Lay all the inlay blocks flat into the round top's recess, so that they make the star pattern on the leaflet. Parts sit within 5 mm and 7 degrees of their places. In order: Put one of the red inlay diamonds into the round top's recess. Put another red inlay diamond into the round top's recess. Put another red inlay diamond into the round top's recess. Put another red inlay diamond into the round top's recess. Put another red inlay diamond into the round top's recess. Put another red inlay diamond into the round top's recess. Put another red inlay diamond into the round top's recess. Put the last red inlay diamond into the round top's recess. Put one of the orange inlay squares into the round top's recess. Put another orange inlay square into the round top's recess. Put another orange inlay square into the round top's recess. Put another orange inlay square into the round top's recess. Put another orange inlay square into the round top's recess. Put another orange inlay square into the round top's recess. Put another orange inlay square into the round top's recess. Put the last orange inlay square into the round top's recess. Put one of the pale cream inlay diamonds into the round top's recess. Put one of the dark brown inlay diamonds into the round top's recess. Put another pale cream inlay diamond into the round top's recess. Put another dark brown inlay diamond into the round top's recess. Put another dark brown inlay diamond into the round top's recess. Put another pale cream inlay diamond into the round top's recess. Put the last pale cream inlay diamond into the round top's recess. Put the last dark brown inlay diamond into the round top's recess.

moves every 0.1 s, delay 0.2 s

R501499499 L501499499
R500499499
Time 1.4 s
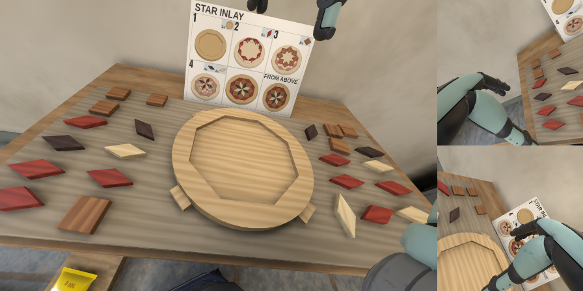C549 R515504295500600500463500593081t513490603i518589604m503590605e588496287 L436496261500600500537500407080t513510603i518411604m503410605e394492202 E477529

R500499499 L500499499
Re501498501 Le498498500
Re503495501 L500499499e497495498
R501499499e504494501 Le496493498
Re504494501 Le496493498
R500500500e505492500 Le496492497
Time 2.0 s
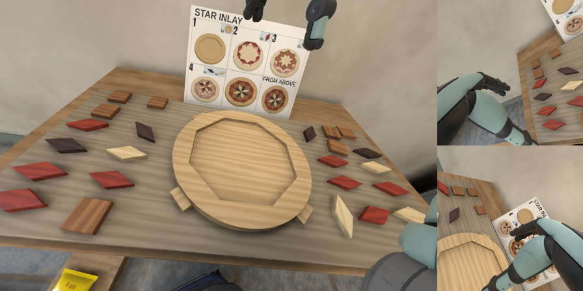C549 R514507297500600501463500593081t513490603i518589604m503590605e588497288 L435498262500600500537500407080t513510603i518411604m503410605e393493202 E477529

Re505491499 L500500500e496491495
R500500500e505489498 Le496489494
Re506488498 Le497487494
Re506487498 Le497486493
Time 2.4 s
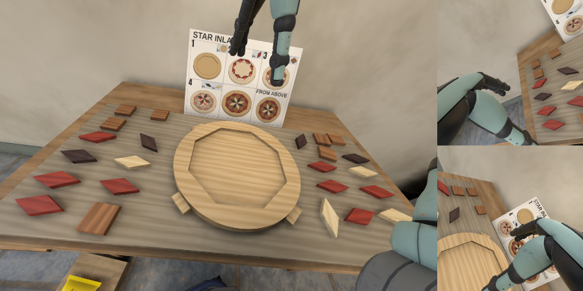C546 R512517302500600500462500593081t513490603i518589604m503590605e588502293 L433508267500600500538500407080t513510603i518411604m503410605e389498205 E477529

Re506487497 Le497486493
Re505487497 Le498486494
Re505487498 Le498486494
Re504486497 Le498485494
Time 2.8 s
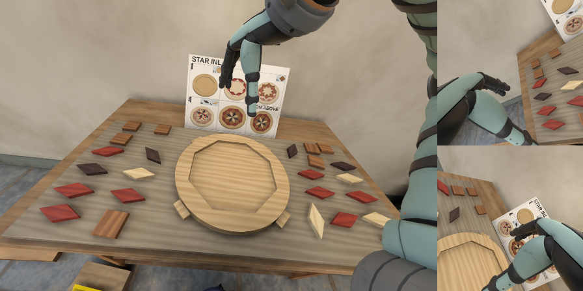C543 R509529309500600500461500592081t513490603i518589604m503590605e588508299 L430520273500600500538500408080t513510603i518411604m503410605e386504207 E477529

Re504485497 Le499484494
R501499498e504486497 Le499484494
Re503486497 Le499485495
Re502487498 Le499485496
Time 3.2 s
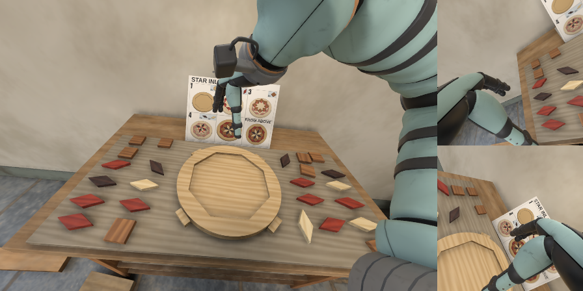C540 R506541315501600500461500592081t513490603i518589604m503590605e587514304 L427532279500600500539500408080t513510603i518411604m503410605e383509209 E477529

Re502486498 Le499484496
Re502485498 Le500484496
Re502486498 L501498498e500485497
R501498499e501487498 Le500486498
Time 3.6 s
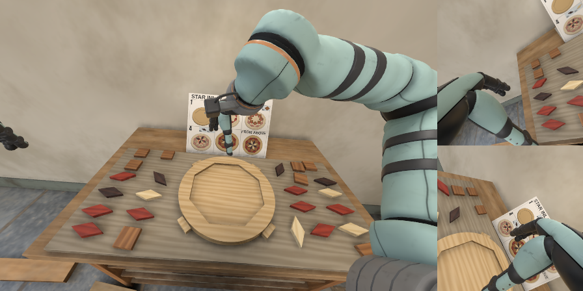C538 R503553321501600500461500592081t513490603i518589604m503590605e586519309 L424544285500600500539500408080t513510603i518411604m503410605e380514213 E477529

Re501488499 Le500487498
Re500491500 Le500489499
Re500493500 Le500492499
Re500495500 Le500494500
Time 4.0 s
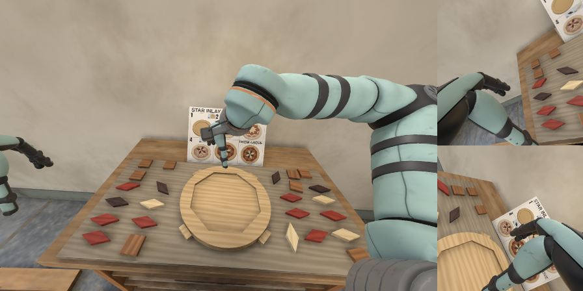C536 R501563326500600500461500592081t513490603i518589604m503590605e584523313 L422554290500600500539500408080t513510603i518411604m503410605e378518216 E477529

R500497499 L500497499
Re500497500 Le500497500
hold
hold
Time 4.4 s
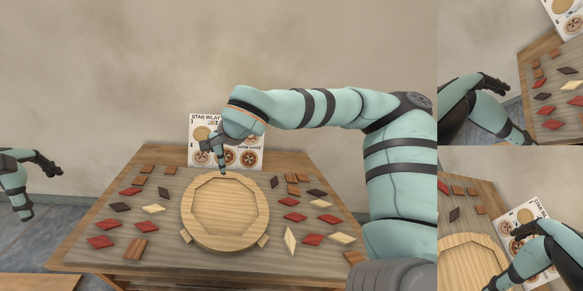C535 R499568329500600500460500592081t513490603i518589604m503590605e583526315 L421559292500600500539500408080t513510603i518411604m503410605e377520218 E477529

hold
hold
L501498499 B500500499
B500499490
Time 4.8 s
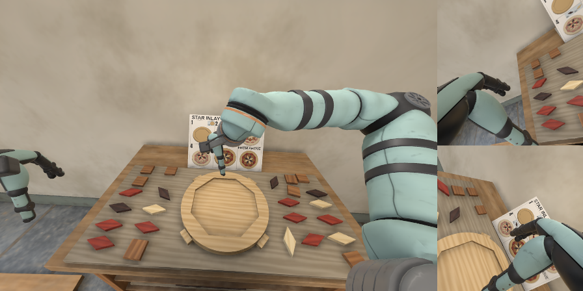C535 R499569329500600500460500592081t513490603i518589604m503590605e583526316 L421560293500600500539500408080t513510603i518411604m503410605e377520218 E477529

B501498476
B502497462
B503496449
B503495439
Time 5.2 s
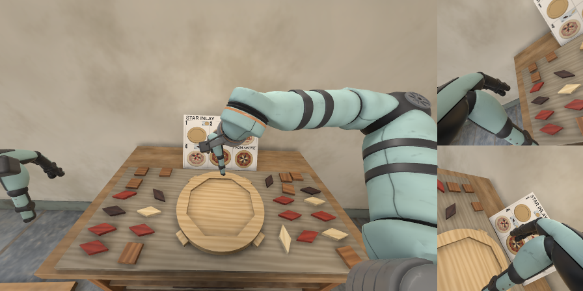C534 R499569329500600500460500592081t513490603i518589604m503590605e582526317 L421560293501600500539500408080t513510603i518411604m503410605e377520217 E477529

B503494433
B503494432
B503495434
B503495440
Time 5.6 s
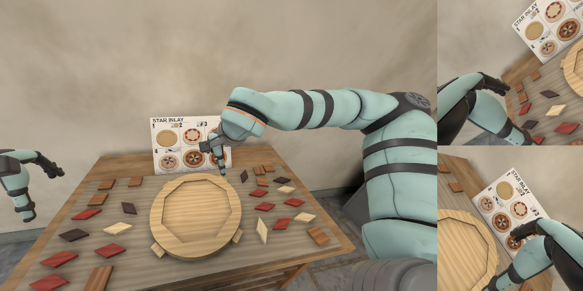C535 R499569329500600500460500592081t513490603i518589604m503590605e581526317 L421560293500600500539500408080t513510603i518411604m503410605e377520214 E477529

R500498498 B502496450
B501497464
B501498478
hold
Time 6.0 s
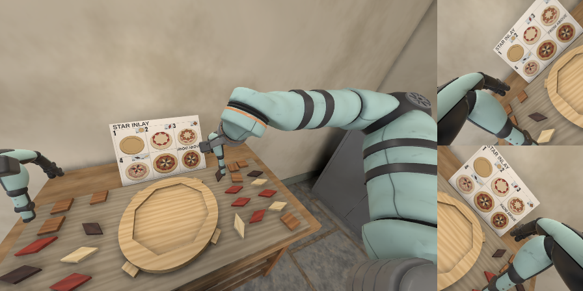C535 R499569329500600500460500592081t513490603i518589604m503590605e583526315 L421560292500600500539500408080t513510603i518411604m503410605e377520218 E477529

hold
hold
hold
hold
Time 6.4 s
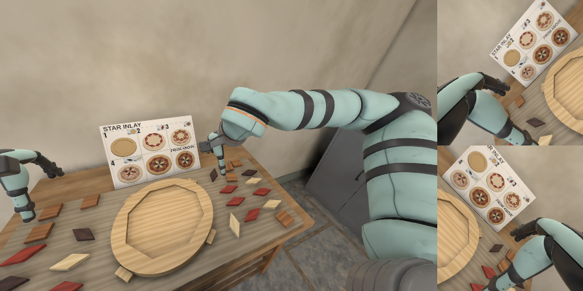C535 R499569329500600500460500592081t513490603i518589604m503590605e583526316 L421560293500600500539500408080t513510603i518411604m503410605e377520218 E477529

hold
E506504
E527522
E558547
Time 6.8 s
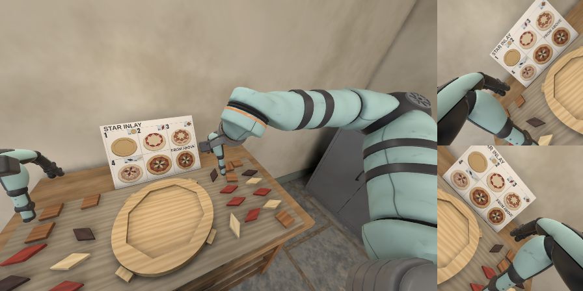C535 R499569329500600500460500592081t513490603i518589604m503590605e583526315 L421560293500600500539500408080t513510603i518411604m503410605e377520218 E477529

E587570
E601581
E594576
E568555
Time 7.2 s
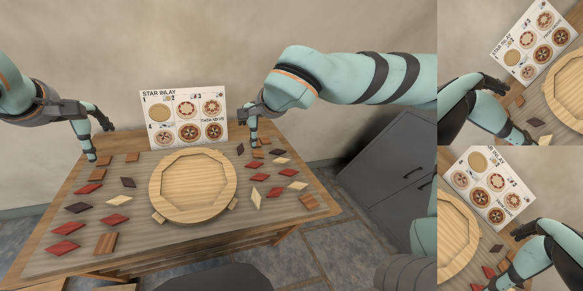C547 R525564327500600500485500599081t513490603i518589604m503590605e603521293 L440555312500600500515500401080t513510603i518411604m503410605e379515251 E492541

hold
hold
hold
hold
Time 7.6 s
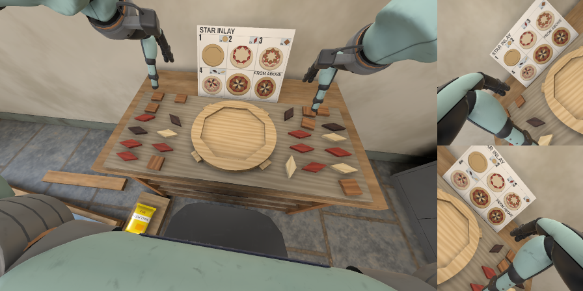C560 R552559319500600500513500599081t513490603i518589604m503590605e617517264 L466550328500600500486500401080t513510603i518411604m503410605e390511287 E508554

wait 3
L500499499
L499501501500499499500
L497505503499498498500
L494509505499497496500e494512501
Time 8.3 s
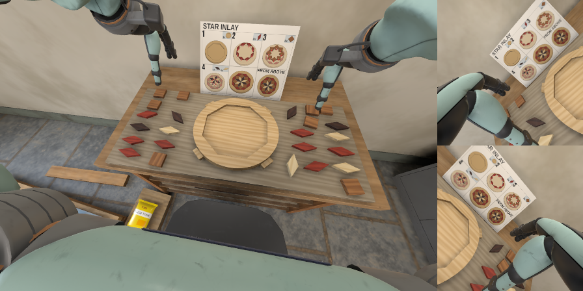C561 R553559319500600500514500599081t513490603i518589604m503590605e617517263 L467551329501600500486500401080t513510603i518411604m503410605e390511288 E509555

L491513508499496495500e491518501
L488517510498495494500e489520499
L485521512498494494500e487522497
L481524513499492494500e486522494
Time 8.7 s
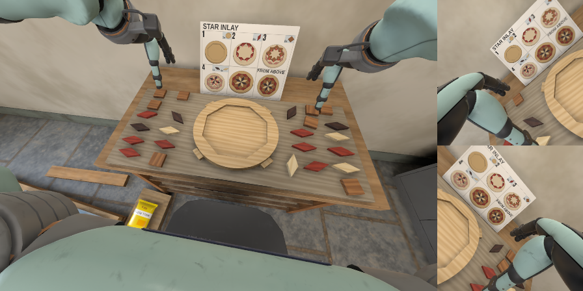C561 R553559319500600500514500599081t513490603i518589604m503590605e617517263 L464556332507600498491499400080t513510603i518411604m503410605e388515288 E509555

L477527512499491494500e484523490
L473529511499490494500e482523486
L468531510499489495500e484521484
L464533508500489497500e484519481
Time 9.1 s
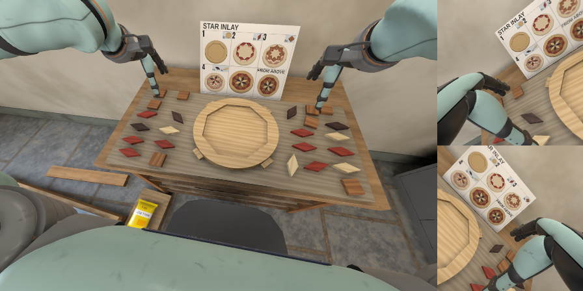C561 R553559318500600500514500599081t513490603i518589604m503590605e618517263 L456568338517599497503496400080t513510603i518411604m503410605e381525285 E509555

L462534504501489499500e484516478
L460533501501490501500e487512478
L459532498501491502500e489506477
L459530494501492504500e491503478
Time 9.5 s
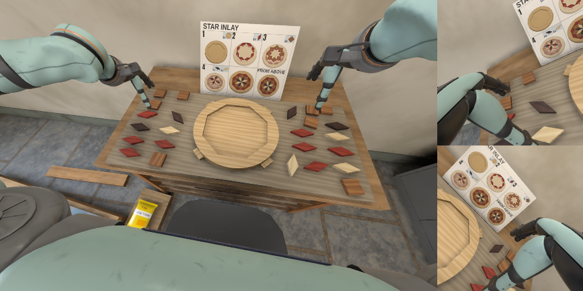C561 R553559319500600500514500599081t513490603i518589604m503590605e618517263 L440583341521598500519496402080t513510603i518411604m503410605e374533276 E509555

L462528491500494506500e492499480
L464525489500495506500e495497483
L468522488500497506500e497494485
L472520486500499507500e498493487
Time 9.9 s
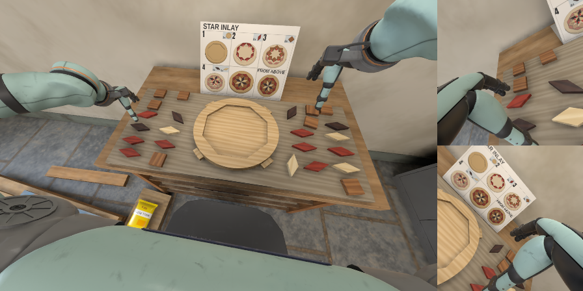C561 R553559319500600500514500599081t513490603i518589604m503590605e618517263 L422597339515599503529498404080t513510603i518411604m503410605e370534266 E509555

L477517486499500507500e499494491
L481513488498500506500e500494495
L485511489499501505500e500496496
L488509490499501504500
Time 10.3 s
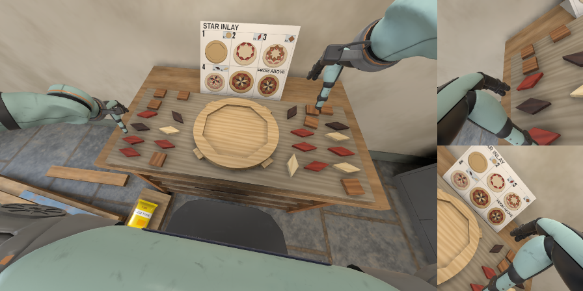C561 R553559319500600500514500599081t513490603i518589604m503590605e618517263 L410605334506600502531500405080t513510603i518411604m503410605e369530260 E509555

L492506491499501503500
L495503494499501502500
L498500497
hold
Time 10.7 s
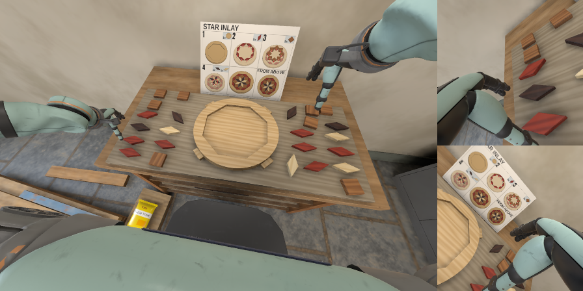C561 R553559319500600500514500599081t513490603i518589604m503590605e618517263 L405610330501600500529500404080t513510603i518411604m503410605e370527259 E509555

hold
hold
hold
L501497498
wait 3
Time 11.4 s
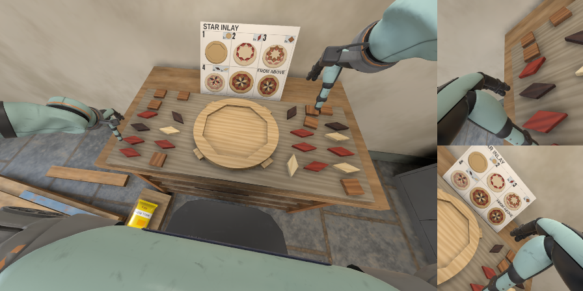C561 R553559319500600500514500599081t513490603i518589604m503590605e618517263 L405610330500600500529500404080t513510603i518411604m503410605e370527259 E509555

hold
R498500498499500502500
R494503497497501506500
R490505495495502510500
R485506493493502514500e501506502
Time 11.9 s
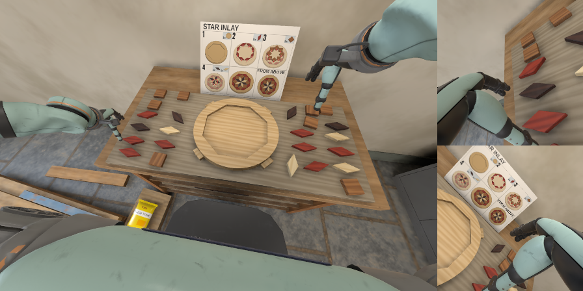C561 R552560318498600499515502599081t513490603i518589604m503590605e618517264 L405610330500600500529500404080t513510603i518411604m503410605e370526259 E509555

R479507492490503519500e502505501
R474506490487506525500e502509502
R470502488484508530500e502511502
R466497488481511534500e504514502
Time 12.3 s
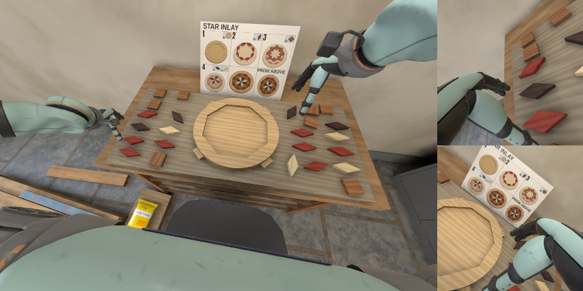C561 R543563315473595486517519597081t513490603i518589604m503590605e618519264 L405610330500600500529500404080t513510603i518411604m503410605e370526259 E509555

R464490490477514538500e504517503
R464481493473518542500e504520503
R468471499468522545500e505520502
R475463508463525548500e505520500
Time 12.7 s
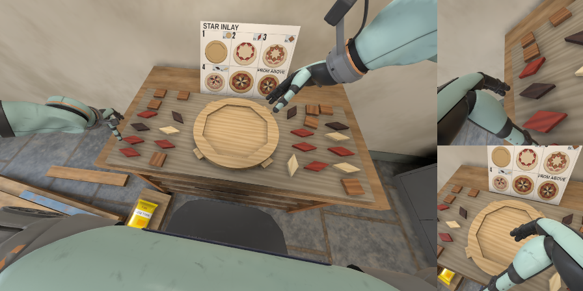C561 R526560310426561470514557581081t513490603i518589604m503590605e619525266 L405610330500600500529500404080t513510603i518411604m503410605e370526259 E509555

R485458520459528550500e505521499
R498457532455530551500e505524499
R514460544451531552500e505525498
R531470554448532552500
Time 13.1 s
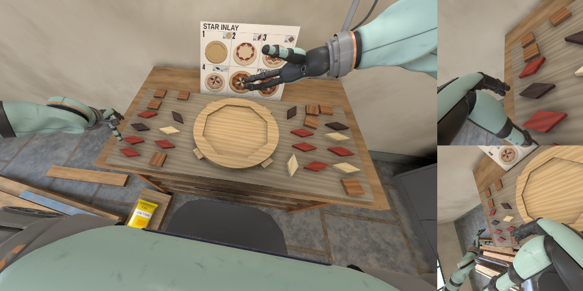C561 R515541317402483494482592535081t513490603i518589604m503590605e621533266 L405610330500600500529500404080t513510603i518411604m503410605e370526259 E509555

R546486559445533552500
R558504559444533553500
R565524555445534552500
R568543546446533551500e503524493
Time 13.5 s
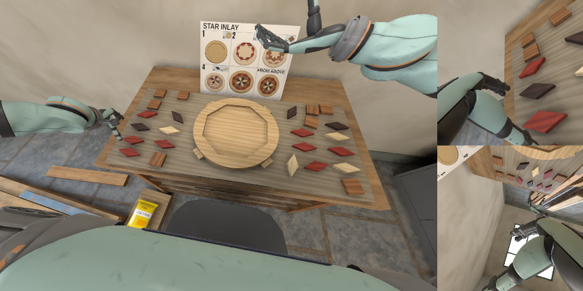C561 R532530344450447569421561490081t513490603i518589604m503590605e623543264 L405609330500600500529500404080t513510603i518411604m503410605e370526259 E509555

R567557533448533549500e503525492
R562567518449532546500e502523491
R554572503452531543500e502520490
R544572490455531539500e502518491 L500498498
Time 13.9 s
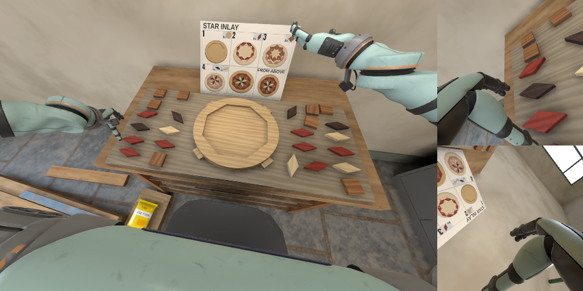C561 R562553363515510598402489516081t513490603i518589604m503590605e625553261 L405609330500600500529500404080t513510603i518411604m503410605e370525259 E509555

R534569480459529534500e501517492
R526561474462526530500e501514491
R519552470466523526500e501512491
R512543469470520521500e501511493
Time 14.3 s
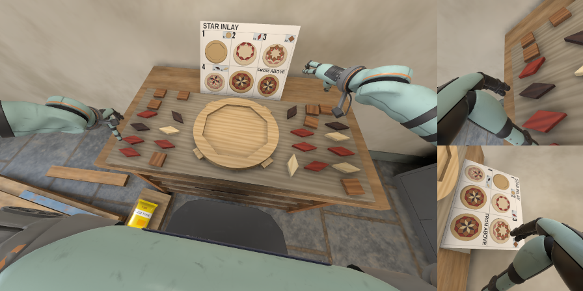C561 R581586358525578557435469570081t513490603i518589604m503590605e626561256 L405609330500600500529500404080t513510603i518411604m503410605e370526259 E509555

R508534472475517517500e500509495
R505525476480514513500e500506496
R503517480484510509500e500505497
R501510486489507506500e499504499
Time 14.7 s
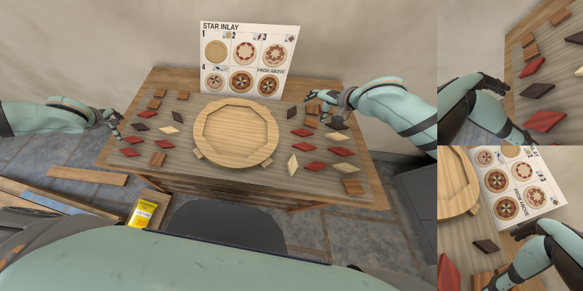C561 R585605344507599514466489593081t513490603i518589604m503590605e626566252 L405609330500600500529500404080t513510603i518411604m503410605e370526259 E509555

R500504492495504503500
R500500497498501501500
hold
hold
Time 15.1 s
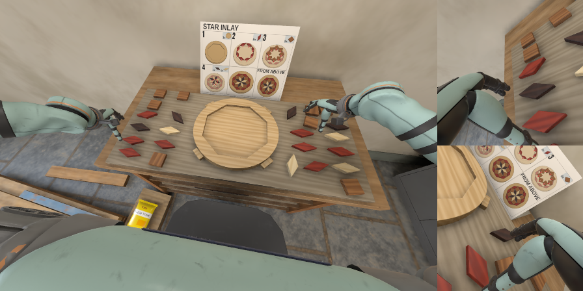C561 R586610339500600500475500597081t513490603i518589604m503590605e627568251 L405610330500600500529500404080t513510603i518411604m503410605e370526259 E509555

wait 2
R500498498
R501497498
hold
R500498499
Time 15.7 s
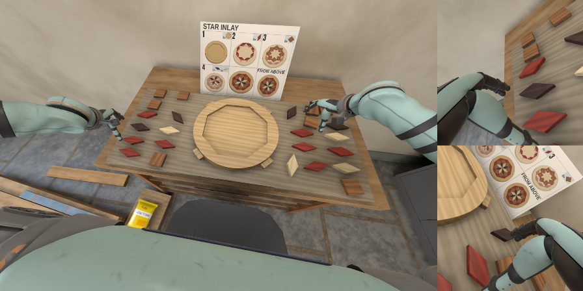C561 R586610339500600500475500597081t513490603i518589604m503590605e627567251 L405610330500600500529500404080t513510603i518411604m503410605e370526259 E509555

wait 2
Lm500502500
Li498500500m500517498
Li496500500m500540486
Li496500500m501547466
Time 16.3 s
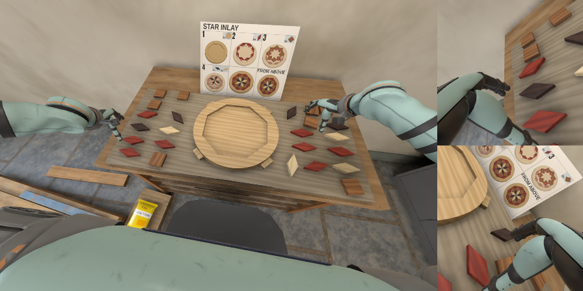C561 R586610339500600500475500597081t513490603i518589604m503590605e627567251 L405610330500600500529500404080t513510603i518411604m503412605e370526259 E509555

Li497500500m502534461
hold
Lm501503488
Lm500500496
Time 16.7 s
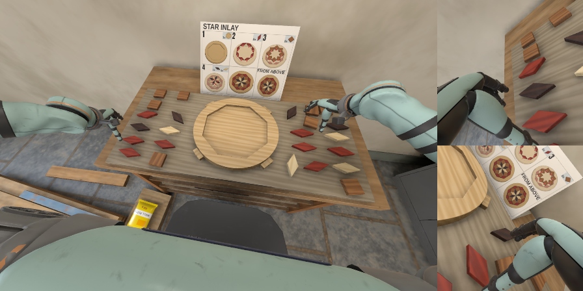C561 R586610339500600500475500597081t513490603i518589604m503590605e627567251 L405610330500600500529500404061t513510603i513411604m505462570e370526259 E509555

Lm500500498
Rm500498500
Ri498500500m500483498
Ri496500500m500460486
Ri496500500m501452466
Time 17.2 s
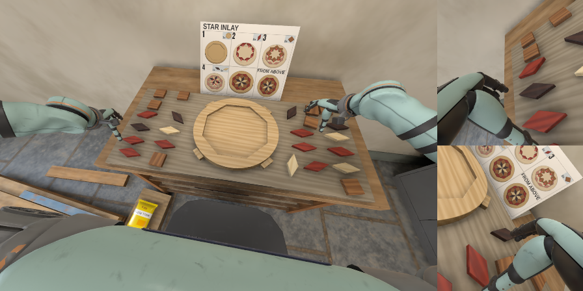C561 R586610339500600500475500597081t513490603i518589604m503588605e627567251 L405610330500600500529500404061t513511603i513411604m505463562e370526259 E509555

Ri497500500m502466461
hold
hold
Rm500500496
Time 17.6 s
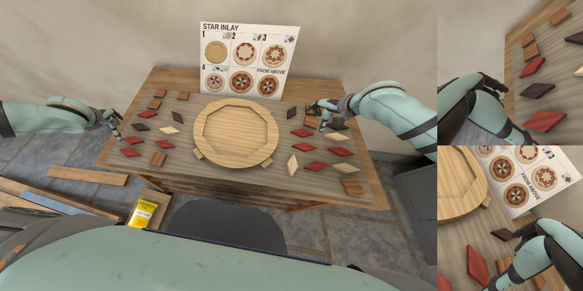C561 R586610339500600500475500597061t513490603i513589604m505538570e627567251 L405610330500600500529500404061t513511603i513411604m505463562e370526259 E509555

R500499499t500501500i500499500m500500498 L500499499t500499500i500501500
R500509499t500506501i500494501 L500509499t500494501i500506501
R500522498t500512501i500489501 L500522499t500488501i500511501e490536499
R499529499t500515501i500485501 L500529499t500485501i500515501e490545498
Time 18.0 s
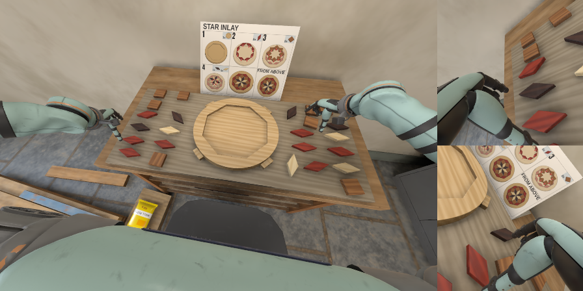C561 R586610339500600500475500597059t513490603i513588604m505537563e627567251 L405610330500600500529500404059t513510603i513412604m505463562e370526259 E509555

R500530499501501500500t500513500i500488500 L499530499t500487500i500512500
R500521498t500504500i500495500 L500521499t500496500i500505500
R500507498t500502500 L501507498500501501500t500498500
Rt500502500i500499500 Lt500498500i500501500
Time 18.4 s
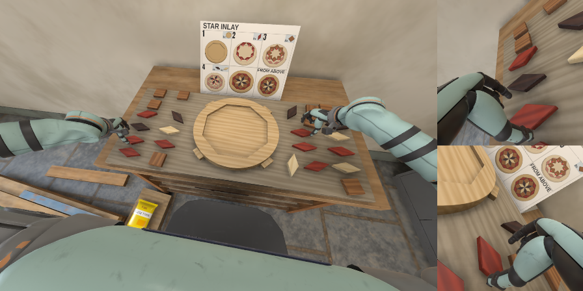C561 R586623338500600500476500597035t513506604i513572605m505537562e625575250 L405623330500600500529500404035t513494604i513428605m505463562e366545258 E509555

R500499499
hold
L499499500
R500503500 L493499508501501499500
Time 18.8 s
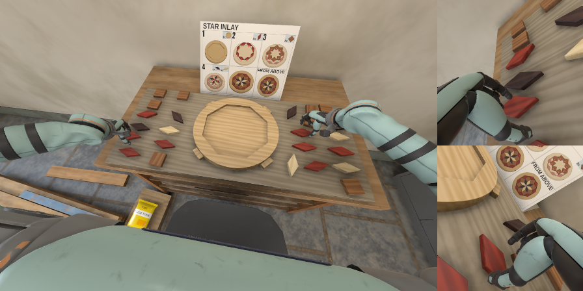C561 R585624338500600500476500597034t513508605i513571605m505537562e624575250 L405624330500600500528500404034t513493604i513429605m505463562e366545258 E509555

R500510500500499500500 L485498518501503499500
R500513499 L486498516501503500500
R500511499i500498500 L494498506
R500507499t500506500i500493500
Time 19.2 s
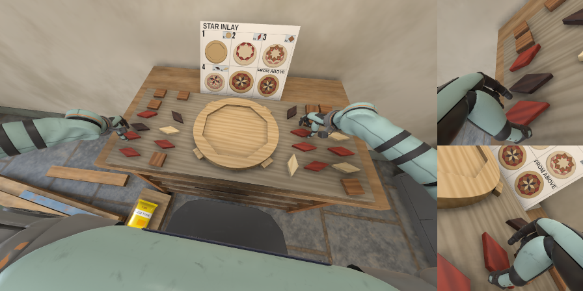C561 R585627339500600500475500597033t513508604i513571605m505537562e624576250 L401624335500600500525500403033t513492604i513429605m505463562e366546259 E509555

R501504499t500512500i500487500
Ri500488500
R500500499t500510500i500495500
Rt500501499i500498499
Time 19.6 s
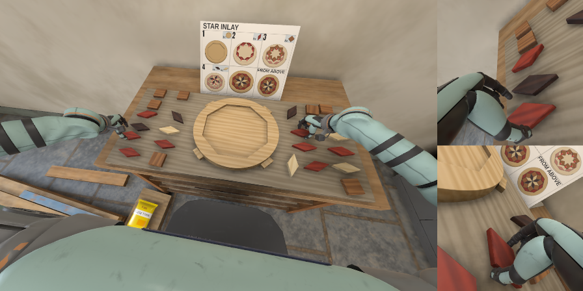C561 R585630339500600500475500597023t513514605i513563605m505537562e623578250 L400624336500600501525501403033t513492604i513429605m505463562e366545259 E509555

Rt500505499i500494499m500500498
Rt501509498i501489498m500500497
hold
R501494499t501511498i501488498m500500497
R500487499 L500498499
R494479502501502501500m500500497
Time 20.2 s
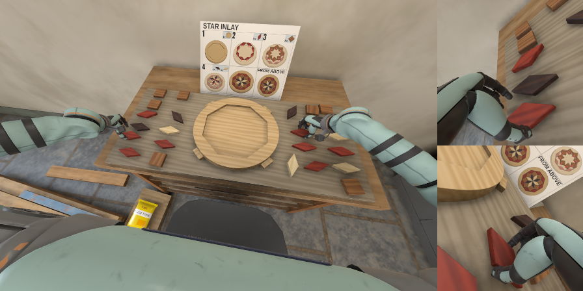C561 R585631339500600500475500597021t513515604i513561605m505537560e623579250 L400624336500600501525501403033t513492604i513429605m505463562e366546259 E509555

R484473507502505501500t501511498
R473473513504506501500
R463477518505507501500m500500498
R458484520505508501500
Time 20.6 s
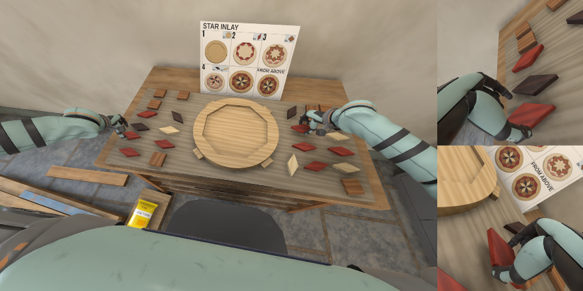C561 R582623340499600502478498598021t513515604i512561605m505537557e623576252 L400623336500600501525501403033t513492604i513429605m505463562e366545259 E509555

R457491520505508500500
R457496520505508500500t500511498m500501498
R458498519505508500500
R458499519505508500500
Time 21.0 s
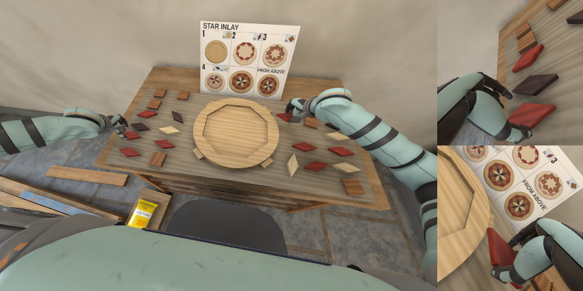C561 R562616350499600510491490599021t513515604i512561605m505537555e611583267 L400624336500600501525501403033t513492604i513429605m505463562e367545258 E509555

R457501520506507500500
R457502520506507500500
R458504519505508500500
R466504515505507499500
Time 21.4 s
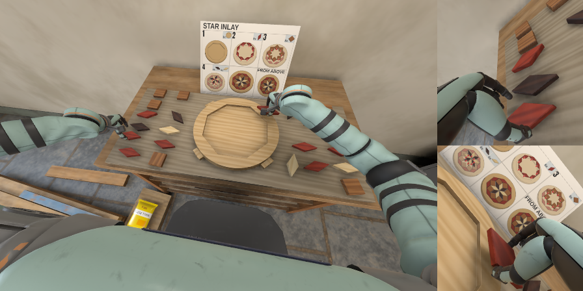C561 R546616359500599516502484599022t513515604i512561605m505538553e598587276 L400624336500600501525501403033t513492604i513429605m505463562e367545258 E509555

R477503510505506499500
R488502504503504500500
R497500500
R501499499501500500500
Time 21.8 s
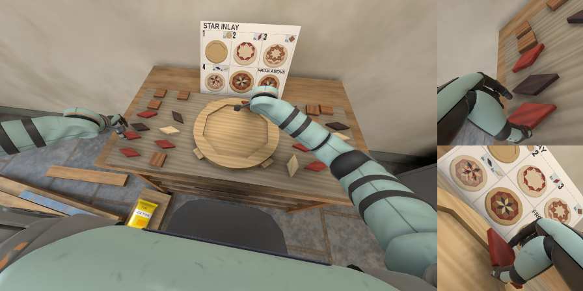C561 R531618366503597523513477597022t513515604i512561605m505538553e582591283 L400624335500600501525501403033t513492604i513429605m505463562e367545258 E509555

hold
hold
R502503500501501499500 L501504499499501500500
R503509501 L502511499499502500500
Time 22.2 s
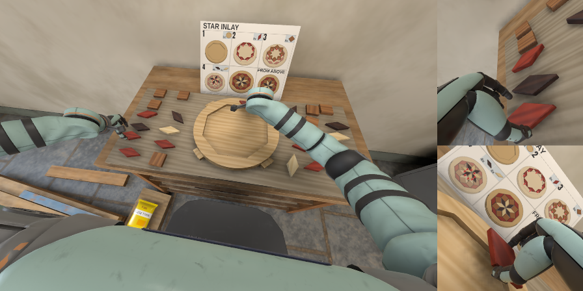C561 R529618367503597524514476596022t513515604i512561605m505538553e580591283 L400624335500600501525501403033t513492604i513429605m505463562e367545258 E509555

R502511500501501499500 L501512499
R501510499 L501510498i500502500
R501507499 L501507498t500494500i500507500
R501505498 L501504499t500488500i500512500
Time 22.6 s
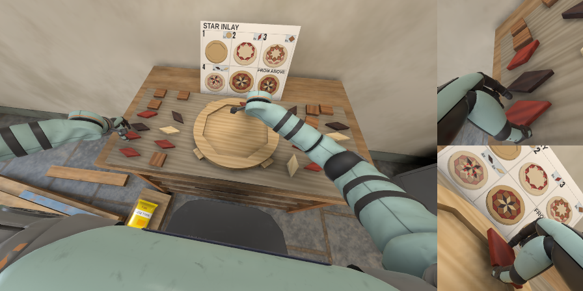C561 R530622367505597525515475596022t513515604i512561605m505538553e580592283 L400628335500600500523500403033t513492604i513429605m505463562e367550258 E509555

R501503498 Lt500488500i500512500
R501501499t500510499i502490498 Lt500490500i500505500
Rt500504499i501495499 Lt500500499i500502500
Rt500499500i499500500 Lt500496499i500507499m500500498
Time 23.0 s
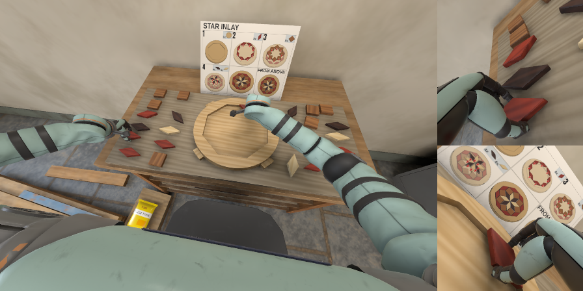C561 R530625367505597525515474595021t513515604i512561605m505538553e579593282 L400631336500600500523500403021t513485605i513438606m505463562e367553259 E509555

R501500500t500498500i499501500 Lt501492498i501511498m500500497
Rt500498500i500501500 Lt501490499
R501492499t500497500i500502500e502495503 L501494499t501488498i502512497m500500497
R501481499t500498500i501500500 L501487499i501512498
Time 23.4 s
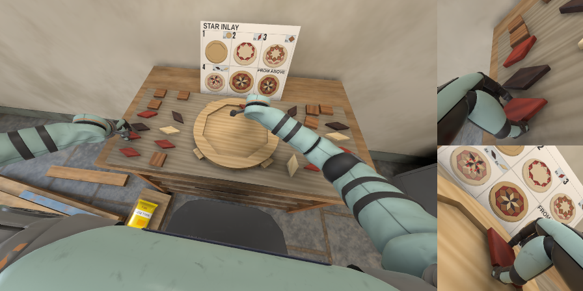C561 R530625367505597525515474596023t512515604i512563606m505538553e579593282 L400631336500600500523500403021t513485604i513438606m505463561e367553259 E509555

R507478495500499500500t500494500i500507500m500500502 L508478498499501500500m500500497
R517483489499498500500m500499505 L519472495498503500500
R529489482497497501500m500500505 L532472493498505500500
R540491477496496501500t500499501m500500505 L543477492497505500500m500500498
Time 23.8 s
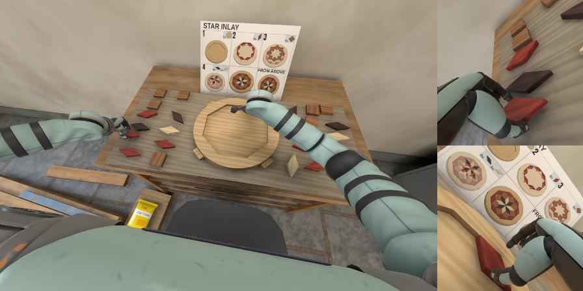C561 R531619366505597525514475596027t512512604i513565606m505538554e582591283 L402626335501600499523499403021t513485604i513439606m505463557e367548259 E509555

R545493474496496501500m500500505e542493476 L550484491497505499500
R545496474496497501500e542490474 L551491491497505499500
R545497474496497500500 L550495490497505499500t500488498m500499498
R545499473496496500500 L549498490497506499500
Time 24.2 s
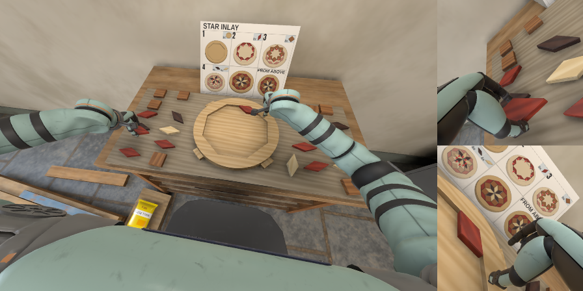C561 R547616358503598521509479597033t512508605i512570606m505537560e597590274 L419617332501600495516495401021t513485604i513439606m505463555e368551264 E509555

R545498473496496500500 L549498490497506500500
R546498474496497501500 L550498489497505500500
R546499474496497501500 L551498489497505500500
R546499473496496500500 L550498489497506500500
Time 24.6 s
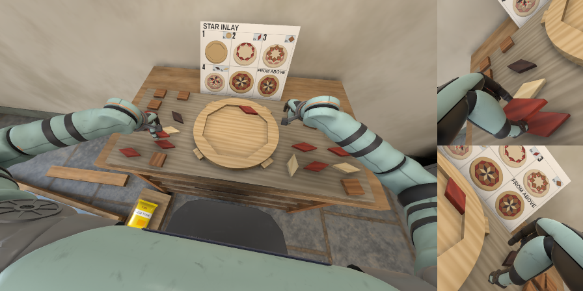C561 R566615346502599516504484599033t512508605i512571606m505537562e614585260 L441616328501600491507491401021t512485604i513439606m505462553e375566276 E509555

R545499473496496500500 L549499489497506499500
R544499474496497500500 L549499488497505499500
R544500474496497500500 L549499488496505500500
R544501474496496500500 L549500488497505500500
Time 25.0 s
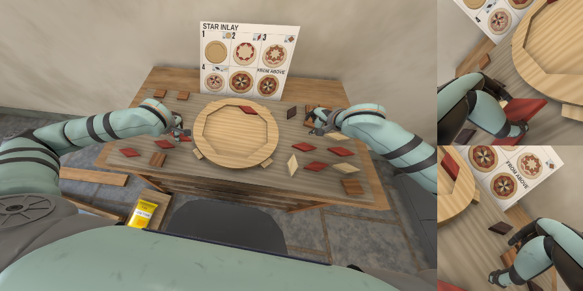C561 R586616335500599510498490599033t512508605i512571606m505537562e626575244 L463616324500599486499486401021t512485604i513439606m505462553e389576291 E509555

R544505474496496500500 L549502487497505500500
R543511473496497500500 L548503487497505500500e547510518
R535513478497497500500 L539503489497505499500
R524513485497497500500 L526503492498504499500
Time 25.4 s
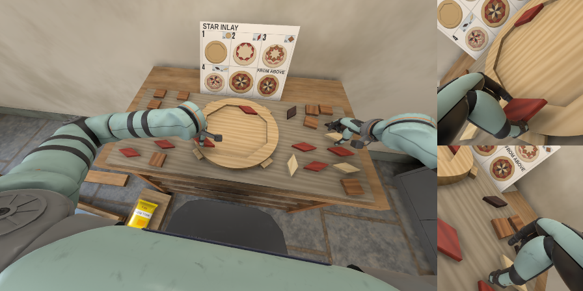C561 R606617323500600504492496600033t512508605i512571606m505537562e632561230 L485617319498598481492481402021t512485604i513439606m505462553e410581304 E509555

R512509492 L513502496499503499500
R503503497 L503500498
R499499499500500499500 L499499499
hold
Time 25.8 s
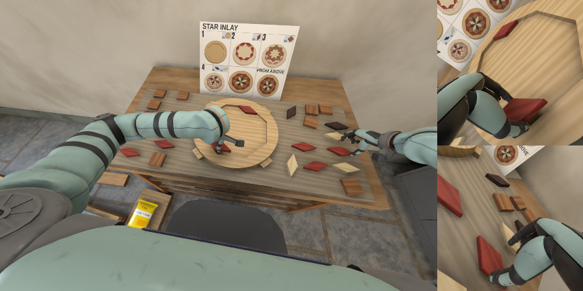C561 R617623317499600500489499599033t512508605i512571606m505537562e633556225 L498619316497598478486478404021t512485604i513439606m505462553e422583307 E509555

hold
hold
hold
R498498499 L497499499
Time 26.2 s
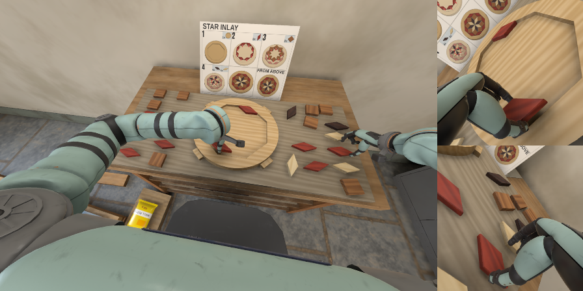C561 R618624317500600500489500599033t512508605i512571606m505537562e633556225 L498619316497598478485478404021t512485604i513439606m505462553e422584307 E509555

hold
hold
hold
R497505499 L500505500500499501500
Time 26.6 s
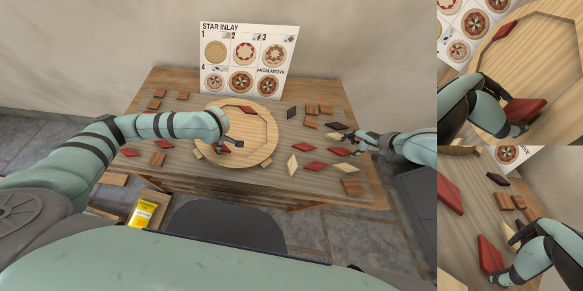C561 R617624316500600500489500599033t512508605i512571606m505537562e633556225 L498619316497598478485478404021t512485604i513439606m505462553e421584307 E509555

R496512498500499500500 L500511501
R498513498 L500512501
R499510499i500498500 L499509500
R498506499t500506500i500492500 L498506499
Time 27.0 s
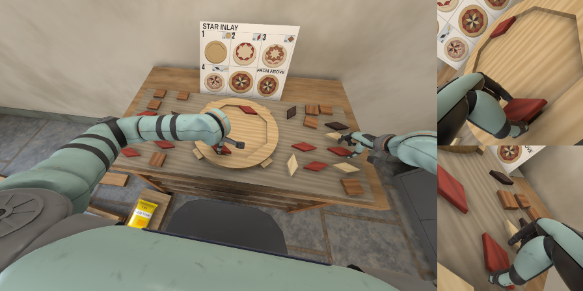C561 R617627316500600500488500599033t512508605i512571606m505537562e633559225 L498622316496597478486478403021t512485604i513439606m505462553e422585306 E509555

R498502499t500510500i500489500 L499504499
R499500499i500488500 L499503499
Rt500510500i500494500 Lt500491499i501509498
Rt501502499i501496499 Lt500497500i500503500
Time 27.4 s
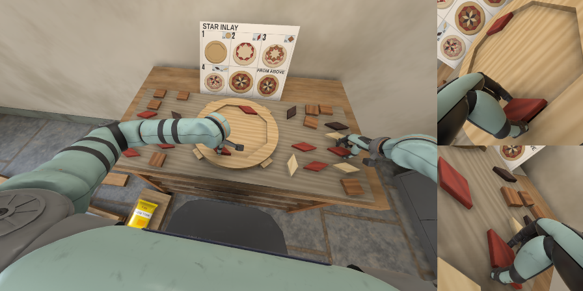C561 R617630316500600500488500599023t512514605i512562606m505537562e632562225 L498626316496598478486478403021t512485604i513439606m505462553e422588305 E509555

Rt501506498i502492498m500500499 L499499498t500501500i500499500
Rt501510497i502488497m500500497 Lt500501500
R499497499t500512498 L499497499t500502500i500498500
R499491499i501489498m500500497 L499487500t500502500i500497500
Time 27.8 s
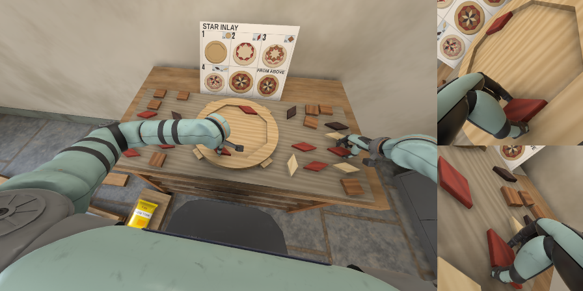C561 R617631316500600500488500599022t513514605i513561605m505537562e632562225 L498626316496598478486478403023t512486605i512438606m505462553e422588305 E509555

R497484499t501512498m500500497 L497478500
R488477499499498500500 L489480502501502499500t500506500i500492500m500501503e490492501
R477473498497495500500m500500497 L478486505502505498500t501505500i501494500m500500505e476499492
R464474498497494500500 L466490507503506496500t501503500m500500505
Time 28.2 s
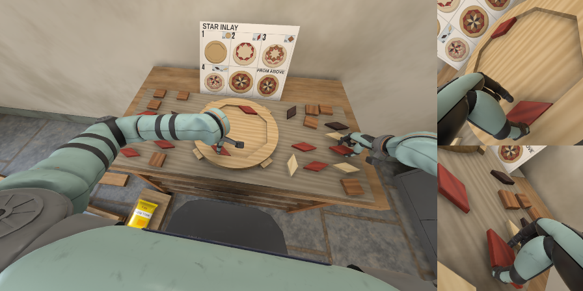C561 R614625316500600500487500599021t513515604i513561605m505537557e633558225 L496619317497598479485479403028t512489605i512433606m505463554e419584306 E509555

R454478498497493500500 L456492507503506496500m500500505
R450485498497492499500m500500498 L452494506502506496500m500501504
R450493498497493499500 L452496506502506496500m500501503
R451496498497493500500 L453498505502506496500i499500500m500500502
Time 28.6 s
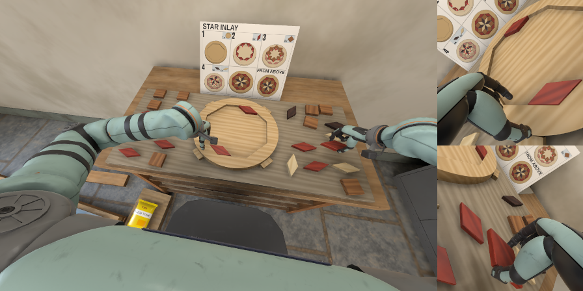C561 R599617315501600496478504597021t513515604i513561605m505537555e633555228 L481616320500598483476483404033t513492605i513429606m505463560e405584300 E509555

R451497498497493500500m500501498 L453499503502506496500
R450498498497493500500 L453498501502506496500e458478456
R450498498497492499500 L452499500502506496500
R451498498497492499500 L451500499502506496500
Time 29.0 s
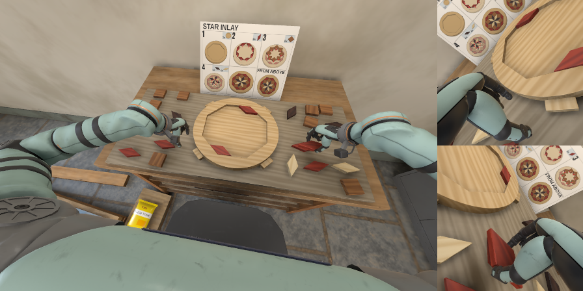C561 R578616315503600492468509594022t513515604i513561605m505538553e631562237 L461616322505599486466488407033t513492605i512429606m505463562e383577283 E509555

R451498498497493500500 L451500498502506495500
R451499497497493499500 L452499496502507495500
R451499497498493499500 L452500494501507496500
R451499498498493499500 L453501493501506495500e496447476
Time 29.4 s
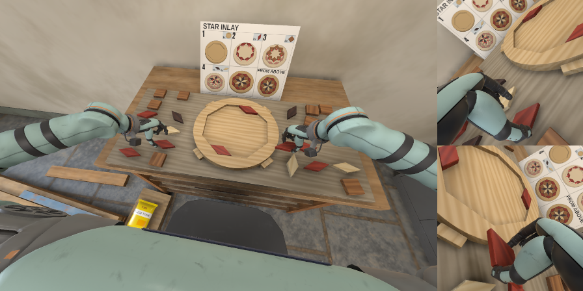C561 R556615314506599487458514589022t513515604i513561605m505538552e625571252 L440616321511599488457494410033t513492605i512429606m505463562e368561263 E509555

R451501498497493499500 L454503493501506495500e498473476
R451502498497493499500 L452508492501506496500e494513466
R454503497498493499500 L452512490501506496500e494539460
R463503497499494499500 L463514489501505496500e497537468
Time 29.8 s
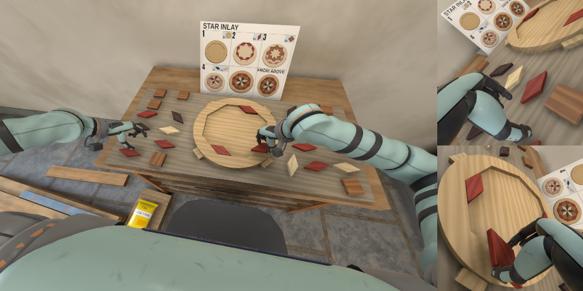C561 R534616313510598484449519584022t513515604i513561605m505538552e612577270 L419617319516598488447498415033t513492605i512429606m505463562e365540251 E509555

R476503498499495499500 L477514490501504496500e501530483
R491501499499497500500 L491508494500503498500
R500500499
L502499498
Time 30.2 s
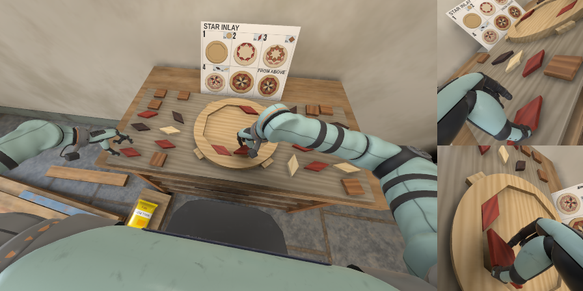C561 R521618312514598483442522578022t513515604i513561605m505538552e600580280 L405623316522597489442504419033t513492605i512429606m505463562e365555237 E509555

R501499499
hold
hold
hold
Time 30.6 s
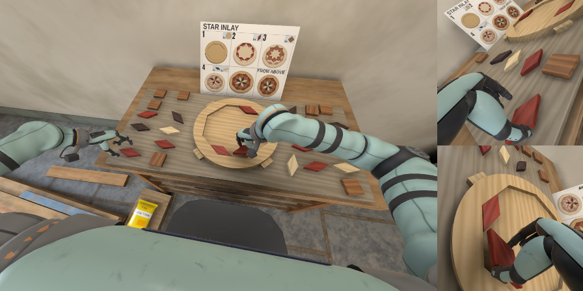C561 R520619312513598482442522578022t513515604i513561605m505538552e599580280 L405624315521597488441503419033t513492605i512429606m505463562e364556237 E509555

R502499499 L502498499
hold
hold
hold
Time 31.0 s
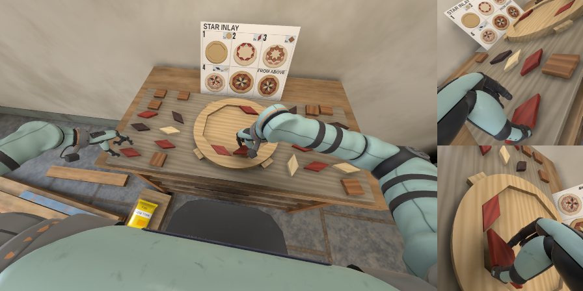C561 R521619312513598482442522578022t513515604i513561605m505538552e600580280 L405624315521597488441503419033t513492605i512429606m505463562e364556237 E509555

R501505499501500500500 L501506499
R501511499 L502513499500501499500
R501511499501501500500 L502513499
R501509499 L501510499t500498500i500501500
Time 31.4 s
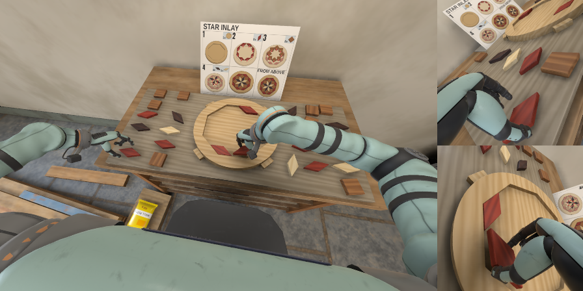C561 R521621312513598483442521578022t513515604i513561605m505538552e600581280 L405626315521597488441503419033t513492605i512429606m505463562e364557237 E509555

R501507499 L501506499t500492500i500506500
R501504499 L501502499t500489500i500510500
R501502499 L500500499t500489500i501511500
R501501499t501508499i500491498 Lt500499499i501503499
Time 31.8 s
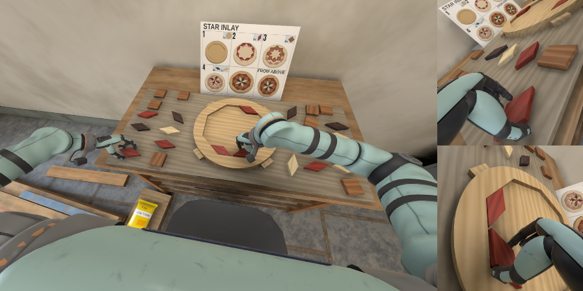C561 R521625312513598483442521579022t513515604i513561605m505538552e599584278 L405631315522597488441504420027t513488605i512432606m505463562e365562237 E509555

Rt500503500i500497500 Lt500496499i501506499m500500499
R501499498t500499500i500501500 Lt500492498i501510498m500500497
Rt500499500i501501500 L501498499t501489498i501511498
R502497499t500498500i501502500 L501497499t501489498i501511498m500500497
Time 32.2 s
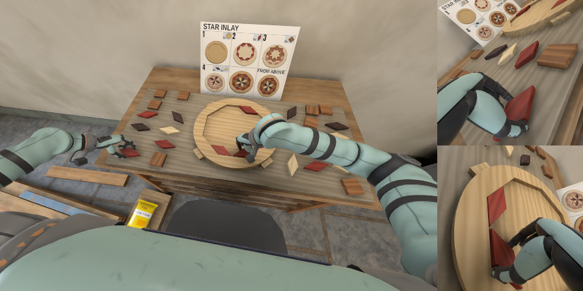C561 R521626312513598483442521579023t513515605i512562606m505538552e599585278 L405631315522597488441504420021t513484604i513437605m505463562e365562238 E509555

R501487499t500497500i500502500 L501491499t501489498m500500497
R502478499i500502500 L503484499
R511480497501500501500t500494500i500507500m500499503 L511477501499505501500m500500497
R524486495502501502500t500496500m500499505 L521473504499511502500
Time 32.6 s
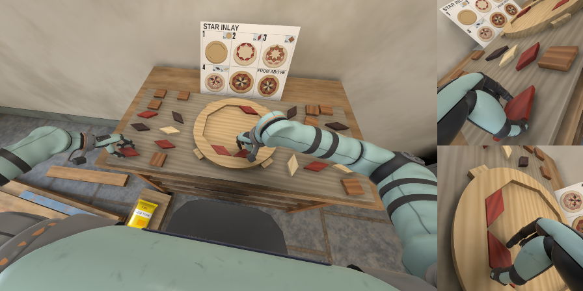C561 R521622312513598484442521579026t513512605i513564606m505538552e600583278 L405629315522597488441504420020t513483604i513437605m505463558e365561237 E509555

R538490492503502502500 L534474507498515502500
R549492490503502503500m500500505e539492461 L544479509497516503500m500500498
R553495489503502503500m500500505e540490453 L547485510498516503500
R553497489503502502500m500500505e536485450 L546491510498517502500
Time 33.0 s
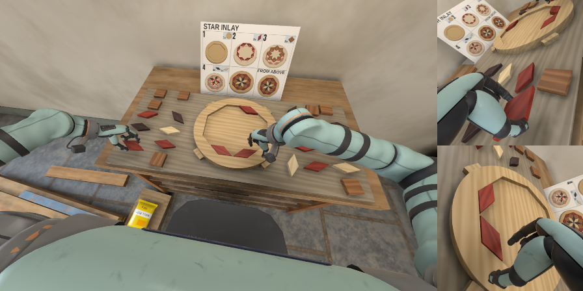C561 R534617310510599487443516581033t513508605i513570606m505537557e610579272 L417619318516597482427500431020t513483604i513437605m505463555e365554245 E509555

R552498489503502502500 L546495510498517502500m500499498
R551499489503503502500 L547497510499516503500
R552501489504503502500 L547498510499516503500
R553503490504502502500 L547497510499516503500
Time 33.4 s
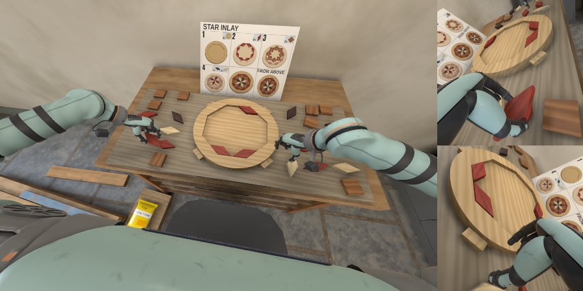C561 R556616306505600492445510583034t513508605i513571606m505537562e626572250 L436616323506597476413494452021t513483604i513437605m505463553e368559264 E509555

R553508490503502502500 L548498510499516503500
R550512489503502502500 L547499510500516503500
R538514491503502502500 L546499509500517503500
R525514494503502502500 L546500509500517503500
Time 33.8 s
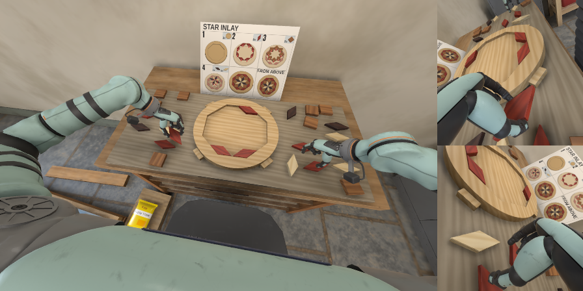C561 R579619302502600497448504585034t513508605i513571606m505537562e633557229 L457616328495596473404488475021t513483604i513437605m505462552e381570284 E509555

R512508497 L546502509501516503500
R503502498 L544503508501515503500
L534503506501514503500
L522502503501511502500
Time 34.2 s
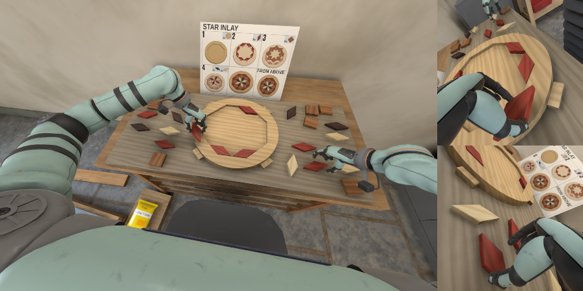C561 R589624300499600500450500586034t513508605i513571606m505537562e634551222 L479618333482595476402482504021t513483604i513437605m505462552e405575304 E509555

L510500501501506501500
hold
L498499499
hold
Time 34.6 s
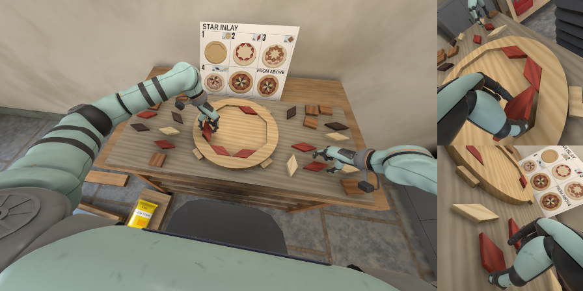C561 R588624300499600500450500586034t513508605i513571606m505537562e633551221 L485619334476595479403479514021t513483604i513437605m505462552e413575308 E509555

hold
hold
R499498500
R498498500 L498499500
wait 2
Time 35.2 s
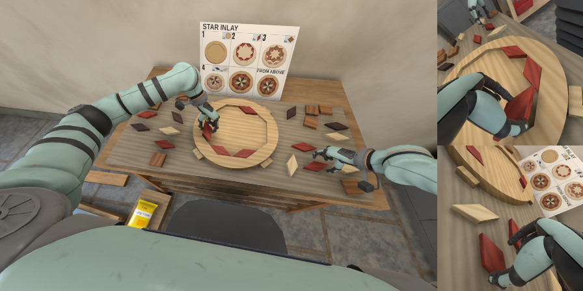C561 R588624300500600500450500586034t513508605i513571606m505537562e634551222 L485619334477595479403479514021t513483604i513437605m505462552e413575308 E509555

hold
R498505499 L499505499
R497512499500500499500 L499511499500500501500
R498513499 L499512499
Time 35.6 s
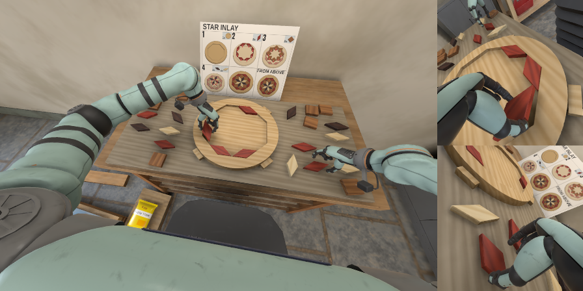C561 R588624300500600500450500586034t513508605i513571606m505537562e634551222 L485619334477595479403479514021t513483604i513437605m505462552e413575308 E509555

R499510499t500503500i500498500 L499510499
R499506499t500508500i500492500 L499507499
R499503499t500512500i500489500 L499504499
Rt500511500i500488500 L499502499t502489498
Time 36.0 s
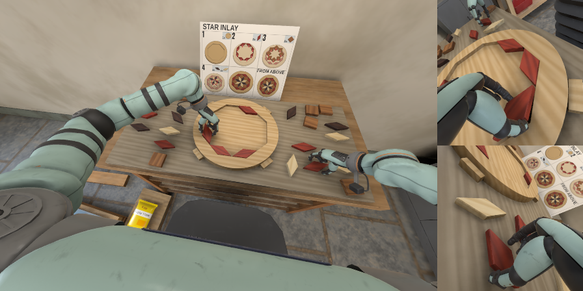C561 R588630300500600500450500586032t513509605i513570606m505537562e633557222 L485625334476595479403479514021t513483604i513437605m505462552e413578307 E509555

Rt500501500i500498500 L499501499t501492499i500508499
Rt501504499i501495499m500500499 Lt500497500i500503500
Rt501508498i501491497m500500497 L498499499t500501500i500499500
Rt501510498i501490497 Li501499500e500504499
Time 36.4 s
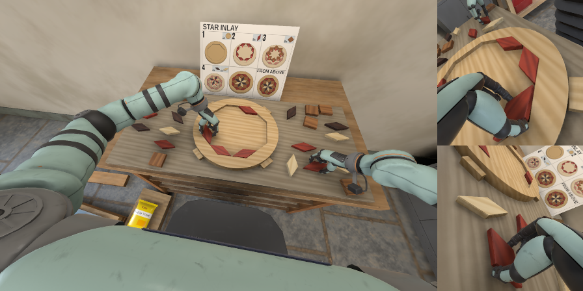C561 R588631300500600500450500586023t512515605i513563606m505537562e633558222 L485626334476595479403478514021t513484604i513437605m505462552e414579307 E509555

R499497499t501512498i501488498m500500497 L498497499t500502500i501498500
R499490499i501489498m500500497 L499488499t500503500i500498500
R498483500500499500500 L498478499500499500500
R491478503499494499500m500500497 L493481498501494498500t500506500i500495500m500501503
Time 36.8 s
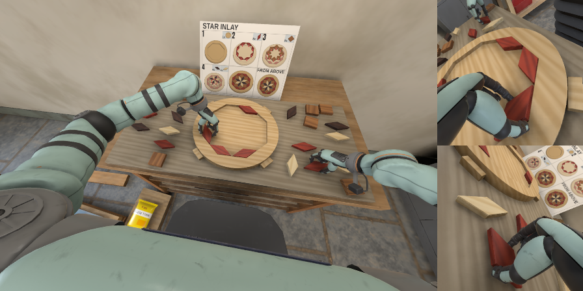C561 R588630300500600500450500586021t513515604i513562605m505537559e633558222 L484625334476595479403478514024t513485604i513435606m505462552e414579306 E509555

R482475508498488498500 L486488496502488497500m500501505
R472476514497484498500 L477492495503485497500
R464479517497483498500t500512498m500500498 L470493494504483496500i500499500m500500505
R461486519497483497500 L468494494504482496500m500500505
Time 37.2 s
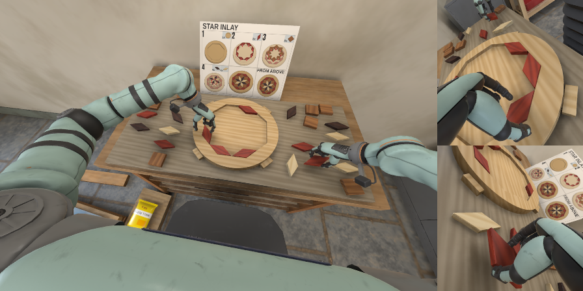C561 R583621303503600498439503580021t513515604i513561605m505537556e633554226 L480618333481596479402481501031t513491604i513430606m505463556e407576305 E509555

R461492519497482497500 L469495493504483497500m500500505
R462496519497482497500m500501498 L469497493505483497500
R462498519498482497500 L469499493505482498500
R462499518498482496500 L470500492505483498500e473494468
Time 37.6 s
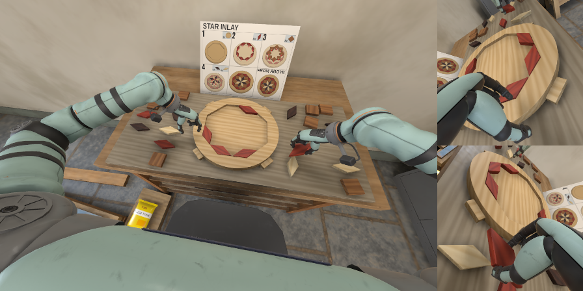C561 R566616311508600494420510560021t512516604i513561605m505537554e630563243 L467616331491598482404487474032t513492604i513430606m505463562e391574294 E509555

R462500518498482496500 L470500492505483498500e475493467
R462502519499483496500 L469502493505482499500
R463503518499483496500 L470505493505482499500
R472503513500485497500 L471509492505483500500
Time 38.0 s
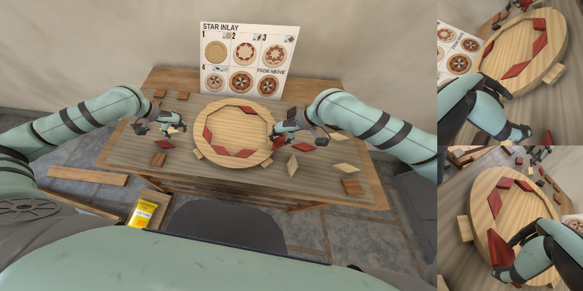C561 R550617320516599494408517535022t512516604i513561605m505538553e619570264 L454617328498599489415493448032t513492604i513430606m505463562e378570279 E509555

R482502507500488498500 L472512492505483500500
R492500502500493499500 L479511494505485500500
R498499500 L487509495505488501500
R501499499501500500500 L494505497503493501500
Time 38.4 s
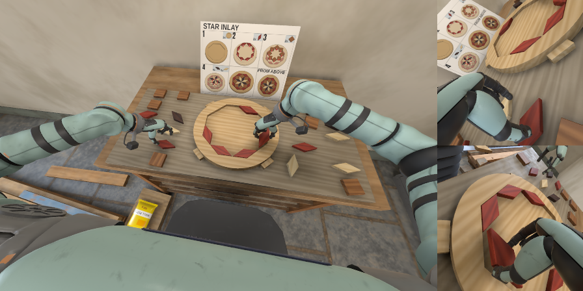C561 R539619325521598496404522515022t512516604i513561605m505538553e608572277 L442621325501600497432498427032t513492604i513430606m505463562e370565265 E509555

hold
hold
hold
hold
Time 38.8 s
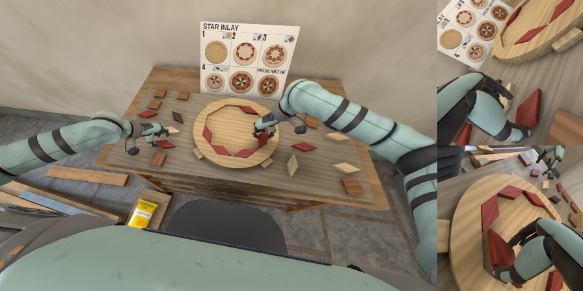C561 R539619326522598497403522514022t512516604i513561605m505538553e607572278 L439624325501600500438501421032t513492604i513430606m505463562e369566260 E509555

hold
R502498499 L501498498
L502499498
R502499498
hold
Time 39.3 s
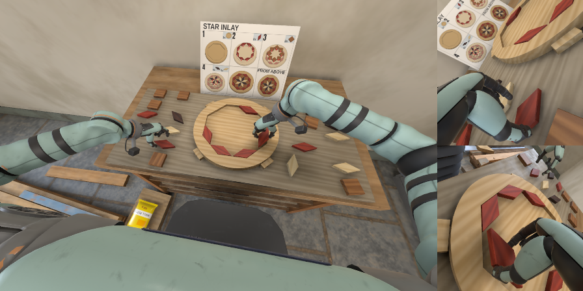C561 R539619326522598497404522515022t512516604i513561605m505538553e607572278 L439624325501600500438501421032t513492604i513430606m505463562e369566260 E509555

hold
hold
R500505500499499500500 L500505499500500501500
R500511501497499500500 L501511499
R501511500 L501512499
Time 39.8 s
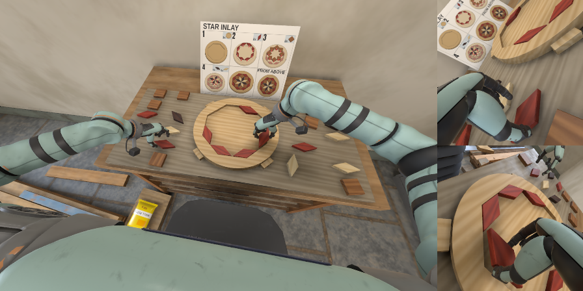C561 R539619325522598497404522515022t512516604i513561605m505538553e607572278 L439624325501600500438501421032t513492604i513430606m505463562e369566260 E509555

R500509499t502512498 L500510499t500497500i500502500
R500507499 L500506499t500491500i500508500
R501504499 L501502499t500488500i500511500
R501502499 L501500499t500489500i500512500
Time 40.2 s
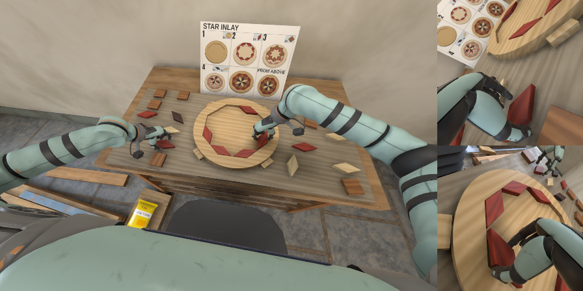C561 R539624326522597495403522513022t512516604i513561605m505538553e606575278 L439629325500600500438500421032t513491604i513430606m505463562e370571260 E509555

R501501499t501509499i501492499 Lt500498499i500503499
Rt500503500i500497500 Lt500494499i500506498m500500498
R501499499t500499500i500501500 L500499499t501490498i501510497m500500497
Rt500498500i500501500
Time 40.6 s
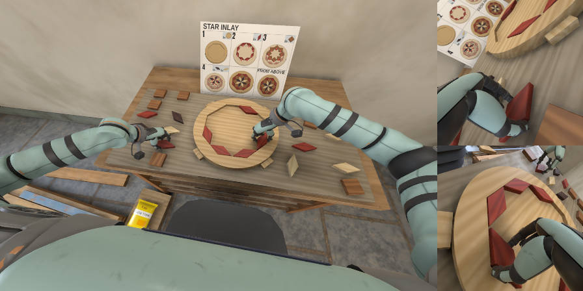C561 R539626326522597495403522513022t513516604i513562605m505538553e605576278 L440630325500600500438500421021t513484605i513437606m505463562e370572260 E509555

R502497499t500498500i500502500 L501497499t500489498i501511498m500500497
R501487499t500498500i500503500 L501492499
R500478499500501500500 L502485500500499500500m500500497
R505482498501506501500t500495500i500506500m500499503 L509476505501496499500
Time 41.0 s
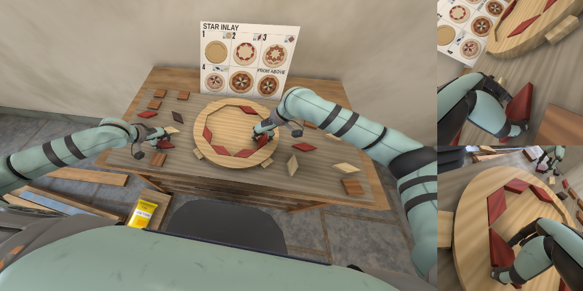C561 R540625326522597495403522513025t513513605i513564605m505538553e606576277 L440630325500600500438500421021t513484604i513438605m505463559e370572260 E509555

R512489498501512502500m500500505 L519471512502494498500
R519493498501515503500m500500505 L532474519503493498500t501489498m500500498
R524494497501517503500m500500505e518500479 L541480525504492498500
R526494497501518503500m500499504 L544487528504491498500
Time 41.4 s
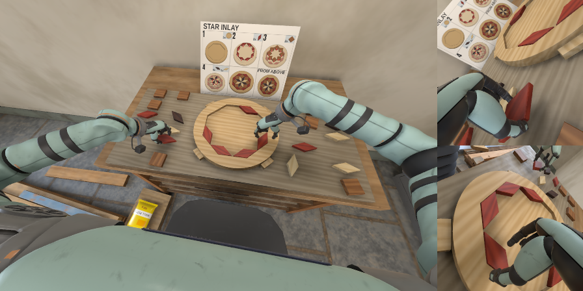C561 R542618326520598494405521523031t513510605i513569605m505537555e610572276 L444621328501600501443502418021t513484604i512438605m505463556e371570264 E509555

R526495497502518503500m500499504 L545493528504491498500m500500498
R526496496502518503500 L545496528504491498500
R526497495502518503500 L544498528505491498500
R525499496502517502500 L544499527505491498500
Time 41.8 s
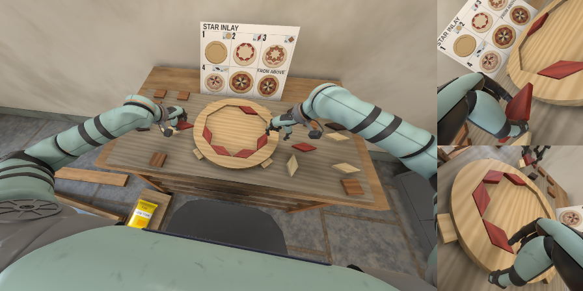C561 R552617325513599492413516548033t513508605i513570605m505537561e618571266 L462616340504600507454508412021t513484604i512438605m505463555e385583281 E509555

R525500496502517502500 L543499527505491498500
R525500496503518502500 L543500528505491499500
R525501496503518502500 L543501528505491499500
R525503496503518502500 L543503527505491499500
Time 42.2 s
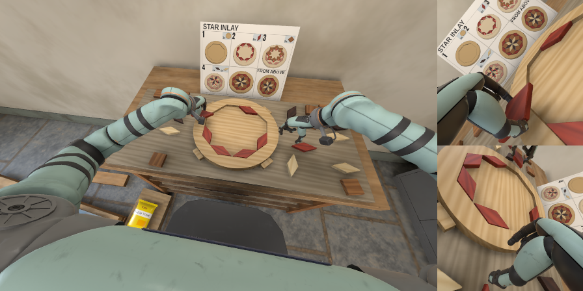C561 R563617323507599492429511570033t513508605i513570605m505536562e624568255 L481616354505599513467514407020t513484604i512438605m505463553e406592294 E509555

R524505496503518501500 L541505526505492499500
R524508496503517501500 L532505520505493499500
R523510496503517501500 L520504513504494499500
R517510496503515500500 L508502506503496499500
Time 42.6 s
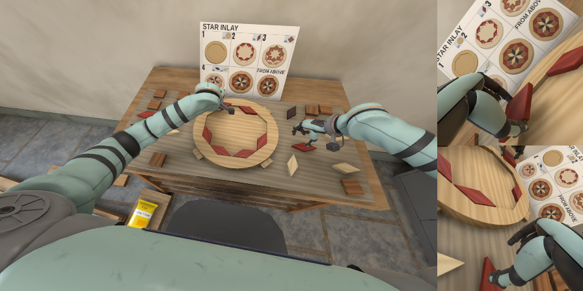C561 R574619322502600495451505587033t513508605i513570605m505536562e628566245 L500618367503598520480520404020t513484604i512438605m505463553e428594302 E509555

R510508497503512500500 L501500501
R504504498502508500500
hold
R499498500500500499500
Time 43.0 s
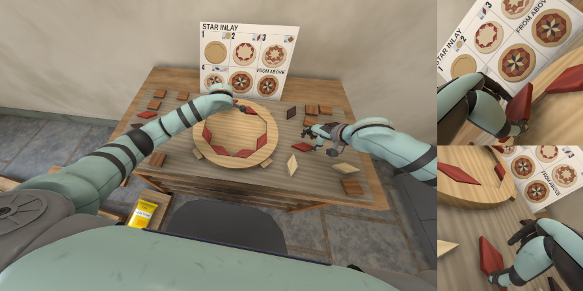C561 R582623321499600499472500596033t513508605i513570605m505536562e630567239 L506619371503597524486524404020t513484604i512438605m505463553e436594303 E509555

hold
hold
hold
hold
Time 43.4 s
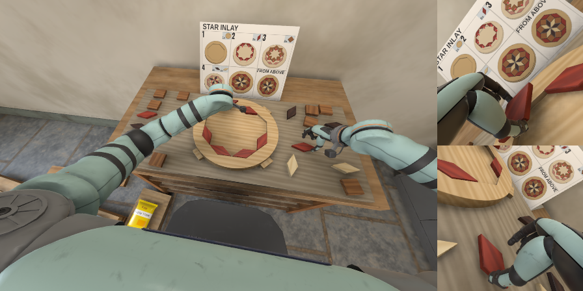C561 R583624321500600500474500597033t513508605i513570605m505536562e630568238 L506619370503597524486524404020t513484604i512438605m505463553e436594302 E509555

R498498499 L498499499
L497499500
R498499499
L498498499
hold
L499498499
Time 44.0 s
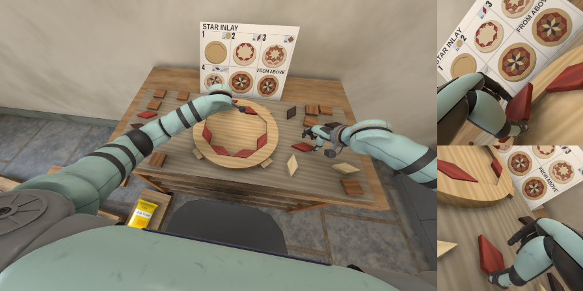C561 R582624321500600500474500597033t513508605i513570605m505536562e630568238 L506619371503597524486524404020t513484604i512438605m505463553e435594302 E509555

R499501499 L499501499
R498508499 L500506498499501500500
R498512499 L500510498498502499500
R499511499 L499510499499501499500
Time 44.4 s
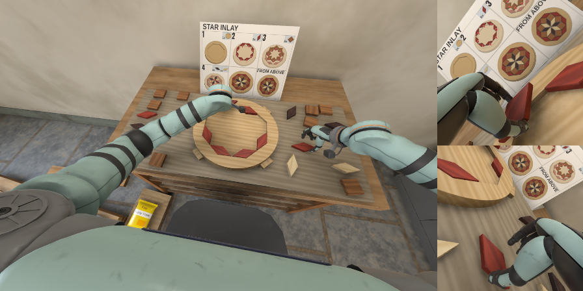C561 R582625321500600500474500597033t513508605i513570605m505536562e630568238 L506620371503597524486524404020t513484604i512438605m505463553e435594302 E509555

R499509498t500505500i500495500 L499508499
R499505499t500510500i500490500 L499505499
R499501499t500512500i500488500 L499503499t500489498m500499499
R499499499t500511500i500495500 L499502499
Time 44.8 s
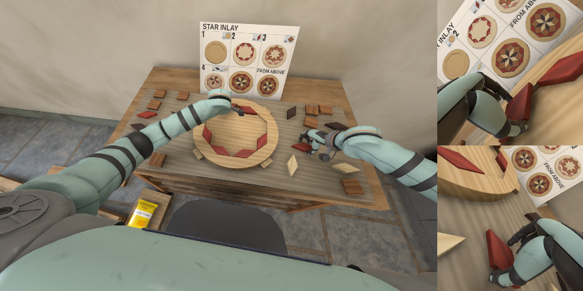C561 R582630321500600500474500597029t513510605i513568605m505536562e629572238 L506625370504597522485523404020t513484604i512438605m505463553e435595301 E509555

Rt500500499 Lt500494499i501506499
Rt501503499i501493499m500500499 Lt500499500i500501500m500501501
Rt501507498i502488497m500500497 L499498500t500501500i500499500
Rt501510498 Lt501502500i500498500
R499495499t501512498i501488498m500500497 L499493500t500502500i500498500
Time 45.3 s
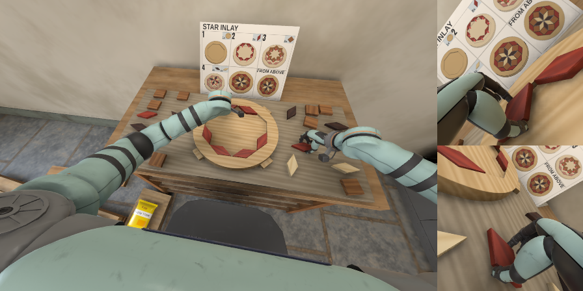C561 R582630321500600500474500597022t513515604i513563606m505536562e628572238 L506626370504597522484523404022t512484604i512437605m505462553e435596301 E509555

R499489499i501490498m500500497 L499482499t500503500i500498500
R494481501501498500500 L494478498500499500500t500504500i500496500m500500502e497494505
R484474505502493501500i501489498m500500497 L484482498499496500500t500505500i500495500m500500505e492496503
R473473509502488501500 L472488498497493500500m500500505e487501499
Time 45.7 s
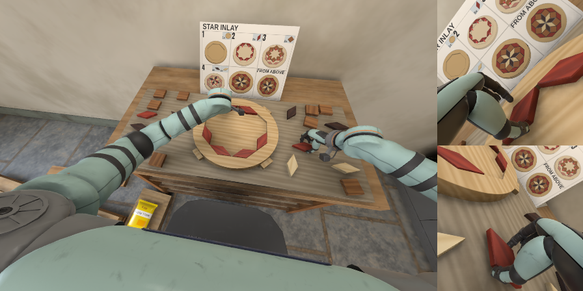C561 R582629321500600500474500597021t513515604i513561605m505537558e629571238 L506622370504597522485522404025t513487604i512435605m505463554e435595302 E509555

R461476514502485501500 L460491498497492501500m500500505e480503495
R453482517503484501500m500500498 L453494498497491501500m500500504e475503493
R452489517503484502500 L451496498497491500500m500500503
R452494517503484502500 L451497497496491500500m500500502
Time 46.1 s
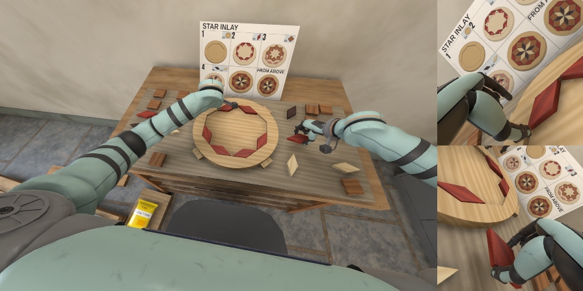C561 R571618325499600503459497591021t513515604i513561605m505537555e627569246 L494617370502598520493520402032t513491604i512430605m505464559e428595301 E509555

R452496517503484502500m500501499 L451497497496491501500
R452497517503485503500 L451499497497491501500
R452498517503485503500 L451499497497491500500e473497489
R452499517503484503500 L451499497497491500500e473495489
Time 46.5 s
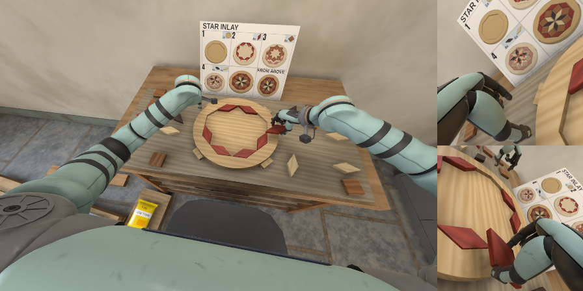C561 R550615333495600506438492578021t513515604i513561605m505537554e619575261 L473615368500599514506514401032t513492604i512430605m505464562e417596296 E509555

R453499517503484503500 L451499497497491500500e476495488
R453498517503485503500 L452499497496491500500e477495488
R453499517503485503500 L452499497496490500500e478494489
R454500517502484503500 L452500497497490500500e479493488
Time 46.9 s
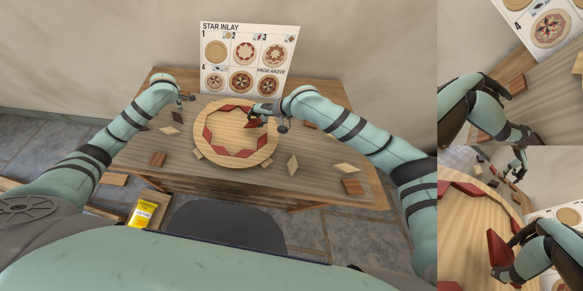C561 R529615341489599508421487560022t513515604i513561605m505538553e605580275 L452616367499599510520510402032t513492604i512430605m505464562e405595290 E509555

R454500518502484504500 L452501497497491500500
R454501518502485504500 L452504497497491499500
R454503518502485503500 L453509497497491499500
R460504515502486503500 L458513497498492499500
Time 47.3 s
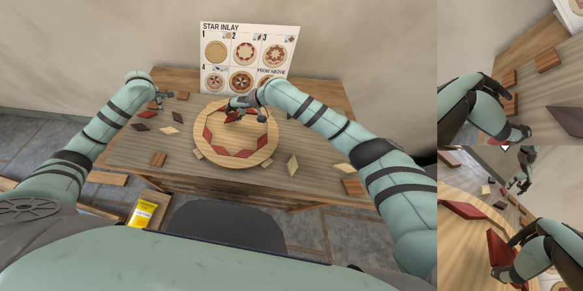C561 R507616349483598507410482539022t513515604i513561605m505538553e587581287 L430617366499600504534505406032t513492604i512430605m505464562e395592284 E509555

R471504511501488503500 L470514498498493500500
R484503506501491503500 L484510498498495500500
R495501501 L495504498
hold
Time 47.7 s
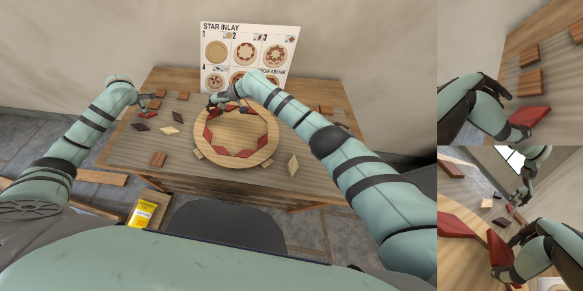C561 R490618356478597504404477518022t513515604i513561605m505538553e565579294 L413622365500600500545500411032t513492604i512430605m505464562e389591278 E509555

hold
R501498499
L500498499
hold
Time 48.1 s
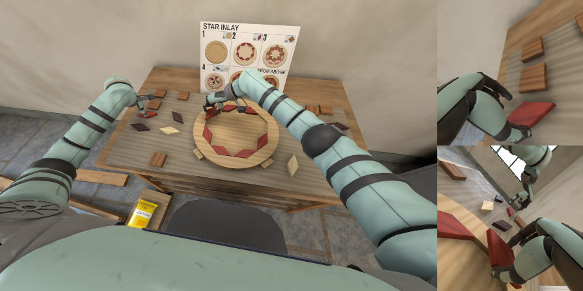C561 R488618357476597504404476514022t513515604i513561605m505538553e562579294 L411624365500600499547499412032t513492604i512430605m505464562e389591277 E509555

hold
hold
R503498498 L503497499
R503498498 L504497499
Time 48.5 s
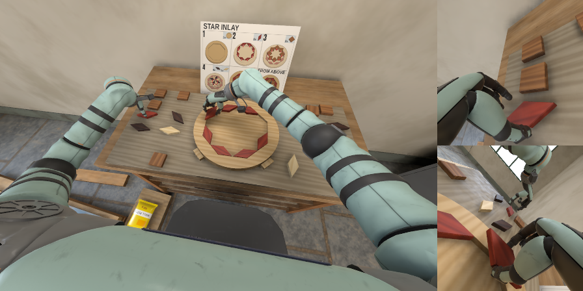C561 R488618357476597504404476514022t513515604i513561605m505538553e562579294 L411624365500600499547499412032t513492604i512430605m505464562e389591277 E509555

hold
hold
hold
R501505498500499499500 L500506499501499500500
R501511498500498499500 L500512499
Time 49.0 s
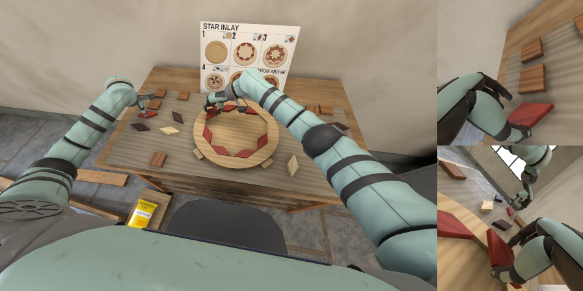C561 R489618357476597504404476514022t513515604i513561605m505538553e562579294 L412624365500600499547499411032t513492604i512430605m505464562e389591278 E509555

R500511499 L500512499
R501509499 L500509500t500497500i500503500
R501506498 L500506499t500491500i500509500
R501504498 L501503499t500488500i500512500
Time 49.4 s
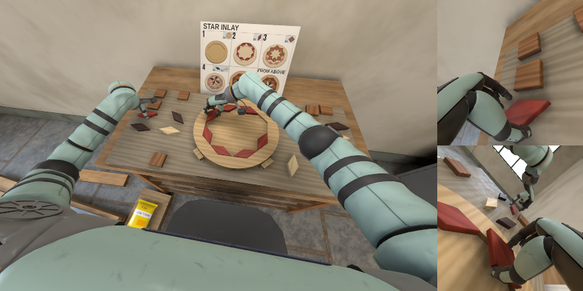C561 R488623357477597503404476513022t513515604i513561605m505538553e560580294 L411628365500600500547500412032t513492604i512430605m505464562e390593277 E509555

R501502498 Lt500489500i500511500
R501500499t501509499i501492499 Lt501498500i501502500
Rt500503500i500497500 Lt501495499i502506499m500500498
R500499499t500499500i500501500 Lt501491498i502510498m500500497
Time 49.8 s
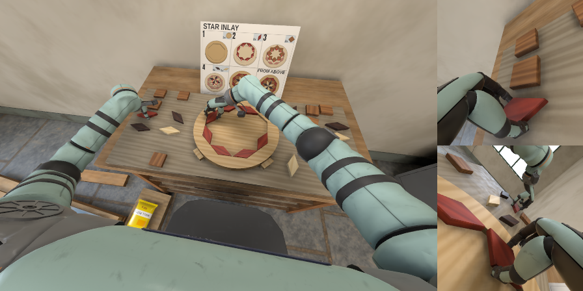C561 R488625357477597503404476513022t513515604i513561605m505538553e559581293 L411631365500600500547500412021t512485605i512438605m505464562e390593277 E509555

Rt500499500i500501500
R500497499t500498500i500502500 L501497499t501488498i501512498m500500497
R501487498t500497500i500502500 L501491499m500500497
R503478497t500498500 L502484498500501501500
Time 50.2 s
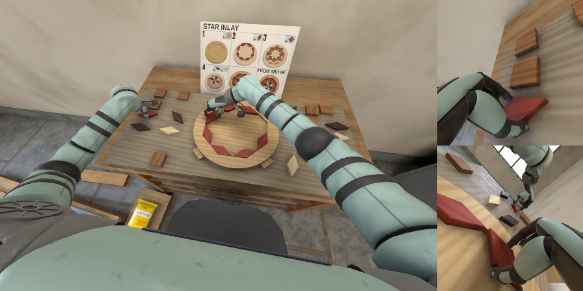C561 R488625357477597503404477513024t513513604i513563606m505538553e559581293 L411631365500600500547500412021t513484604i513438605m505464559e390593277 E509555

R511480493500499499500t500493500i500508500m500499503 L511476497501505501500m500500497
R520485487t500488500i500513500m500500505 L523472496502509501500
R532489479499498498500i500513500m500500505 L537474494502513501500
R541492474499498498500m500500505 L547479492502514501500m500500498
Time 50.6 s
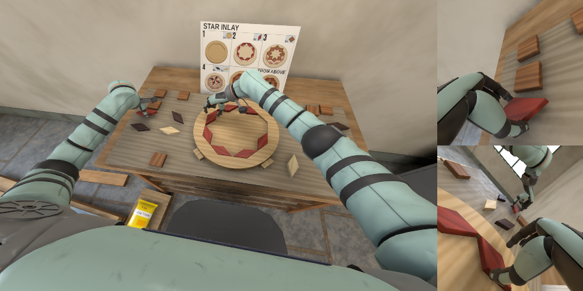C561 R492618355478597503403478512031t513509605i513568606m505537555e567580293 L415623365500600501543501410021t513484604i513438605m505463556e390591278 E509555

R544495472499498498500t500498500m500500504 L550486492502514501500
R545497472499498498500m500499503 L551492492502515500500e513503512
R544497473499498498500m500500502 L550496492503515500500m500499499
R544498472499497498500 L549498492503515500500
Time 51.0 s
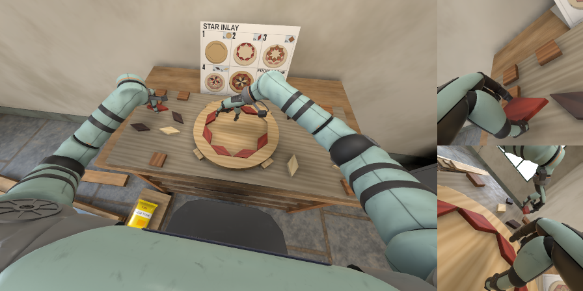C561 R509616345481598503402481510045t513500605i513579606m505537561e587583286 L434616362498600505522505403021t513484604i513438605m505463554e394593282 E509555

R544499472499497498500 L550498492502515500500
R544499473499498498500 L550498492502515499500
R544498473499498498500 L550498492502515499500
R544498472499498498500 L550499492502515499500
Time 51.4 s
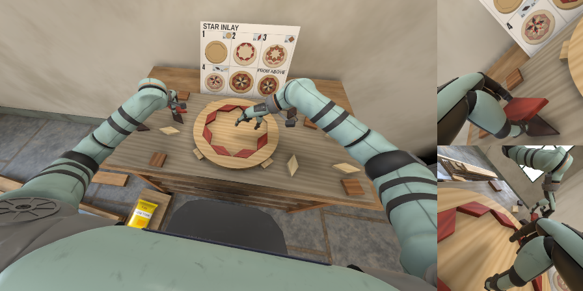C561 R526616334484599502402484507045t513500605i513579606m505537562e601583277 L454616360499600509502509400021t513484604i513438605m505463553e400595286 E509555

R544499472499498498500 L549499492503515499500
R544499473499498497500 L549499492503515499500
R544499473499498497500 L549498492502515499500
R543499473499498498500 L548498493502514499500
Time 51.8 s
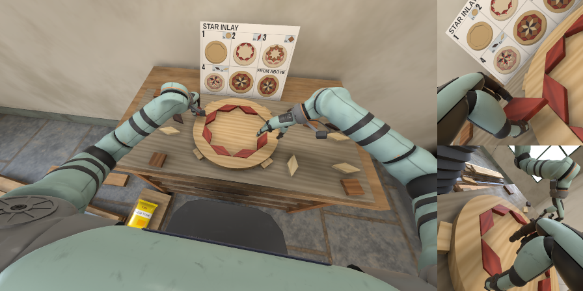C561 R545615323487599502401487505045t513500605i513579606m505537562e615580263 L476616357502599512480512403021t513484604i513438605m505463553e410597291 E509555

R543499472499498498500 L549499493503515498500e524497513
R544498472499498498500 L549499492503515498500
R544498473499498497500 L548499492502515498500
R543499473500498497500 L547499493502515498500
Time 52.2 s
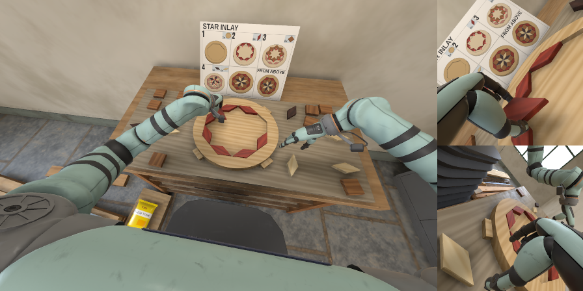C561 R564616311491600501400491503045t513500605i513579606m505537562e625573248 L498616355506599515459516410021t513484604i513438605m505463553e421597297 E509555

R543499473500498498500 L547500493502514498500
R543499473499498498500 L548500493502514498500
R543501472499498497500 L548502493502515497500
R543503472500498497500 L545504493502515497500
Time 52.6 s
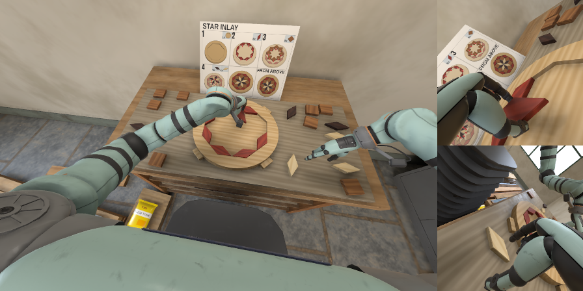C561 R584615299494600501400494500045t513500605i513579606m505537562e631564233 L520616352511598516440519422021t513484604i513439605m505463553e434596301 E509555

R543507473500498497500 L534504495501513497500
R542511474500498497500 L522503497501510498500
R532513479e500492490 L509501499501506498500
R520513486499499498500
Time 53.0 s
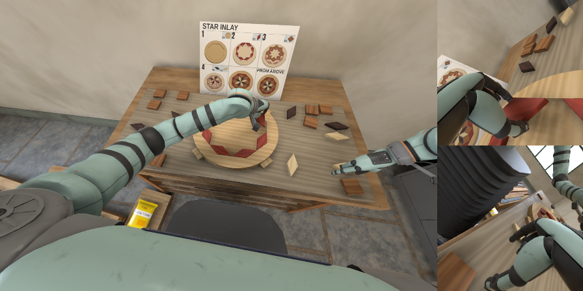C561 R603618287497600501400497497045t513500605i513579606m505537562e633555221 L540618349517597515425523438021t513484604i513439605m505463553e446592304 E509555

R510507493
hold
L499498499
R499499499
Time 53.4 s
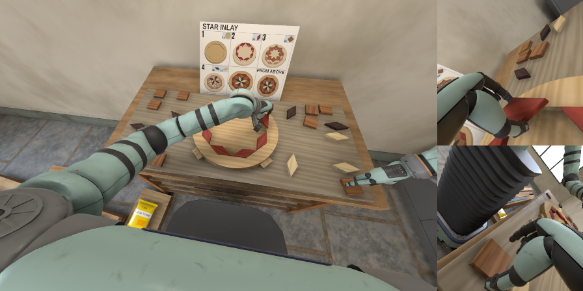C561 R613623281499600500400499496045t513500605i513579606m505537562e633553218 L543619349519597515422524442021t513484604i513439605m505463553e447592304 E509555

hold
hold
R498498499 L498499499
R497498499 L497499499
R497498499 L497499499
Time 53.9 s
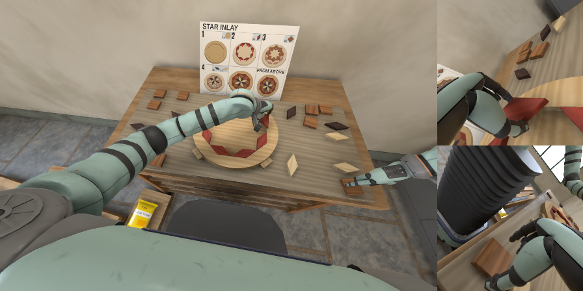C561 R614624281500600500400500495045t513500605i513579606m505537562e633553218 L543619349519597515422525442021t513484604i513439605m505463553e447592304 E509555

hold
hold
R499506499501499500500 L499503498499500500500
R499513499 L499508498
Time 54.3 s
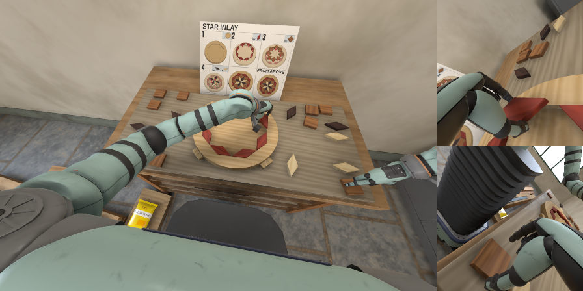C561 R613624281500600500400500495045t513500605i513579606m505537562e633553218 L542619349519597515422525442021t513484604i513439605m505463553e446592304 E509555

R499513500 L499510499
R499510499500500499500t500502500i500499500 L499509499
R498506499t500507500i500493500 L499506499
R498503499t500511500i500490500 L499504499
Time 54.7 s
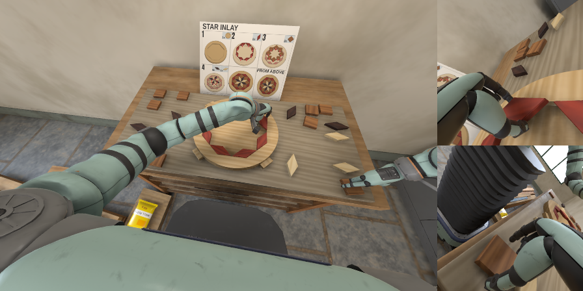C561 R613628281500600500400500494045t513500605i513579606m505537562e633557219 L542623349519597514422524442021t513484604i513439605m505463553e446593303 E509555

Rt500511500i500490500 L499502499
Rt500501500i500499500 L499500499t501491499i500508499
Rt500501500i500498500 Lt500497500i500503500
Rt500506500i500494500m500500497 Lt500501500i500499500
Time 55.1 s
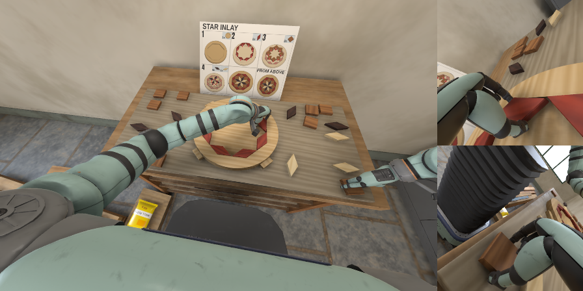C561 R613631281500600500400500494034t513508605i513571606m505537562e633559219 L542626349519597514422524442021t513484604i513439605m505463553e447594302 E509555

Rt501509500i501491500 L500498500t500502500
R499497499 L500496500t500503500i501499500
R499491499t501510499i501490499m500500497 L499487499t500503500i500498500
R498484500500501500500t500510499 L496478500500499500500i500498500
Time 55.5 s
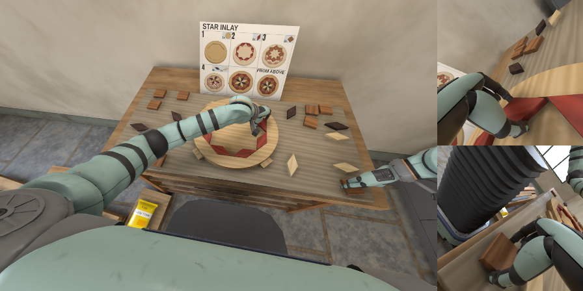C561 R613631281500600500400501494033t513508605i513571606m505537560e633559219 L542626349519597514422524442023t513485605i513436606m505463553e447594302 E509555

R491477505500505499500i500490499m500500497 L488480504499496501500t500507500i500492500m500501503
R481473512500509498500m500500497 L478486509499493502500t500512500i500488500m500500505
R471474520500511498500 L466489517499491502500i500488500m500500506e481494506
R463479526500513498500 L457492522498490502500m500500505
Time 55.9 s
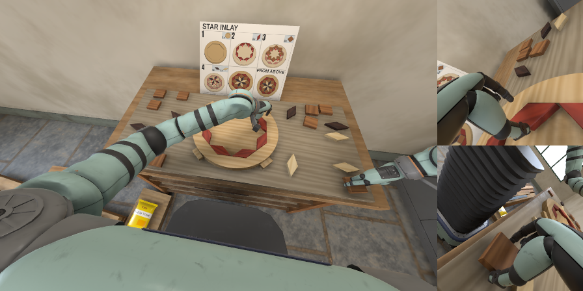C561 R611625283501600500400501498033t513508605i513570605m505537557e633554218 L540619350518597514424523439028t513489605i513433606m505463553e445592304 E509555

R460487528500514498500m500500498 L453495524497489502500m500500504
R460493528500513498500 L453497524497489503500m500500503
R460496529500513498500 L453497524498490503500m500500502
R460497529500514498500 L453497524498490502500
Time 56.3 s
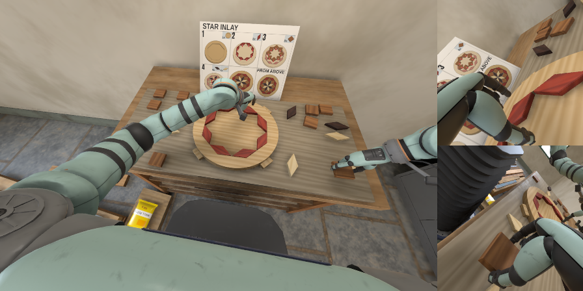C561 R597617293505600499402505517033t513508605i512570605m505537554e633553224 L523616359513598513433519428044t513499605i513422606m505463560e435590305 E509555

R459497528500514498500 L453498524497489502500
R459498528500513498500 L453499524497489502500
R459499529500513498500 L453499524498489502500
R460499530500514498500 L453498524498489502500
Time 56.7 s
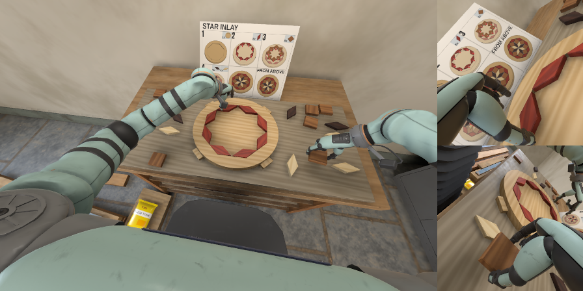C561 R580616306508600496407509536033t513508605i512570605m505537553e631562237 L502615369508599511445514417045t513500605i513422606m505463562e424588305 E509555

R460499529500514498500 L453498524497490502500
R460499528499513498500 L453499524497490502500
R460500528499513498500 L453500524497489502500
R460500529499514497500 L453502524497489502500
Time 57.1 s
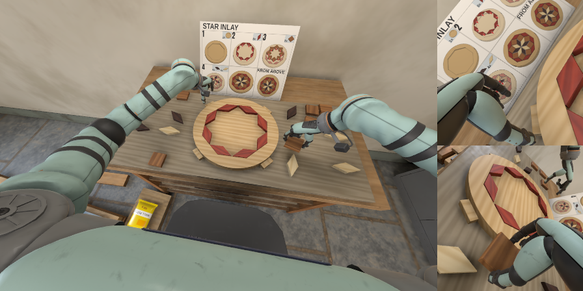C561 R563616318510599493417513555033t513508605i512570605m505537553e625569254 L482616380504600507459508409045t513500605i513422606m505463562e417584305 E509555

R460502529499514497500 L453506523498489501500
R461504528500513498500 L455511522498490501500
R470504521500511499500 L465514517497491501500
R481503513500509499500 L478513511498492501500
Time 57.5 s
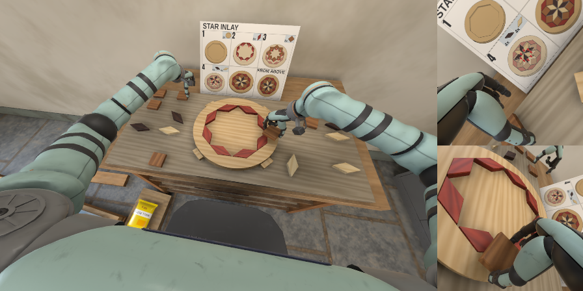C561 R543617333512598487432518572033t513508605i512570605m505537553e608573276 L458618392501600502476503403045t513500605i513422606m505463562e413580305 E509555

R491501506500506499500 L491507504
hold
L501498498
hold
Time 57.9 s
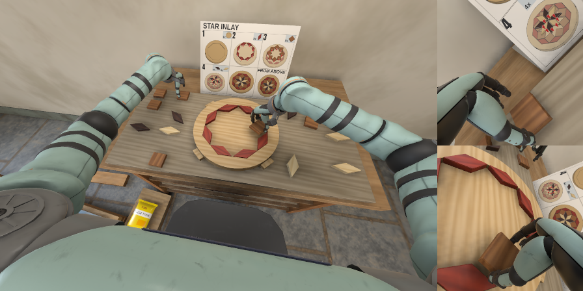C561 R536618338512598485441519579033t513508605i512570605m505537553e603573280 L450623396500600499485500401045t513500605i513422606m505463562e415580306 E509555

hold
hold
R501499499 L501498499
L502498499
hold
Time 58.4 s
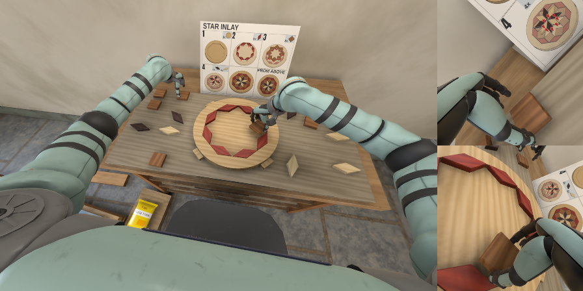C561 R536619338512598485441519579033t513508605i512570605m505537553e603574280 L450624397500600500485500401045t513500605i513422606m505463562e415580306 E509555

hold
hold
R501504500e497507499 L500505498500499500500
R502510500499499500500 L500512498
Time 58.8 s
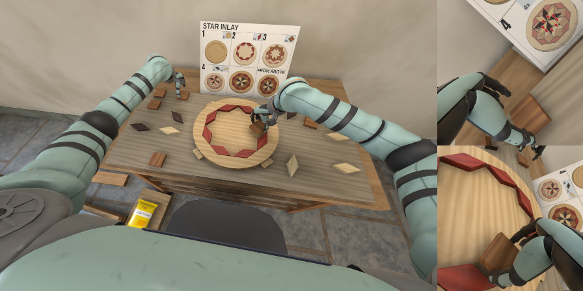C561 R536619338512598485441519579033t513508605i512570605m505537553e603574280 L450623397500600500485500401045t513500605i513422606m505463562e415580306 E509555

R501511499 L500513498
R500508499 L500510498t500498500i500501500
R500506499 L500505498t500492500i500506500
R500504499 L500502498t500489500i500510500
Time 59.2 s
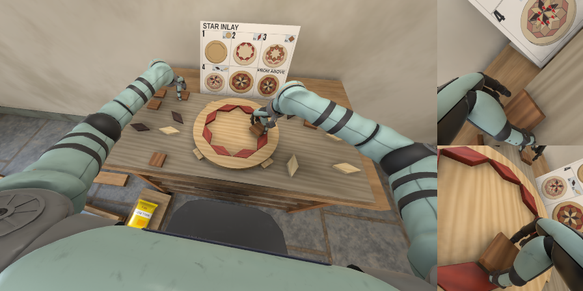C561 R537623338512598484441520578033t513508605i512570605m505537553e602576279 L450629396500600500486500401045t513500605i513422606m505463562e416581306 E509555

R500502499 Lt500489500i500510500
R501501499t499508500i501493500m500501500 Lt500495500i500505500
R501500498t500503500i501497500m500501500 Lt500499500i500501500
Rt500499500i500501500m500499500 Lt500495500i500505500m500500498
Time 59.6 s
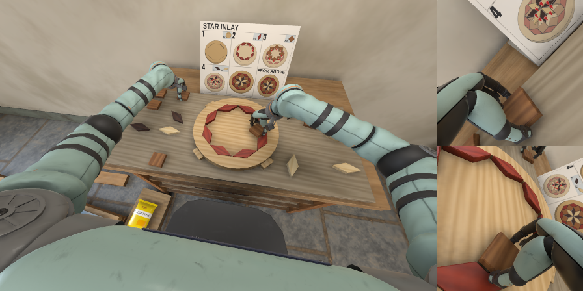C561 R537625338512598484441520578033t513508605i512570605m505537553e602578279 L450630396500600500486500401033t513492605i513429606m505463562e417582306 E509555

Ri500501500m500499500 Lt501491500i501509500m500500497
R500497499t500498500i500502500 L500498499
R500487499t500498500i500503500 L500492499t501490499i501511499m500500497
R501478500t500497500i500503500 L502484498t500490499
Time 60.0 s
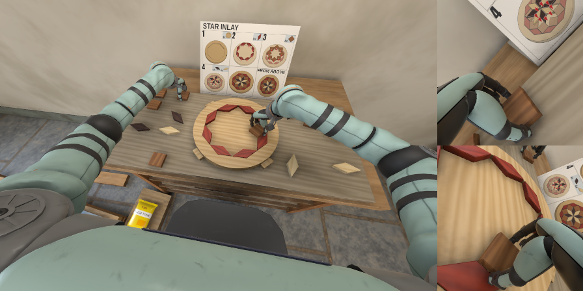C561 R537625338512598484441520578035t513506605i513572605m505537553e602578279 L450630397500600500486500401033t513492605i513429606m505463560e417582306 E509555

R510480501501497500500t500494500i500505500m500500503 L508476492501500500500m500500497
R521486503503493501500t500495500m500500505 L516472485503500499500t500489499
R534490505503491503500i500503500m500501506 L527474478504500499500e493500497
R545492507503491503500m500500505 L535479473504500500500i500509499m500500498
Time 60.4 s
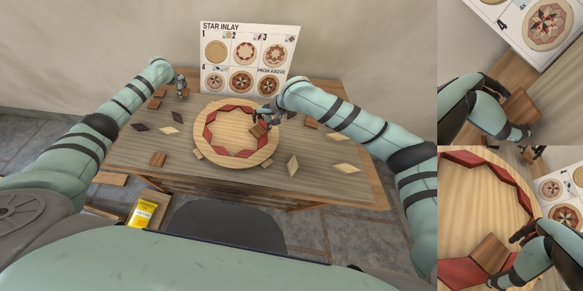C561 R540618339512598486438519576042t513502605i513576605m505537555e604574279 L453623394500600501486501401033t513492605i513430606m505463557e415581305 E509555

R549495509503491503500m500500504 L539486470504500500500
R548497509502490503500 L539493469503500499500
R547498509502490503500m500500502 L538497470503500499500m500499498
R547499509503490502500 L538498470504500499500
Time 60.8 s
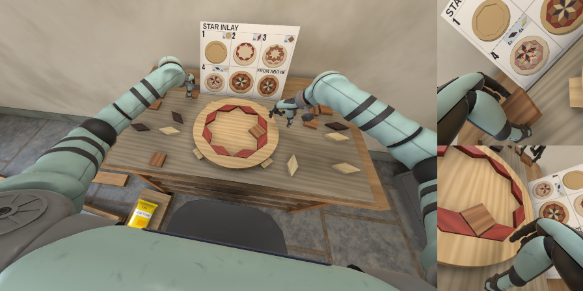C561 R559616343509599492427512567045t513500605i513578605m505537561e612572272 L467616383500600508486508401032t513491605i513429605m505463555e412583303 E509555

R548500509503490502500 L537500470504500499500
R548502509503490503500 L538500470504500499500
R547507509502490503500 L538502470504500499500
R545512509502491502500 L535503471503500499500e521513497
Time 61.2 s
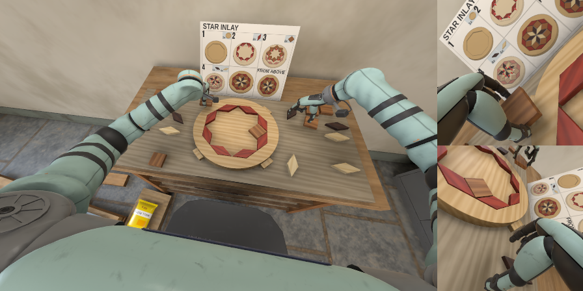C561 R583616349504600497416505554045t513500605i513578605m505537562e615572268 L487616369502599515486515402033t513491605i512429605m505462553e420592301 E509555

R534514507502492502500 L527503477503501499500e516509498
R521513504502493502500 L517502485503501500500
R509507501501496500500 L507501492
L501500497
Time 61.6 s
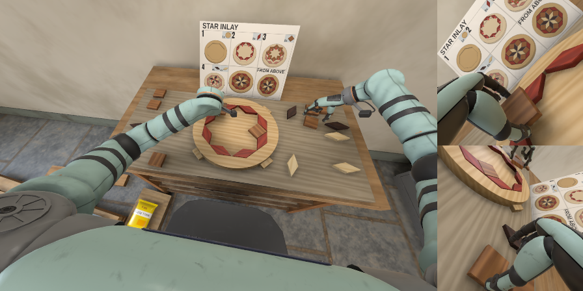C561 R597622352500600500410500544045t513500605i513578605m505537562e611573272 L498617360503598520486520403033t513491605i512429605m505462553e426596299 E509555

hold
hold
hold
hold
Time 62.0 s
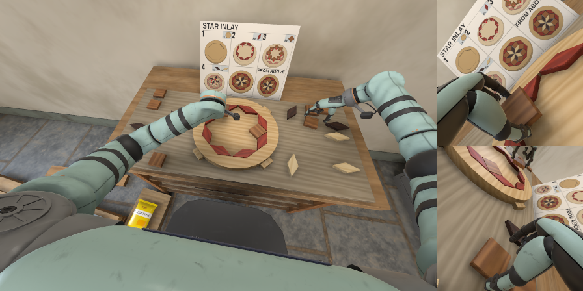C561 R599623352500600500409500542045t513500605i513578605m505537562e610573274 L500618359503598520486520403033t513491605i512429605m505462553e428597299 E509555

hold
R497497498 L497498499
hold
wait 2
R499506499500499500500 L500506499501500499500
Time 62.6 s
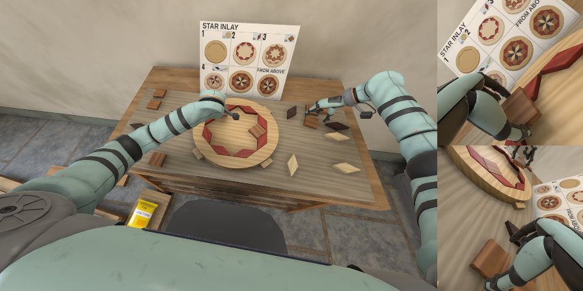C561 R599623352500600500409500542045t513500605i513578605m505537562e610573273 L499618359503598520486520403033t513491605i512429605m505462553e427597299 E509555

R499513500 L500512499
R499513500 L499512499
R499510499t500502500i500498500 L499509499
R499506498t500507500i500492500 L499506499
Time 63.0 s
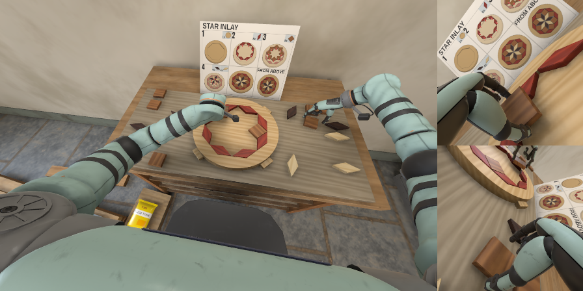C561 R599626352500600500409500541045t513500605i513578605m505537562e609575274 L499621359503598521486521403033t513491605i512429605m505462553e427598298 E509555

R499502498t500511500i500489500 L499504499
Rt500511500i500489500 L499503499
Rt500505500i500496500 L499501499t500493500i501508500
R498498499t500501500 Lt500498500i500503500
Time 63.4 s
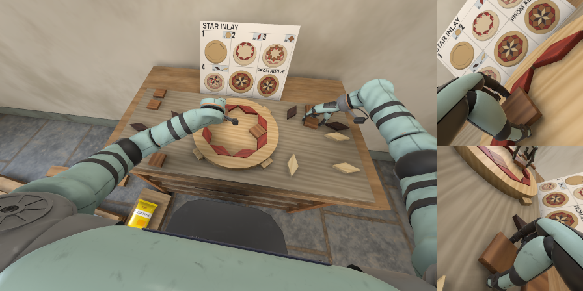C561 R599630352500600500409500541035t513506605i513571606m505537562e607576275 L499625359503598521486521403033t513491605i512429605m505462553e427599297 E509555

Rt501505500i501493500m500500498 L499499500t500501500i500499500
Rt501509500i501489499m500500497 Lt500502500i500499500
R499497499i501490499 L499497500t500502500i500498500
R499492499t501511499i501489499m500500497 L499487499t500503500i500498500
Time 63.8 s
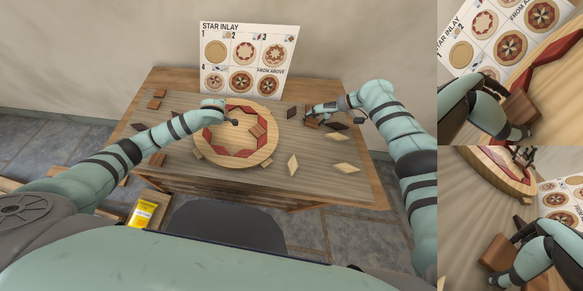C561 R599630352500600500409500541035t513506605i512570606m505537562e607576275 L499625359503598521486521403034t513492605i512428605m505462553e427599297 E509555

R498484499t500512499 L497478499t500503500i500498500e499493506
R489477500501502501500m500500497 L489480503499500500500t500506500i500495500m500501503
R479473501501505502500 L479486509498500500500m500500505
R466474503501507503500 L467490517497500500500m500500505
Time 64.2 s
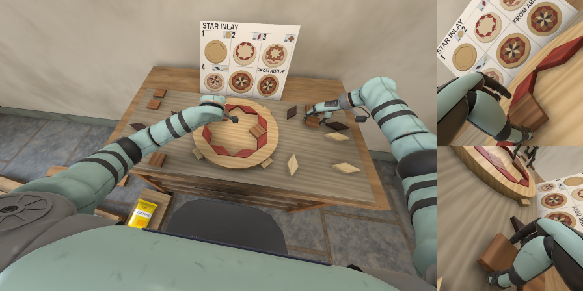C561 R598627352500600500409500541034t513507605i513569605m505537558e608575274 L499621359503598521486521403038t513495605i512426605m505462553e426597298 E509555

R457478505502508503500m500500498 L457493522497500500500m500500505
R453486506502508503500 L453495523497499501500m500501504
R453493505502507503500 L453497523497499501500m500501504e473482501
R453496505502507503500m500501498 L454497524497500500500
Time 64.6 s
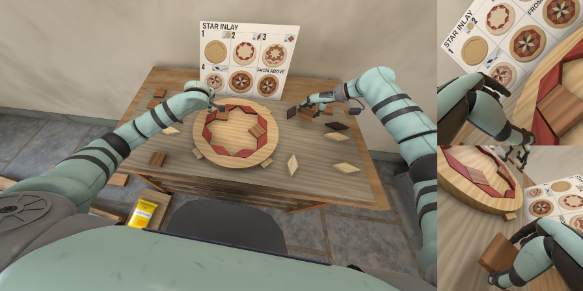C561 R582616355497600503414496551033t513507605i513569605m505537555e611575271 L483616368503599516486517402045t513500605i512422605m505463559e414591299 E509555

R454497505502508503500 L454497523497500500500
R454498505502508503500 L454498523497500501500
R454498505502507503500 L454499523497500501500
R453499505503507503500 L454499523497499500500
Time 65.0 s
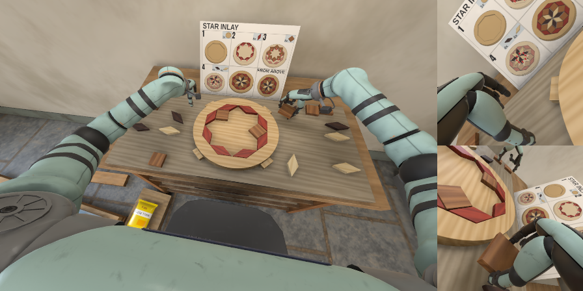C561 R564616357494600505420492560034t513507605i513569605m505538553e609577273 L465616377502599512486512402045t513500605i512421605m505464562e406585299 E509555

R454499505503508503500 L454499523497499500500
R455499505503508503500 L455500523497500501500
R454501505503507502500 L455502523498500501500
R454502505503507502500 L455507522498499501500
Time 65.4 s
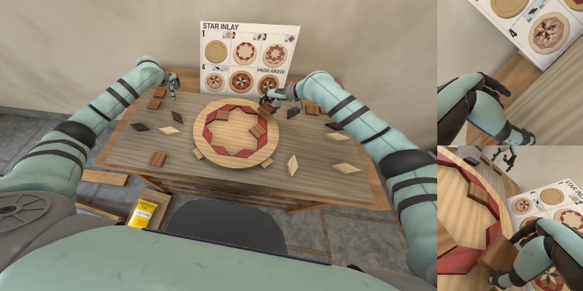C561 R544616360490599510428486568034t513507605i513569605m505538553e602580278 L445616387502600506487507401045t513500605i512421605m505464562e401579299 E509555

R457503504503508502500 L457511522498499501500
R467503503502507502500 L467513517498500501500
R479502502502505502500 L479513510498500501500
R490501500502503501500 L491507504
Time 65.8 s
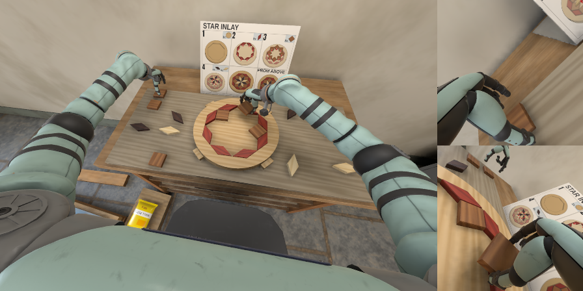C561 R522617363488598515438481576034t513507605i513569605m505538553e589584284 L423621399501600502487502401045t513500605i512421605m505464562e405575303 E509555

hold
hold
R501498498
hold
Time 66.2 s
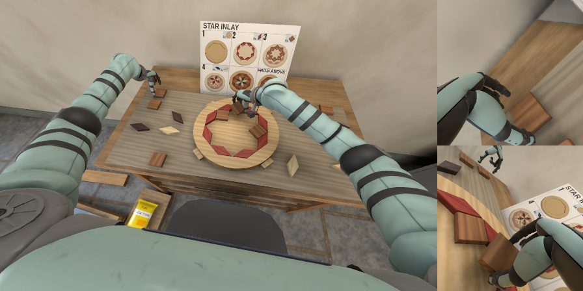C561 R518618363488598517441479578034t513507605i513569605m505538553e587586284 L419624401501600500487500401045t513500605i512421605m505464562e407574305 E509555

Rt502512499
R502499499 L502498498
R503499499 L504498497
hold
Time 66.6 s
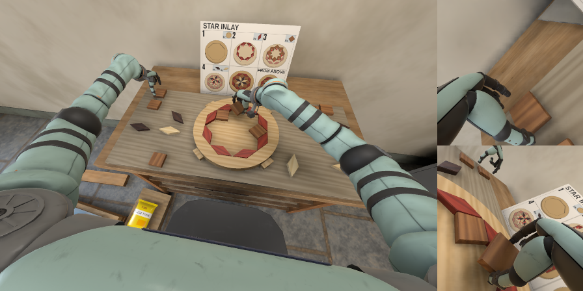C561 R518618363488598517441479578034t513507605i513569605m505538553e587586284 L419624401501600500487500401045t513500605i512421605m505464562e407575305 E509555

hold
hold
R501504500 L500504499
R501510501500500499500 L500509499500500501500
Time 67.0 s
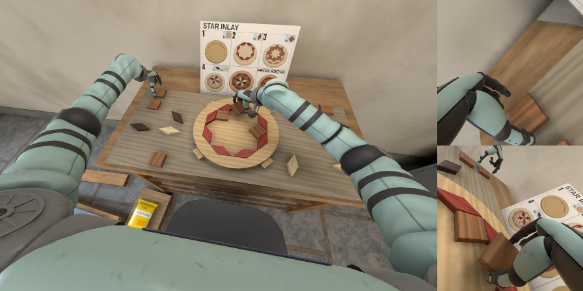C561 R518618363488598517441479578034t514507604i513569605m505538553e587586284 L419624401501600500487500401045t513500605i512421605m505464562e407575305 E509555

R500510500 L501510499
R500508499t499511500 L501509499t500498500i500503500
R501506498 L501506498t500492500i500509500
R501504498 L501502498t500489500i500512500
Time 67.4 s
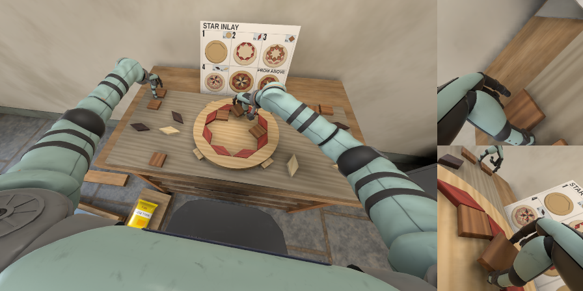C561 R518623364488598517441480578034t514507604i513569605m505538553e586587283 L419629401500600500487500401044t513500605i512422605m505464562e409576305 E509555

R500502499 L501499498t500489500i500511500
R500501499t500509499i500492499 Lt500499500i500501500
Rt500503500i500497500 Lt501498500i501504500m500500499
Rt500499500i500501500 Lt501494500i501508500m500500498
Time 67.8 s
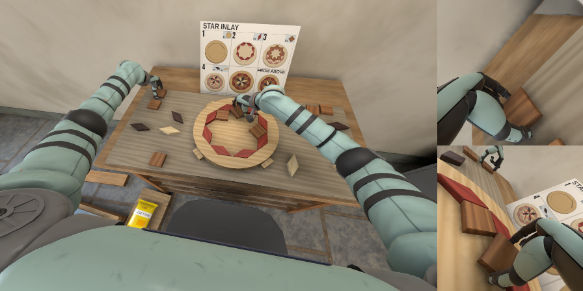C561 R518625364488598517441479578034t513507605i513569605m505538553e585588283 L419630401500600500487500401034t512493605i512430605m505464562e410577305 E509555

R500499500t500499500i500501500 Lt500490499i501512499m500500497
R500497500t500498500i500502500 L501497499m500500497
R501487499t500498500i500502500 L501491498t500488499i501512499m500500497
R503477498t500497500i500502500 L502484497500501500500m500500497
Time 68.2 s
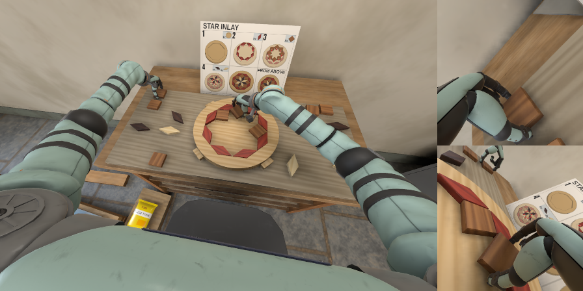C561 R518625364489598517441480578037t513505605i513571605m505538553e585588283 L419630401500600500487500401033t513493604i513431605m505463560e410577305 E509555

R512480498499504500500t500495500i500507500m500499503 L510476491499505500500
R523487500498509499500t500497500m500499506 L519470484498508500500m500500497
R535490501498512499500t500498500m500499506 L530472476497510500500
R546492501498513499500m500500505 L538479469497512501500
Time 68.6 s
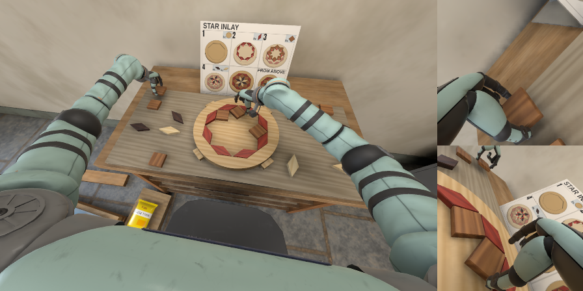C561 R522618364490598516444481581043t513501605i513576605m505537555e588585283 L422623399499600499482499402033t513493604i513431605m505463557e407575304 E509555

R551495502497514498500m500500504 L541486467497512501500m500500498
R551496502497514498500 L542493466496512500500
R550498502497514499500 L542496466496513500500e498501498
R550498502497514499500 L542498467496513501500m500499499
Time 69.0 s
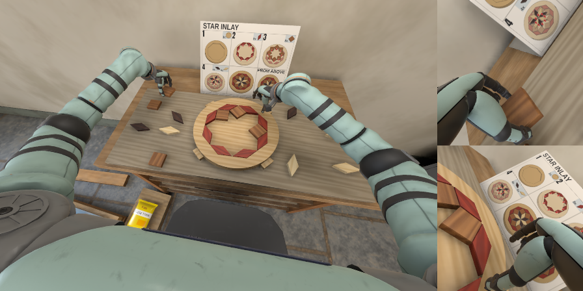C561 R541615366495599514462485591045t513500605i513578605m505537561e596583280 L438615386497600496466495406033t513493604i513431605m506463554e400576300 E509555

R550498502497513499500 L542498467497512501500
R550499502497513499500 L542498466497512501500
R550499502497514499500 L542499466496513501500
R549499503497514500500 L542499467496513501500
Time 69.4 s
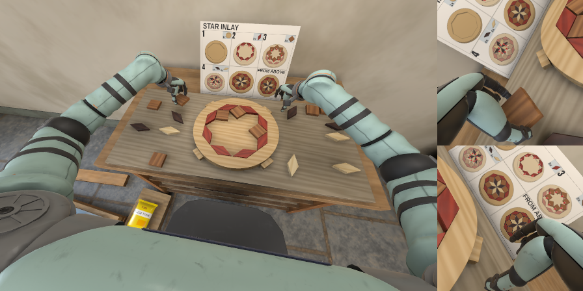C561 R564615367498599510481490598045t513500605i513578605m505537562e604581275 L456615372494600492449490415034t513493604i513431605m505463553e400577299 E509555

R549501503497514500500 L542499467497513501500
R550502502497514499500 L542501466497512501500
R550506502497514499500 L542502466497512502500
R547511502497513500500 L540503468498512502500
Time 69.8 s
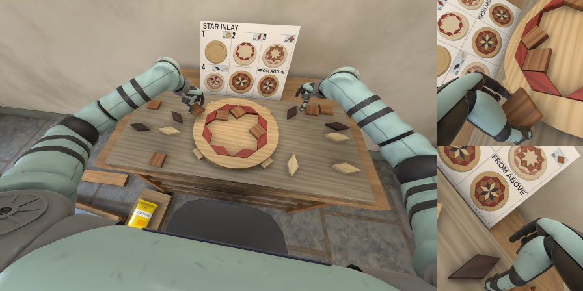C561 R586616369500600505503495600045t513500605i513578605m505537562e609578273 L474616358490599490434485427034t513493604i513431605m505462553e404578301 E509555

R536514501497512500500 L531503476498511501500
R523513500498510500500 L519503484498509501500
R510507500 L508501491
R502501499
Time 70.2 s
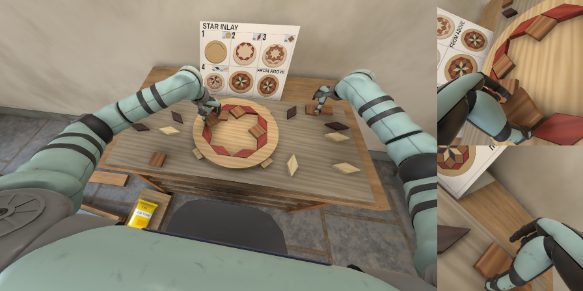C561 R604622370499600500522500598045t513500605i513578605m505537562e609577273 L490618346485598489423481439034t513493604i513431605m505462553e412580305 E509555

hold
hold
R499498499500501500500
hold
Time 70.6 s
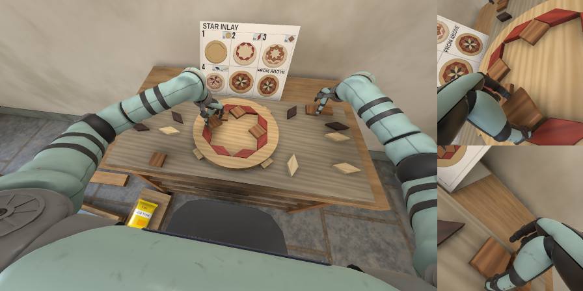C561 R606624370500600500524500597045t513500605i513578605m505537562e609577273 L491618345484598489421481441034t513493604i513431605m505462553e413581305 E509555

L499499500500501500500
L498499500
hold
Lt502488500
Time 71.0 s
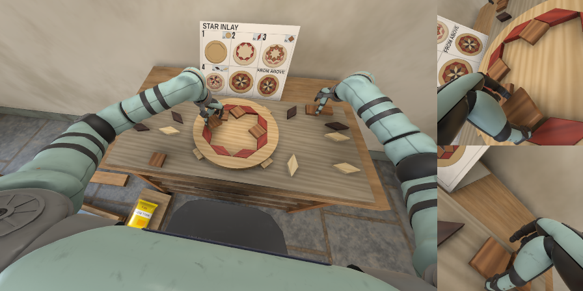C561 R606624370500600500525500597045t513500605i513578605m505537562e608577273 L491618345484598489421481442034t513493604i513431605m505462553e413581305 E509555

hold
hold
R498505500 L500505499501499499500
R497511501500499500500 L501511500502498499500
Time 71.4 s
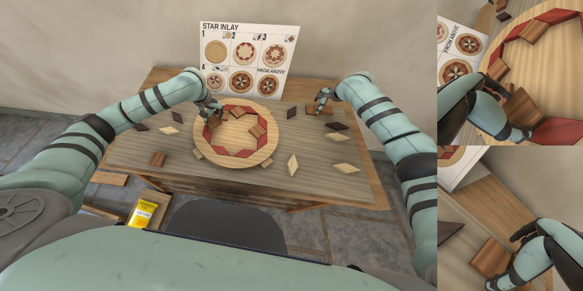C561 R606624370500600500525500597045t513500605i513578605m505537562e608577273 L491618345484598489421481442034t514493605i513431605m505462553e413581305 E509555

R498512500 L500511500
R499509499t500502500i500498500 L500509499
R499506499t500507500i500492500 L500506499500500499500
R499503499t500511500i500488500 L499504499
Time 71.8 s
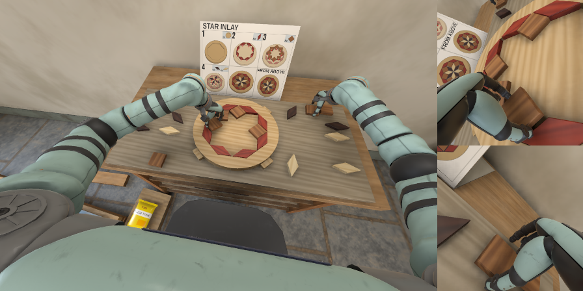C561 R606629370500600500524500597045t513500605i513578605m505537562e607579274 L491623345485598490422482440034t514493605i513431605m505462553e413583304 E509555

Rt500511500i500489500 L499502499
Rt500505500i500500499 L499501499t499491499i500509499
Rt500501500i500497500 Lt500497500i500503500
Rt501505500i501492500m500500498 L499498498t500501500i500499500
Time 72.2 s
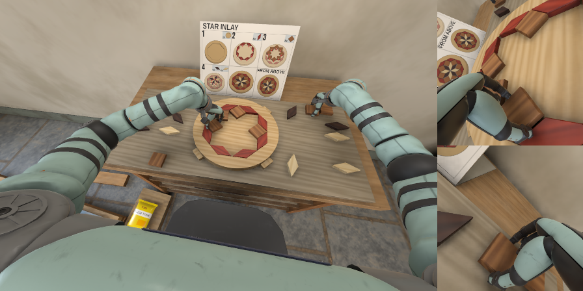C561 R605630371500600500524500597034t512507605i512571605m505537562e606580274 L491625345486598490422483440034t514493605i513431605m505462553e413585303 E509555

Rt501508500i501487500m500500497 Lt500501500i500499500
R499496498 L499496499t500502500i500498500
R499490498t500511499i501489499m500500497 L499487499t500502500i500498500
R498483498t500512499 L498478498500501500500t500502500i500498500e500493504
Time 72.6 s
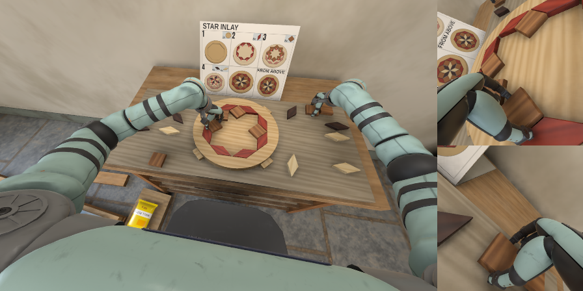C561 R605630371500600500524500597034t513506605i513569606m505537560e606580274 L491625345486598490422483440036t514495605i512429605m505462553e413585303 E509555

R489476497502499499500m500500497 L491480493501506499500t500505500i500493500m500501503
R479473494503499499500i501489499 L481487486501511498500t499504500m500501506
R465475491503499499500 L469491478501515498500m500501506
R455479489503498499500m500500498 L460492473501517497500m500500505
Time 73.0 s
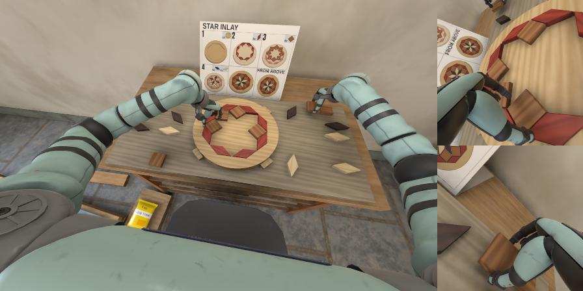C561 R602623370501600502523498597033t513507605i513569606m505537557e608578273 L488618343487599492418484445042t513498605i512424605m505463554e411583303 E509555

R452486488503498500500 L456495470501517496500m500500504
R452493489503498500500 L456498470501517497500
R451497489503498499500m500501498 L457499470500517497500
R452499489503498499500 L457500470499518497500e466489463
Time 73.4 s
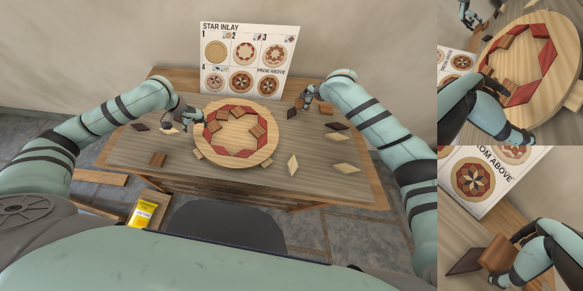C561 R584616365502600507521493598033t513507605i513569606m506537555e609579271 L472616332490599498406490467045t513500605i512422605m505464561e394580293 E509555

R452499489503498500500 L457501470499518497500m500500501e469488461
R452499488503498500500e483510508 L457503470500517497500e472485461
R453500488504499500500e481511509 L457508470500517497500e477486461
R453501488504499499500e478512509 L459512471499517497500e482489465
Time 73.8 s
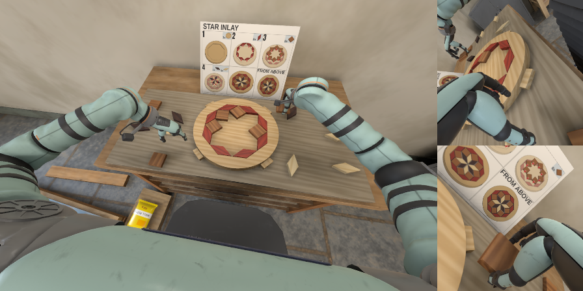C561 R560616360503599513518487598034t513507605i513569606m506538553e602586274 L451617317495600501400495496045t513500605i512422605m505464562e375573271 E509555

R453503489503498499500 L468514477498516498500
R455503490503498500500 L479515485499513498500
R465503491503498500500 L490509492499507499500
R478503493502498500500 L497502497
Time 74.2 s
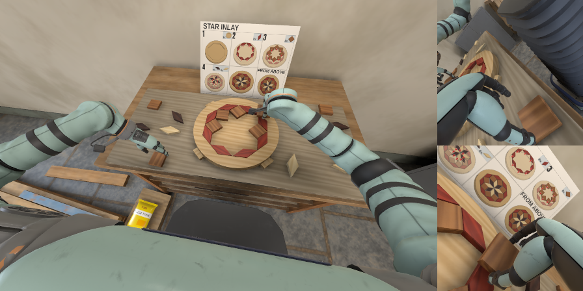C561 R541617357503598518516482597034t513507605i513569606m506538553e594590277 L438622308500600501401500517045t513500605i512422605m505464563e370570260 E509555

R490501496
hold
hold
R501499499501500500500
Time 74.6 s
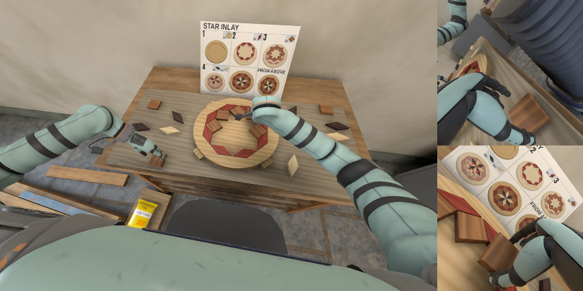C561 R533618354503598520514480597034t513507605i513569606m506538553e587593278 L436624307500600500402500521045t513500605i512422605m505464563e370570258 E509555

hold
hold
hold
hold
L502498499
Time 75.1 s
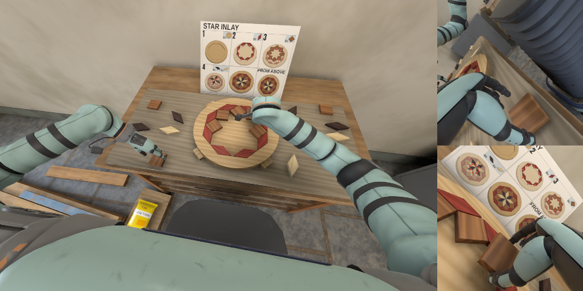C561 R533618354503598521514479597034t513507605i513569606m506538553e587593278 L436624307500600500402500521045t513500605i512422605m505464563e370570258 E509555

hold
hold
hold
R501504499500501500500 L501506499
R502510500t501511500 L500512499500501500500
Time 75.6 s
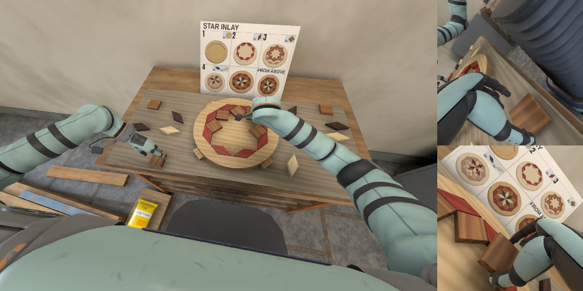C561 R533618354503598521514479597034t513507605i513569606m506538553e587593278 L436624307500600500402500521045t513500605i512422605m505464563e370571258 E509555

R502511500 L500512499
R501509499 L501510499t500498500i500502500
R501506499 L501506499t500492500i500508500
R501504499 L501503499t500489500i500512500
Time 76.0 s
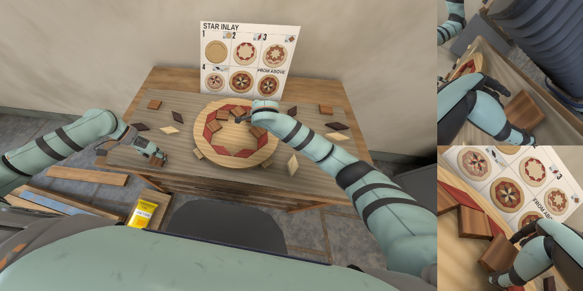C561 R533623355504598521515479597034t513507605i513569606m506538553e587595277 L436629307500600500402500521045t513500605i512422605m505464563e371574258 E509555

R501502499 Lt500489500i500511500
R501501499t501509499i500492499 L500499499t500495500i501500500
Rt500503500i500497500 Lt500499500i500503500m500500499
R501499499t500499500i500501500 Lt501495500i501508500m500500498
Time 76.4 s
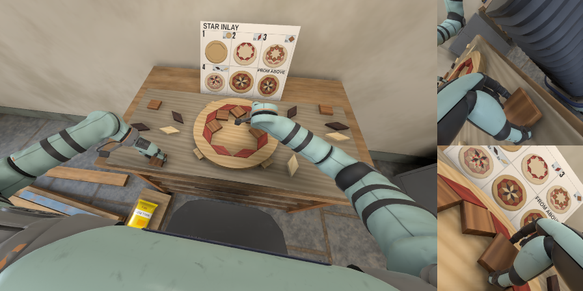C561 R533625355503598521515479597034t513507605i513569606m506538553e587595277 L436630307500600500402500521034t513493605i512430605m505464563e371575258 E509555

R501498500t500498500i500501500 Lt501492500i501512499m500500497
R501496500t500498500i500501500 L501497499t501491500m500500497
R500487499t500497500i500502500e501494504 L501492499t500489499i501512499m500500497
R502478498t500497500i500502500e503492505 L502485499500499501500t500488499m500500497
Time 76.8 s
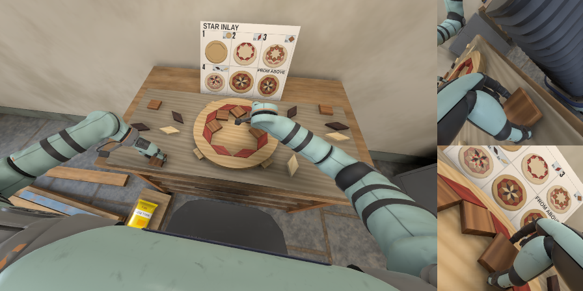C561 R533625355503598521515479597037t513505605i513571605m506538553e587595277 L436630307500600500402500521033t513493605i513431605m505464560e371575258 E509555

R512480500499501501500t500495500i500507500m500499503e508492503 L511477500501495501500
R524487503498501501500t500497500m500499506 L523472502501490502500m500500497
R537491506497500501500m500499506 L536474504500487503500
R547492508497500501500m500500505 L546479505500486503500
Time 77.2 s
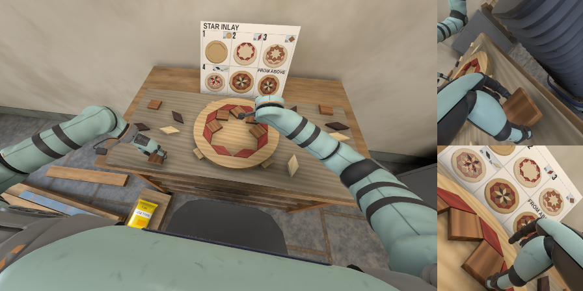C561 R537618355503598520516480597043t513501605i513576606m506537555e589593278 L440623308499600501401499516033t513493605i513431605m506464557e371572259 E509555

R552495508497501500500m500500504 L550486506500486503500m500500498e520516535
R552497508497501500500 L551492506500486502500e527522537
R551497508497500501500 L550496505500485502500e532522538
R551497508497500501500 L550498505500485503500t501489499m500499499e538521539
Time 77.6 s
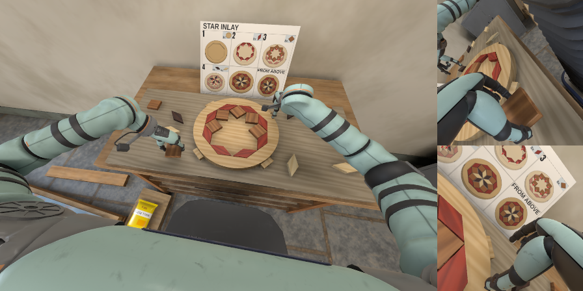C561 R557616359502599515516485597045t513500605i513578606m506536561e600587275 L459616311493600499400493495033t513493605i513431605m506464554e375573272 E509555

R551498508497501500500 L550498506500485503500e543518538
R552498508497501500500 L551499506500485503500e547515536
R551499508497501501500 L550500505500486503500e550513533
R551499508497501501500 L550500505500486502500
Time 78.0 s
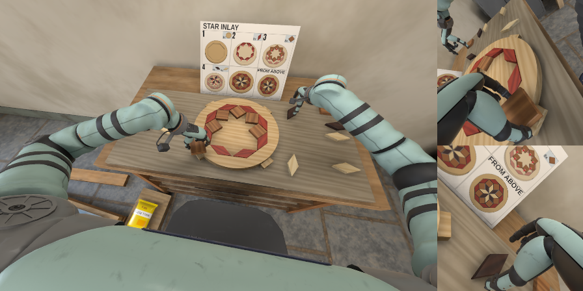C561 R579615363502600510517490598045t513500605i513578606m505536562e609581270 L480616314488599496405488472033t513493604i513431605m506463553e391582289 E509555

R550500508497500500500 L550502506499485502500
R550502508498500500500 L547504506499485502500
R550506508498501500500 L536504504500487502500
R547511507497501500500 L524503502500490502500
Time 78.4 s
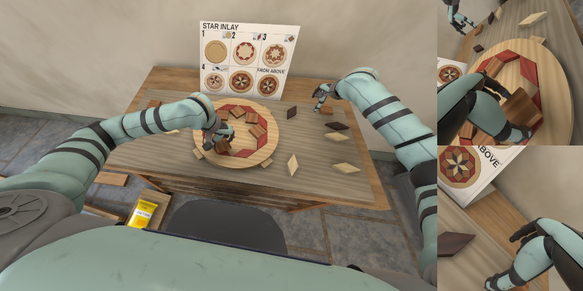C561 R602616367500600504517496598044t513500605i513578606m505536562e613576269 L502617317485599491414483452033t513493604i513431605m506463553e413585303 E509555

R536513505498501500500 L511501500500494501500
R522513503499501500500 L502499499
R509507501499500499500 L499498499500500499500
hold
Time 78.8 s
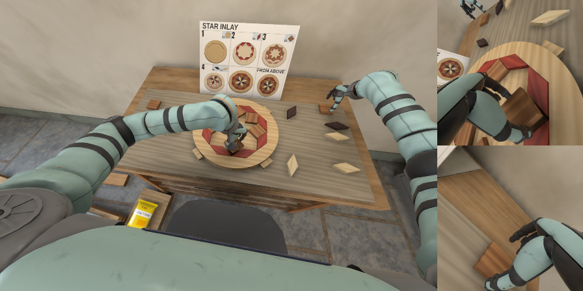C561 R620622371499600501519500598044t513500605i513578606m505536562e610573273 L511618318484598489421480442033t513493604i513431605m506463553e426585307 E509555

hold
L499499499
hold
hold
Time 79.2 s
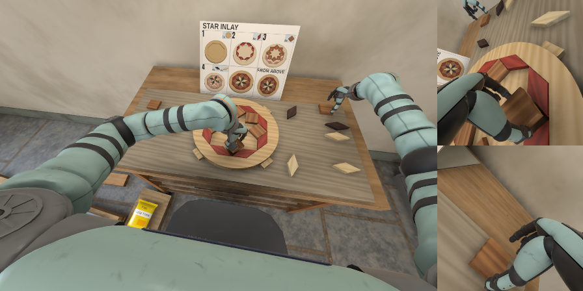C561 R622623371500600500518500598044t513500605i513578606m505536562e608573275 L511618318485598489421481442033t513493604i513431605m506463553e427585307 E509555

L498499500
R496497499 L497499500
hold
L498498499
R499498498
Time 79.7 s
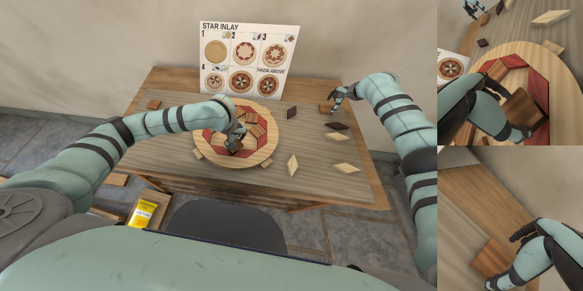C561 R621623371500600500518500598044t513500605i513578606m505536562e608573275 L511618318485598489421481442033t513493604i513431605m506463553e426586307 E509555

hold
R499500499 L499501499
R499506499 L499506500501500500500
R499511499 L500510500502500499500
R499511499 L500511500
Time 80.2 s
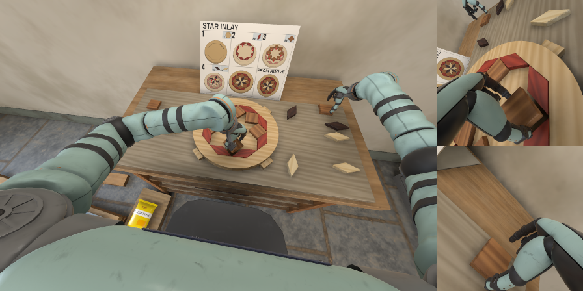C561 R622624371500600500518500598044t513500605i513578606m505536562e608574275 L510619318484598489421481442033t513493604i513431605m506463553e426586307 E509555

R498509499t500503500i500497500 L499509499
R499505499t500508500i500491500 L499506499e501507495
R499501498t500511500i500489500 L499504499
R498499498t500510500i500489500 L499502499
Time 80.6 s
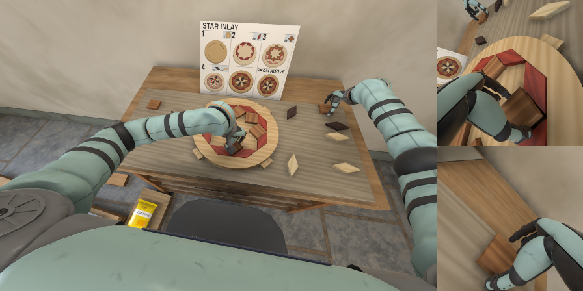C561 R622629371500600500518500598044t513501605i513578606m505536562e606576276 L511624318485598490421482441033t513493604i513431605m506463553e426589304 E509555

Rt500498500i500501500 Lt500493500i500507500
Rt500501500i500496500 L499499498t500498500i500502500
Rt501506500i501492500m500500498 L498499498t500501500i500499500
R499498499t501510499i501489499m500500497 Lt500502500i500499500
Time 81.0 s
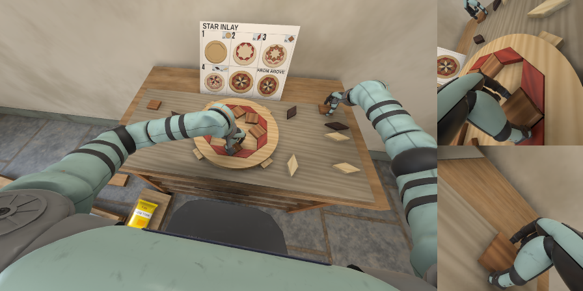C561 R622630371500600500518500598034t513507605i512571606m505536562e606576276 L511625319485598490421482441034t513493604i513431605m506463553e426591303 E509555

R499496499 L499495499t500502500i500498500
R499490499t500511499i501489499m500500497 L499484499t500503500i500498500
R496482497 L497477501500499500500t500504500i500495500
R488475493499500500500m500500497 L488482507501496500500t500505500i500493500m500501504
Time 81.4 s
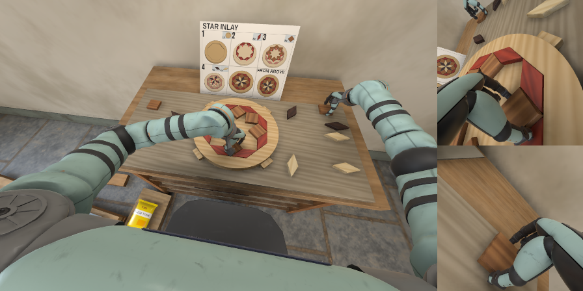C561 R622630371500600500518500598033t513507605i513569605m506536559e606576276 L510625318485598490421482441037t513495604i513429606m506463553e425590303 E509555

R478472488498500500500 L478488514501494499500i500495500m500501506
R466475482498500500500 L466491521501492498500t500502500m500501507
R458480479497500501500m500500498e512496487 L458492526501491498500m500500505
R456487478497499501500e509497491 L456495527502491498500m500500503
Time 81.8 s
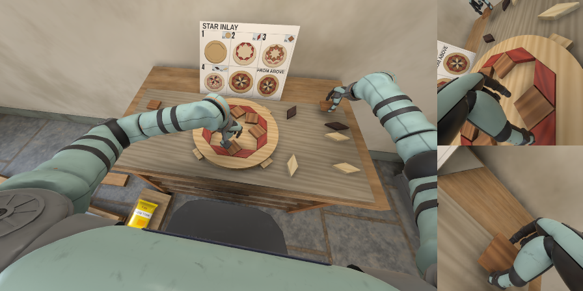C561 R617621369500600499518501598033t513507604i513569605m506537556e610574272 L505618322486599490424483437044t513500604i513422606m506464556e421586305 E509555

R456493478497499501500 L456497528502491499500m500499502
R456497477497499501500m500501498 L456498528502491499500
R457497478497499501500 L457499528502491499500m500500501e474496484
R456498478497499502500 L457499527502491499500e477496484
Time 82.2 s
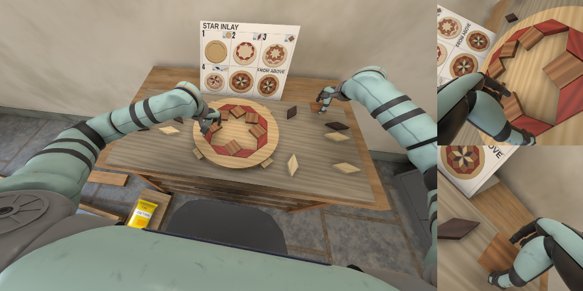C561 R599615359500600496518504598033t513507604i513569605m506537555e616573267 L487615334491599491433487427045t513500604i513422606m506464561e405582300 E509555

R456499477496500501500 L456499527502491499500e479494486
R456499477496500501500 L456499527502491499500e482494488
R456499478497499501500 L457499528502491499500
R456498478497499501500 L457498528502491499500
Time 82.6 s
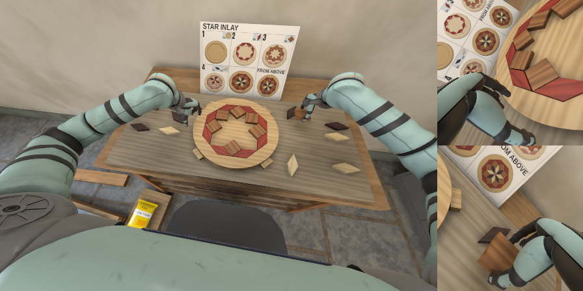C561 R580615350499600492517508598034t513507604i513569605m506538553e615575266 L468616347494600492443490418045t513500604i513422606m506464562e394580293 E509555

R456498478497499501500 L457498527502491499500
R456499478497499501500 L458499527503491499500
R457500477497499501500 L458500527503491500500
R457500478497500500500 L457500528502491500500
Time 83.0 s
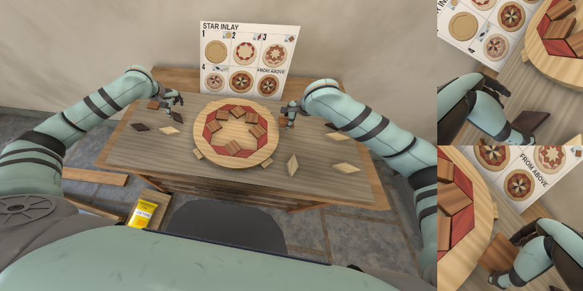C561 R561615340498599488516512598034t513507604i513569605m506538553e612577270 L449615359497600494455493411045t513500604i513422606m506464562e388576289 E509555

R457501478497500500500 L457503527502491500500
R457502478497499501500 L458508527503490500500
R461503479497499501500 L462512525503491500500
R471503484 L472513518503492500500
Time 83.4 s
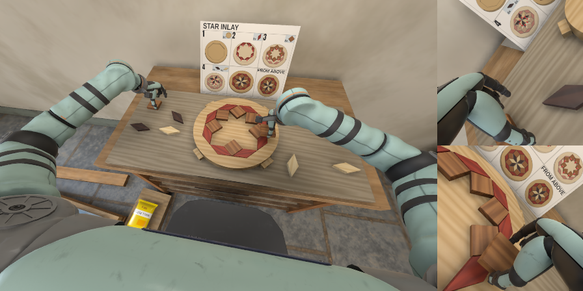C561 R541616330498599485516516598034t513507604i513569605m506538553e604579277 L430617372499600496467496406045t513500604i513422606m506464562e386575287 E509555

R482502490 L483512511502494500500
R493500495499499501500 L494506504
Rt501511500 L500500500501499501500
R502499498499500500500
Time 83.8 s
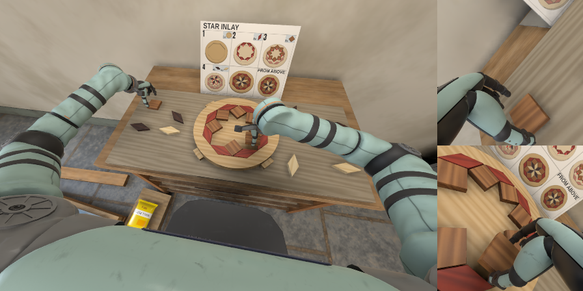C561 R528618323497598482515518597034t513507604i513569605m506538553e596581282 L416623381500600499479499402045t513500604i513422606m506464562e388577288 E509555

hold
R500498499
hold
hold
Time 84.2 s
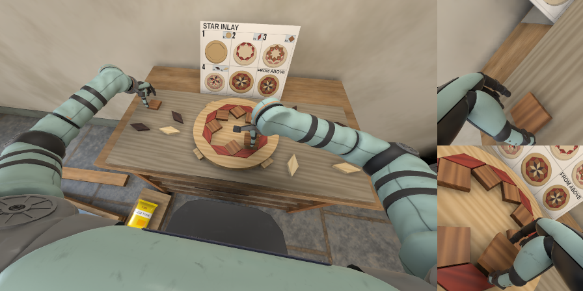C561 R528618323497598481514519597034t513507605i513569605m506538553e595581282 L416623381499600500480500402045t513500604i513422606m506464562e388577288 E509555

R502499499 L503497499
R503499500 L504497499
hold
hold
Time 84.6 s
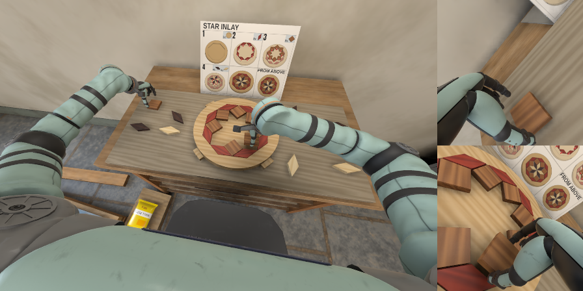C561 R528618323497598481514520597034t513507605i513569605m506538553e596580282 L416623381499600500480500402045t513500604i513422606m506464562e388577288 E509555

hold
R501505498 L501506498501500499500
R502512498501500501500 L500513498
R501512499 L500513498
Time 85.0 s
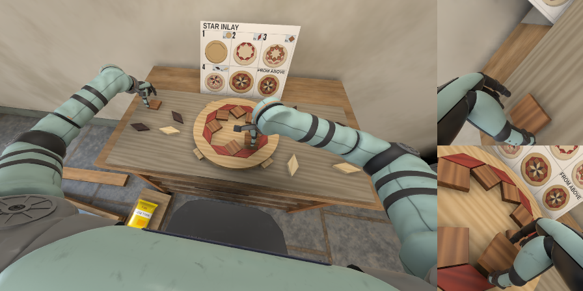C561 R528618323497598481514519597034t513507605i513569605m506538553e596581282 L417624381500600500480500402045t513500604i513422606m506464562e388577289 E509555

R501509499 L501510498t500497500i500502500
R501507498 L501506499t500492500i500507500
R501504499 L501502499t500488500i500511500
R500502499 Lt500489500i500511500
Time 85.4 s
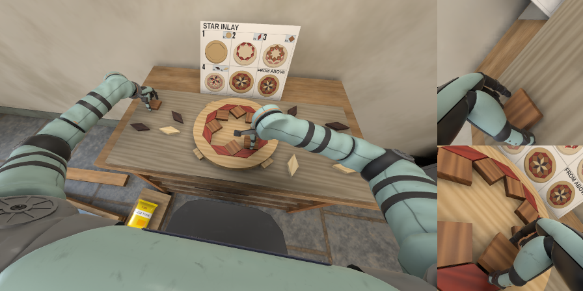C561 R528624323496598481514519597034t513507605i513569605m506538553e596584280 L417630381500600500480500402043t513499604i513423606m506464562e389580288 E509555

R500501498t501509499i500492499 Lt500499500i500501500
Rt500503500i500497500 L500498499t501496500i501504500m500500499
R501499498t500499500i500501500 Lt501492500i501508500m500500497
Rt500498500i500501500 Lt501491500i501509500
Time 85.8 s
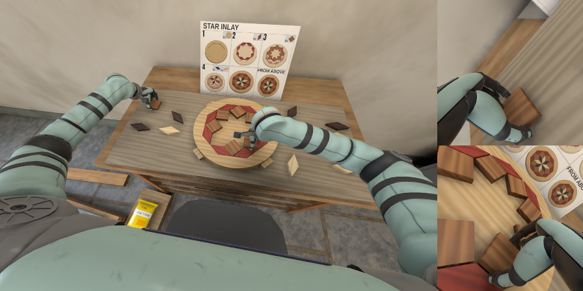C561 R528625323497598481514519597034t513507605i513569605m506538553e596585279 L417630381500600500480501402034t512493605i512429606m506464562e390581288 E509555

R501496498t500498500i500502500 L501497499t500489499i501511499m500500497
R501487499t500498500i500503500 L501492499m500500497
R502478499500501500500t500503500i500499500m500499510 L502484498
R511480496501503500500i500496500m500499509e508491500 L509476493499500500500t500489499m500500497
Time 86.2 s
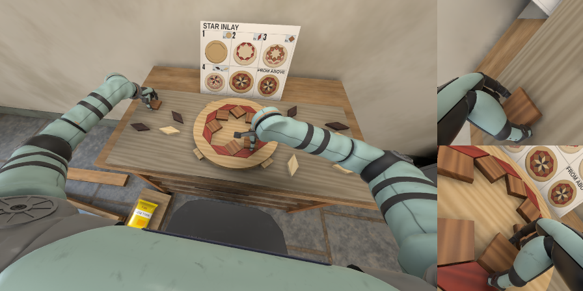C561 R529624323496598481514519597037t513505605i513572605m506538553e596585279 L416630381500600500480500402033t513492605i513430606m506464559e390580288 E509555

R523486493502504500500t500508500i500491500m500500506e517495490 L518472486498499500500
R536490488502506499500t499500500i500499500m500500503 L529474479498499501500
R546492485503507499500t499500500i500503500 L537478474497499501500m500500498
R550495484503507499500t500499500 L541485472
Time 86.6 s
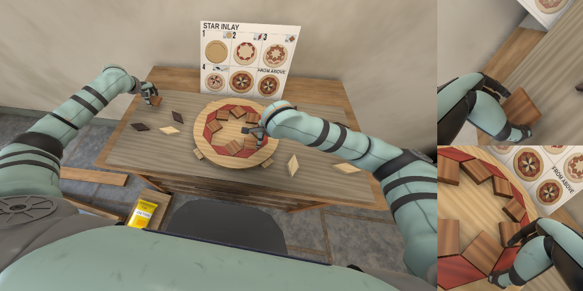C561 R536617321496599484519517597030t513509605i513566605m506537561e601581278 L422620377500600499481499402032t513492604i513430605m506463556e387577287 E509555

R551497485502507499500i500502500 L541492472497500500500
R550499485502506499500 L540496472496500500500m500499498
R549499484503506498500 L540497472496499500500
R549499484503507498500 L541498472497499500500
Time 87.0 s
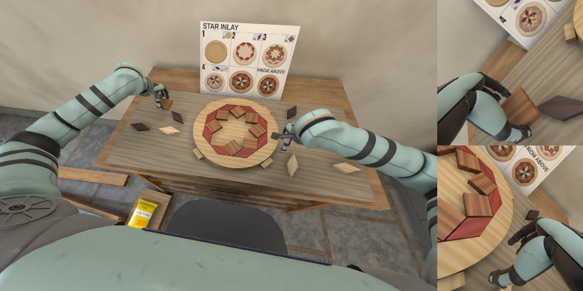C561 R557615315495599488529513595032t513508605i513570605m506536563e616576264 L439615366499600495481495402032t513492604i513430605m506463554e386575288 E509555

R549499484502507499500 L541499472497500500500e517511511
R550499484502507499500 L540499473497500500500
R549500485503507498500 L539498473497499501500
R549501485503507498500 L540498472497499501500
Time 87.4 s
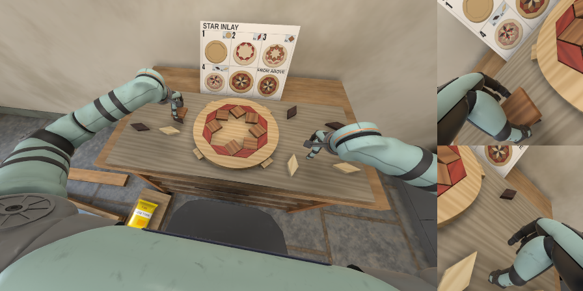C561 R579616309496600493539508592032t513508605i513570605m506536563e629567245 L457615354499600491483491402033t513492604i513430605m506462553e391578292 E509555

R549503485502507498500 L539499473497500500500
R548507484502507498500 L539500473497500500500
R546511485503507498500 L539501472497499500500
R536513488503506498500 L539502472497499500500t502489499i500511499
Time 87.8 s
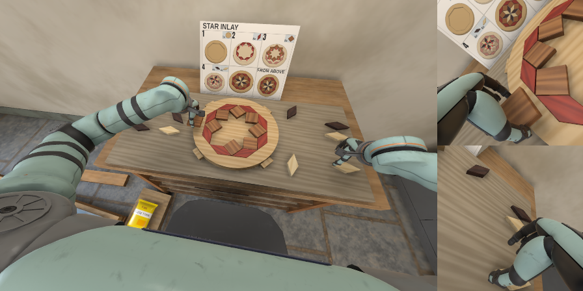C561 R601617303497600497549504587032t513508605i513570605m506536563e634552228 L475615342498599487484487402033t513492604i513430605m506462553e401581298 E509555

R523513492502505498500 L537503474497499500500
R511508496 L529503480
L518502487498500500500
L507501493
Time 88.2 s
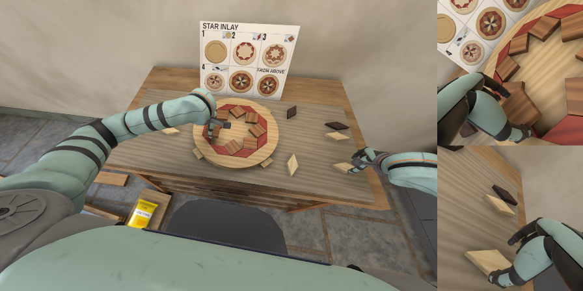C561 R615623299500600501556500583032t513508605i513570605m506536563e633544221 L491617331498599483486483403033t514492604i513430605m506462553e414584304 E509555

L501499497
hold
hold
Lt499489499
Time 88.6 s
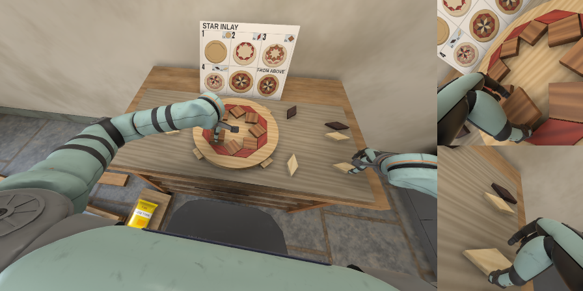C561 R615624299500600501556499583032t513508605i513570605m506536563e633544220 L495618328497598481485481403033t514492604i513430605m506462553e419585306 E509555

hold
L498499500
R498498499 L496499500
L497499499
hold
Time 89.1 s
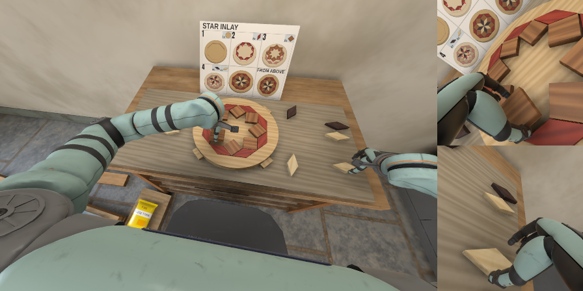C561 R615624299500600501556499583032t513508605i513570605m506536563e633544220 L495618328498598481485481403033t513492604i513430605m506462553e419585306 E509555

hold
R498505499 L499505500e502507496
R497511500499500500500 L499512500499500500500
R497512500 L499513499
R499509499t500502500i500497500 L500509499
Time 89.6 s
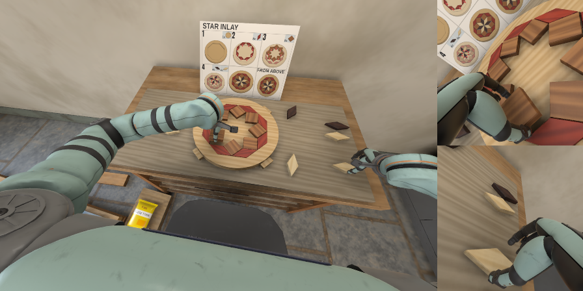C561 R615625299500600501556499583032t513508605i513570605m506536563e633546221 L495619328498598482486481403033t513492604i513430605m506462553e419586305 E509555

R499506498t500508500i500492500 L499506499
R499503499t500512500i500488500 L499504499
Rt500511500i500489500 L499502499
Rt500501500i500498500m500500499 L499501499t500492500i501508500
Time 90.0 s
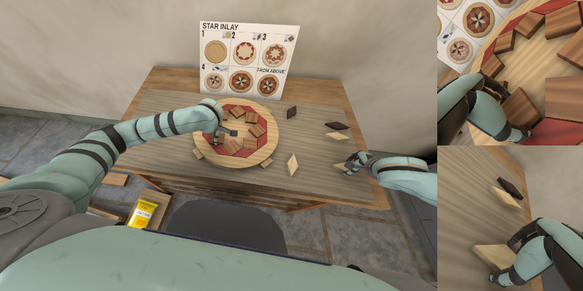C561 R614630299500600500556500583029t513510605i513567605m506536563e633551221 L495624328497598480485480403033t513492604i513430605m506462553e419589303 E509555

Rt501504499i501495499m500500498 Lt500497500i500503500
Rt501509498i502491498m500500497 L499499498t500501500i500499500
Rt501510498i501490498m500500497 L499498498t500501500i500499500
R499497499t501513498i501488498m500500497 L499496499t500502500i500498500
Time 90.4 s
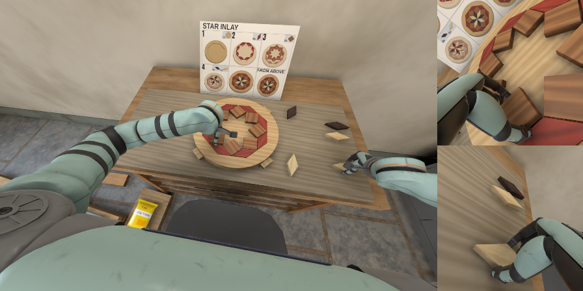C561 R614630299500600500556500583022t513515605i513562606m506536562e633552221 L495625328497598481485480403034t513493604i513430605m506462553e419590303 E509555

R499492499m500500497 L499487499t500502500i500498500
R497485500 L497478500t500498500i500501500m500501510
R489477503499498501500t500512498m500500497 L488480502501503500500t500494500i500506500m500501509
R479472507498497501500 L477487504502506500500t501489500i501510500m500500505
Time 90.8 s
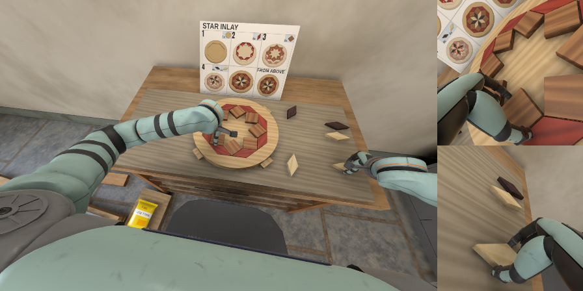C561 R614629299500600500556500583021t513516605i513562606m506536558e633551221 L495623328498598481485480403037t513495604i513427605m506462553e419588303 E509555

R465473512498496501500 L463491507503506500500t500498500i500501500m500500503
R456479515498495502500i501488497m500500498 L453493509503507499500t500502500i500497500
R453487517498495502500 L450495510502508499500e454493474
R453493517497495501500 L450496510502507500500t500503500e457492471
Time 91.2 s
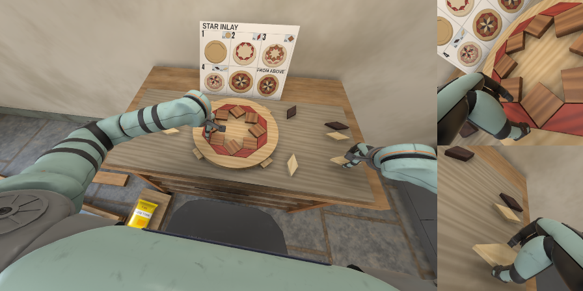C561 R605619302498600498552503585021t513516605i513562606m506536555e633549225 L485617330496599484479483404026t513487604i513434605m506463560e409584302 E509555

R453496517497494501500m500501499 L450498510503507500500
R453497517498494502500 L449499510503508499500
R453498516498495502500 L449499510503508499500
R453498516497495502500 L450499510503507499500
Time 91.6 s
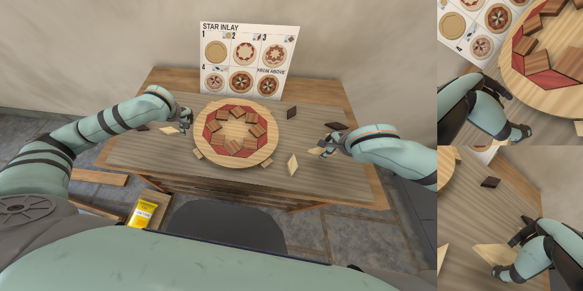C561 R585616310497600493545507589021t513516605i512562605m506537554e630565240 L463616335496599488468487406032t513491604i513430605m506464562e389580289 E509555

R453498517497495501500 L450499510503507499500
R453499517498495501500 L450500510503508499500e479483471
R454499517498495502500 L450501510503508499500e484486474
R454498516497495502500 L450502509502507499500e488487479
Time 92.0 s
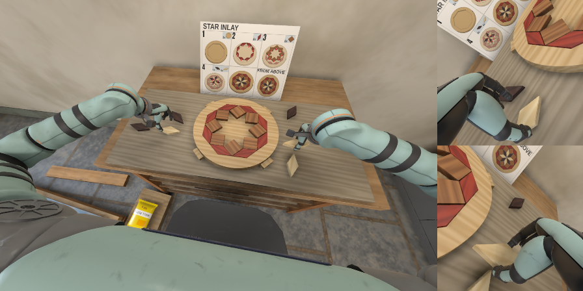C561 R564615317496599489538512592021t513516605i512562605m506537553e620574260 L441616340497600493456492410032t513492604i513430605m506464562e375571274 E509555

R454498516498495501500 L451507509502507499500
R454498516498495501500 L453512509503508499500
R454499516498495502500 L463514507503507499500
R454499517498495502500 L476513504502505499500
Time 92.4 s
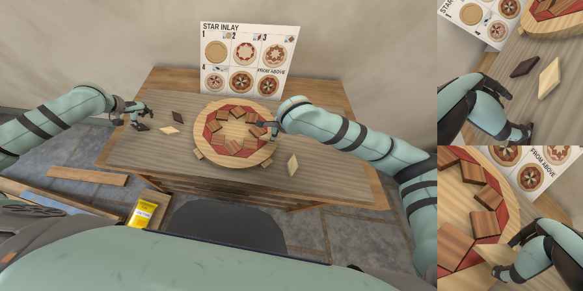C561 R543615325495599484530517594021t513516605i512562605m506537553e605578276 L419618345499600497446496416032t513492604i513430605m506464562e370566264 E509555

R455499517498496501500e458503522 L489508501501503500500
R456500516498496501500e456503519
R455502516498495502500
R457503515498495502500
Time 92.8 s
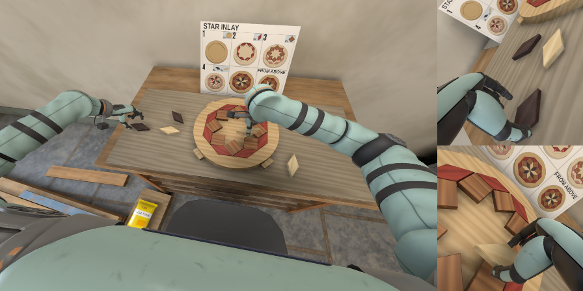C561 R523616332496598479524521595021t513516605i512562605m506537553e587579288 L407624347501600500440500420032t513492604i513430605m506464562e370569261 E509555

R467503512498496502500
R479503507499496502500
R491501503
hold
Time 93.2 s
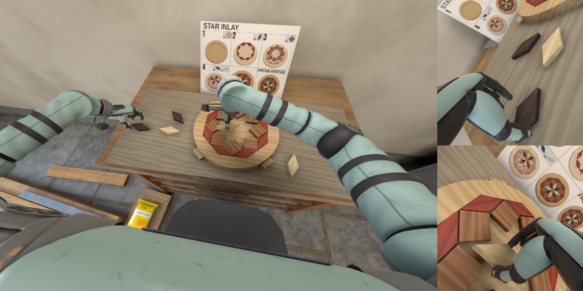C561 R504617339496596474516526595021t513516605i512562605m506537553e569578294 L407624347500600500440500420032t513492604i513430605m506464562e370569261 E509555

hold
hold
hold
hold
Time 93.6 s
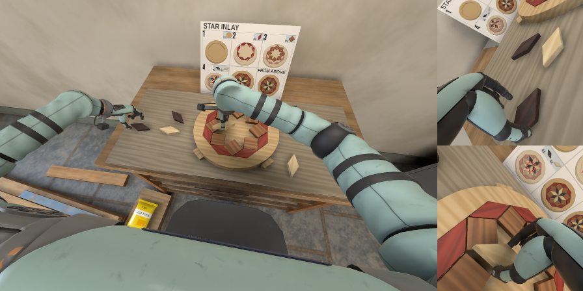C561 R502618340496596474514526595021t513516605i512561605m506537553e567578294 L407624347500600500440500420032t513492604i513430605m506464562e370569261 E509555

L501498499
R503499499 L502497499
hold
R501498499
hold
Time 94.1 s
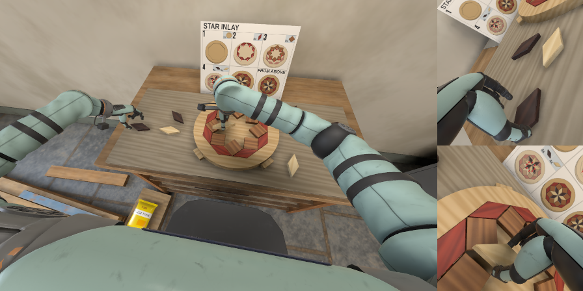C561 R502618340495596474514526595021t513516605i512561605m506537553e567578294 L408624347500600500440500420032t513492604i513430605m506464562e370569261 E509555

hold
R501505498500500499500 L501506499
R501511497 L502513499
R501511497 L502513499501500500500
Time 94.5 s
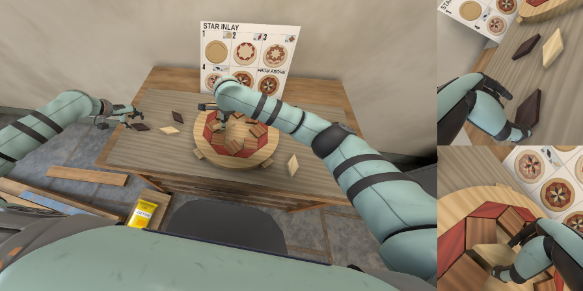C561 R502618340495596474514526595021t513516605i512561605m506537553e567578294 L408623347500600500440500420032t513492604i513430605m506464562e370568261 E509555

R501509498 L501510499t500497500i500503500
R501506499 L501506499t500491500i500508500
R500504499 L501502499t500488500i500512500
R500502499 Lt500489500i500511500
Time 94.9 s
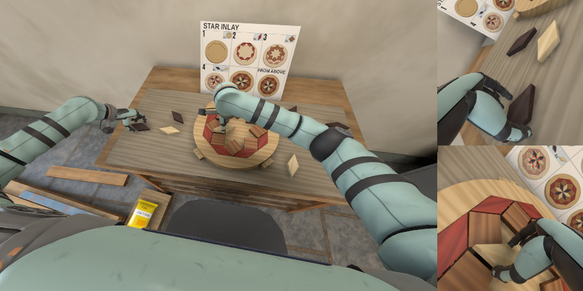C561 R502623339496596474514526595021t513516605i512561605m506537553e567581293 L408630347500600500439500420032t513491604i513430605m506464562e371573261 E509555

R501501498t501509499i501491499 L500499499t500498499i500503499
Rt500503500i500497500 Lt500494499i501506499m500500498
R500498498t500499500i500501500 Lt501491498i502510498m500500497
Rt500499500i500501500
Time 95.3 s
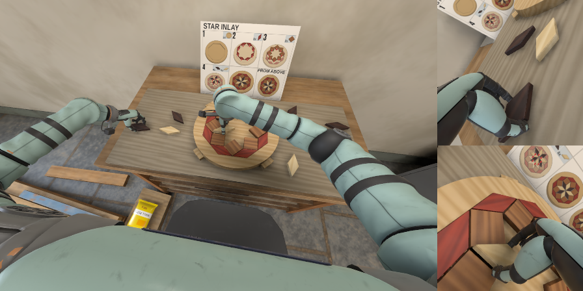C561 R502625339496597474514526595021t512516605i512562605m506537553e567582293 L408631347500600500439500420021t513484605i512437606m506464562e371573261 E509555

R501496499t500499500i500502500 L501497499t500488498i501512498m500500497
R501487499t500498500i500502500 L501491499m500500497
R502478498500499500500i500502500 L503484499500501500500
R510480494501494499500t500494500i500506500m500499503 L511477498499502501500t501489498m500500497
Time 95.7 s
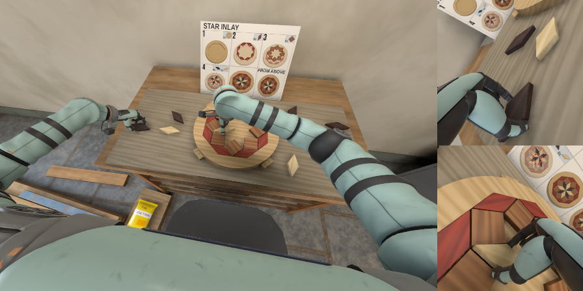C561 R502625339496596474514526595024t512514605i512564606m506537553e567582293 L408631347500600500439500420020t513484604i513438605m506464559e372573261 E509555

R520487488503488499500m500500505 L523472498498503502500
R531490481504485500500m500500505 L536474499497503502500
R539491476504484501500m500500505 L546478500497503502500m500500498
R542494474504483501500m500500504 L550485500498504502500
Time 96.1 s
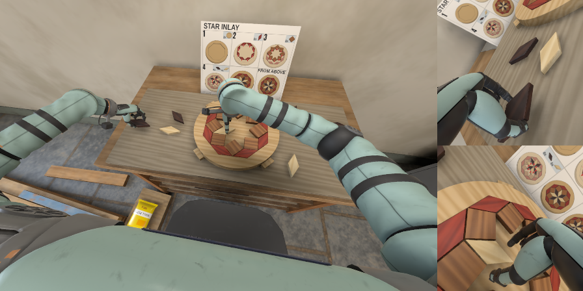C561 R508617336500597477503523597032t512509605i512569606m506537557e579580291 L415621347498600498437497422020t513484604i513438605m506464555e372567266 E509555

R543497473504482500500m500500503 L549492500498504502500
R543498473503482500500e547506465 L549495500497504502500m500499499e521516530
R542499473503483501500t500501500 L549497499497504502500
R543499473503483502500m500500501 L549498499498504502500
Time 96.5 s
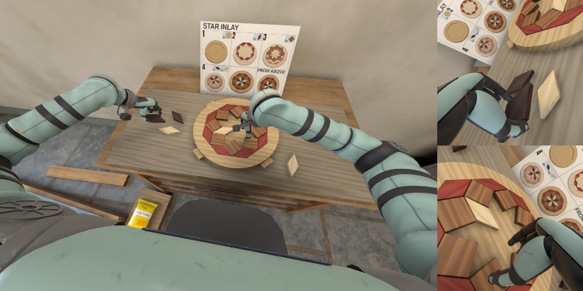C561 R524615326504599484480516597033t512508605i512570606m506537561e595582282 L433616347495600495434493426020t513484604i513438605m506464554e375569275 E509555

R544499473503482502500 L550498500498504502500
R544501473504483502500 L550498499498504502500
R543503473504483502500 L549498499498504502500
R543508473503483503500 L549498500497504503500
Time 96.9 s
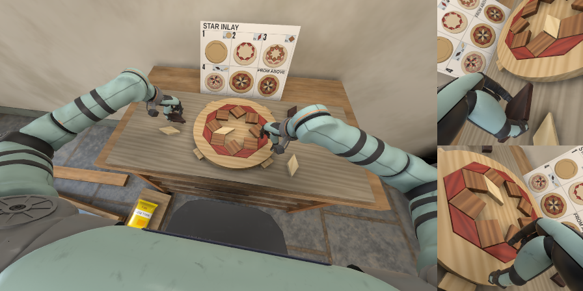C561 R542615315505599491455510589033t512508605i512570606m506537562e615581262 L455616348491599491430487430021t513484604i513438605m506463553e386574288 E509555

R541512475503483503500e522481445 L549498500498504503500
R532515481502485502500e514486459 L549499499498504502500
R521514487502488502500e506492476 L548500499498503502500
R510508494501493501500 L548503500498503502500
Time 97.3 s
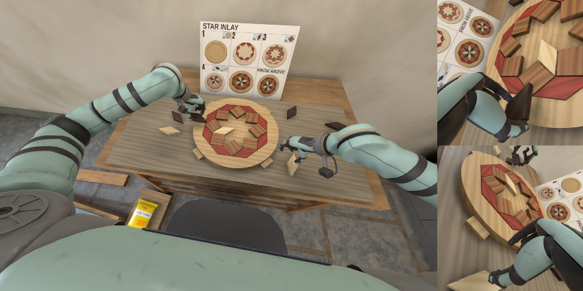C561 R561619304502600498433503574033t512508605i512570606m506537562e628574237 L476616348485598488426481435021t513484604i513438605m506463553e402577302 E509555

R503501498 L546503500499504502500
L535503500499504502500
R499499499500500500500 L522503499499503501500
L510501499
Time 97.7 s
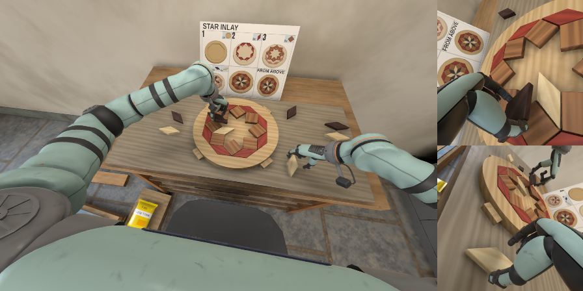C561 R566623301501600500425501566033t512508605i512570606m506537562e630571230 L499617348480597485423475441021t513484604i513438605m506463553e425577311 E509555

L501499499
R498498499
hold
hold
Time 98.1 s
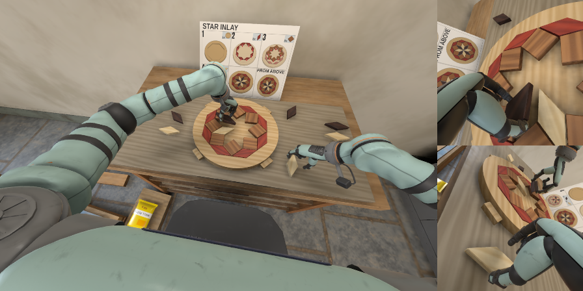C561 R566623301500600500425500566033t512508605i512570606m506537562e630571231 L504618349479597484422474443021t513484604i513438605m506463553e428577312 E509555

hold
R498498499
L498499499
L497499499
hold
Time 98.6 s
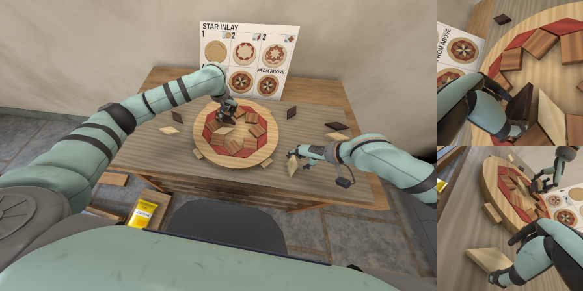C561 R566623301500600500425500566033t512508605i512570606m506537562e630571231 L504618349479597485422474443021t513484604i513438605m506463553e428577312 E509555

L499498499
R499499499
R499503499 L499502499500500501500
R498511499 L499508499
R498514499500499501500 L499510499e504510496
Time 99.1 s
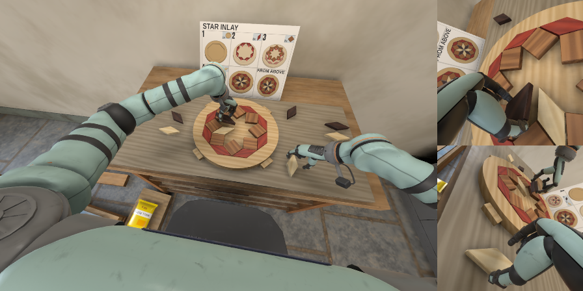C561 R566623301500600500425500566033t512508605i512570606m506537562e630571231 L503618349479597484422474443021t513484604i513438605m506463553e428577312 E509555

R499511499 L500509499
R499508499t500504500i500495500 L499508499
R499505499t500509500i500489500 L499506499
R499502499t500510500i500488500 L499503499
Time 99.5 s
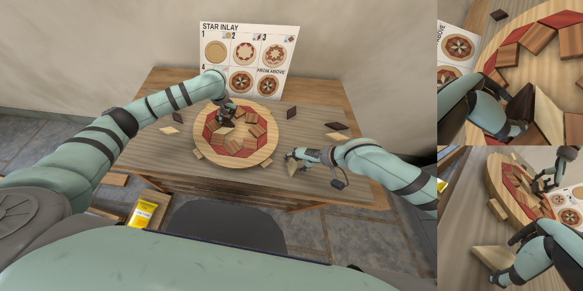C561 R566629301499600500424500565033t512508605i512570606m506537562e629575230 L503623349478596484423473443021t513484604i513438605m506463553e429580310 E509555

Rt500511500i500494500 L499501499
Rt501501499i501497499 L499500499t501494499i501506499
Rt501504498i502492498m500500499 Lt500499500i500500501
Rt501508498i502488497m500500497 L498498499t500501500i500499500
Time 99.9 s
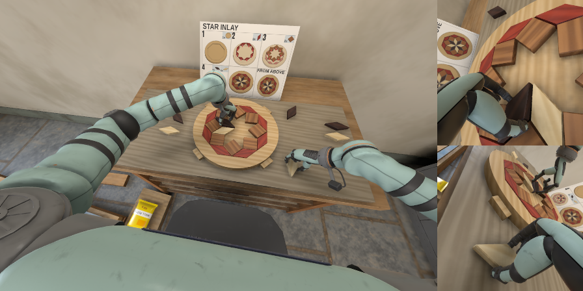C561 R566630301499600500424500565022t512515605i512562606m506537562e628576230 L503625349478596484423473443021t513484604i513438605m506463553e429582310 E509555

Rt500511498i501488498 Lt500501500i500498500
R499494500m500500497 L499492499t500502500i500498499
R499488500t501512498i501490498m500500497 L500481499t500503500i500497500
R495481503501499500500 L494478501501498499500t500505500i500495500m500500501
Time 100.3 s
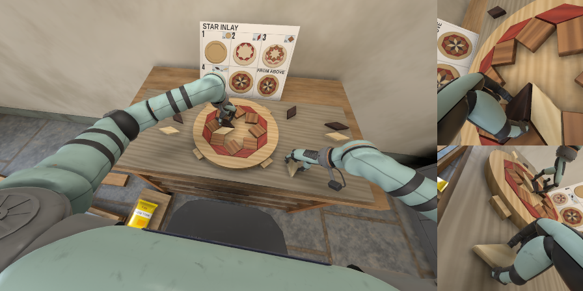C561 R566631301499600500424500565022t513514604i513560605m506537560e628576230 L503625349478596484423473443023t513486604i513436606m506463553e429582310 E509555

R488474509502495502500m500500497 L482483503502494498500t500505500i500494500m500501505
R479473518503492503500 L468489506503491496500m500501506
R470477527503491504500 L455492509503489495500m500501506
R465483533503491504500m500500498 L448493511504489495500m500500504
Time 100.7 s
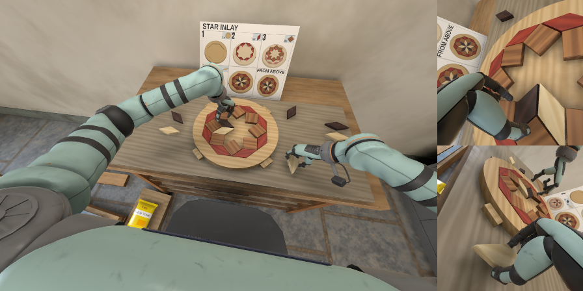C561 R563623304498600501422498563022t513514604i513560605m506537557e629573233 L500618349480597485425476439030t513490605i513432606m506463555e424578311 E509555

R464490534503490504500 L447496511505489496500m500499503
R464494533503490505500 L447498511504488497500
R465497532503490505500m500501498e471519538 L447500510504488497500
R465498532503491505500 L448504510505489496500
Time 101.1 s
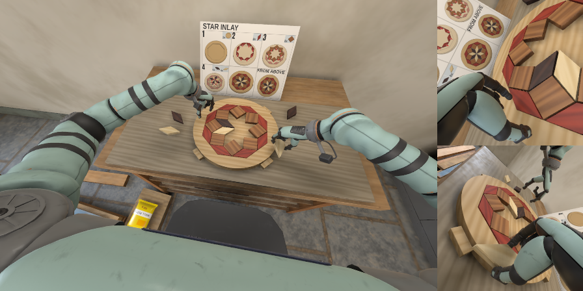C561 R549616317492600504414491550022t513514604i513560605m506537554e622579251 L480616354490599489435485426032t513492604i513429605m506464561e406578303 E509555

R465499533503491505500 L448509510506489497500
R465499534503491505500 L454513509505489498500
R466501533503491505500 L468515506504491498500
R466502533502491505500 L482511503503494498500
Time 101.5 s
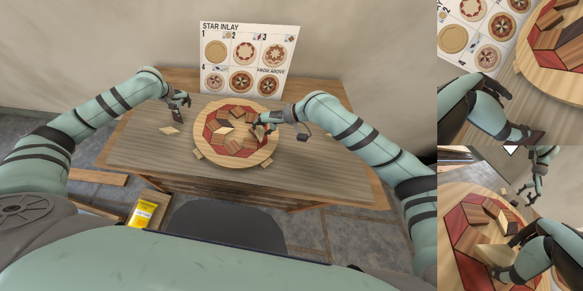C561 R533615332484599506408483536022t513514604i513560605m506538553e609585267 L456618359497600496448495414033t513492604i513429605m506463562e391577292 E509555

R467503534502491505500 L493504500502497500500
R472504529502491505500 Le502505498
R480504520502493504500
R489502510502496503500
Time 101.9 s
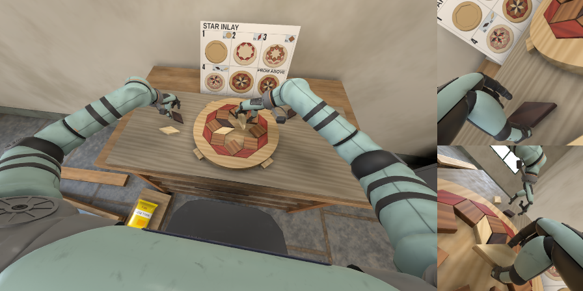C561 R518617347476597504406475522022t513514604i513560605m506538553e591586282 L447623361499600500457500410033t513492604i513429605m506463562e387579286 E509555

R496501503
hold
R502499499501500500500
hold
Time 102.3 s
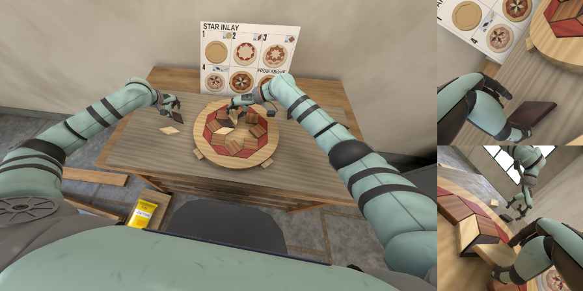C561 R511618353471596504405471514022t513514604i513560605m506538553e581586287 L447623361499600500457500410033t513492604i513429605m506463562e387580285 E509555

hold
hold
R501498498
R502498498 L502498499
R502498498 L503498499
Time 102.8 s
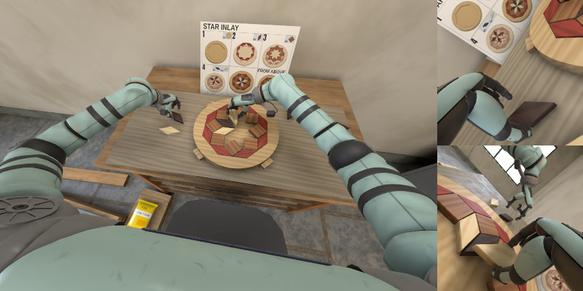C561 R511619353471596504405471514022t513514604i513560605m506538553e581586287 L447623361499600500457500410033t513492604i513429605m506463562e387580285 E509555

hold
hold
hold
R500504499
R500510499500500501500
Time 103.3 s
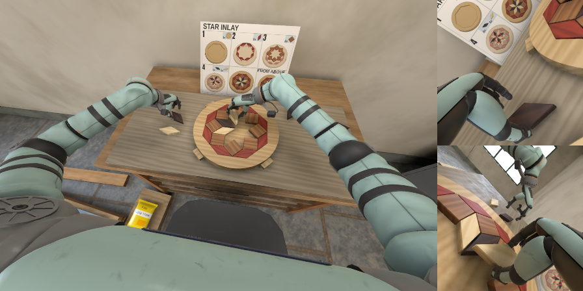C561 R512618353471596504405471514022t513514604i513560605m506538553e581586286 L448623361499600500457499410033t513492604i513429605m506463562e388580286 E509555

R501511499
R501509499
R501506499
R501504499
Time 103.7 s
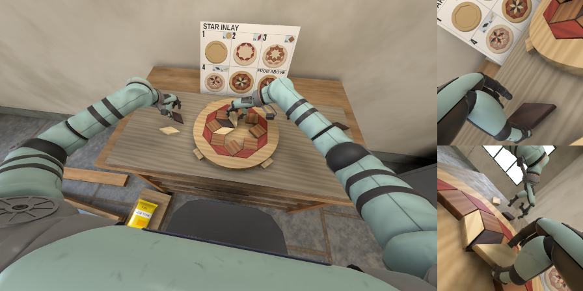C561 R512622353470595504406470514022t513514604i513560605m506538553e580587286 L448623361499600500457500410033t513492604i513429605m506463562e388580286 E509555

R501502499
R501501499t500508499i501491498
Rt500503500i500497500
R500499499t500499500i500501500
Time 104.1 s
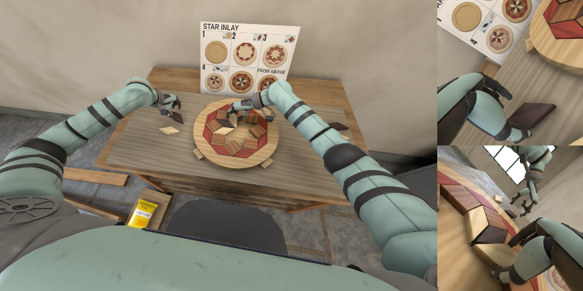C561 R512625354470595504406470514022t513515604i513561605m506538553e579588286 L448623361499600500457500410033t513492604i513429605m506463562e388580286 E509555

Rt500498500i500501500
R500497499t500498500i500501500
R501488499t500497500i500502500
R503478499500501500500t500497500
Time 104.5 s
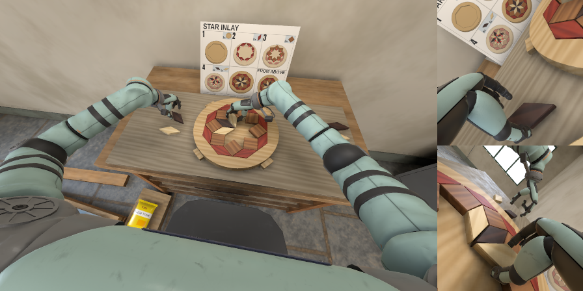C561 R511625354470595504406470514024t513514604i512563606m506538553e578588286 L448623361499600500457500410033t513492604i513429605m506463562e388580286 E509555

R511480500500505499500t500494500i500507500m500499503
R521486502499510497500t499496500m500499506
R533490504499513496500m500498506
R542493506499514495500m500500506
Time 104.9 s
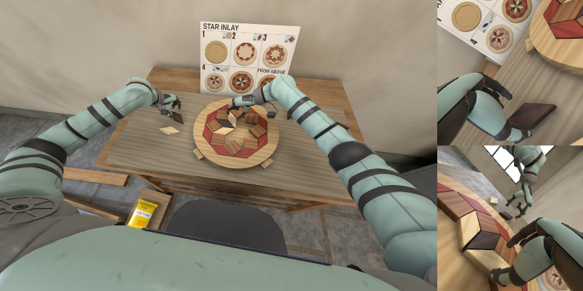C561 R514619354472596505406471517029t513510604i512566606m506538553e582586286 L448623361499600500457500410033t513492604i513429605m506463562e388580286 E509555

R545495507498515495500
R546496507497515495500m499501503
R546497508497515495500
R545498508498515495500
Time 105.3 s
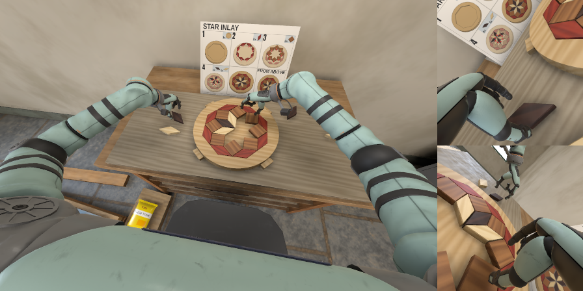C561 R530616357480598508410478538033t512508604i512570606m506536560e593583282 L448623361499600500457500410033t513492604i513429605m506463562e387580286 E509555

R545499508498515496500
R545499507497515496500
R546501507496515495500
R546503508496515496500
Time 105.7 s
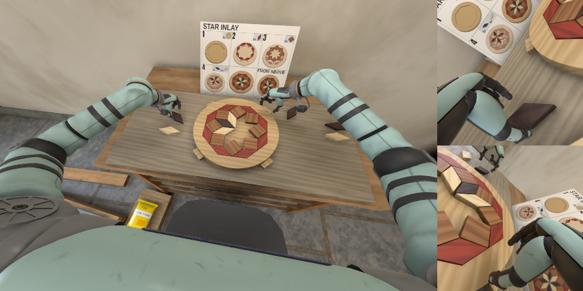C561 R553616362489599508422487561033t512508604i512570606m505537562e604578277 L448623361499600500457500410033t513492604i513429605m506463562e387580286 E509555

R545507508497515496500
R543511508497514496500
R533513506497513496500
R521513503497511497500
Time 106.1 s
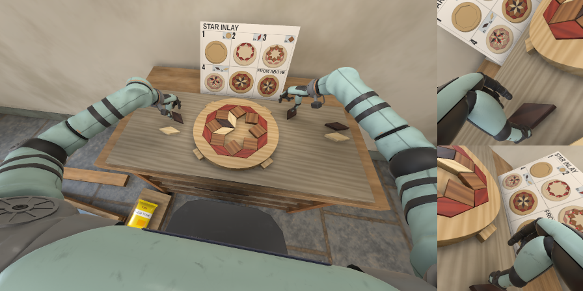C561 R571618365496600504435494576033t512508604i512570606m505537562e606576276 L448623361499600500457500410033t513492604i513429605m506463562e387580286 E509555

R510507501498506498500
hold
hold
hold
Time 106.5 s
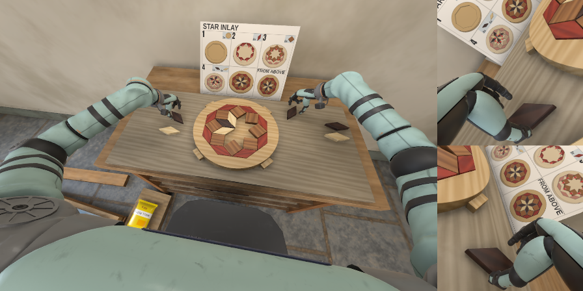C561 R582624367499600499447500585033t512508604i512570606m505537562e606576276 L448623361499600500457499410033t513492604i513429605m506463562e387580286 E509555

R500499498
hold
R499502499
R499509499501500500500
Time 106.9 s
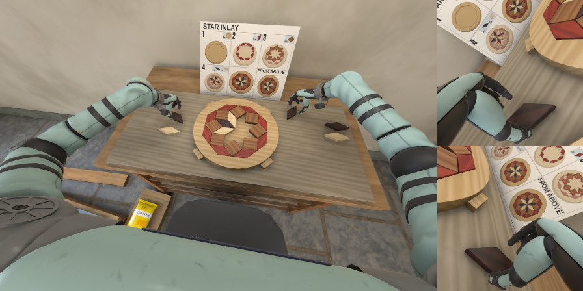C561 R582624367500600500447500585033t512508604i512570606m505537562e606576276 L448623361499600500457500410033t513492604i513429605m506463562e387580286 E509555

R499512499
R499511499
R500508498t500507500i500495500
R500505498t500512500i500489500
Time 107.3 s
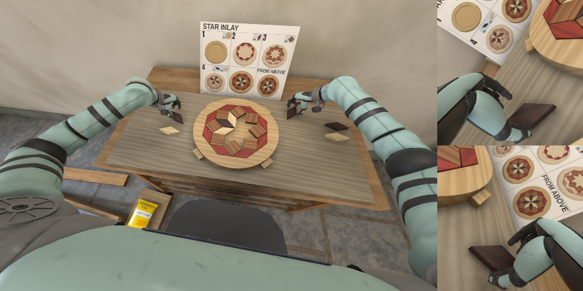C561 R582628368500600500447500585033t512508604i512570606m505537562e605578276 L448623361499600500457499410033t513492604i513429605m506463562e387580286 E509555

R500502499t500512500i500489500
Rt500501500i500497500
Rt501503500i501495499
Rt501508499i502491498m501500497
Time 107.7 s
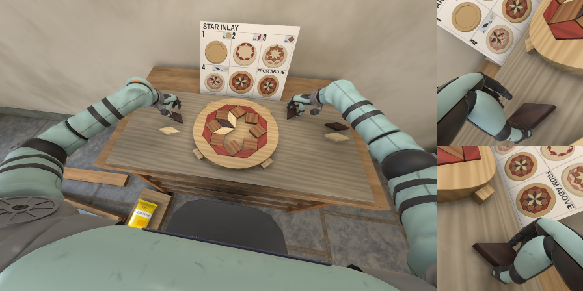C561 R582631367500600500447500585022t512516605i512563606m505537562e604579276 L448623361499600500457500410033t513492604i513429605m506463562e387580286 E509555

Rt501511498i501490498
hold
R500495498t501512498i501489498m500500497
R500488499
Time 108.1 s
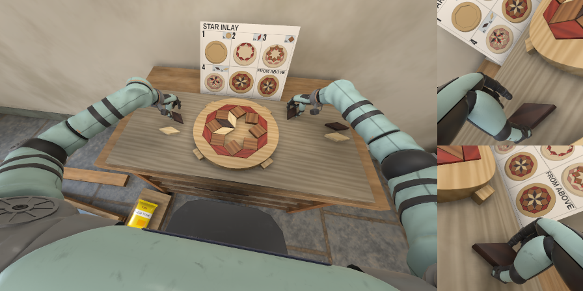C561 R582631367500600500447500585021t513516604i513562605m506537559e604579276 L448623361499600500457499410033t513492604i513429605m506463562e387580286 E509555

R494480497501500501500m500500497
R485474494503500502500
R474473491504499503500m500500498
R463477489504498503500
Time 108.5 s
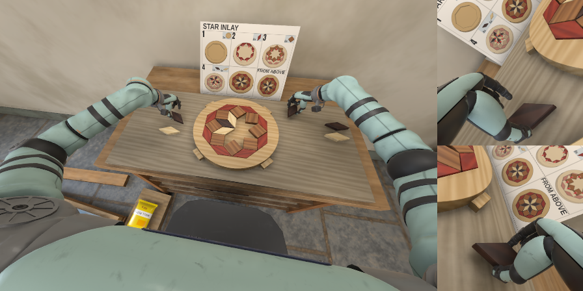C561 R580625367499600502447498585021t513516604i513562605m506537556e606578276 L448623361499600500457499410033t513492604i513429605m506463562e387580286 E509555

R456483487505498503500m500500498
R454490487505498504500
R455496487504498504500
R454498486505498504500m500501499
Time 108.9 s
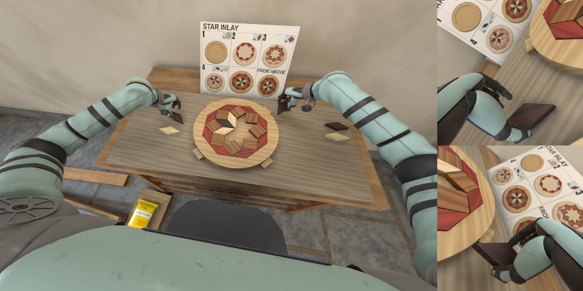C561 R563616362495599509446490583021t513516604i513562605m506537554e609577273 L448623361499600500457499410033t513492604i513429605m506463562e387580286 E509555

R454499486505498504500
R455501486505498503500
R455502486505498503500
R454503487505498504500
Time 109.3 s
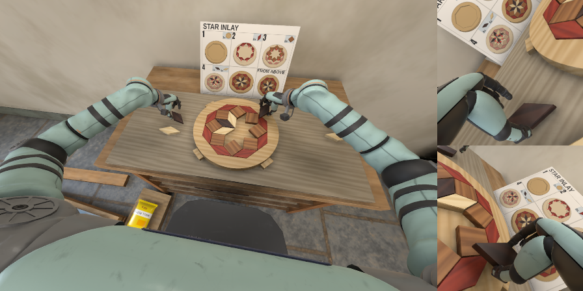C561 R542616357489598516444481581021t513516604i513562605m506538553e605582273 L448623361499600500457499410033t513492604i513429605m506463562e387580286 E509555

R461503488504498504500
R473502491504499503500
R485502494503499502500
R494500497
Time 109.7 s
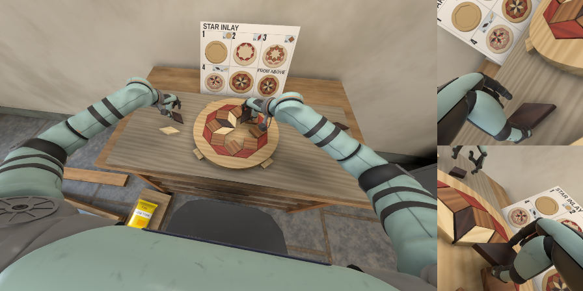C561 R523618352483596523443472578021t513516604i513562605m506538553e597592273 L448623361499600500457500410033t513492604i513429605m506463562e388580286 E509555

hold
hold
R502505499501500501500 L501506499500500499500
R503510500 L501514498
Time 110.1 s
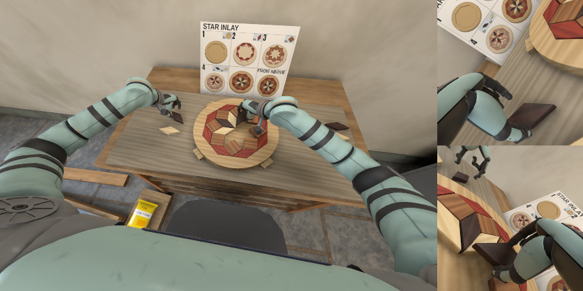C561 R521618351483596524443471577021t513516604i513562605m506538553e596593273 L448623361499600500457500410033t513492604i513429605m506463562e388580286 E509555

R502511500 L500514498
R501509499 L500511499t500497500i500503500
R501506499 L501507499t500492500i500508500
R501504499 L501503499t500488500i500512500
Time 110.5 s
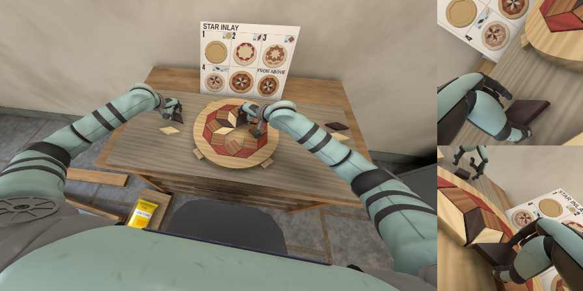C561 R522623352482595524443470577021t513516604i513562605m506538553e595594272 L448629361500600500457500410033t513492604i513429605m506463562e388583285 E509555

R501503499 Lt500489500i500512500
Rt500508499i500491499 Lt500499500i500502500
R501500499t500503500i500497500 Lt500496499i501506499m500500499
Rt500499500i501500500 Lt501491498i502510498m500500497
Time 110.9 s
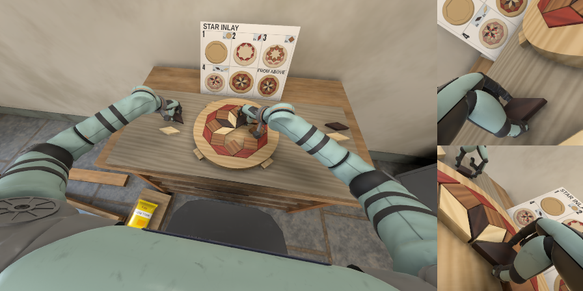C561 R522625352482595525443469577021t513516604i513562605m506538553e595596271 L448631361500600500457500410021t513484605i512437606m506463562e389584285 E509555

Rt500498500i501501500
R500498499t500497500i500501500 L500497499t501487498i501512498m500500497
R501488499t500496500i500501500 L500491499m500500497
R503478498500501500500t500496500 L502485499500501500500
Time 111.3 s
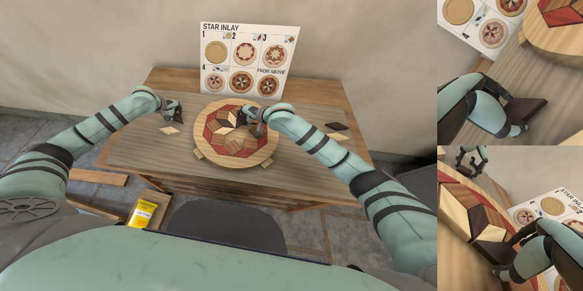C561 R522625352482595524443470577023t513516604i513565606m506538553e595595271 L448631361500600500457500410021t513484604i513438606m506463559e389584285 E509555

R511479496499506500500t500494500i500505500m500499503 L508479496499506500500i501512497m500500497
R522486494498511499500m500499506 L514476491498512501500
R535490492497514498500m500498506 L522476488498515502500
R545492491496516498500m500500505 L529479485497517502500m500500498
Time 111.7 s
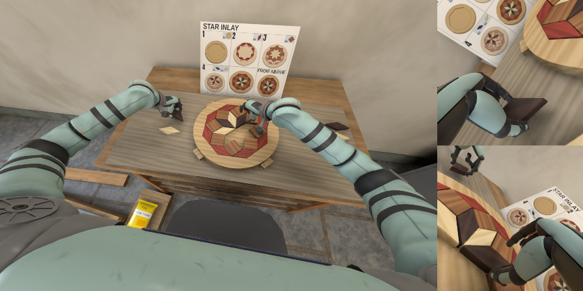C561 R525618351484596524448471580029t513511604i513568606m506537555e597594271 L450624360500600499451499413021t513484605i513438605m506463556e388581286 E509555

R550495490496517498500m500500504 L532484483497518502500
R550497490496517498500 L532490483497517502500
R550498490496517499500 L531494484497517503500
R550499490496517499500 L531496484497518503500
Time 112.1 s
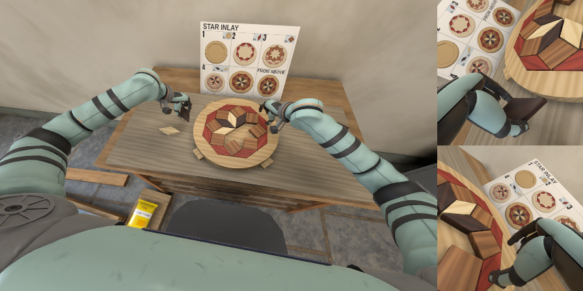C561 R545616347492597522469477592032t513508604i513570606m506536561e605593264 L462617354495600496431494428021t513484605i512438605m506463554e391577292 E509555

R550499490495517499500 L531497483498517502500
R549499489495517499500 L531498483498517502500
R550499489496518499500 L531498483498517503500
R550499490496518499500 L531498484498517503500
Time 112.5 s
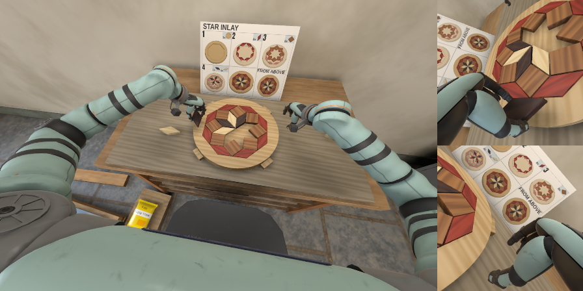C561 R567616343498599517493483598032t513508604i513570606m506536562e613590255 L476616347490599494415488449021t513484605i512438605m506463554e398577298 E509555

R549499490495517500500 L530499483499517503500
R549500490495517500500 L530499483499517503500e528504513
R549500490496517500500 L530500483499517503500
R549502490496517501500 L530501483499517503500
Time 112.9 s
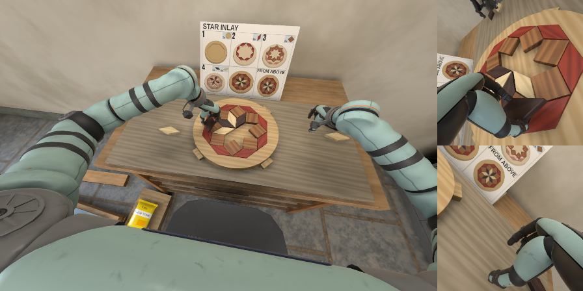C561 R589616339501599510520490598032t513508604i513570606m506536562e620586248 L489616340483598496405482474021t513484605i512438605m506463554e408577305 E509555

R549507490496517501500 L530502483500517504500
R547512491496517501500 L529503484500517504500
R536514493497515501500 L522502487500515503500
R523513495498512501500 L514501491501512502500
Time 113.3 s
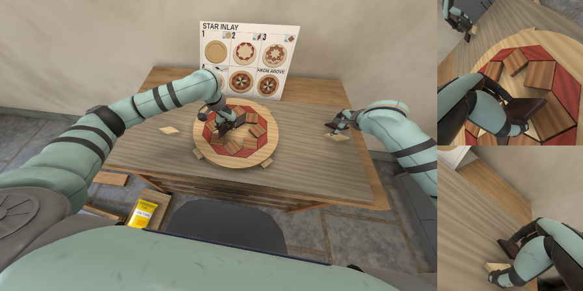C561 R611619335501600503544497590032t513508604i513570606m506536562e624581242 L503617333476597500403476500021t513484605i512438605m506463554e421578310 E509555

R510507497498507500500 L506500495500507500500
hold
R498498499
L499498499501500500500
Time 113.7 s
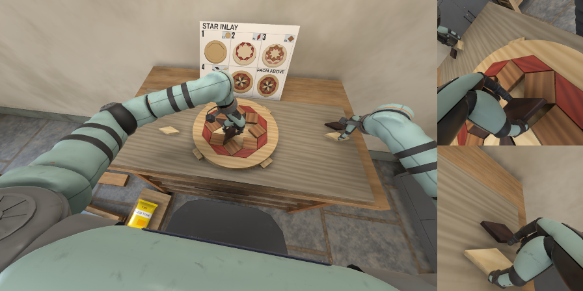C561 R620624333499600500557501582032t513508604i513570606m506536562e623582241 L508618330474597503404474514021t513484605i512438605m506463554e429577312 E509555

hold
hold
hold
hold
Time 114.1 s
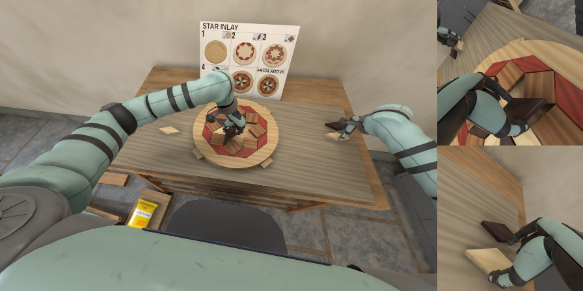C561 R620624333500600500557500582032t513508604i513570606m506536562e624582241 L508618330474597504405474514021t513484605i512438605m506463554e429577312 E509555

R498497499 L497499499
R497497500 L496499499
hold
hold
R498504499 L500505499
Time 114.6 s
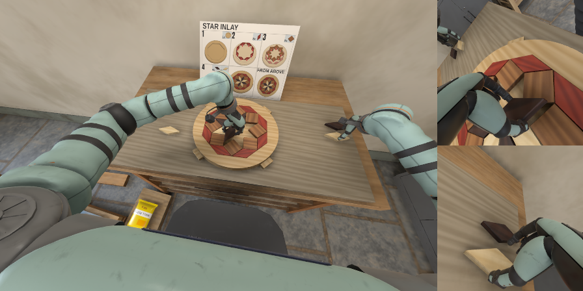C561 R620624334500600500557500582032t513508604i513570606m506536562e624582241 L508618330474597504404474514021t513484605i512438605m506463554e428578311 E509555

R498510499501500500500 L501512499499500500500
R499512499 L500512499
R499510499t499503500i499499499 L499509499
R499506499t499509500i499494499 L499507499
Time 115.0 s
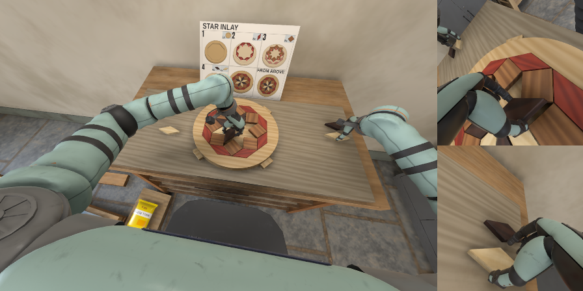C561 R619626334499600500557500582032t513508604i513570606m506536562e623583241 L508621330474597504405474514021t513484605i512438605m506463554e429579311 E509555

R499502499t500512500i500489500 L499504499t500488498m500499499
Rt500511500i500488500 L499502499
R499499499t500502500i500497500 L499501499t499491499i501509499
Rt500505499i501494499m500500498 L498500499t500497500i500503500m500501500
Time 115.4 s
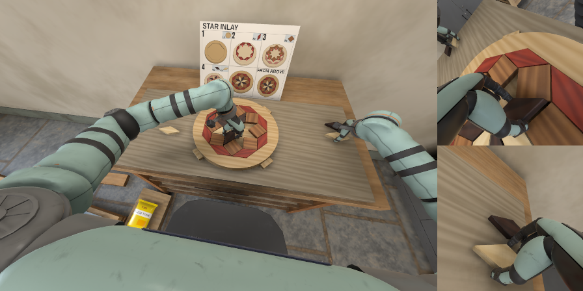C561 R620630334499600501557500582023t512515605i512565605m506536562e622585240 L508625330474597503405474514021t513484605i512438605m506463553e429581310 E509555

Rt501509498i502490498m500500497 Lt501500500i500499500m500501501
Lt501501500i500499500
R499497499t501512498i501488498m500500497 L499496500t501502500i500498500
R499491499m500500497 L499487499t500502500i500497500
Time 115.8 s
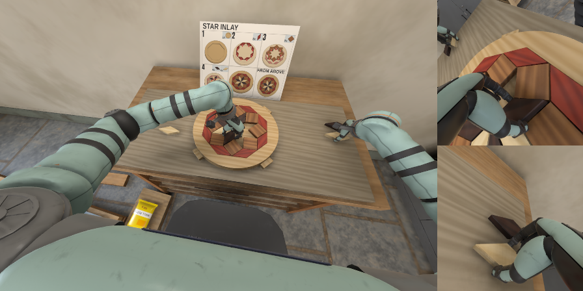C561 R620630334499600501557500582021t513516605i513563605m506537560e622585240 L508625330474597503405474514022t512485605i512437606m506463553e429582310 E509555

R497484499500499499500 L498478499500499500500
R488477500501497499500m500500497 L494482500500494499500t500506500i500494500m500500503e494494501
R478473501502496498500 L489489502500488498500m500500505e487500497
R465474502503495498500 L482492503500484498500m500500505
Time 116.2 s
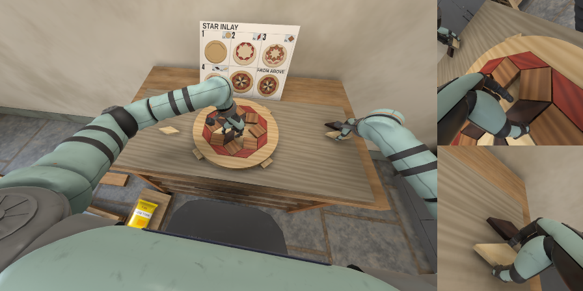C561 R619627333500600501557500582020t513517605i513563605m506537557e623584240 L508621330474597503404474514026t513487605i512435605m506463554e428579311 E509555

R455479504503494498500m500500498 L477494504500482498500m500500505
R452486505503494498500 L475495504500481497500m500500504
R452492505504494498500e489509517 L476495504500481497500
R452496504504493498500m500501499 L476496504501481498500
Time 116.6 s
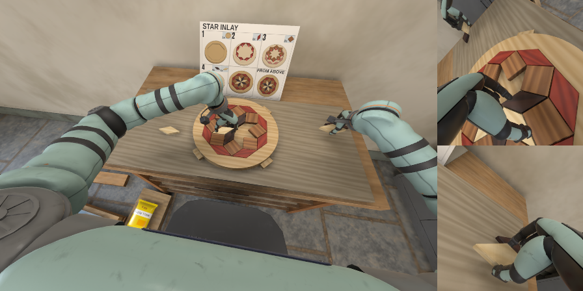C561 R605617335503600505550494586020t513517605i513563605m506537555e622584244 L501617332477597498403477492033t513492605i512430606m506463559e420578309 E509555

R452498503503493499500 L476497504501481498500
R452498503503494499500 L476497504501482498500
R452498504504494499500 L476498504501482498500
R452499504504493499500 L476498503501481498500
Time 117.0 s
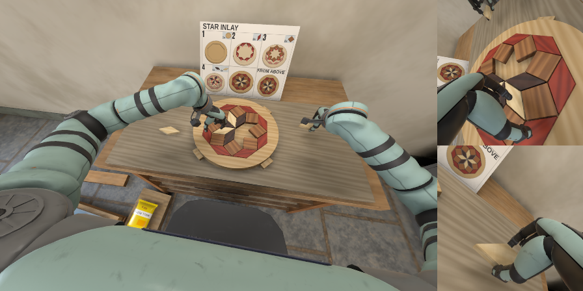C561 R584616337505599511541488590021t513517605i513563605m506537553e616589251 L491616333483598493409481463033t513492605i512430606m506463562e408577305 E509555

R452499504504493499500 L476499503501481498500
R452499504504494499500e475510521 L476499504501481499500
R452499504504494499500e475508520 L476498504502481499500
R453500503504493499500e473508518 L476499503502482499500e484501486
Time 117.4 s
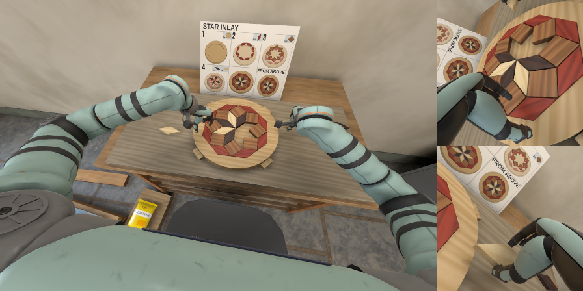C561 R563615339506598517532482593021t513517605i513563605m506538553e606596259 L481616335489599490423485439033t513492605i512430606m506463562e399576299 E509555

R453501503504493499500e473507517 L476499503502482499500
R453502503504494499500e472505517 L477499503502481499500
R455503503504494500500e473504515 L477500503502481499500
R466503503504494500500e482501511 L477500503503482499500
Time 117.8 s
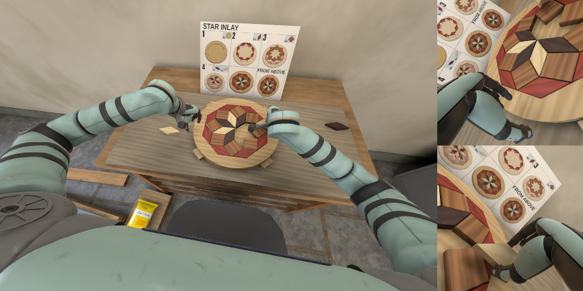C561 R539616342506597524521475594021t513517605i513563605m506538553e591600270 L469616337494599490446489416033t513492605i512430606m506463562e390575292 E509555

R478503501503495500500e490500507 L478500502503482499500
R490501499 L478501502502481500500
R498499499 L478502503502481500500
L478503503503482500500
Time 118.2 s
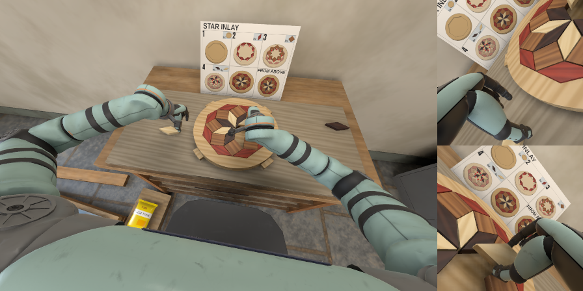C561 R527618343505596529514471595021t513517605i513563605m506538553e585600273 L460616339498600493469492405033t513492605i512430606m506463562e386574288 E509555

L478505503503481501500
L478508503503481501500
L479511502502482501500
L483510501502484501500
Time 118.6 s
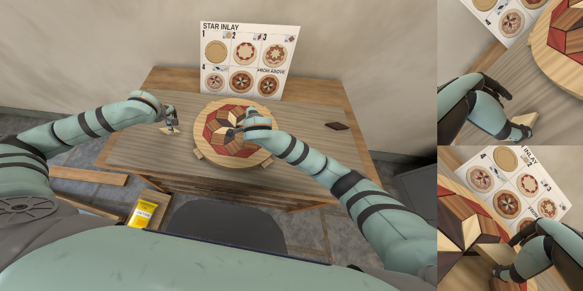C561 R526618343504596529514471595021t513517605i513563605m506538553e585600273 L450618341500600496498496400033t513492605i512430606m506463562e383574284 E509555

L490507501502487501500
L496503500502492500500
L499500499
hold
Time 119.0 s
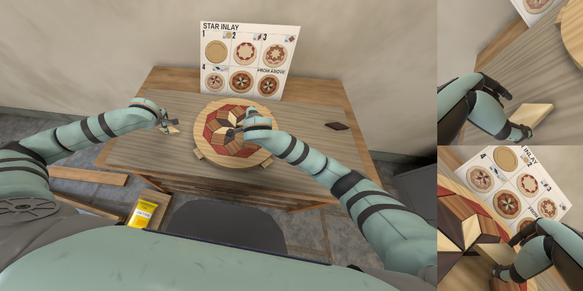C561 R526618343504596529514471595021t513517605i513563605m506538553e585600273 L442623342500600499523499403033t513492605i512430606m506463562e382577281 E509555

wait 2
R501499499
R503499499 L503498499
R503499498
hold
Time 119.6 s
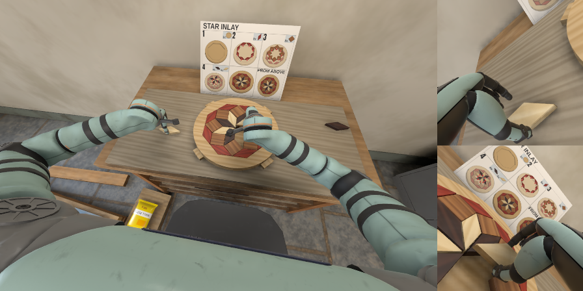C561 R526618343504596529514471595021t513517605i513563605m506538553e585600273 L442624342501600500524500403033t513492605i512430606m506463562e382577281 E509555

hold
R500504500 L501505498500500501500
R500510500500501500500 L501512498
R501511500 L500513498
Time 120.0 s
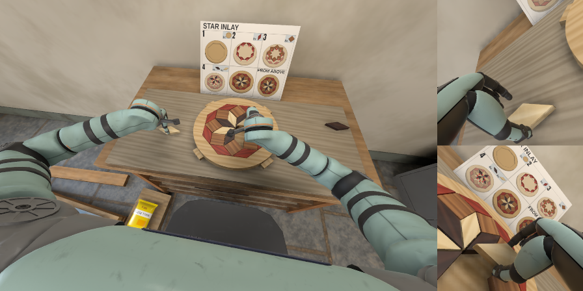C561 R526618343504596529514471595021t513517605i513563605m506538553e585600272 L442624342501600500524500403033t513492605i512430606m506463562e383577281 E509555

R501509499 L500510499500501500500t500499500i501502500
R501506499 L501506499t500493500i501508500
R500504499 L501503499t500489500i500511500
R500502499 Lt500489500i500512500
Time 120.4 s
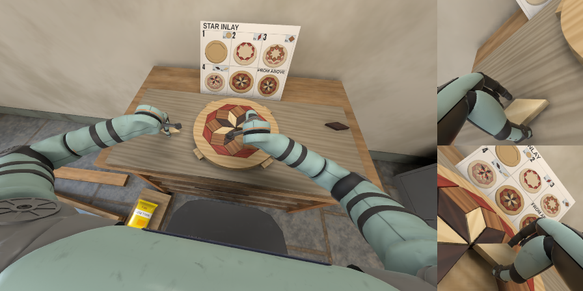C561 R526623343505596529515471594021t513517605i513563605m506538553e585601271 L442629342500600500524500403033t513492605i512430606m506463562e383580280 E509555

R501501499t500508499i501491499 Lt500490500i500506500
Rt500503500i500497500 Lt500499499
R501499500t500499500i500501500 Lt500495498i501508498m500500499
Rt500498500i500501500 Lt501490498i502512497m500500497
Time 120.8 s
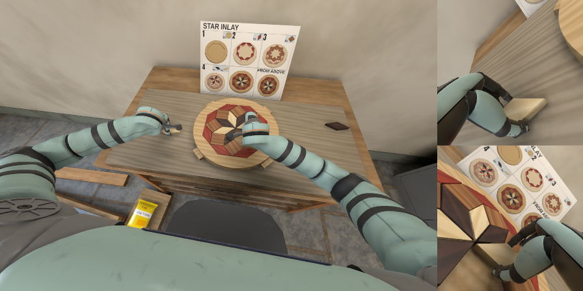C561 R526625343504596529515471594021t513517605i513563605m506538553e585602271 L442630342500600500523500403022t513485605i512438606m506463562e384581280 E509555

R501497499t500498500i500501500 L501497499t501489498
R501488499t500497500i500502500e501496504 L501491499t501487498i501511498m500500497
R502478498500500500500e502494506 L502484498500501500500m500500497
R511479498498498500500t500493500i500506500m500499503 L510478497499506500500
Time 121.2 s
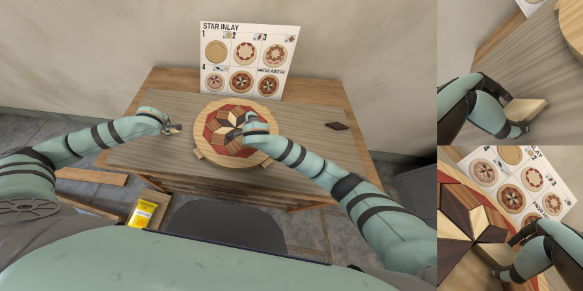C561 R526624344504596529515471595024t513515605i512565606m506538553e585602271 L442630342500600500523500403022t513486605i513440605m506463559e384581280 E509555

R523486500497497500500t500494500m500500505 L520474496497511500500
R537491501497497501500m500500505 L531475495496515500500m500500498
R548493501496496501500m500500505 L541479493496518500500
R552494501496496501500m500500504e542476484 L544486492496518500500
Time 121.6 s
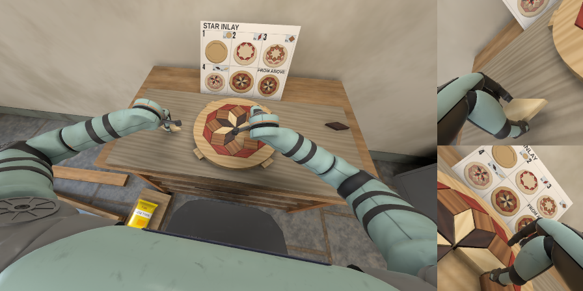C561 R533617344504596526512474596032t513509605i512570606m506537556e594597271 L448621341500600497512497401021t513485604i513439606m506463557e386577286 E509555

R551496501496496501500m500499504e540474483 L544491492496518500500m500500498
R550497501496496500500e535475481 L543495492496518500500
R551498501496496500500e531477480 L543497492496517500500
R551498501496496500500e527476480 L543498492496517500500
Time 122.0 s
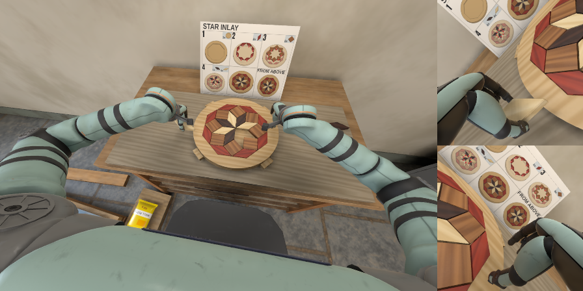C561 R552616344501598521507479598034t513508605i512571606m506537561e607589265 L465616338498600492487492401021t513485604i513439606m506463555e392578293 E509555

R550498501497496500500e523477482 L543499492496518501500
R550498501497496500500 L543499492496518501500
R550499501496497500500 L543500491496518501500
R550498501496497500500 L543499492497518501500
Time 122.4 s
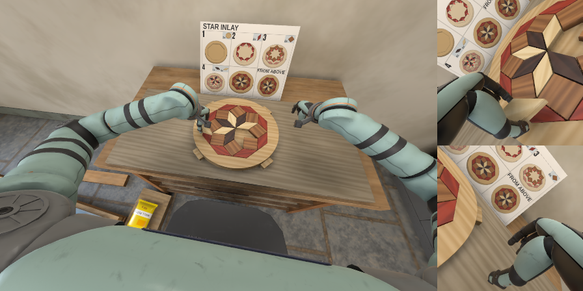C561 R575615345500599515500485599033t513508605i512571606m506536562e620578256 L484616335493599487462485409021t513485604i513439606m506463554e406581302 E509555

R550498501496496500500 L543500492497518502500
R549499501496496500500 L543502491497517502500
R549502501496496500500 L541503492497517502500
R550507501497496499500 L531503493498516502500
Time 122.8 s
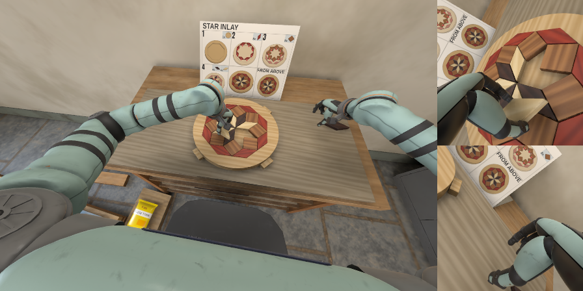C561 R600616346499600508494492599033t513508605i512571606m506536562e627568249 L506617331485597483436477426021t513485604i513439606m506463554e427581310 E509555

R547511501497496499500 L519502495499512501500
R535513500497496499500 L508501497499507500500
R521513500497497499500
R509507500
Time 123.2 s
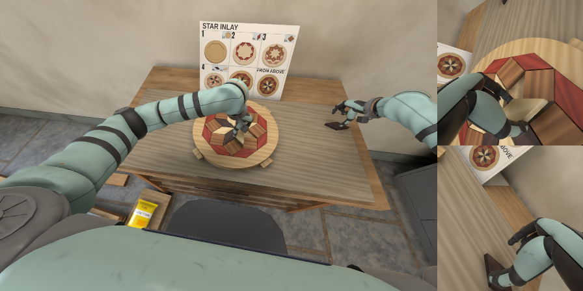C561 R619619347499600503488497599033t513508605i512571606m506536562e626567250 L517618329478596484424473441021t513485604i513439606m506463554e436581311 E509555

R502500499
R499498499500500499500
hold
hold
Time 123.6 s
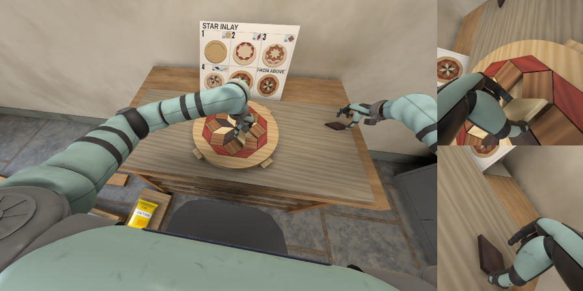C561 R626623347499600500486499599033t513508605i512571606m506536562e625569252 L518618329478596484422473443021t513485604i513439606m506463554e437581311 E509555

hold
R498497499 L498499500
R497497499
hold
hold
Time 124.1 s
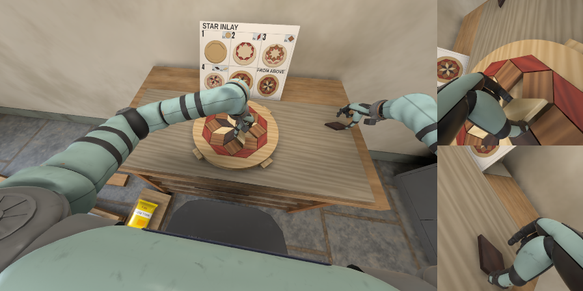C561 R625623347500600500486500599033t513508605i512571606m506536562e625569252 L517619329478596484422473443021t513485604i513439606m506463554e436581311 E509555

hold
R499505499 L498505500
R499512499 L498510500500500499500
R498512499 L499511500
R499510498500500499500t500502500i500499500 L499509500
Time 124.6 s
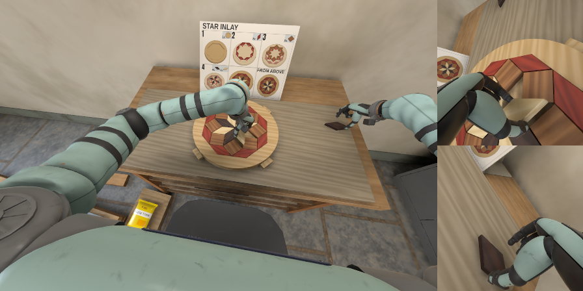C561 R625624347500600500486500599033t513508605i512571606m506536562e625570252 L517620329478596484422473443021t513485604i513439606m506463554e436582310 E509555

R499506498t500508500i500493500 L499506499
R499503499t500512500i500490500 L499504498
Rt500511500i500489500 L499502499
Rt500501499i501497499 L499501499t500491499i501509498m500499499
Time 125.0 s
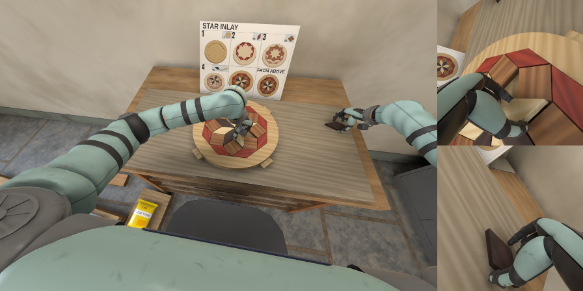C561 R625629347500600500485500599030t513510605i512569606m506536562e624572252 L517624330479596484422473443021t513485604i513439606m506463554e436584309 E509555

Rt500503499i501494499m500500499 Lt500497500i500503500m500500499
Rt501508498i502490498m500500497 L498498499t500501500i500499500m500501500
Rt501511498i501490498 Lt500501500i500498500m500501501
R498497499t501512498i501489498m500500497 L498497499t500502500i500498500
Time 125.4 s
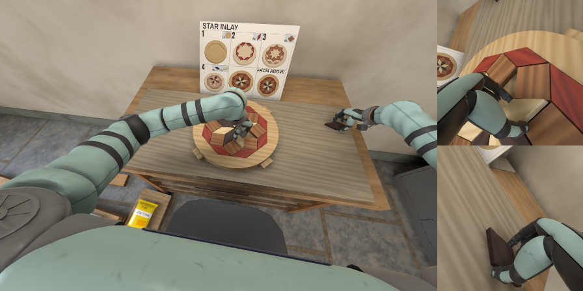C561 R625630347500600500485500599022t513515604i513563605m506536562e624573253 L517625330479596484422474443022t513486605i512439606m506462553e436585309 E509555

R498491499m500500497 L499487499t500502500i500497500
R497484499 L498478500t500502500e501492504
R488476498500501500500m500500497 L488479503501500499500t500507500i500491500m500500503
R477471496500503500500 L476484506502500497500t500512500i500487500m500500505
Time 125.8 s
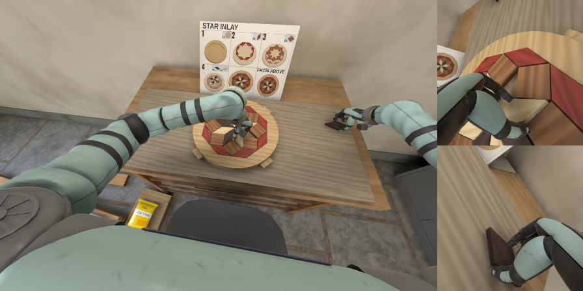C561 R625629347500600500486500599021t513516604i513562605m506536558e624572252 L517623329479596484422474443025t512488605i512436606m506463554e436584309 E509555

R462473494500503500500 L462489510503500496500t500514500i500485500m500500505
R451479494500503500500m500500498 L452492514502500497500t500508500m499500505
R448487494500504500500 L448494515502500497500i500496499m499500504
R448493493500504501500 L448494515503500497500
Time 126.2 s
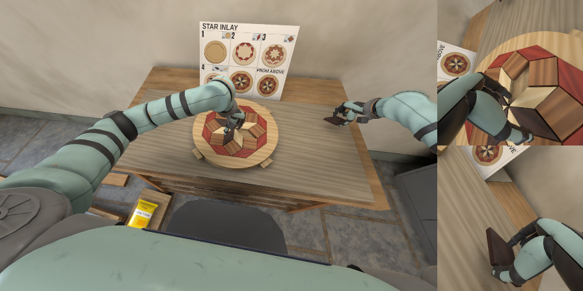C561 R615619346501600501489500599021t513516604i513562605m506536555e626566250 L507616333483598487421479442042t512499605i512423606m506464558e425582309 E509555

R449496493499504501500m500501499 L449493515503500497500e459498481
R449497493499504501500 L449491515502500496500e461497479
R448498493500504500500 L448490516502499496500e463493479
R448499493500504500500 L448490516503500497500e467491479
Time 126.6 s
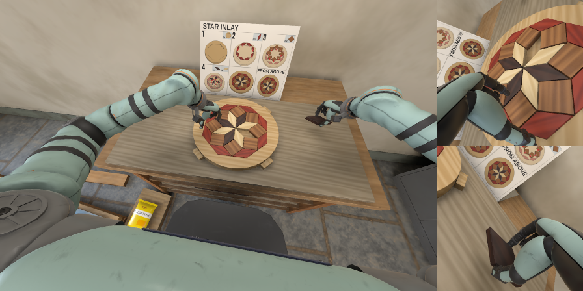C561 R593616343501600500495500600021t513516604i513562605m506536554e626567253 L485614340488599491420485441047t512502605i512420605m505464562e406581301 E509555

R448499493500504500500 L448491516503500497500e471490478
R449498493500503500500 L448491515502500497500e474490479
R449499493500503501500 L449490515502500497500e478491480
R449500494499504501500 L451491515503499497500
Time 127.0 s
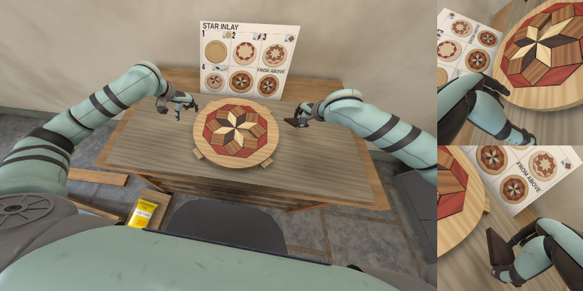C561 R570616340501600501501499600021t513516604i513562605m506537553e620572261 L463610347494600495420492441048t512502605i512419605m505464562e390577291 E509555

R449499494500504500500 L462492511503499498500
R449500493500504500500 L476495506502500498500
R450500493500504500500 L489497503
R452500493500504500500 L497498500
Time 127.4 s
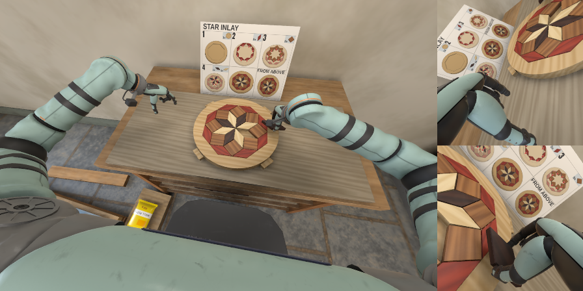C561 R548616338500600500507500600021t513516604i513562605m506537553e609578273 L442607354499600499420499440048t512502605i512419605m505464562e382573283 E509555

R463500494500503500500
R476500495500502500500
R489499497
R498498498
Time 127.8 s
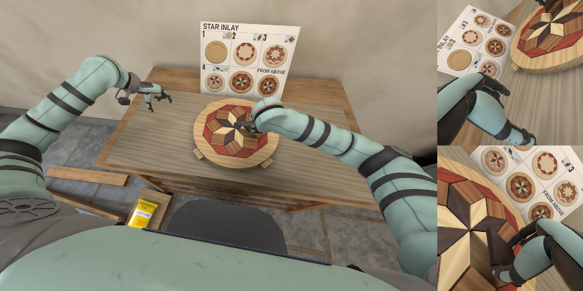C561 R526617335501600500513500599021t513516604i513562605m506537553e591584283 L439606355500600500420500440048t512502605i512419605m505464562e381573281 E509555

hold
hold
hold
hold
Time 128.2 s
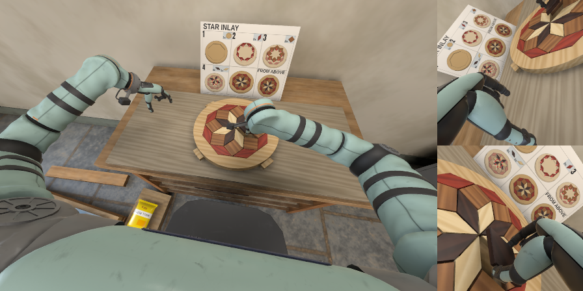C561 R525617335500600500514500599021t513516604i513562605m506537553e590584283 L439606355500600500420500440048t512502605i512419605m505464562e381573282 E509555

R502499499 L502498499
R503499499500501500500
L502498498
hold
hold
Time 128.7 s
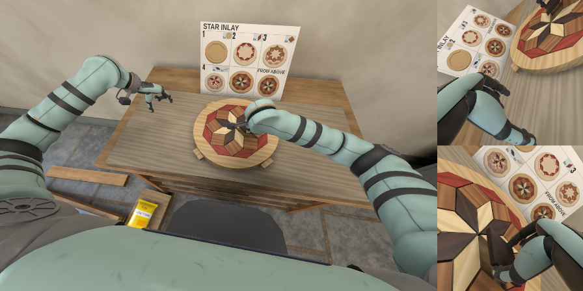C561 R525617335500600500515500599021t513516604i513562605m506537553e591584283 L440606355500600500420500440048t512502605i512419605m505464562e381573282 E509555

R501504499
R501510499501500501500
R501510499
R501509499
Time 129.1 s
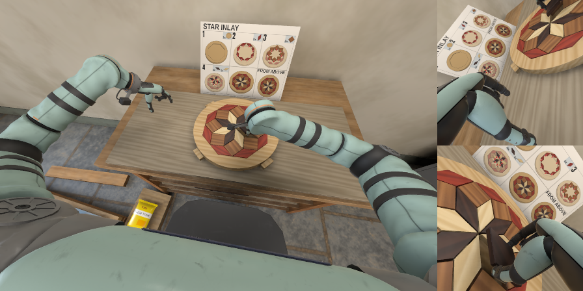C561 R525619335500600500515500599021t513516604i513562605m506537553e591584283 L440606354500600500420500440048t512502605i512419605m505464562e381573282 E509555

R501507499
R501504498
R501502498
R500501499t501509499i500492499
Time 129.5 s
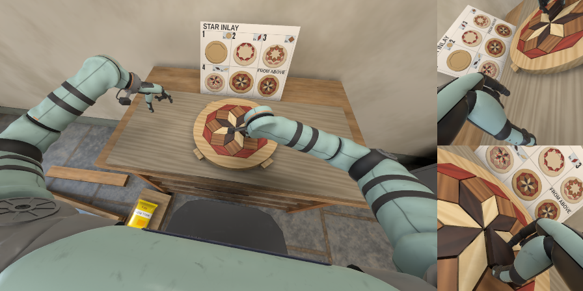C561 R525623335500600501515499599021t513516604i513562605m506537553e591587281 L440606354500600500420500440048t512502605i512419605m505464562e381573282 E509555

Rt500503500i500497500
R501499499t500499500i500501500
Rt500499500i501502500
Rt500499500i500502500
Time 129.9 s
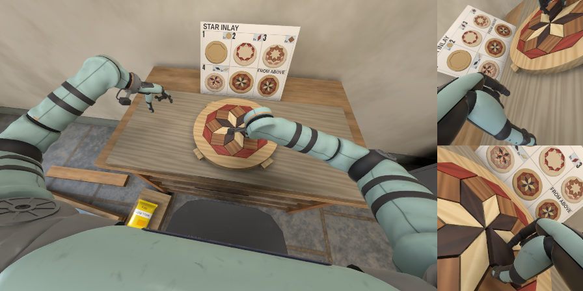C561 R525623335500600501515499599022t513515604i512562605m506537553e591587281 L440606355500600500420500440048t512502605i512419605m505464562e381573282 E509555

Rt500498500i500503500
Rt500497500i500504500
Rt500497500i500504500
Ri500504500
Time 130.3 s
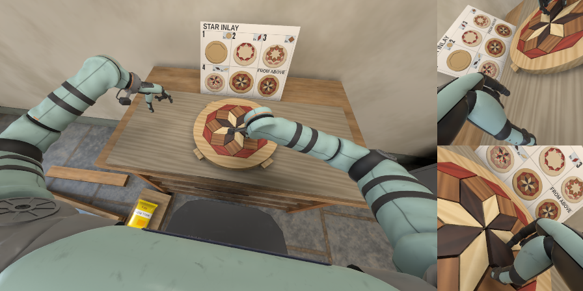C561 R525623335500600501515499599025t513513604i513564605m506537553e591587281 L440606354500600500420500440048t512502605i512419605m505464562e381573282 E509555

Rt500499500
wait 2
R501497499
R501487499
R502478499t500497500i500503500m500500503
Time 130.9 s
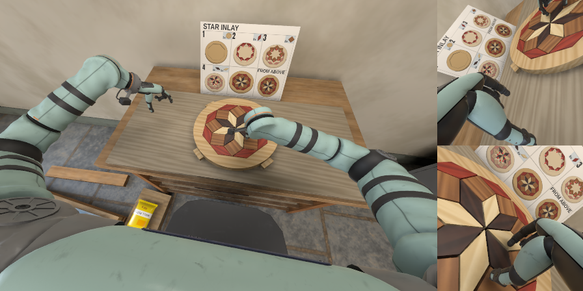C561 R525623335500600501515499599029t513511604i513568605m506537553e591587281 L440606354500600500420500440048t512502605i512419605m505464562e381573282 E509555

R511481498t500492500i500508500m500500505
R522488498t500488500i500512500m500500505
R535492498t500490500m500500505
R545492497m500500504
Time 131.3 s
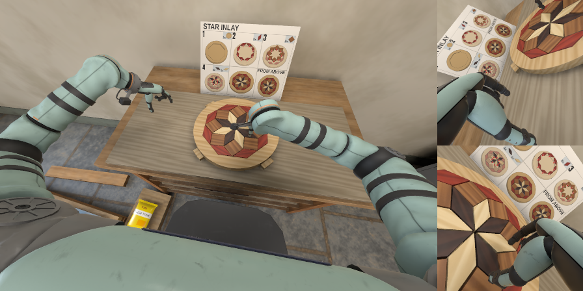C561 R529617335500600501515499599036t513506605i513573605m506537557e593584282 L440606354500600500420500440048t512502605i512419605m505464562e381573282 E509555

R548492497
R549491497m500500502
R549490497
R548490497
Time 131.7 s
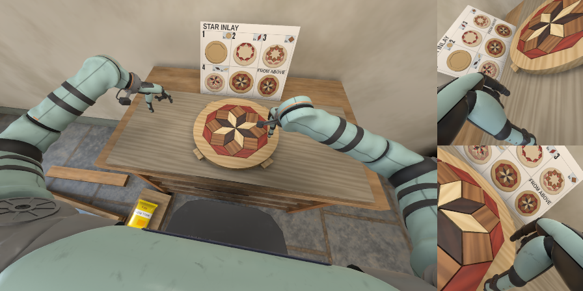C561 R548614334499600501515499599048t513498605i513581605m506537561e607580273 L440606354500600500420500440048t512502605i512419605m505464562e381573282 E509555

R548490497
R549490498500499500500
R549490498
R546490497
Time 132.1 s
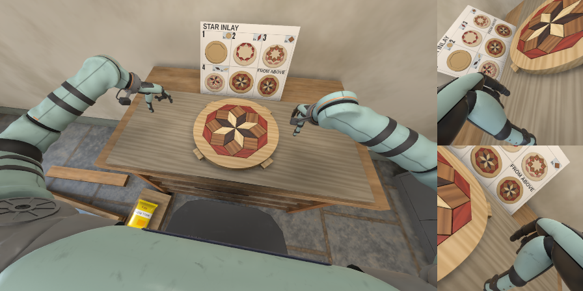C561 R569610333500600501514499599048t513498605i513581605m506537562e620573261 L440606354500600500420500440048t512502605i512419605m505464562e381573282 E509555

R535492497
R523495498
R511497499
R503498499
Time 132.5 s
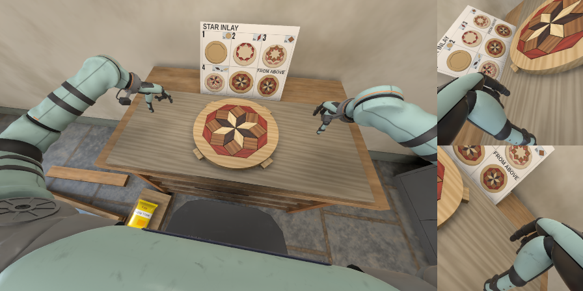C561 R587606333499600501513499599048t513498605i513581605m506537562e628565250 L440606355500600500420500440048t512502605i512419605m505464562e381573282 E509555

hold
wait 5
R499499499
hold
hold
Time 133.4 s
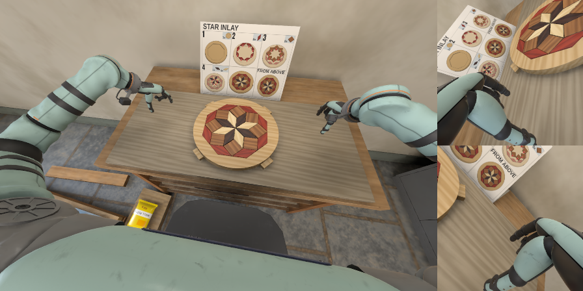C561 R588606333500600501514499599048t513498605i513581605m506537562e629564248 L440606355500600500420500440048t512502605i512419605m505464562e381573282 E509555

hold
hold
hold
hold
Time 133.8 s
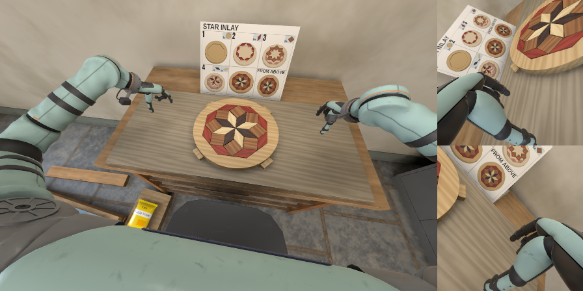C561 R588606333500600501514499599048t513498605i513581605m506537562e629564248 L440606355500600500420500440048t512502605i512419605m505464562e381573282 E509555

hold
hold
hold
hold
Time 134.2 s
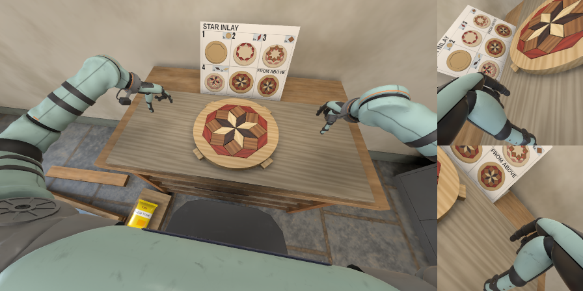C561 R588606333500600501514499599048t513498605i513581605m506537562e629564248 L440606355500600500420500440048t512502605i512419605m505464562e381573282 E509555

done
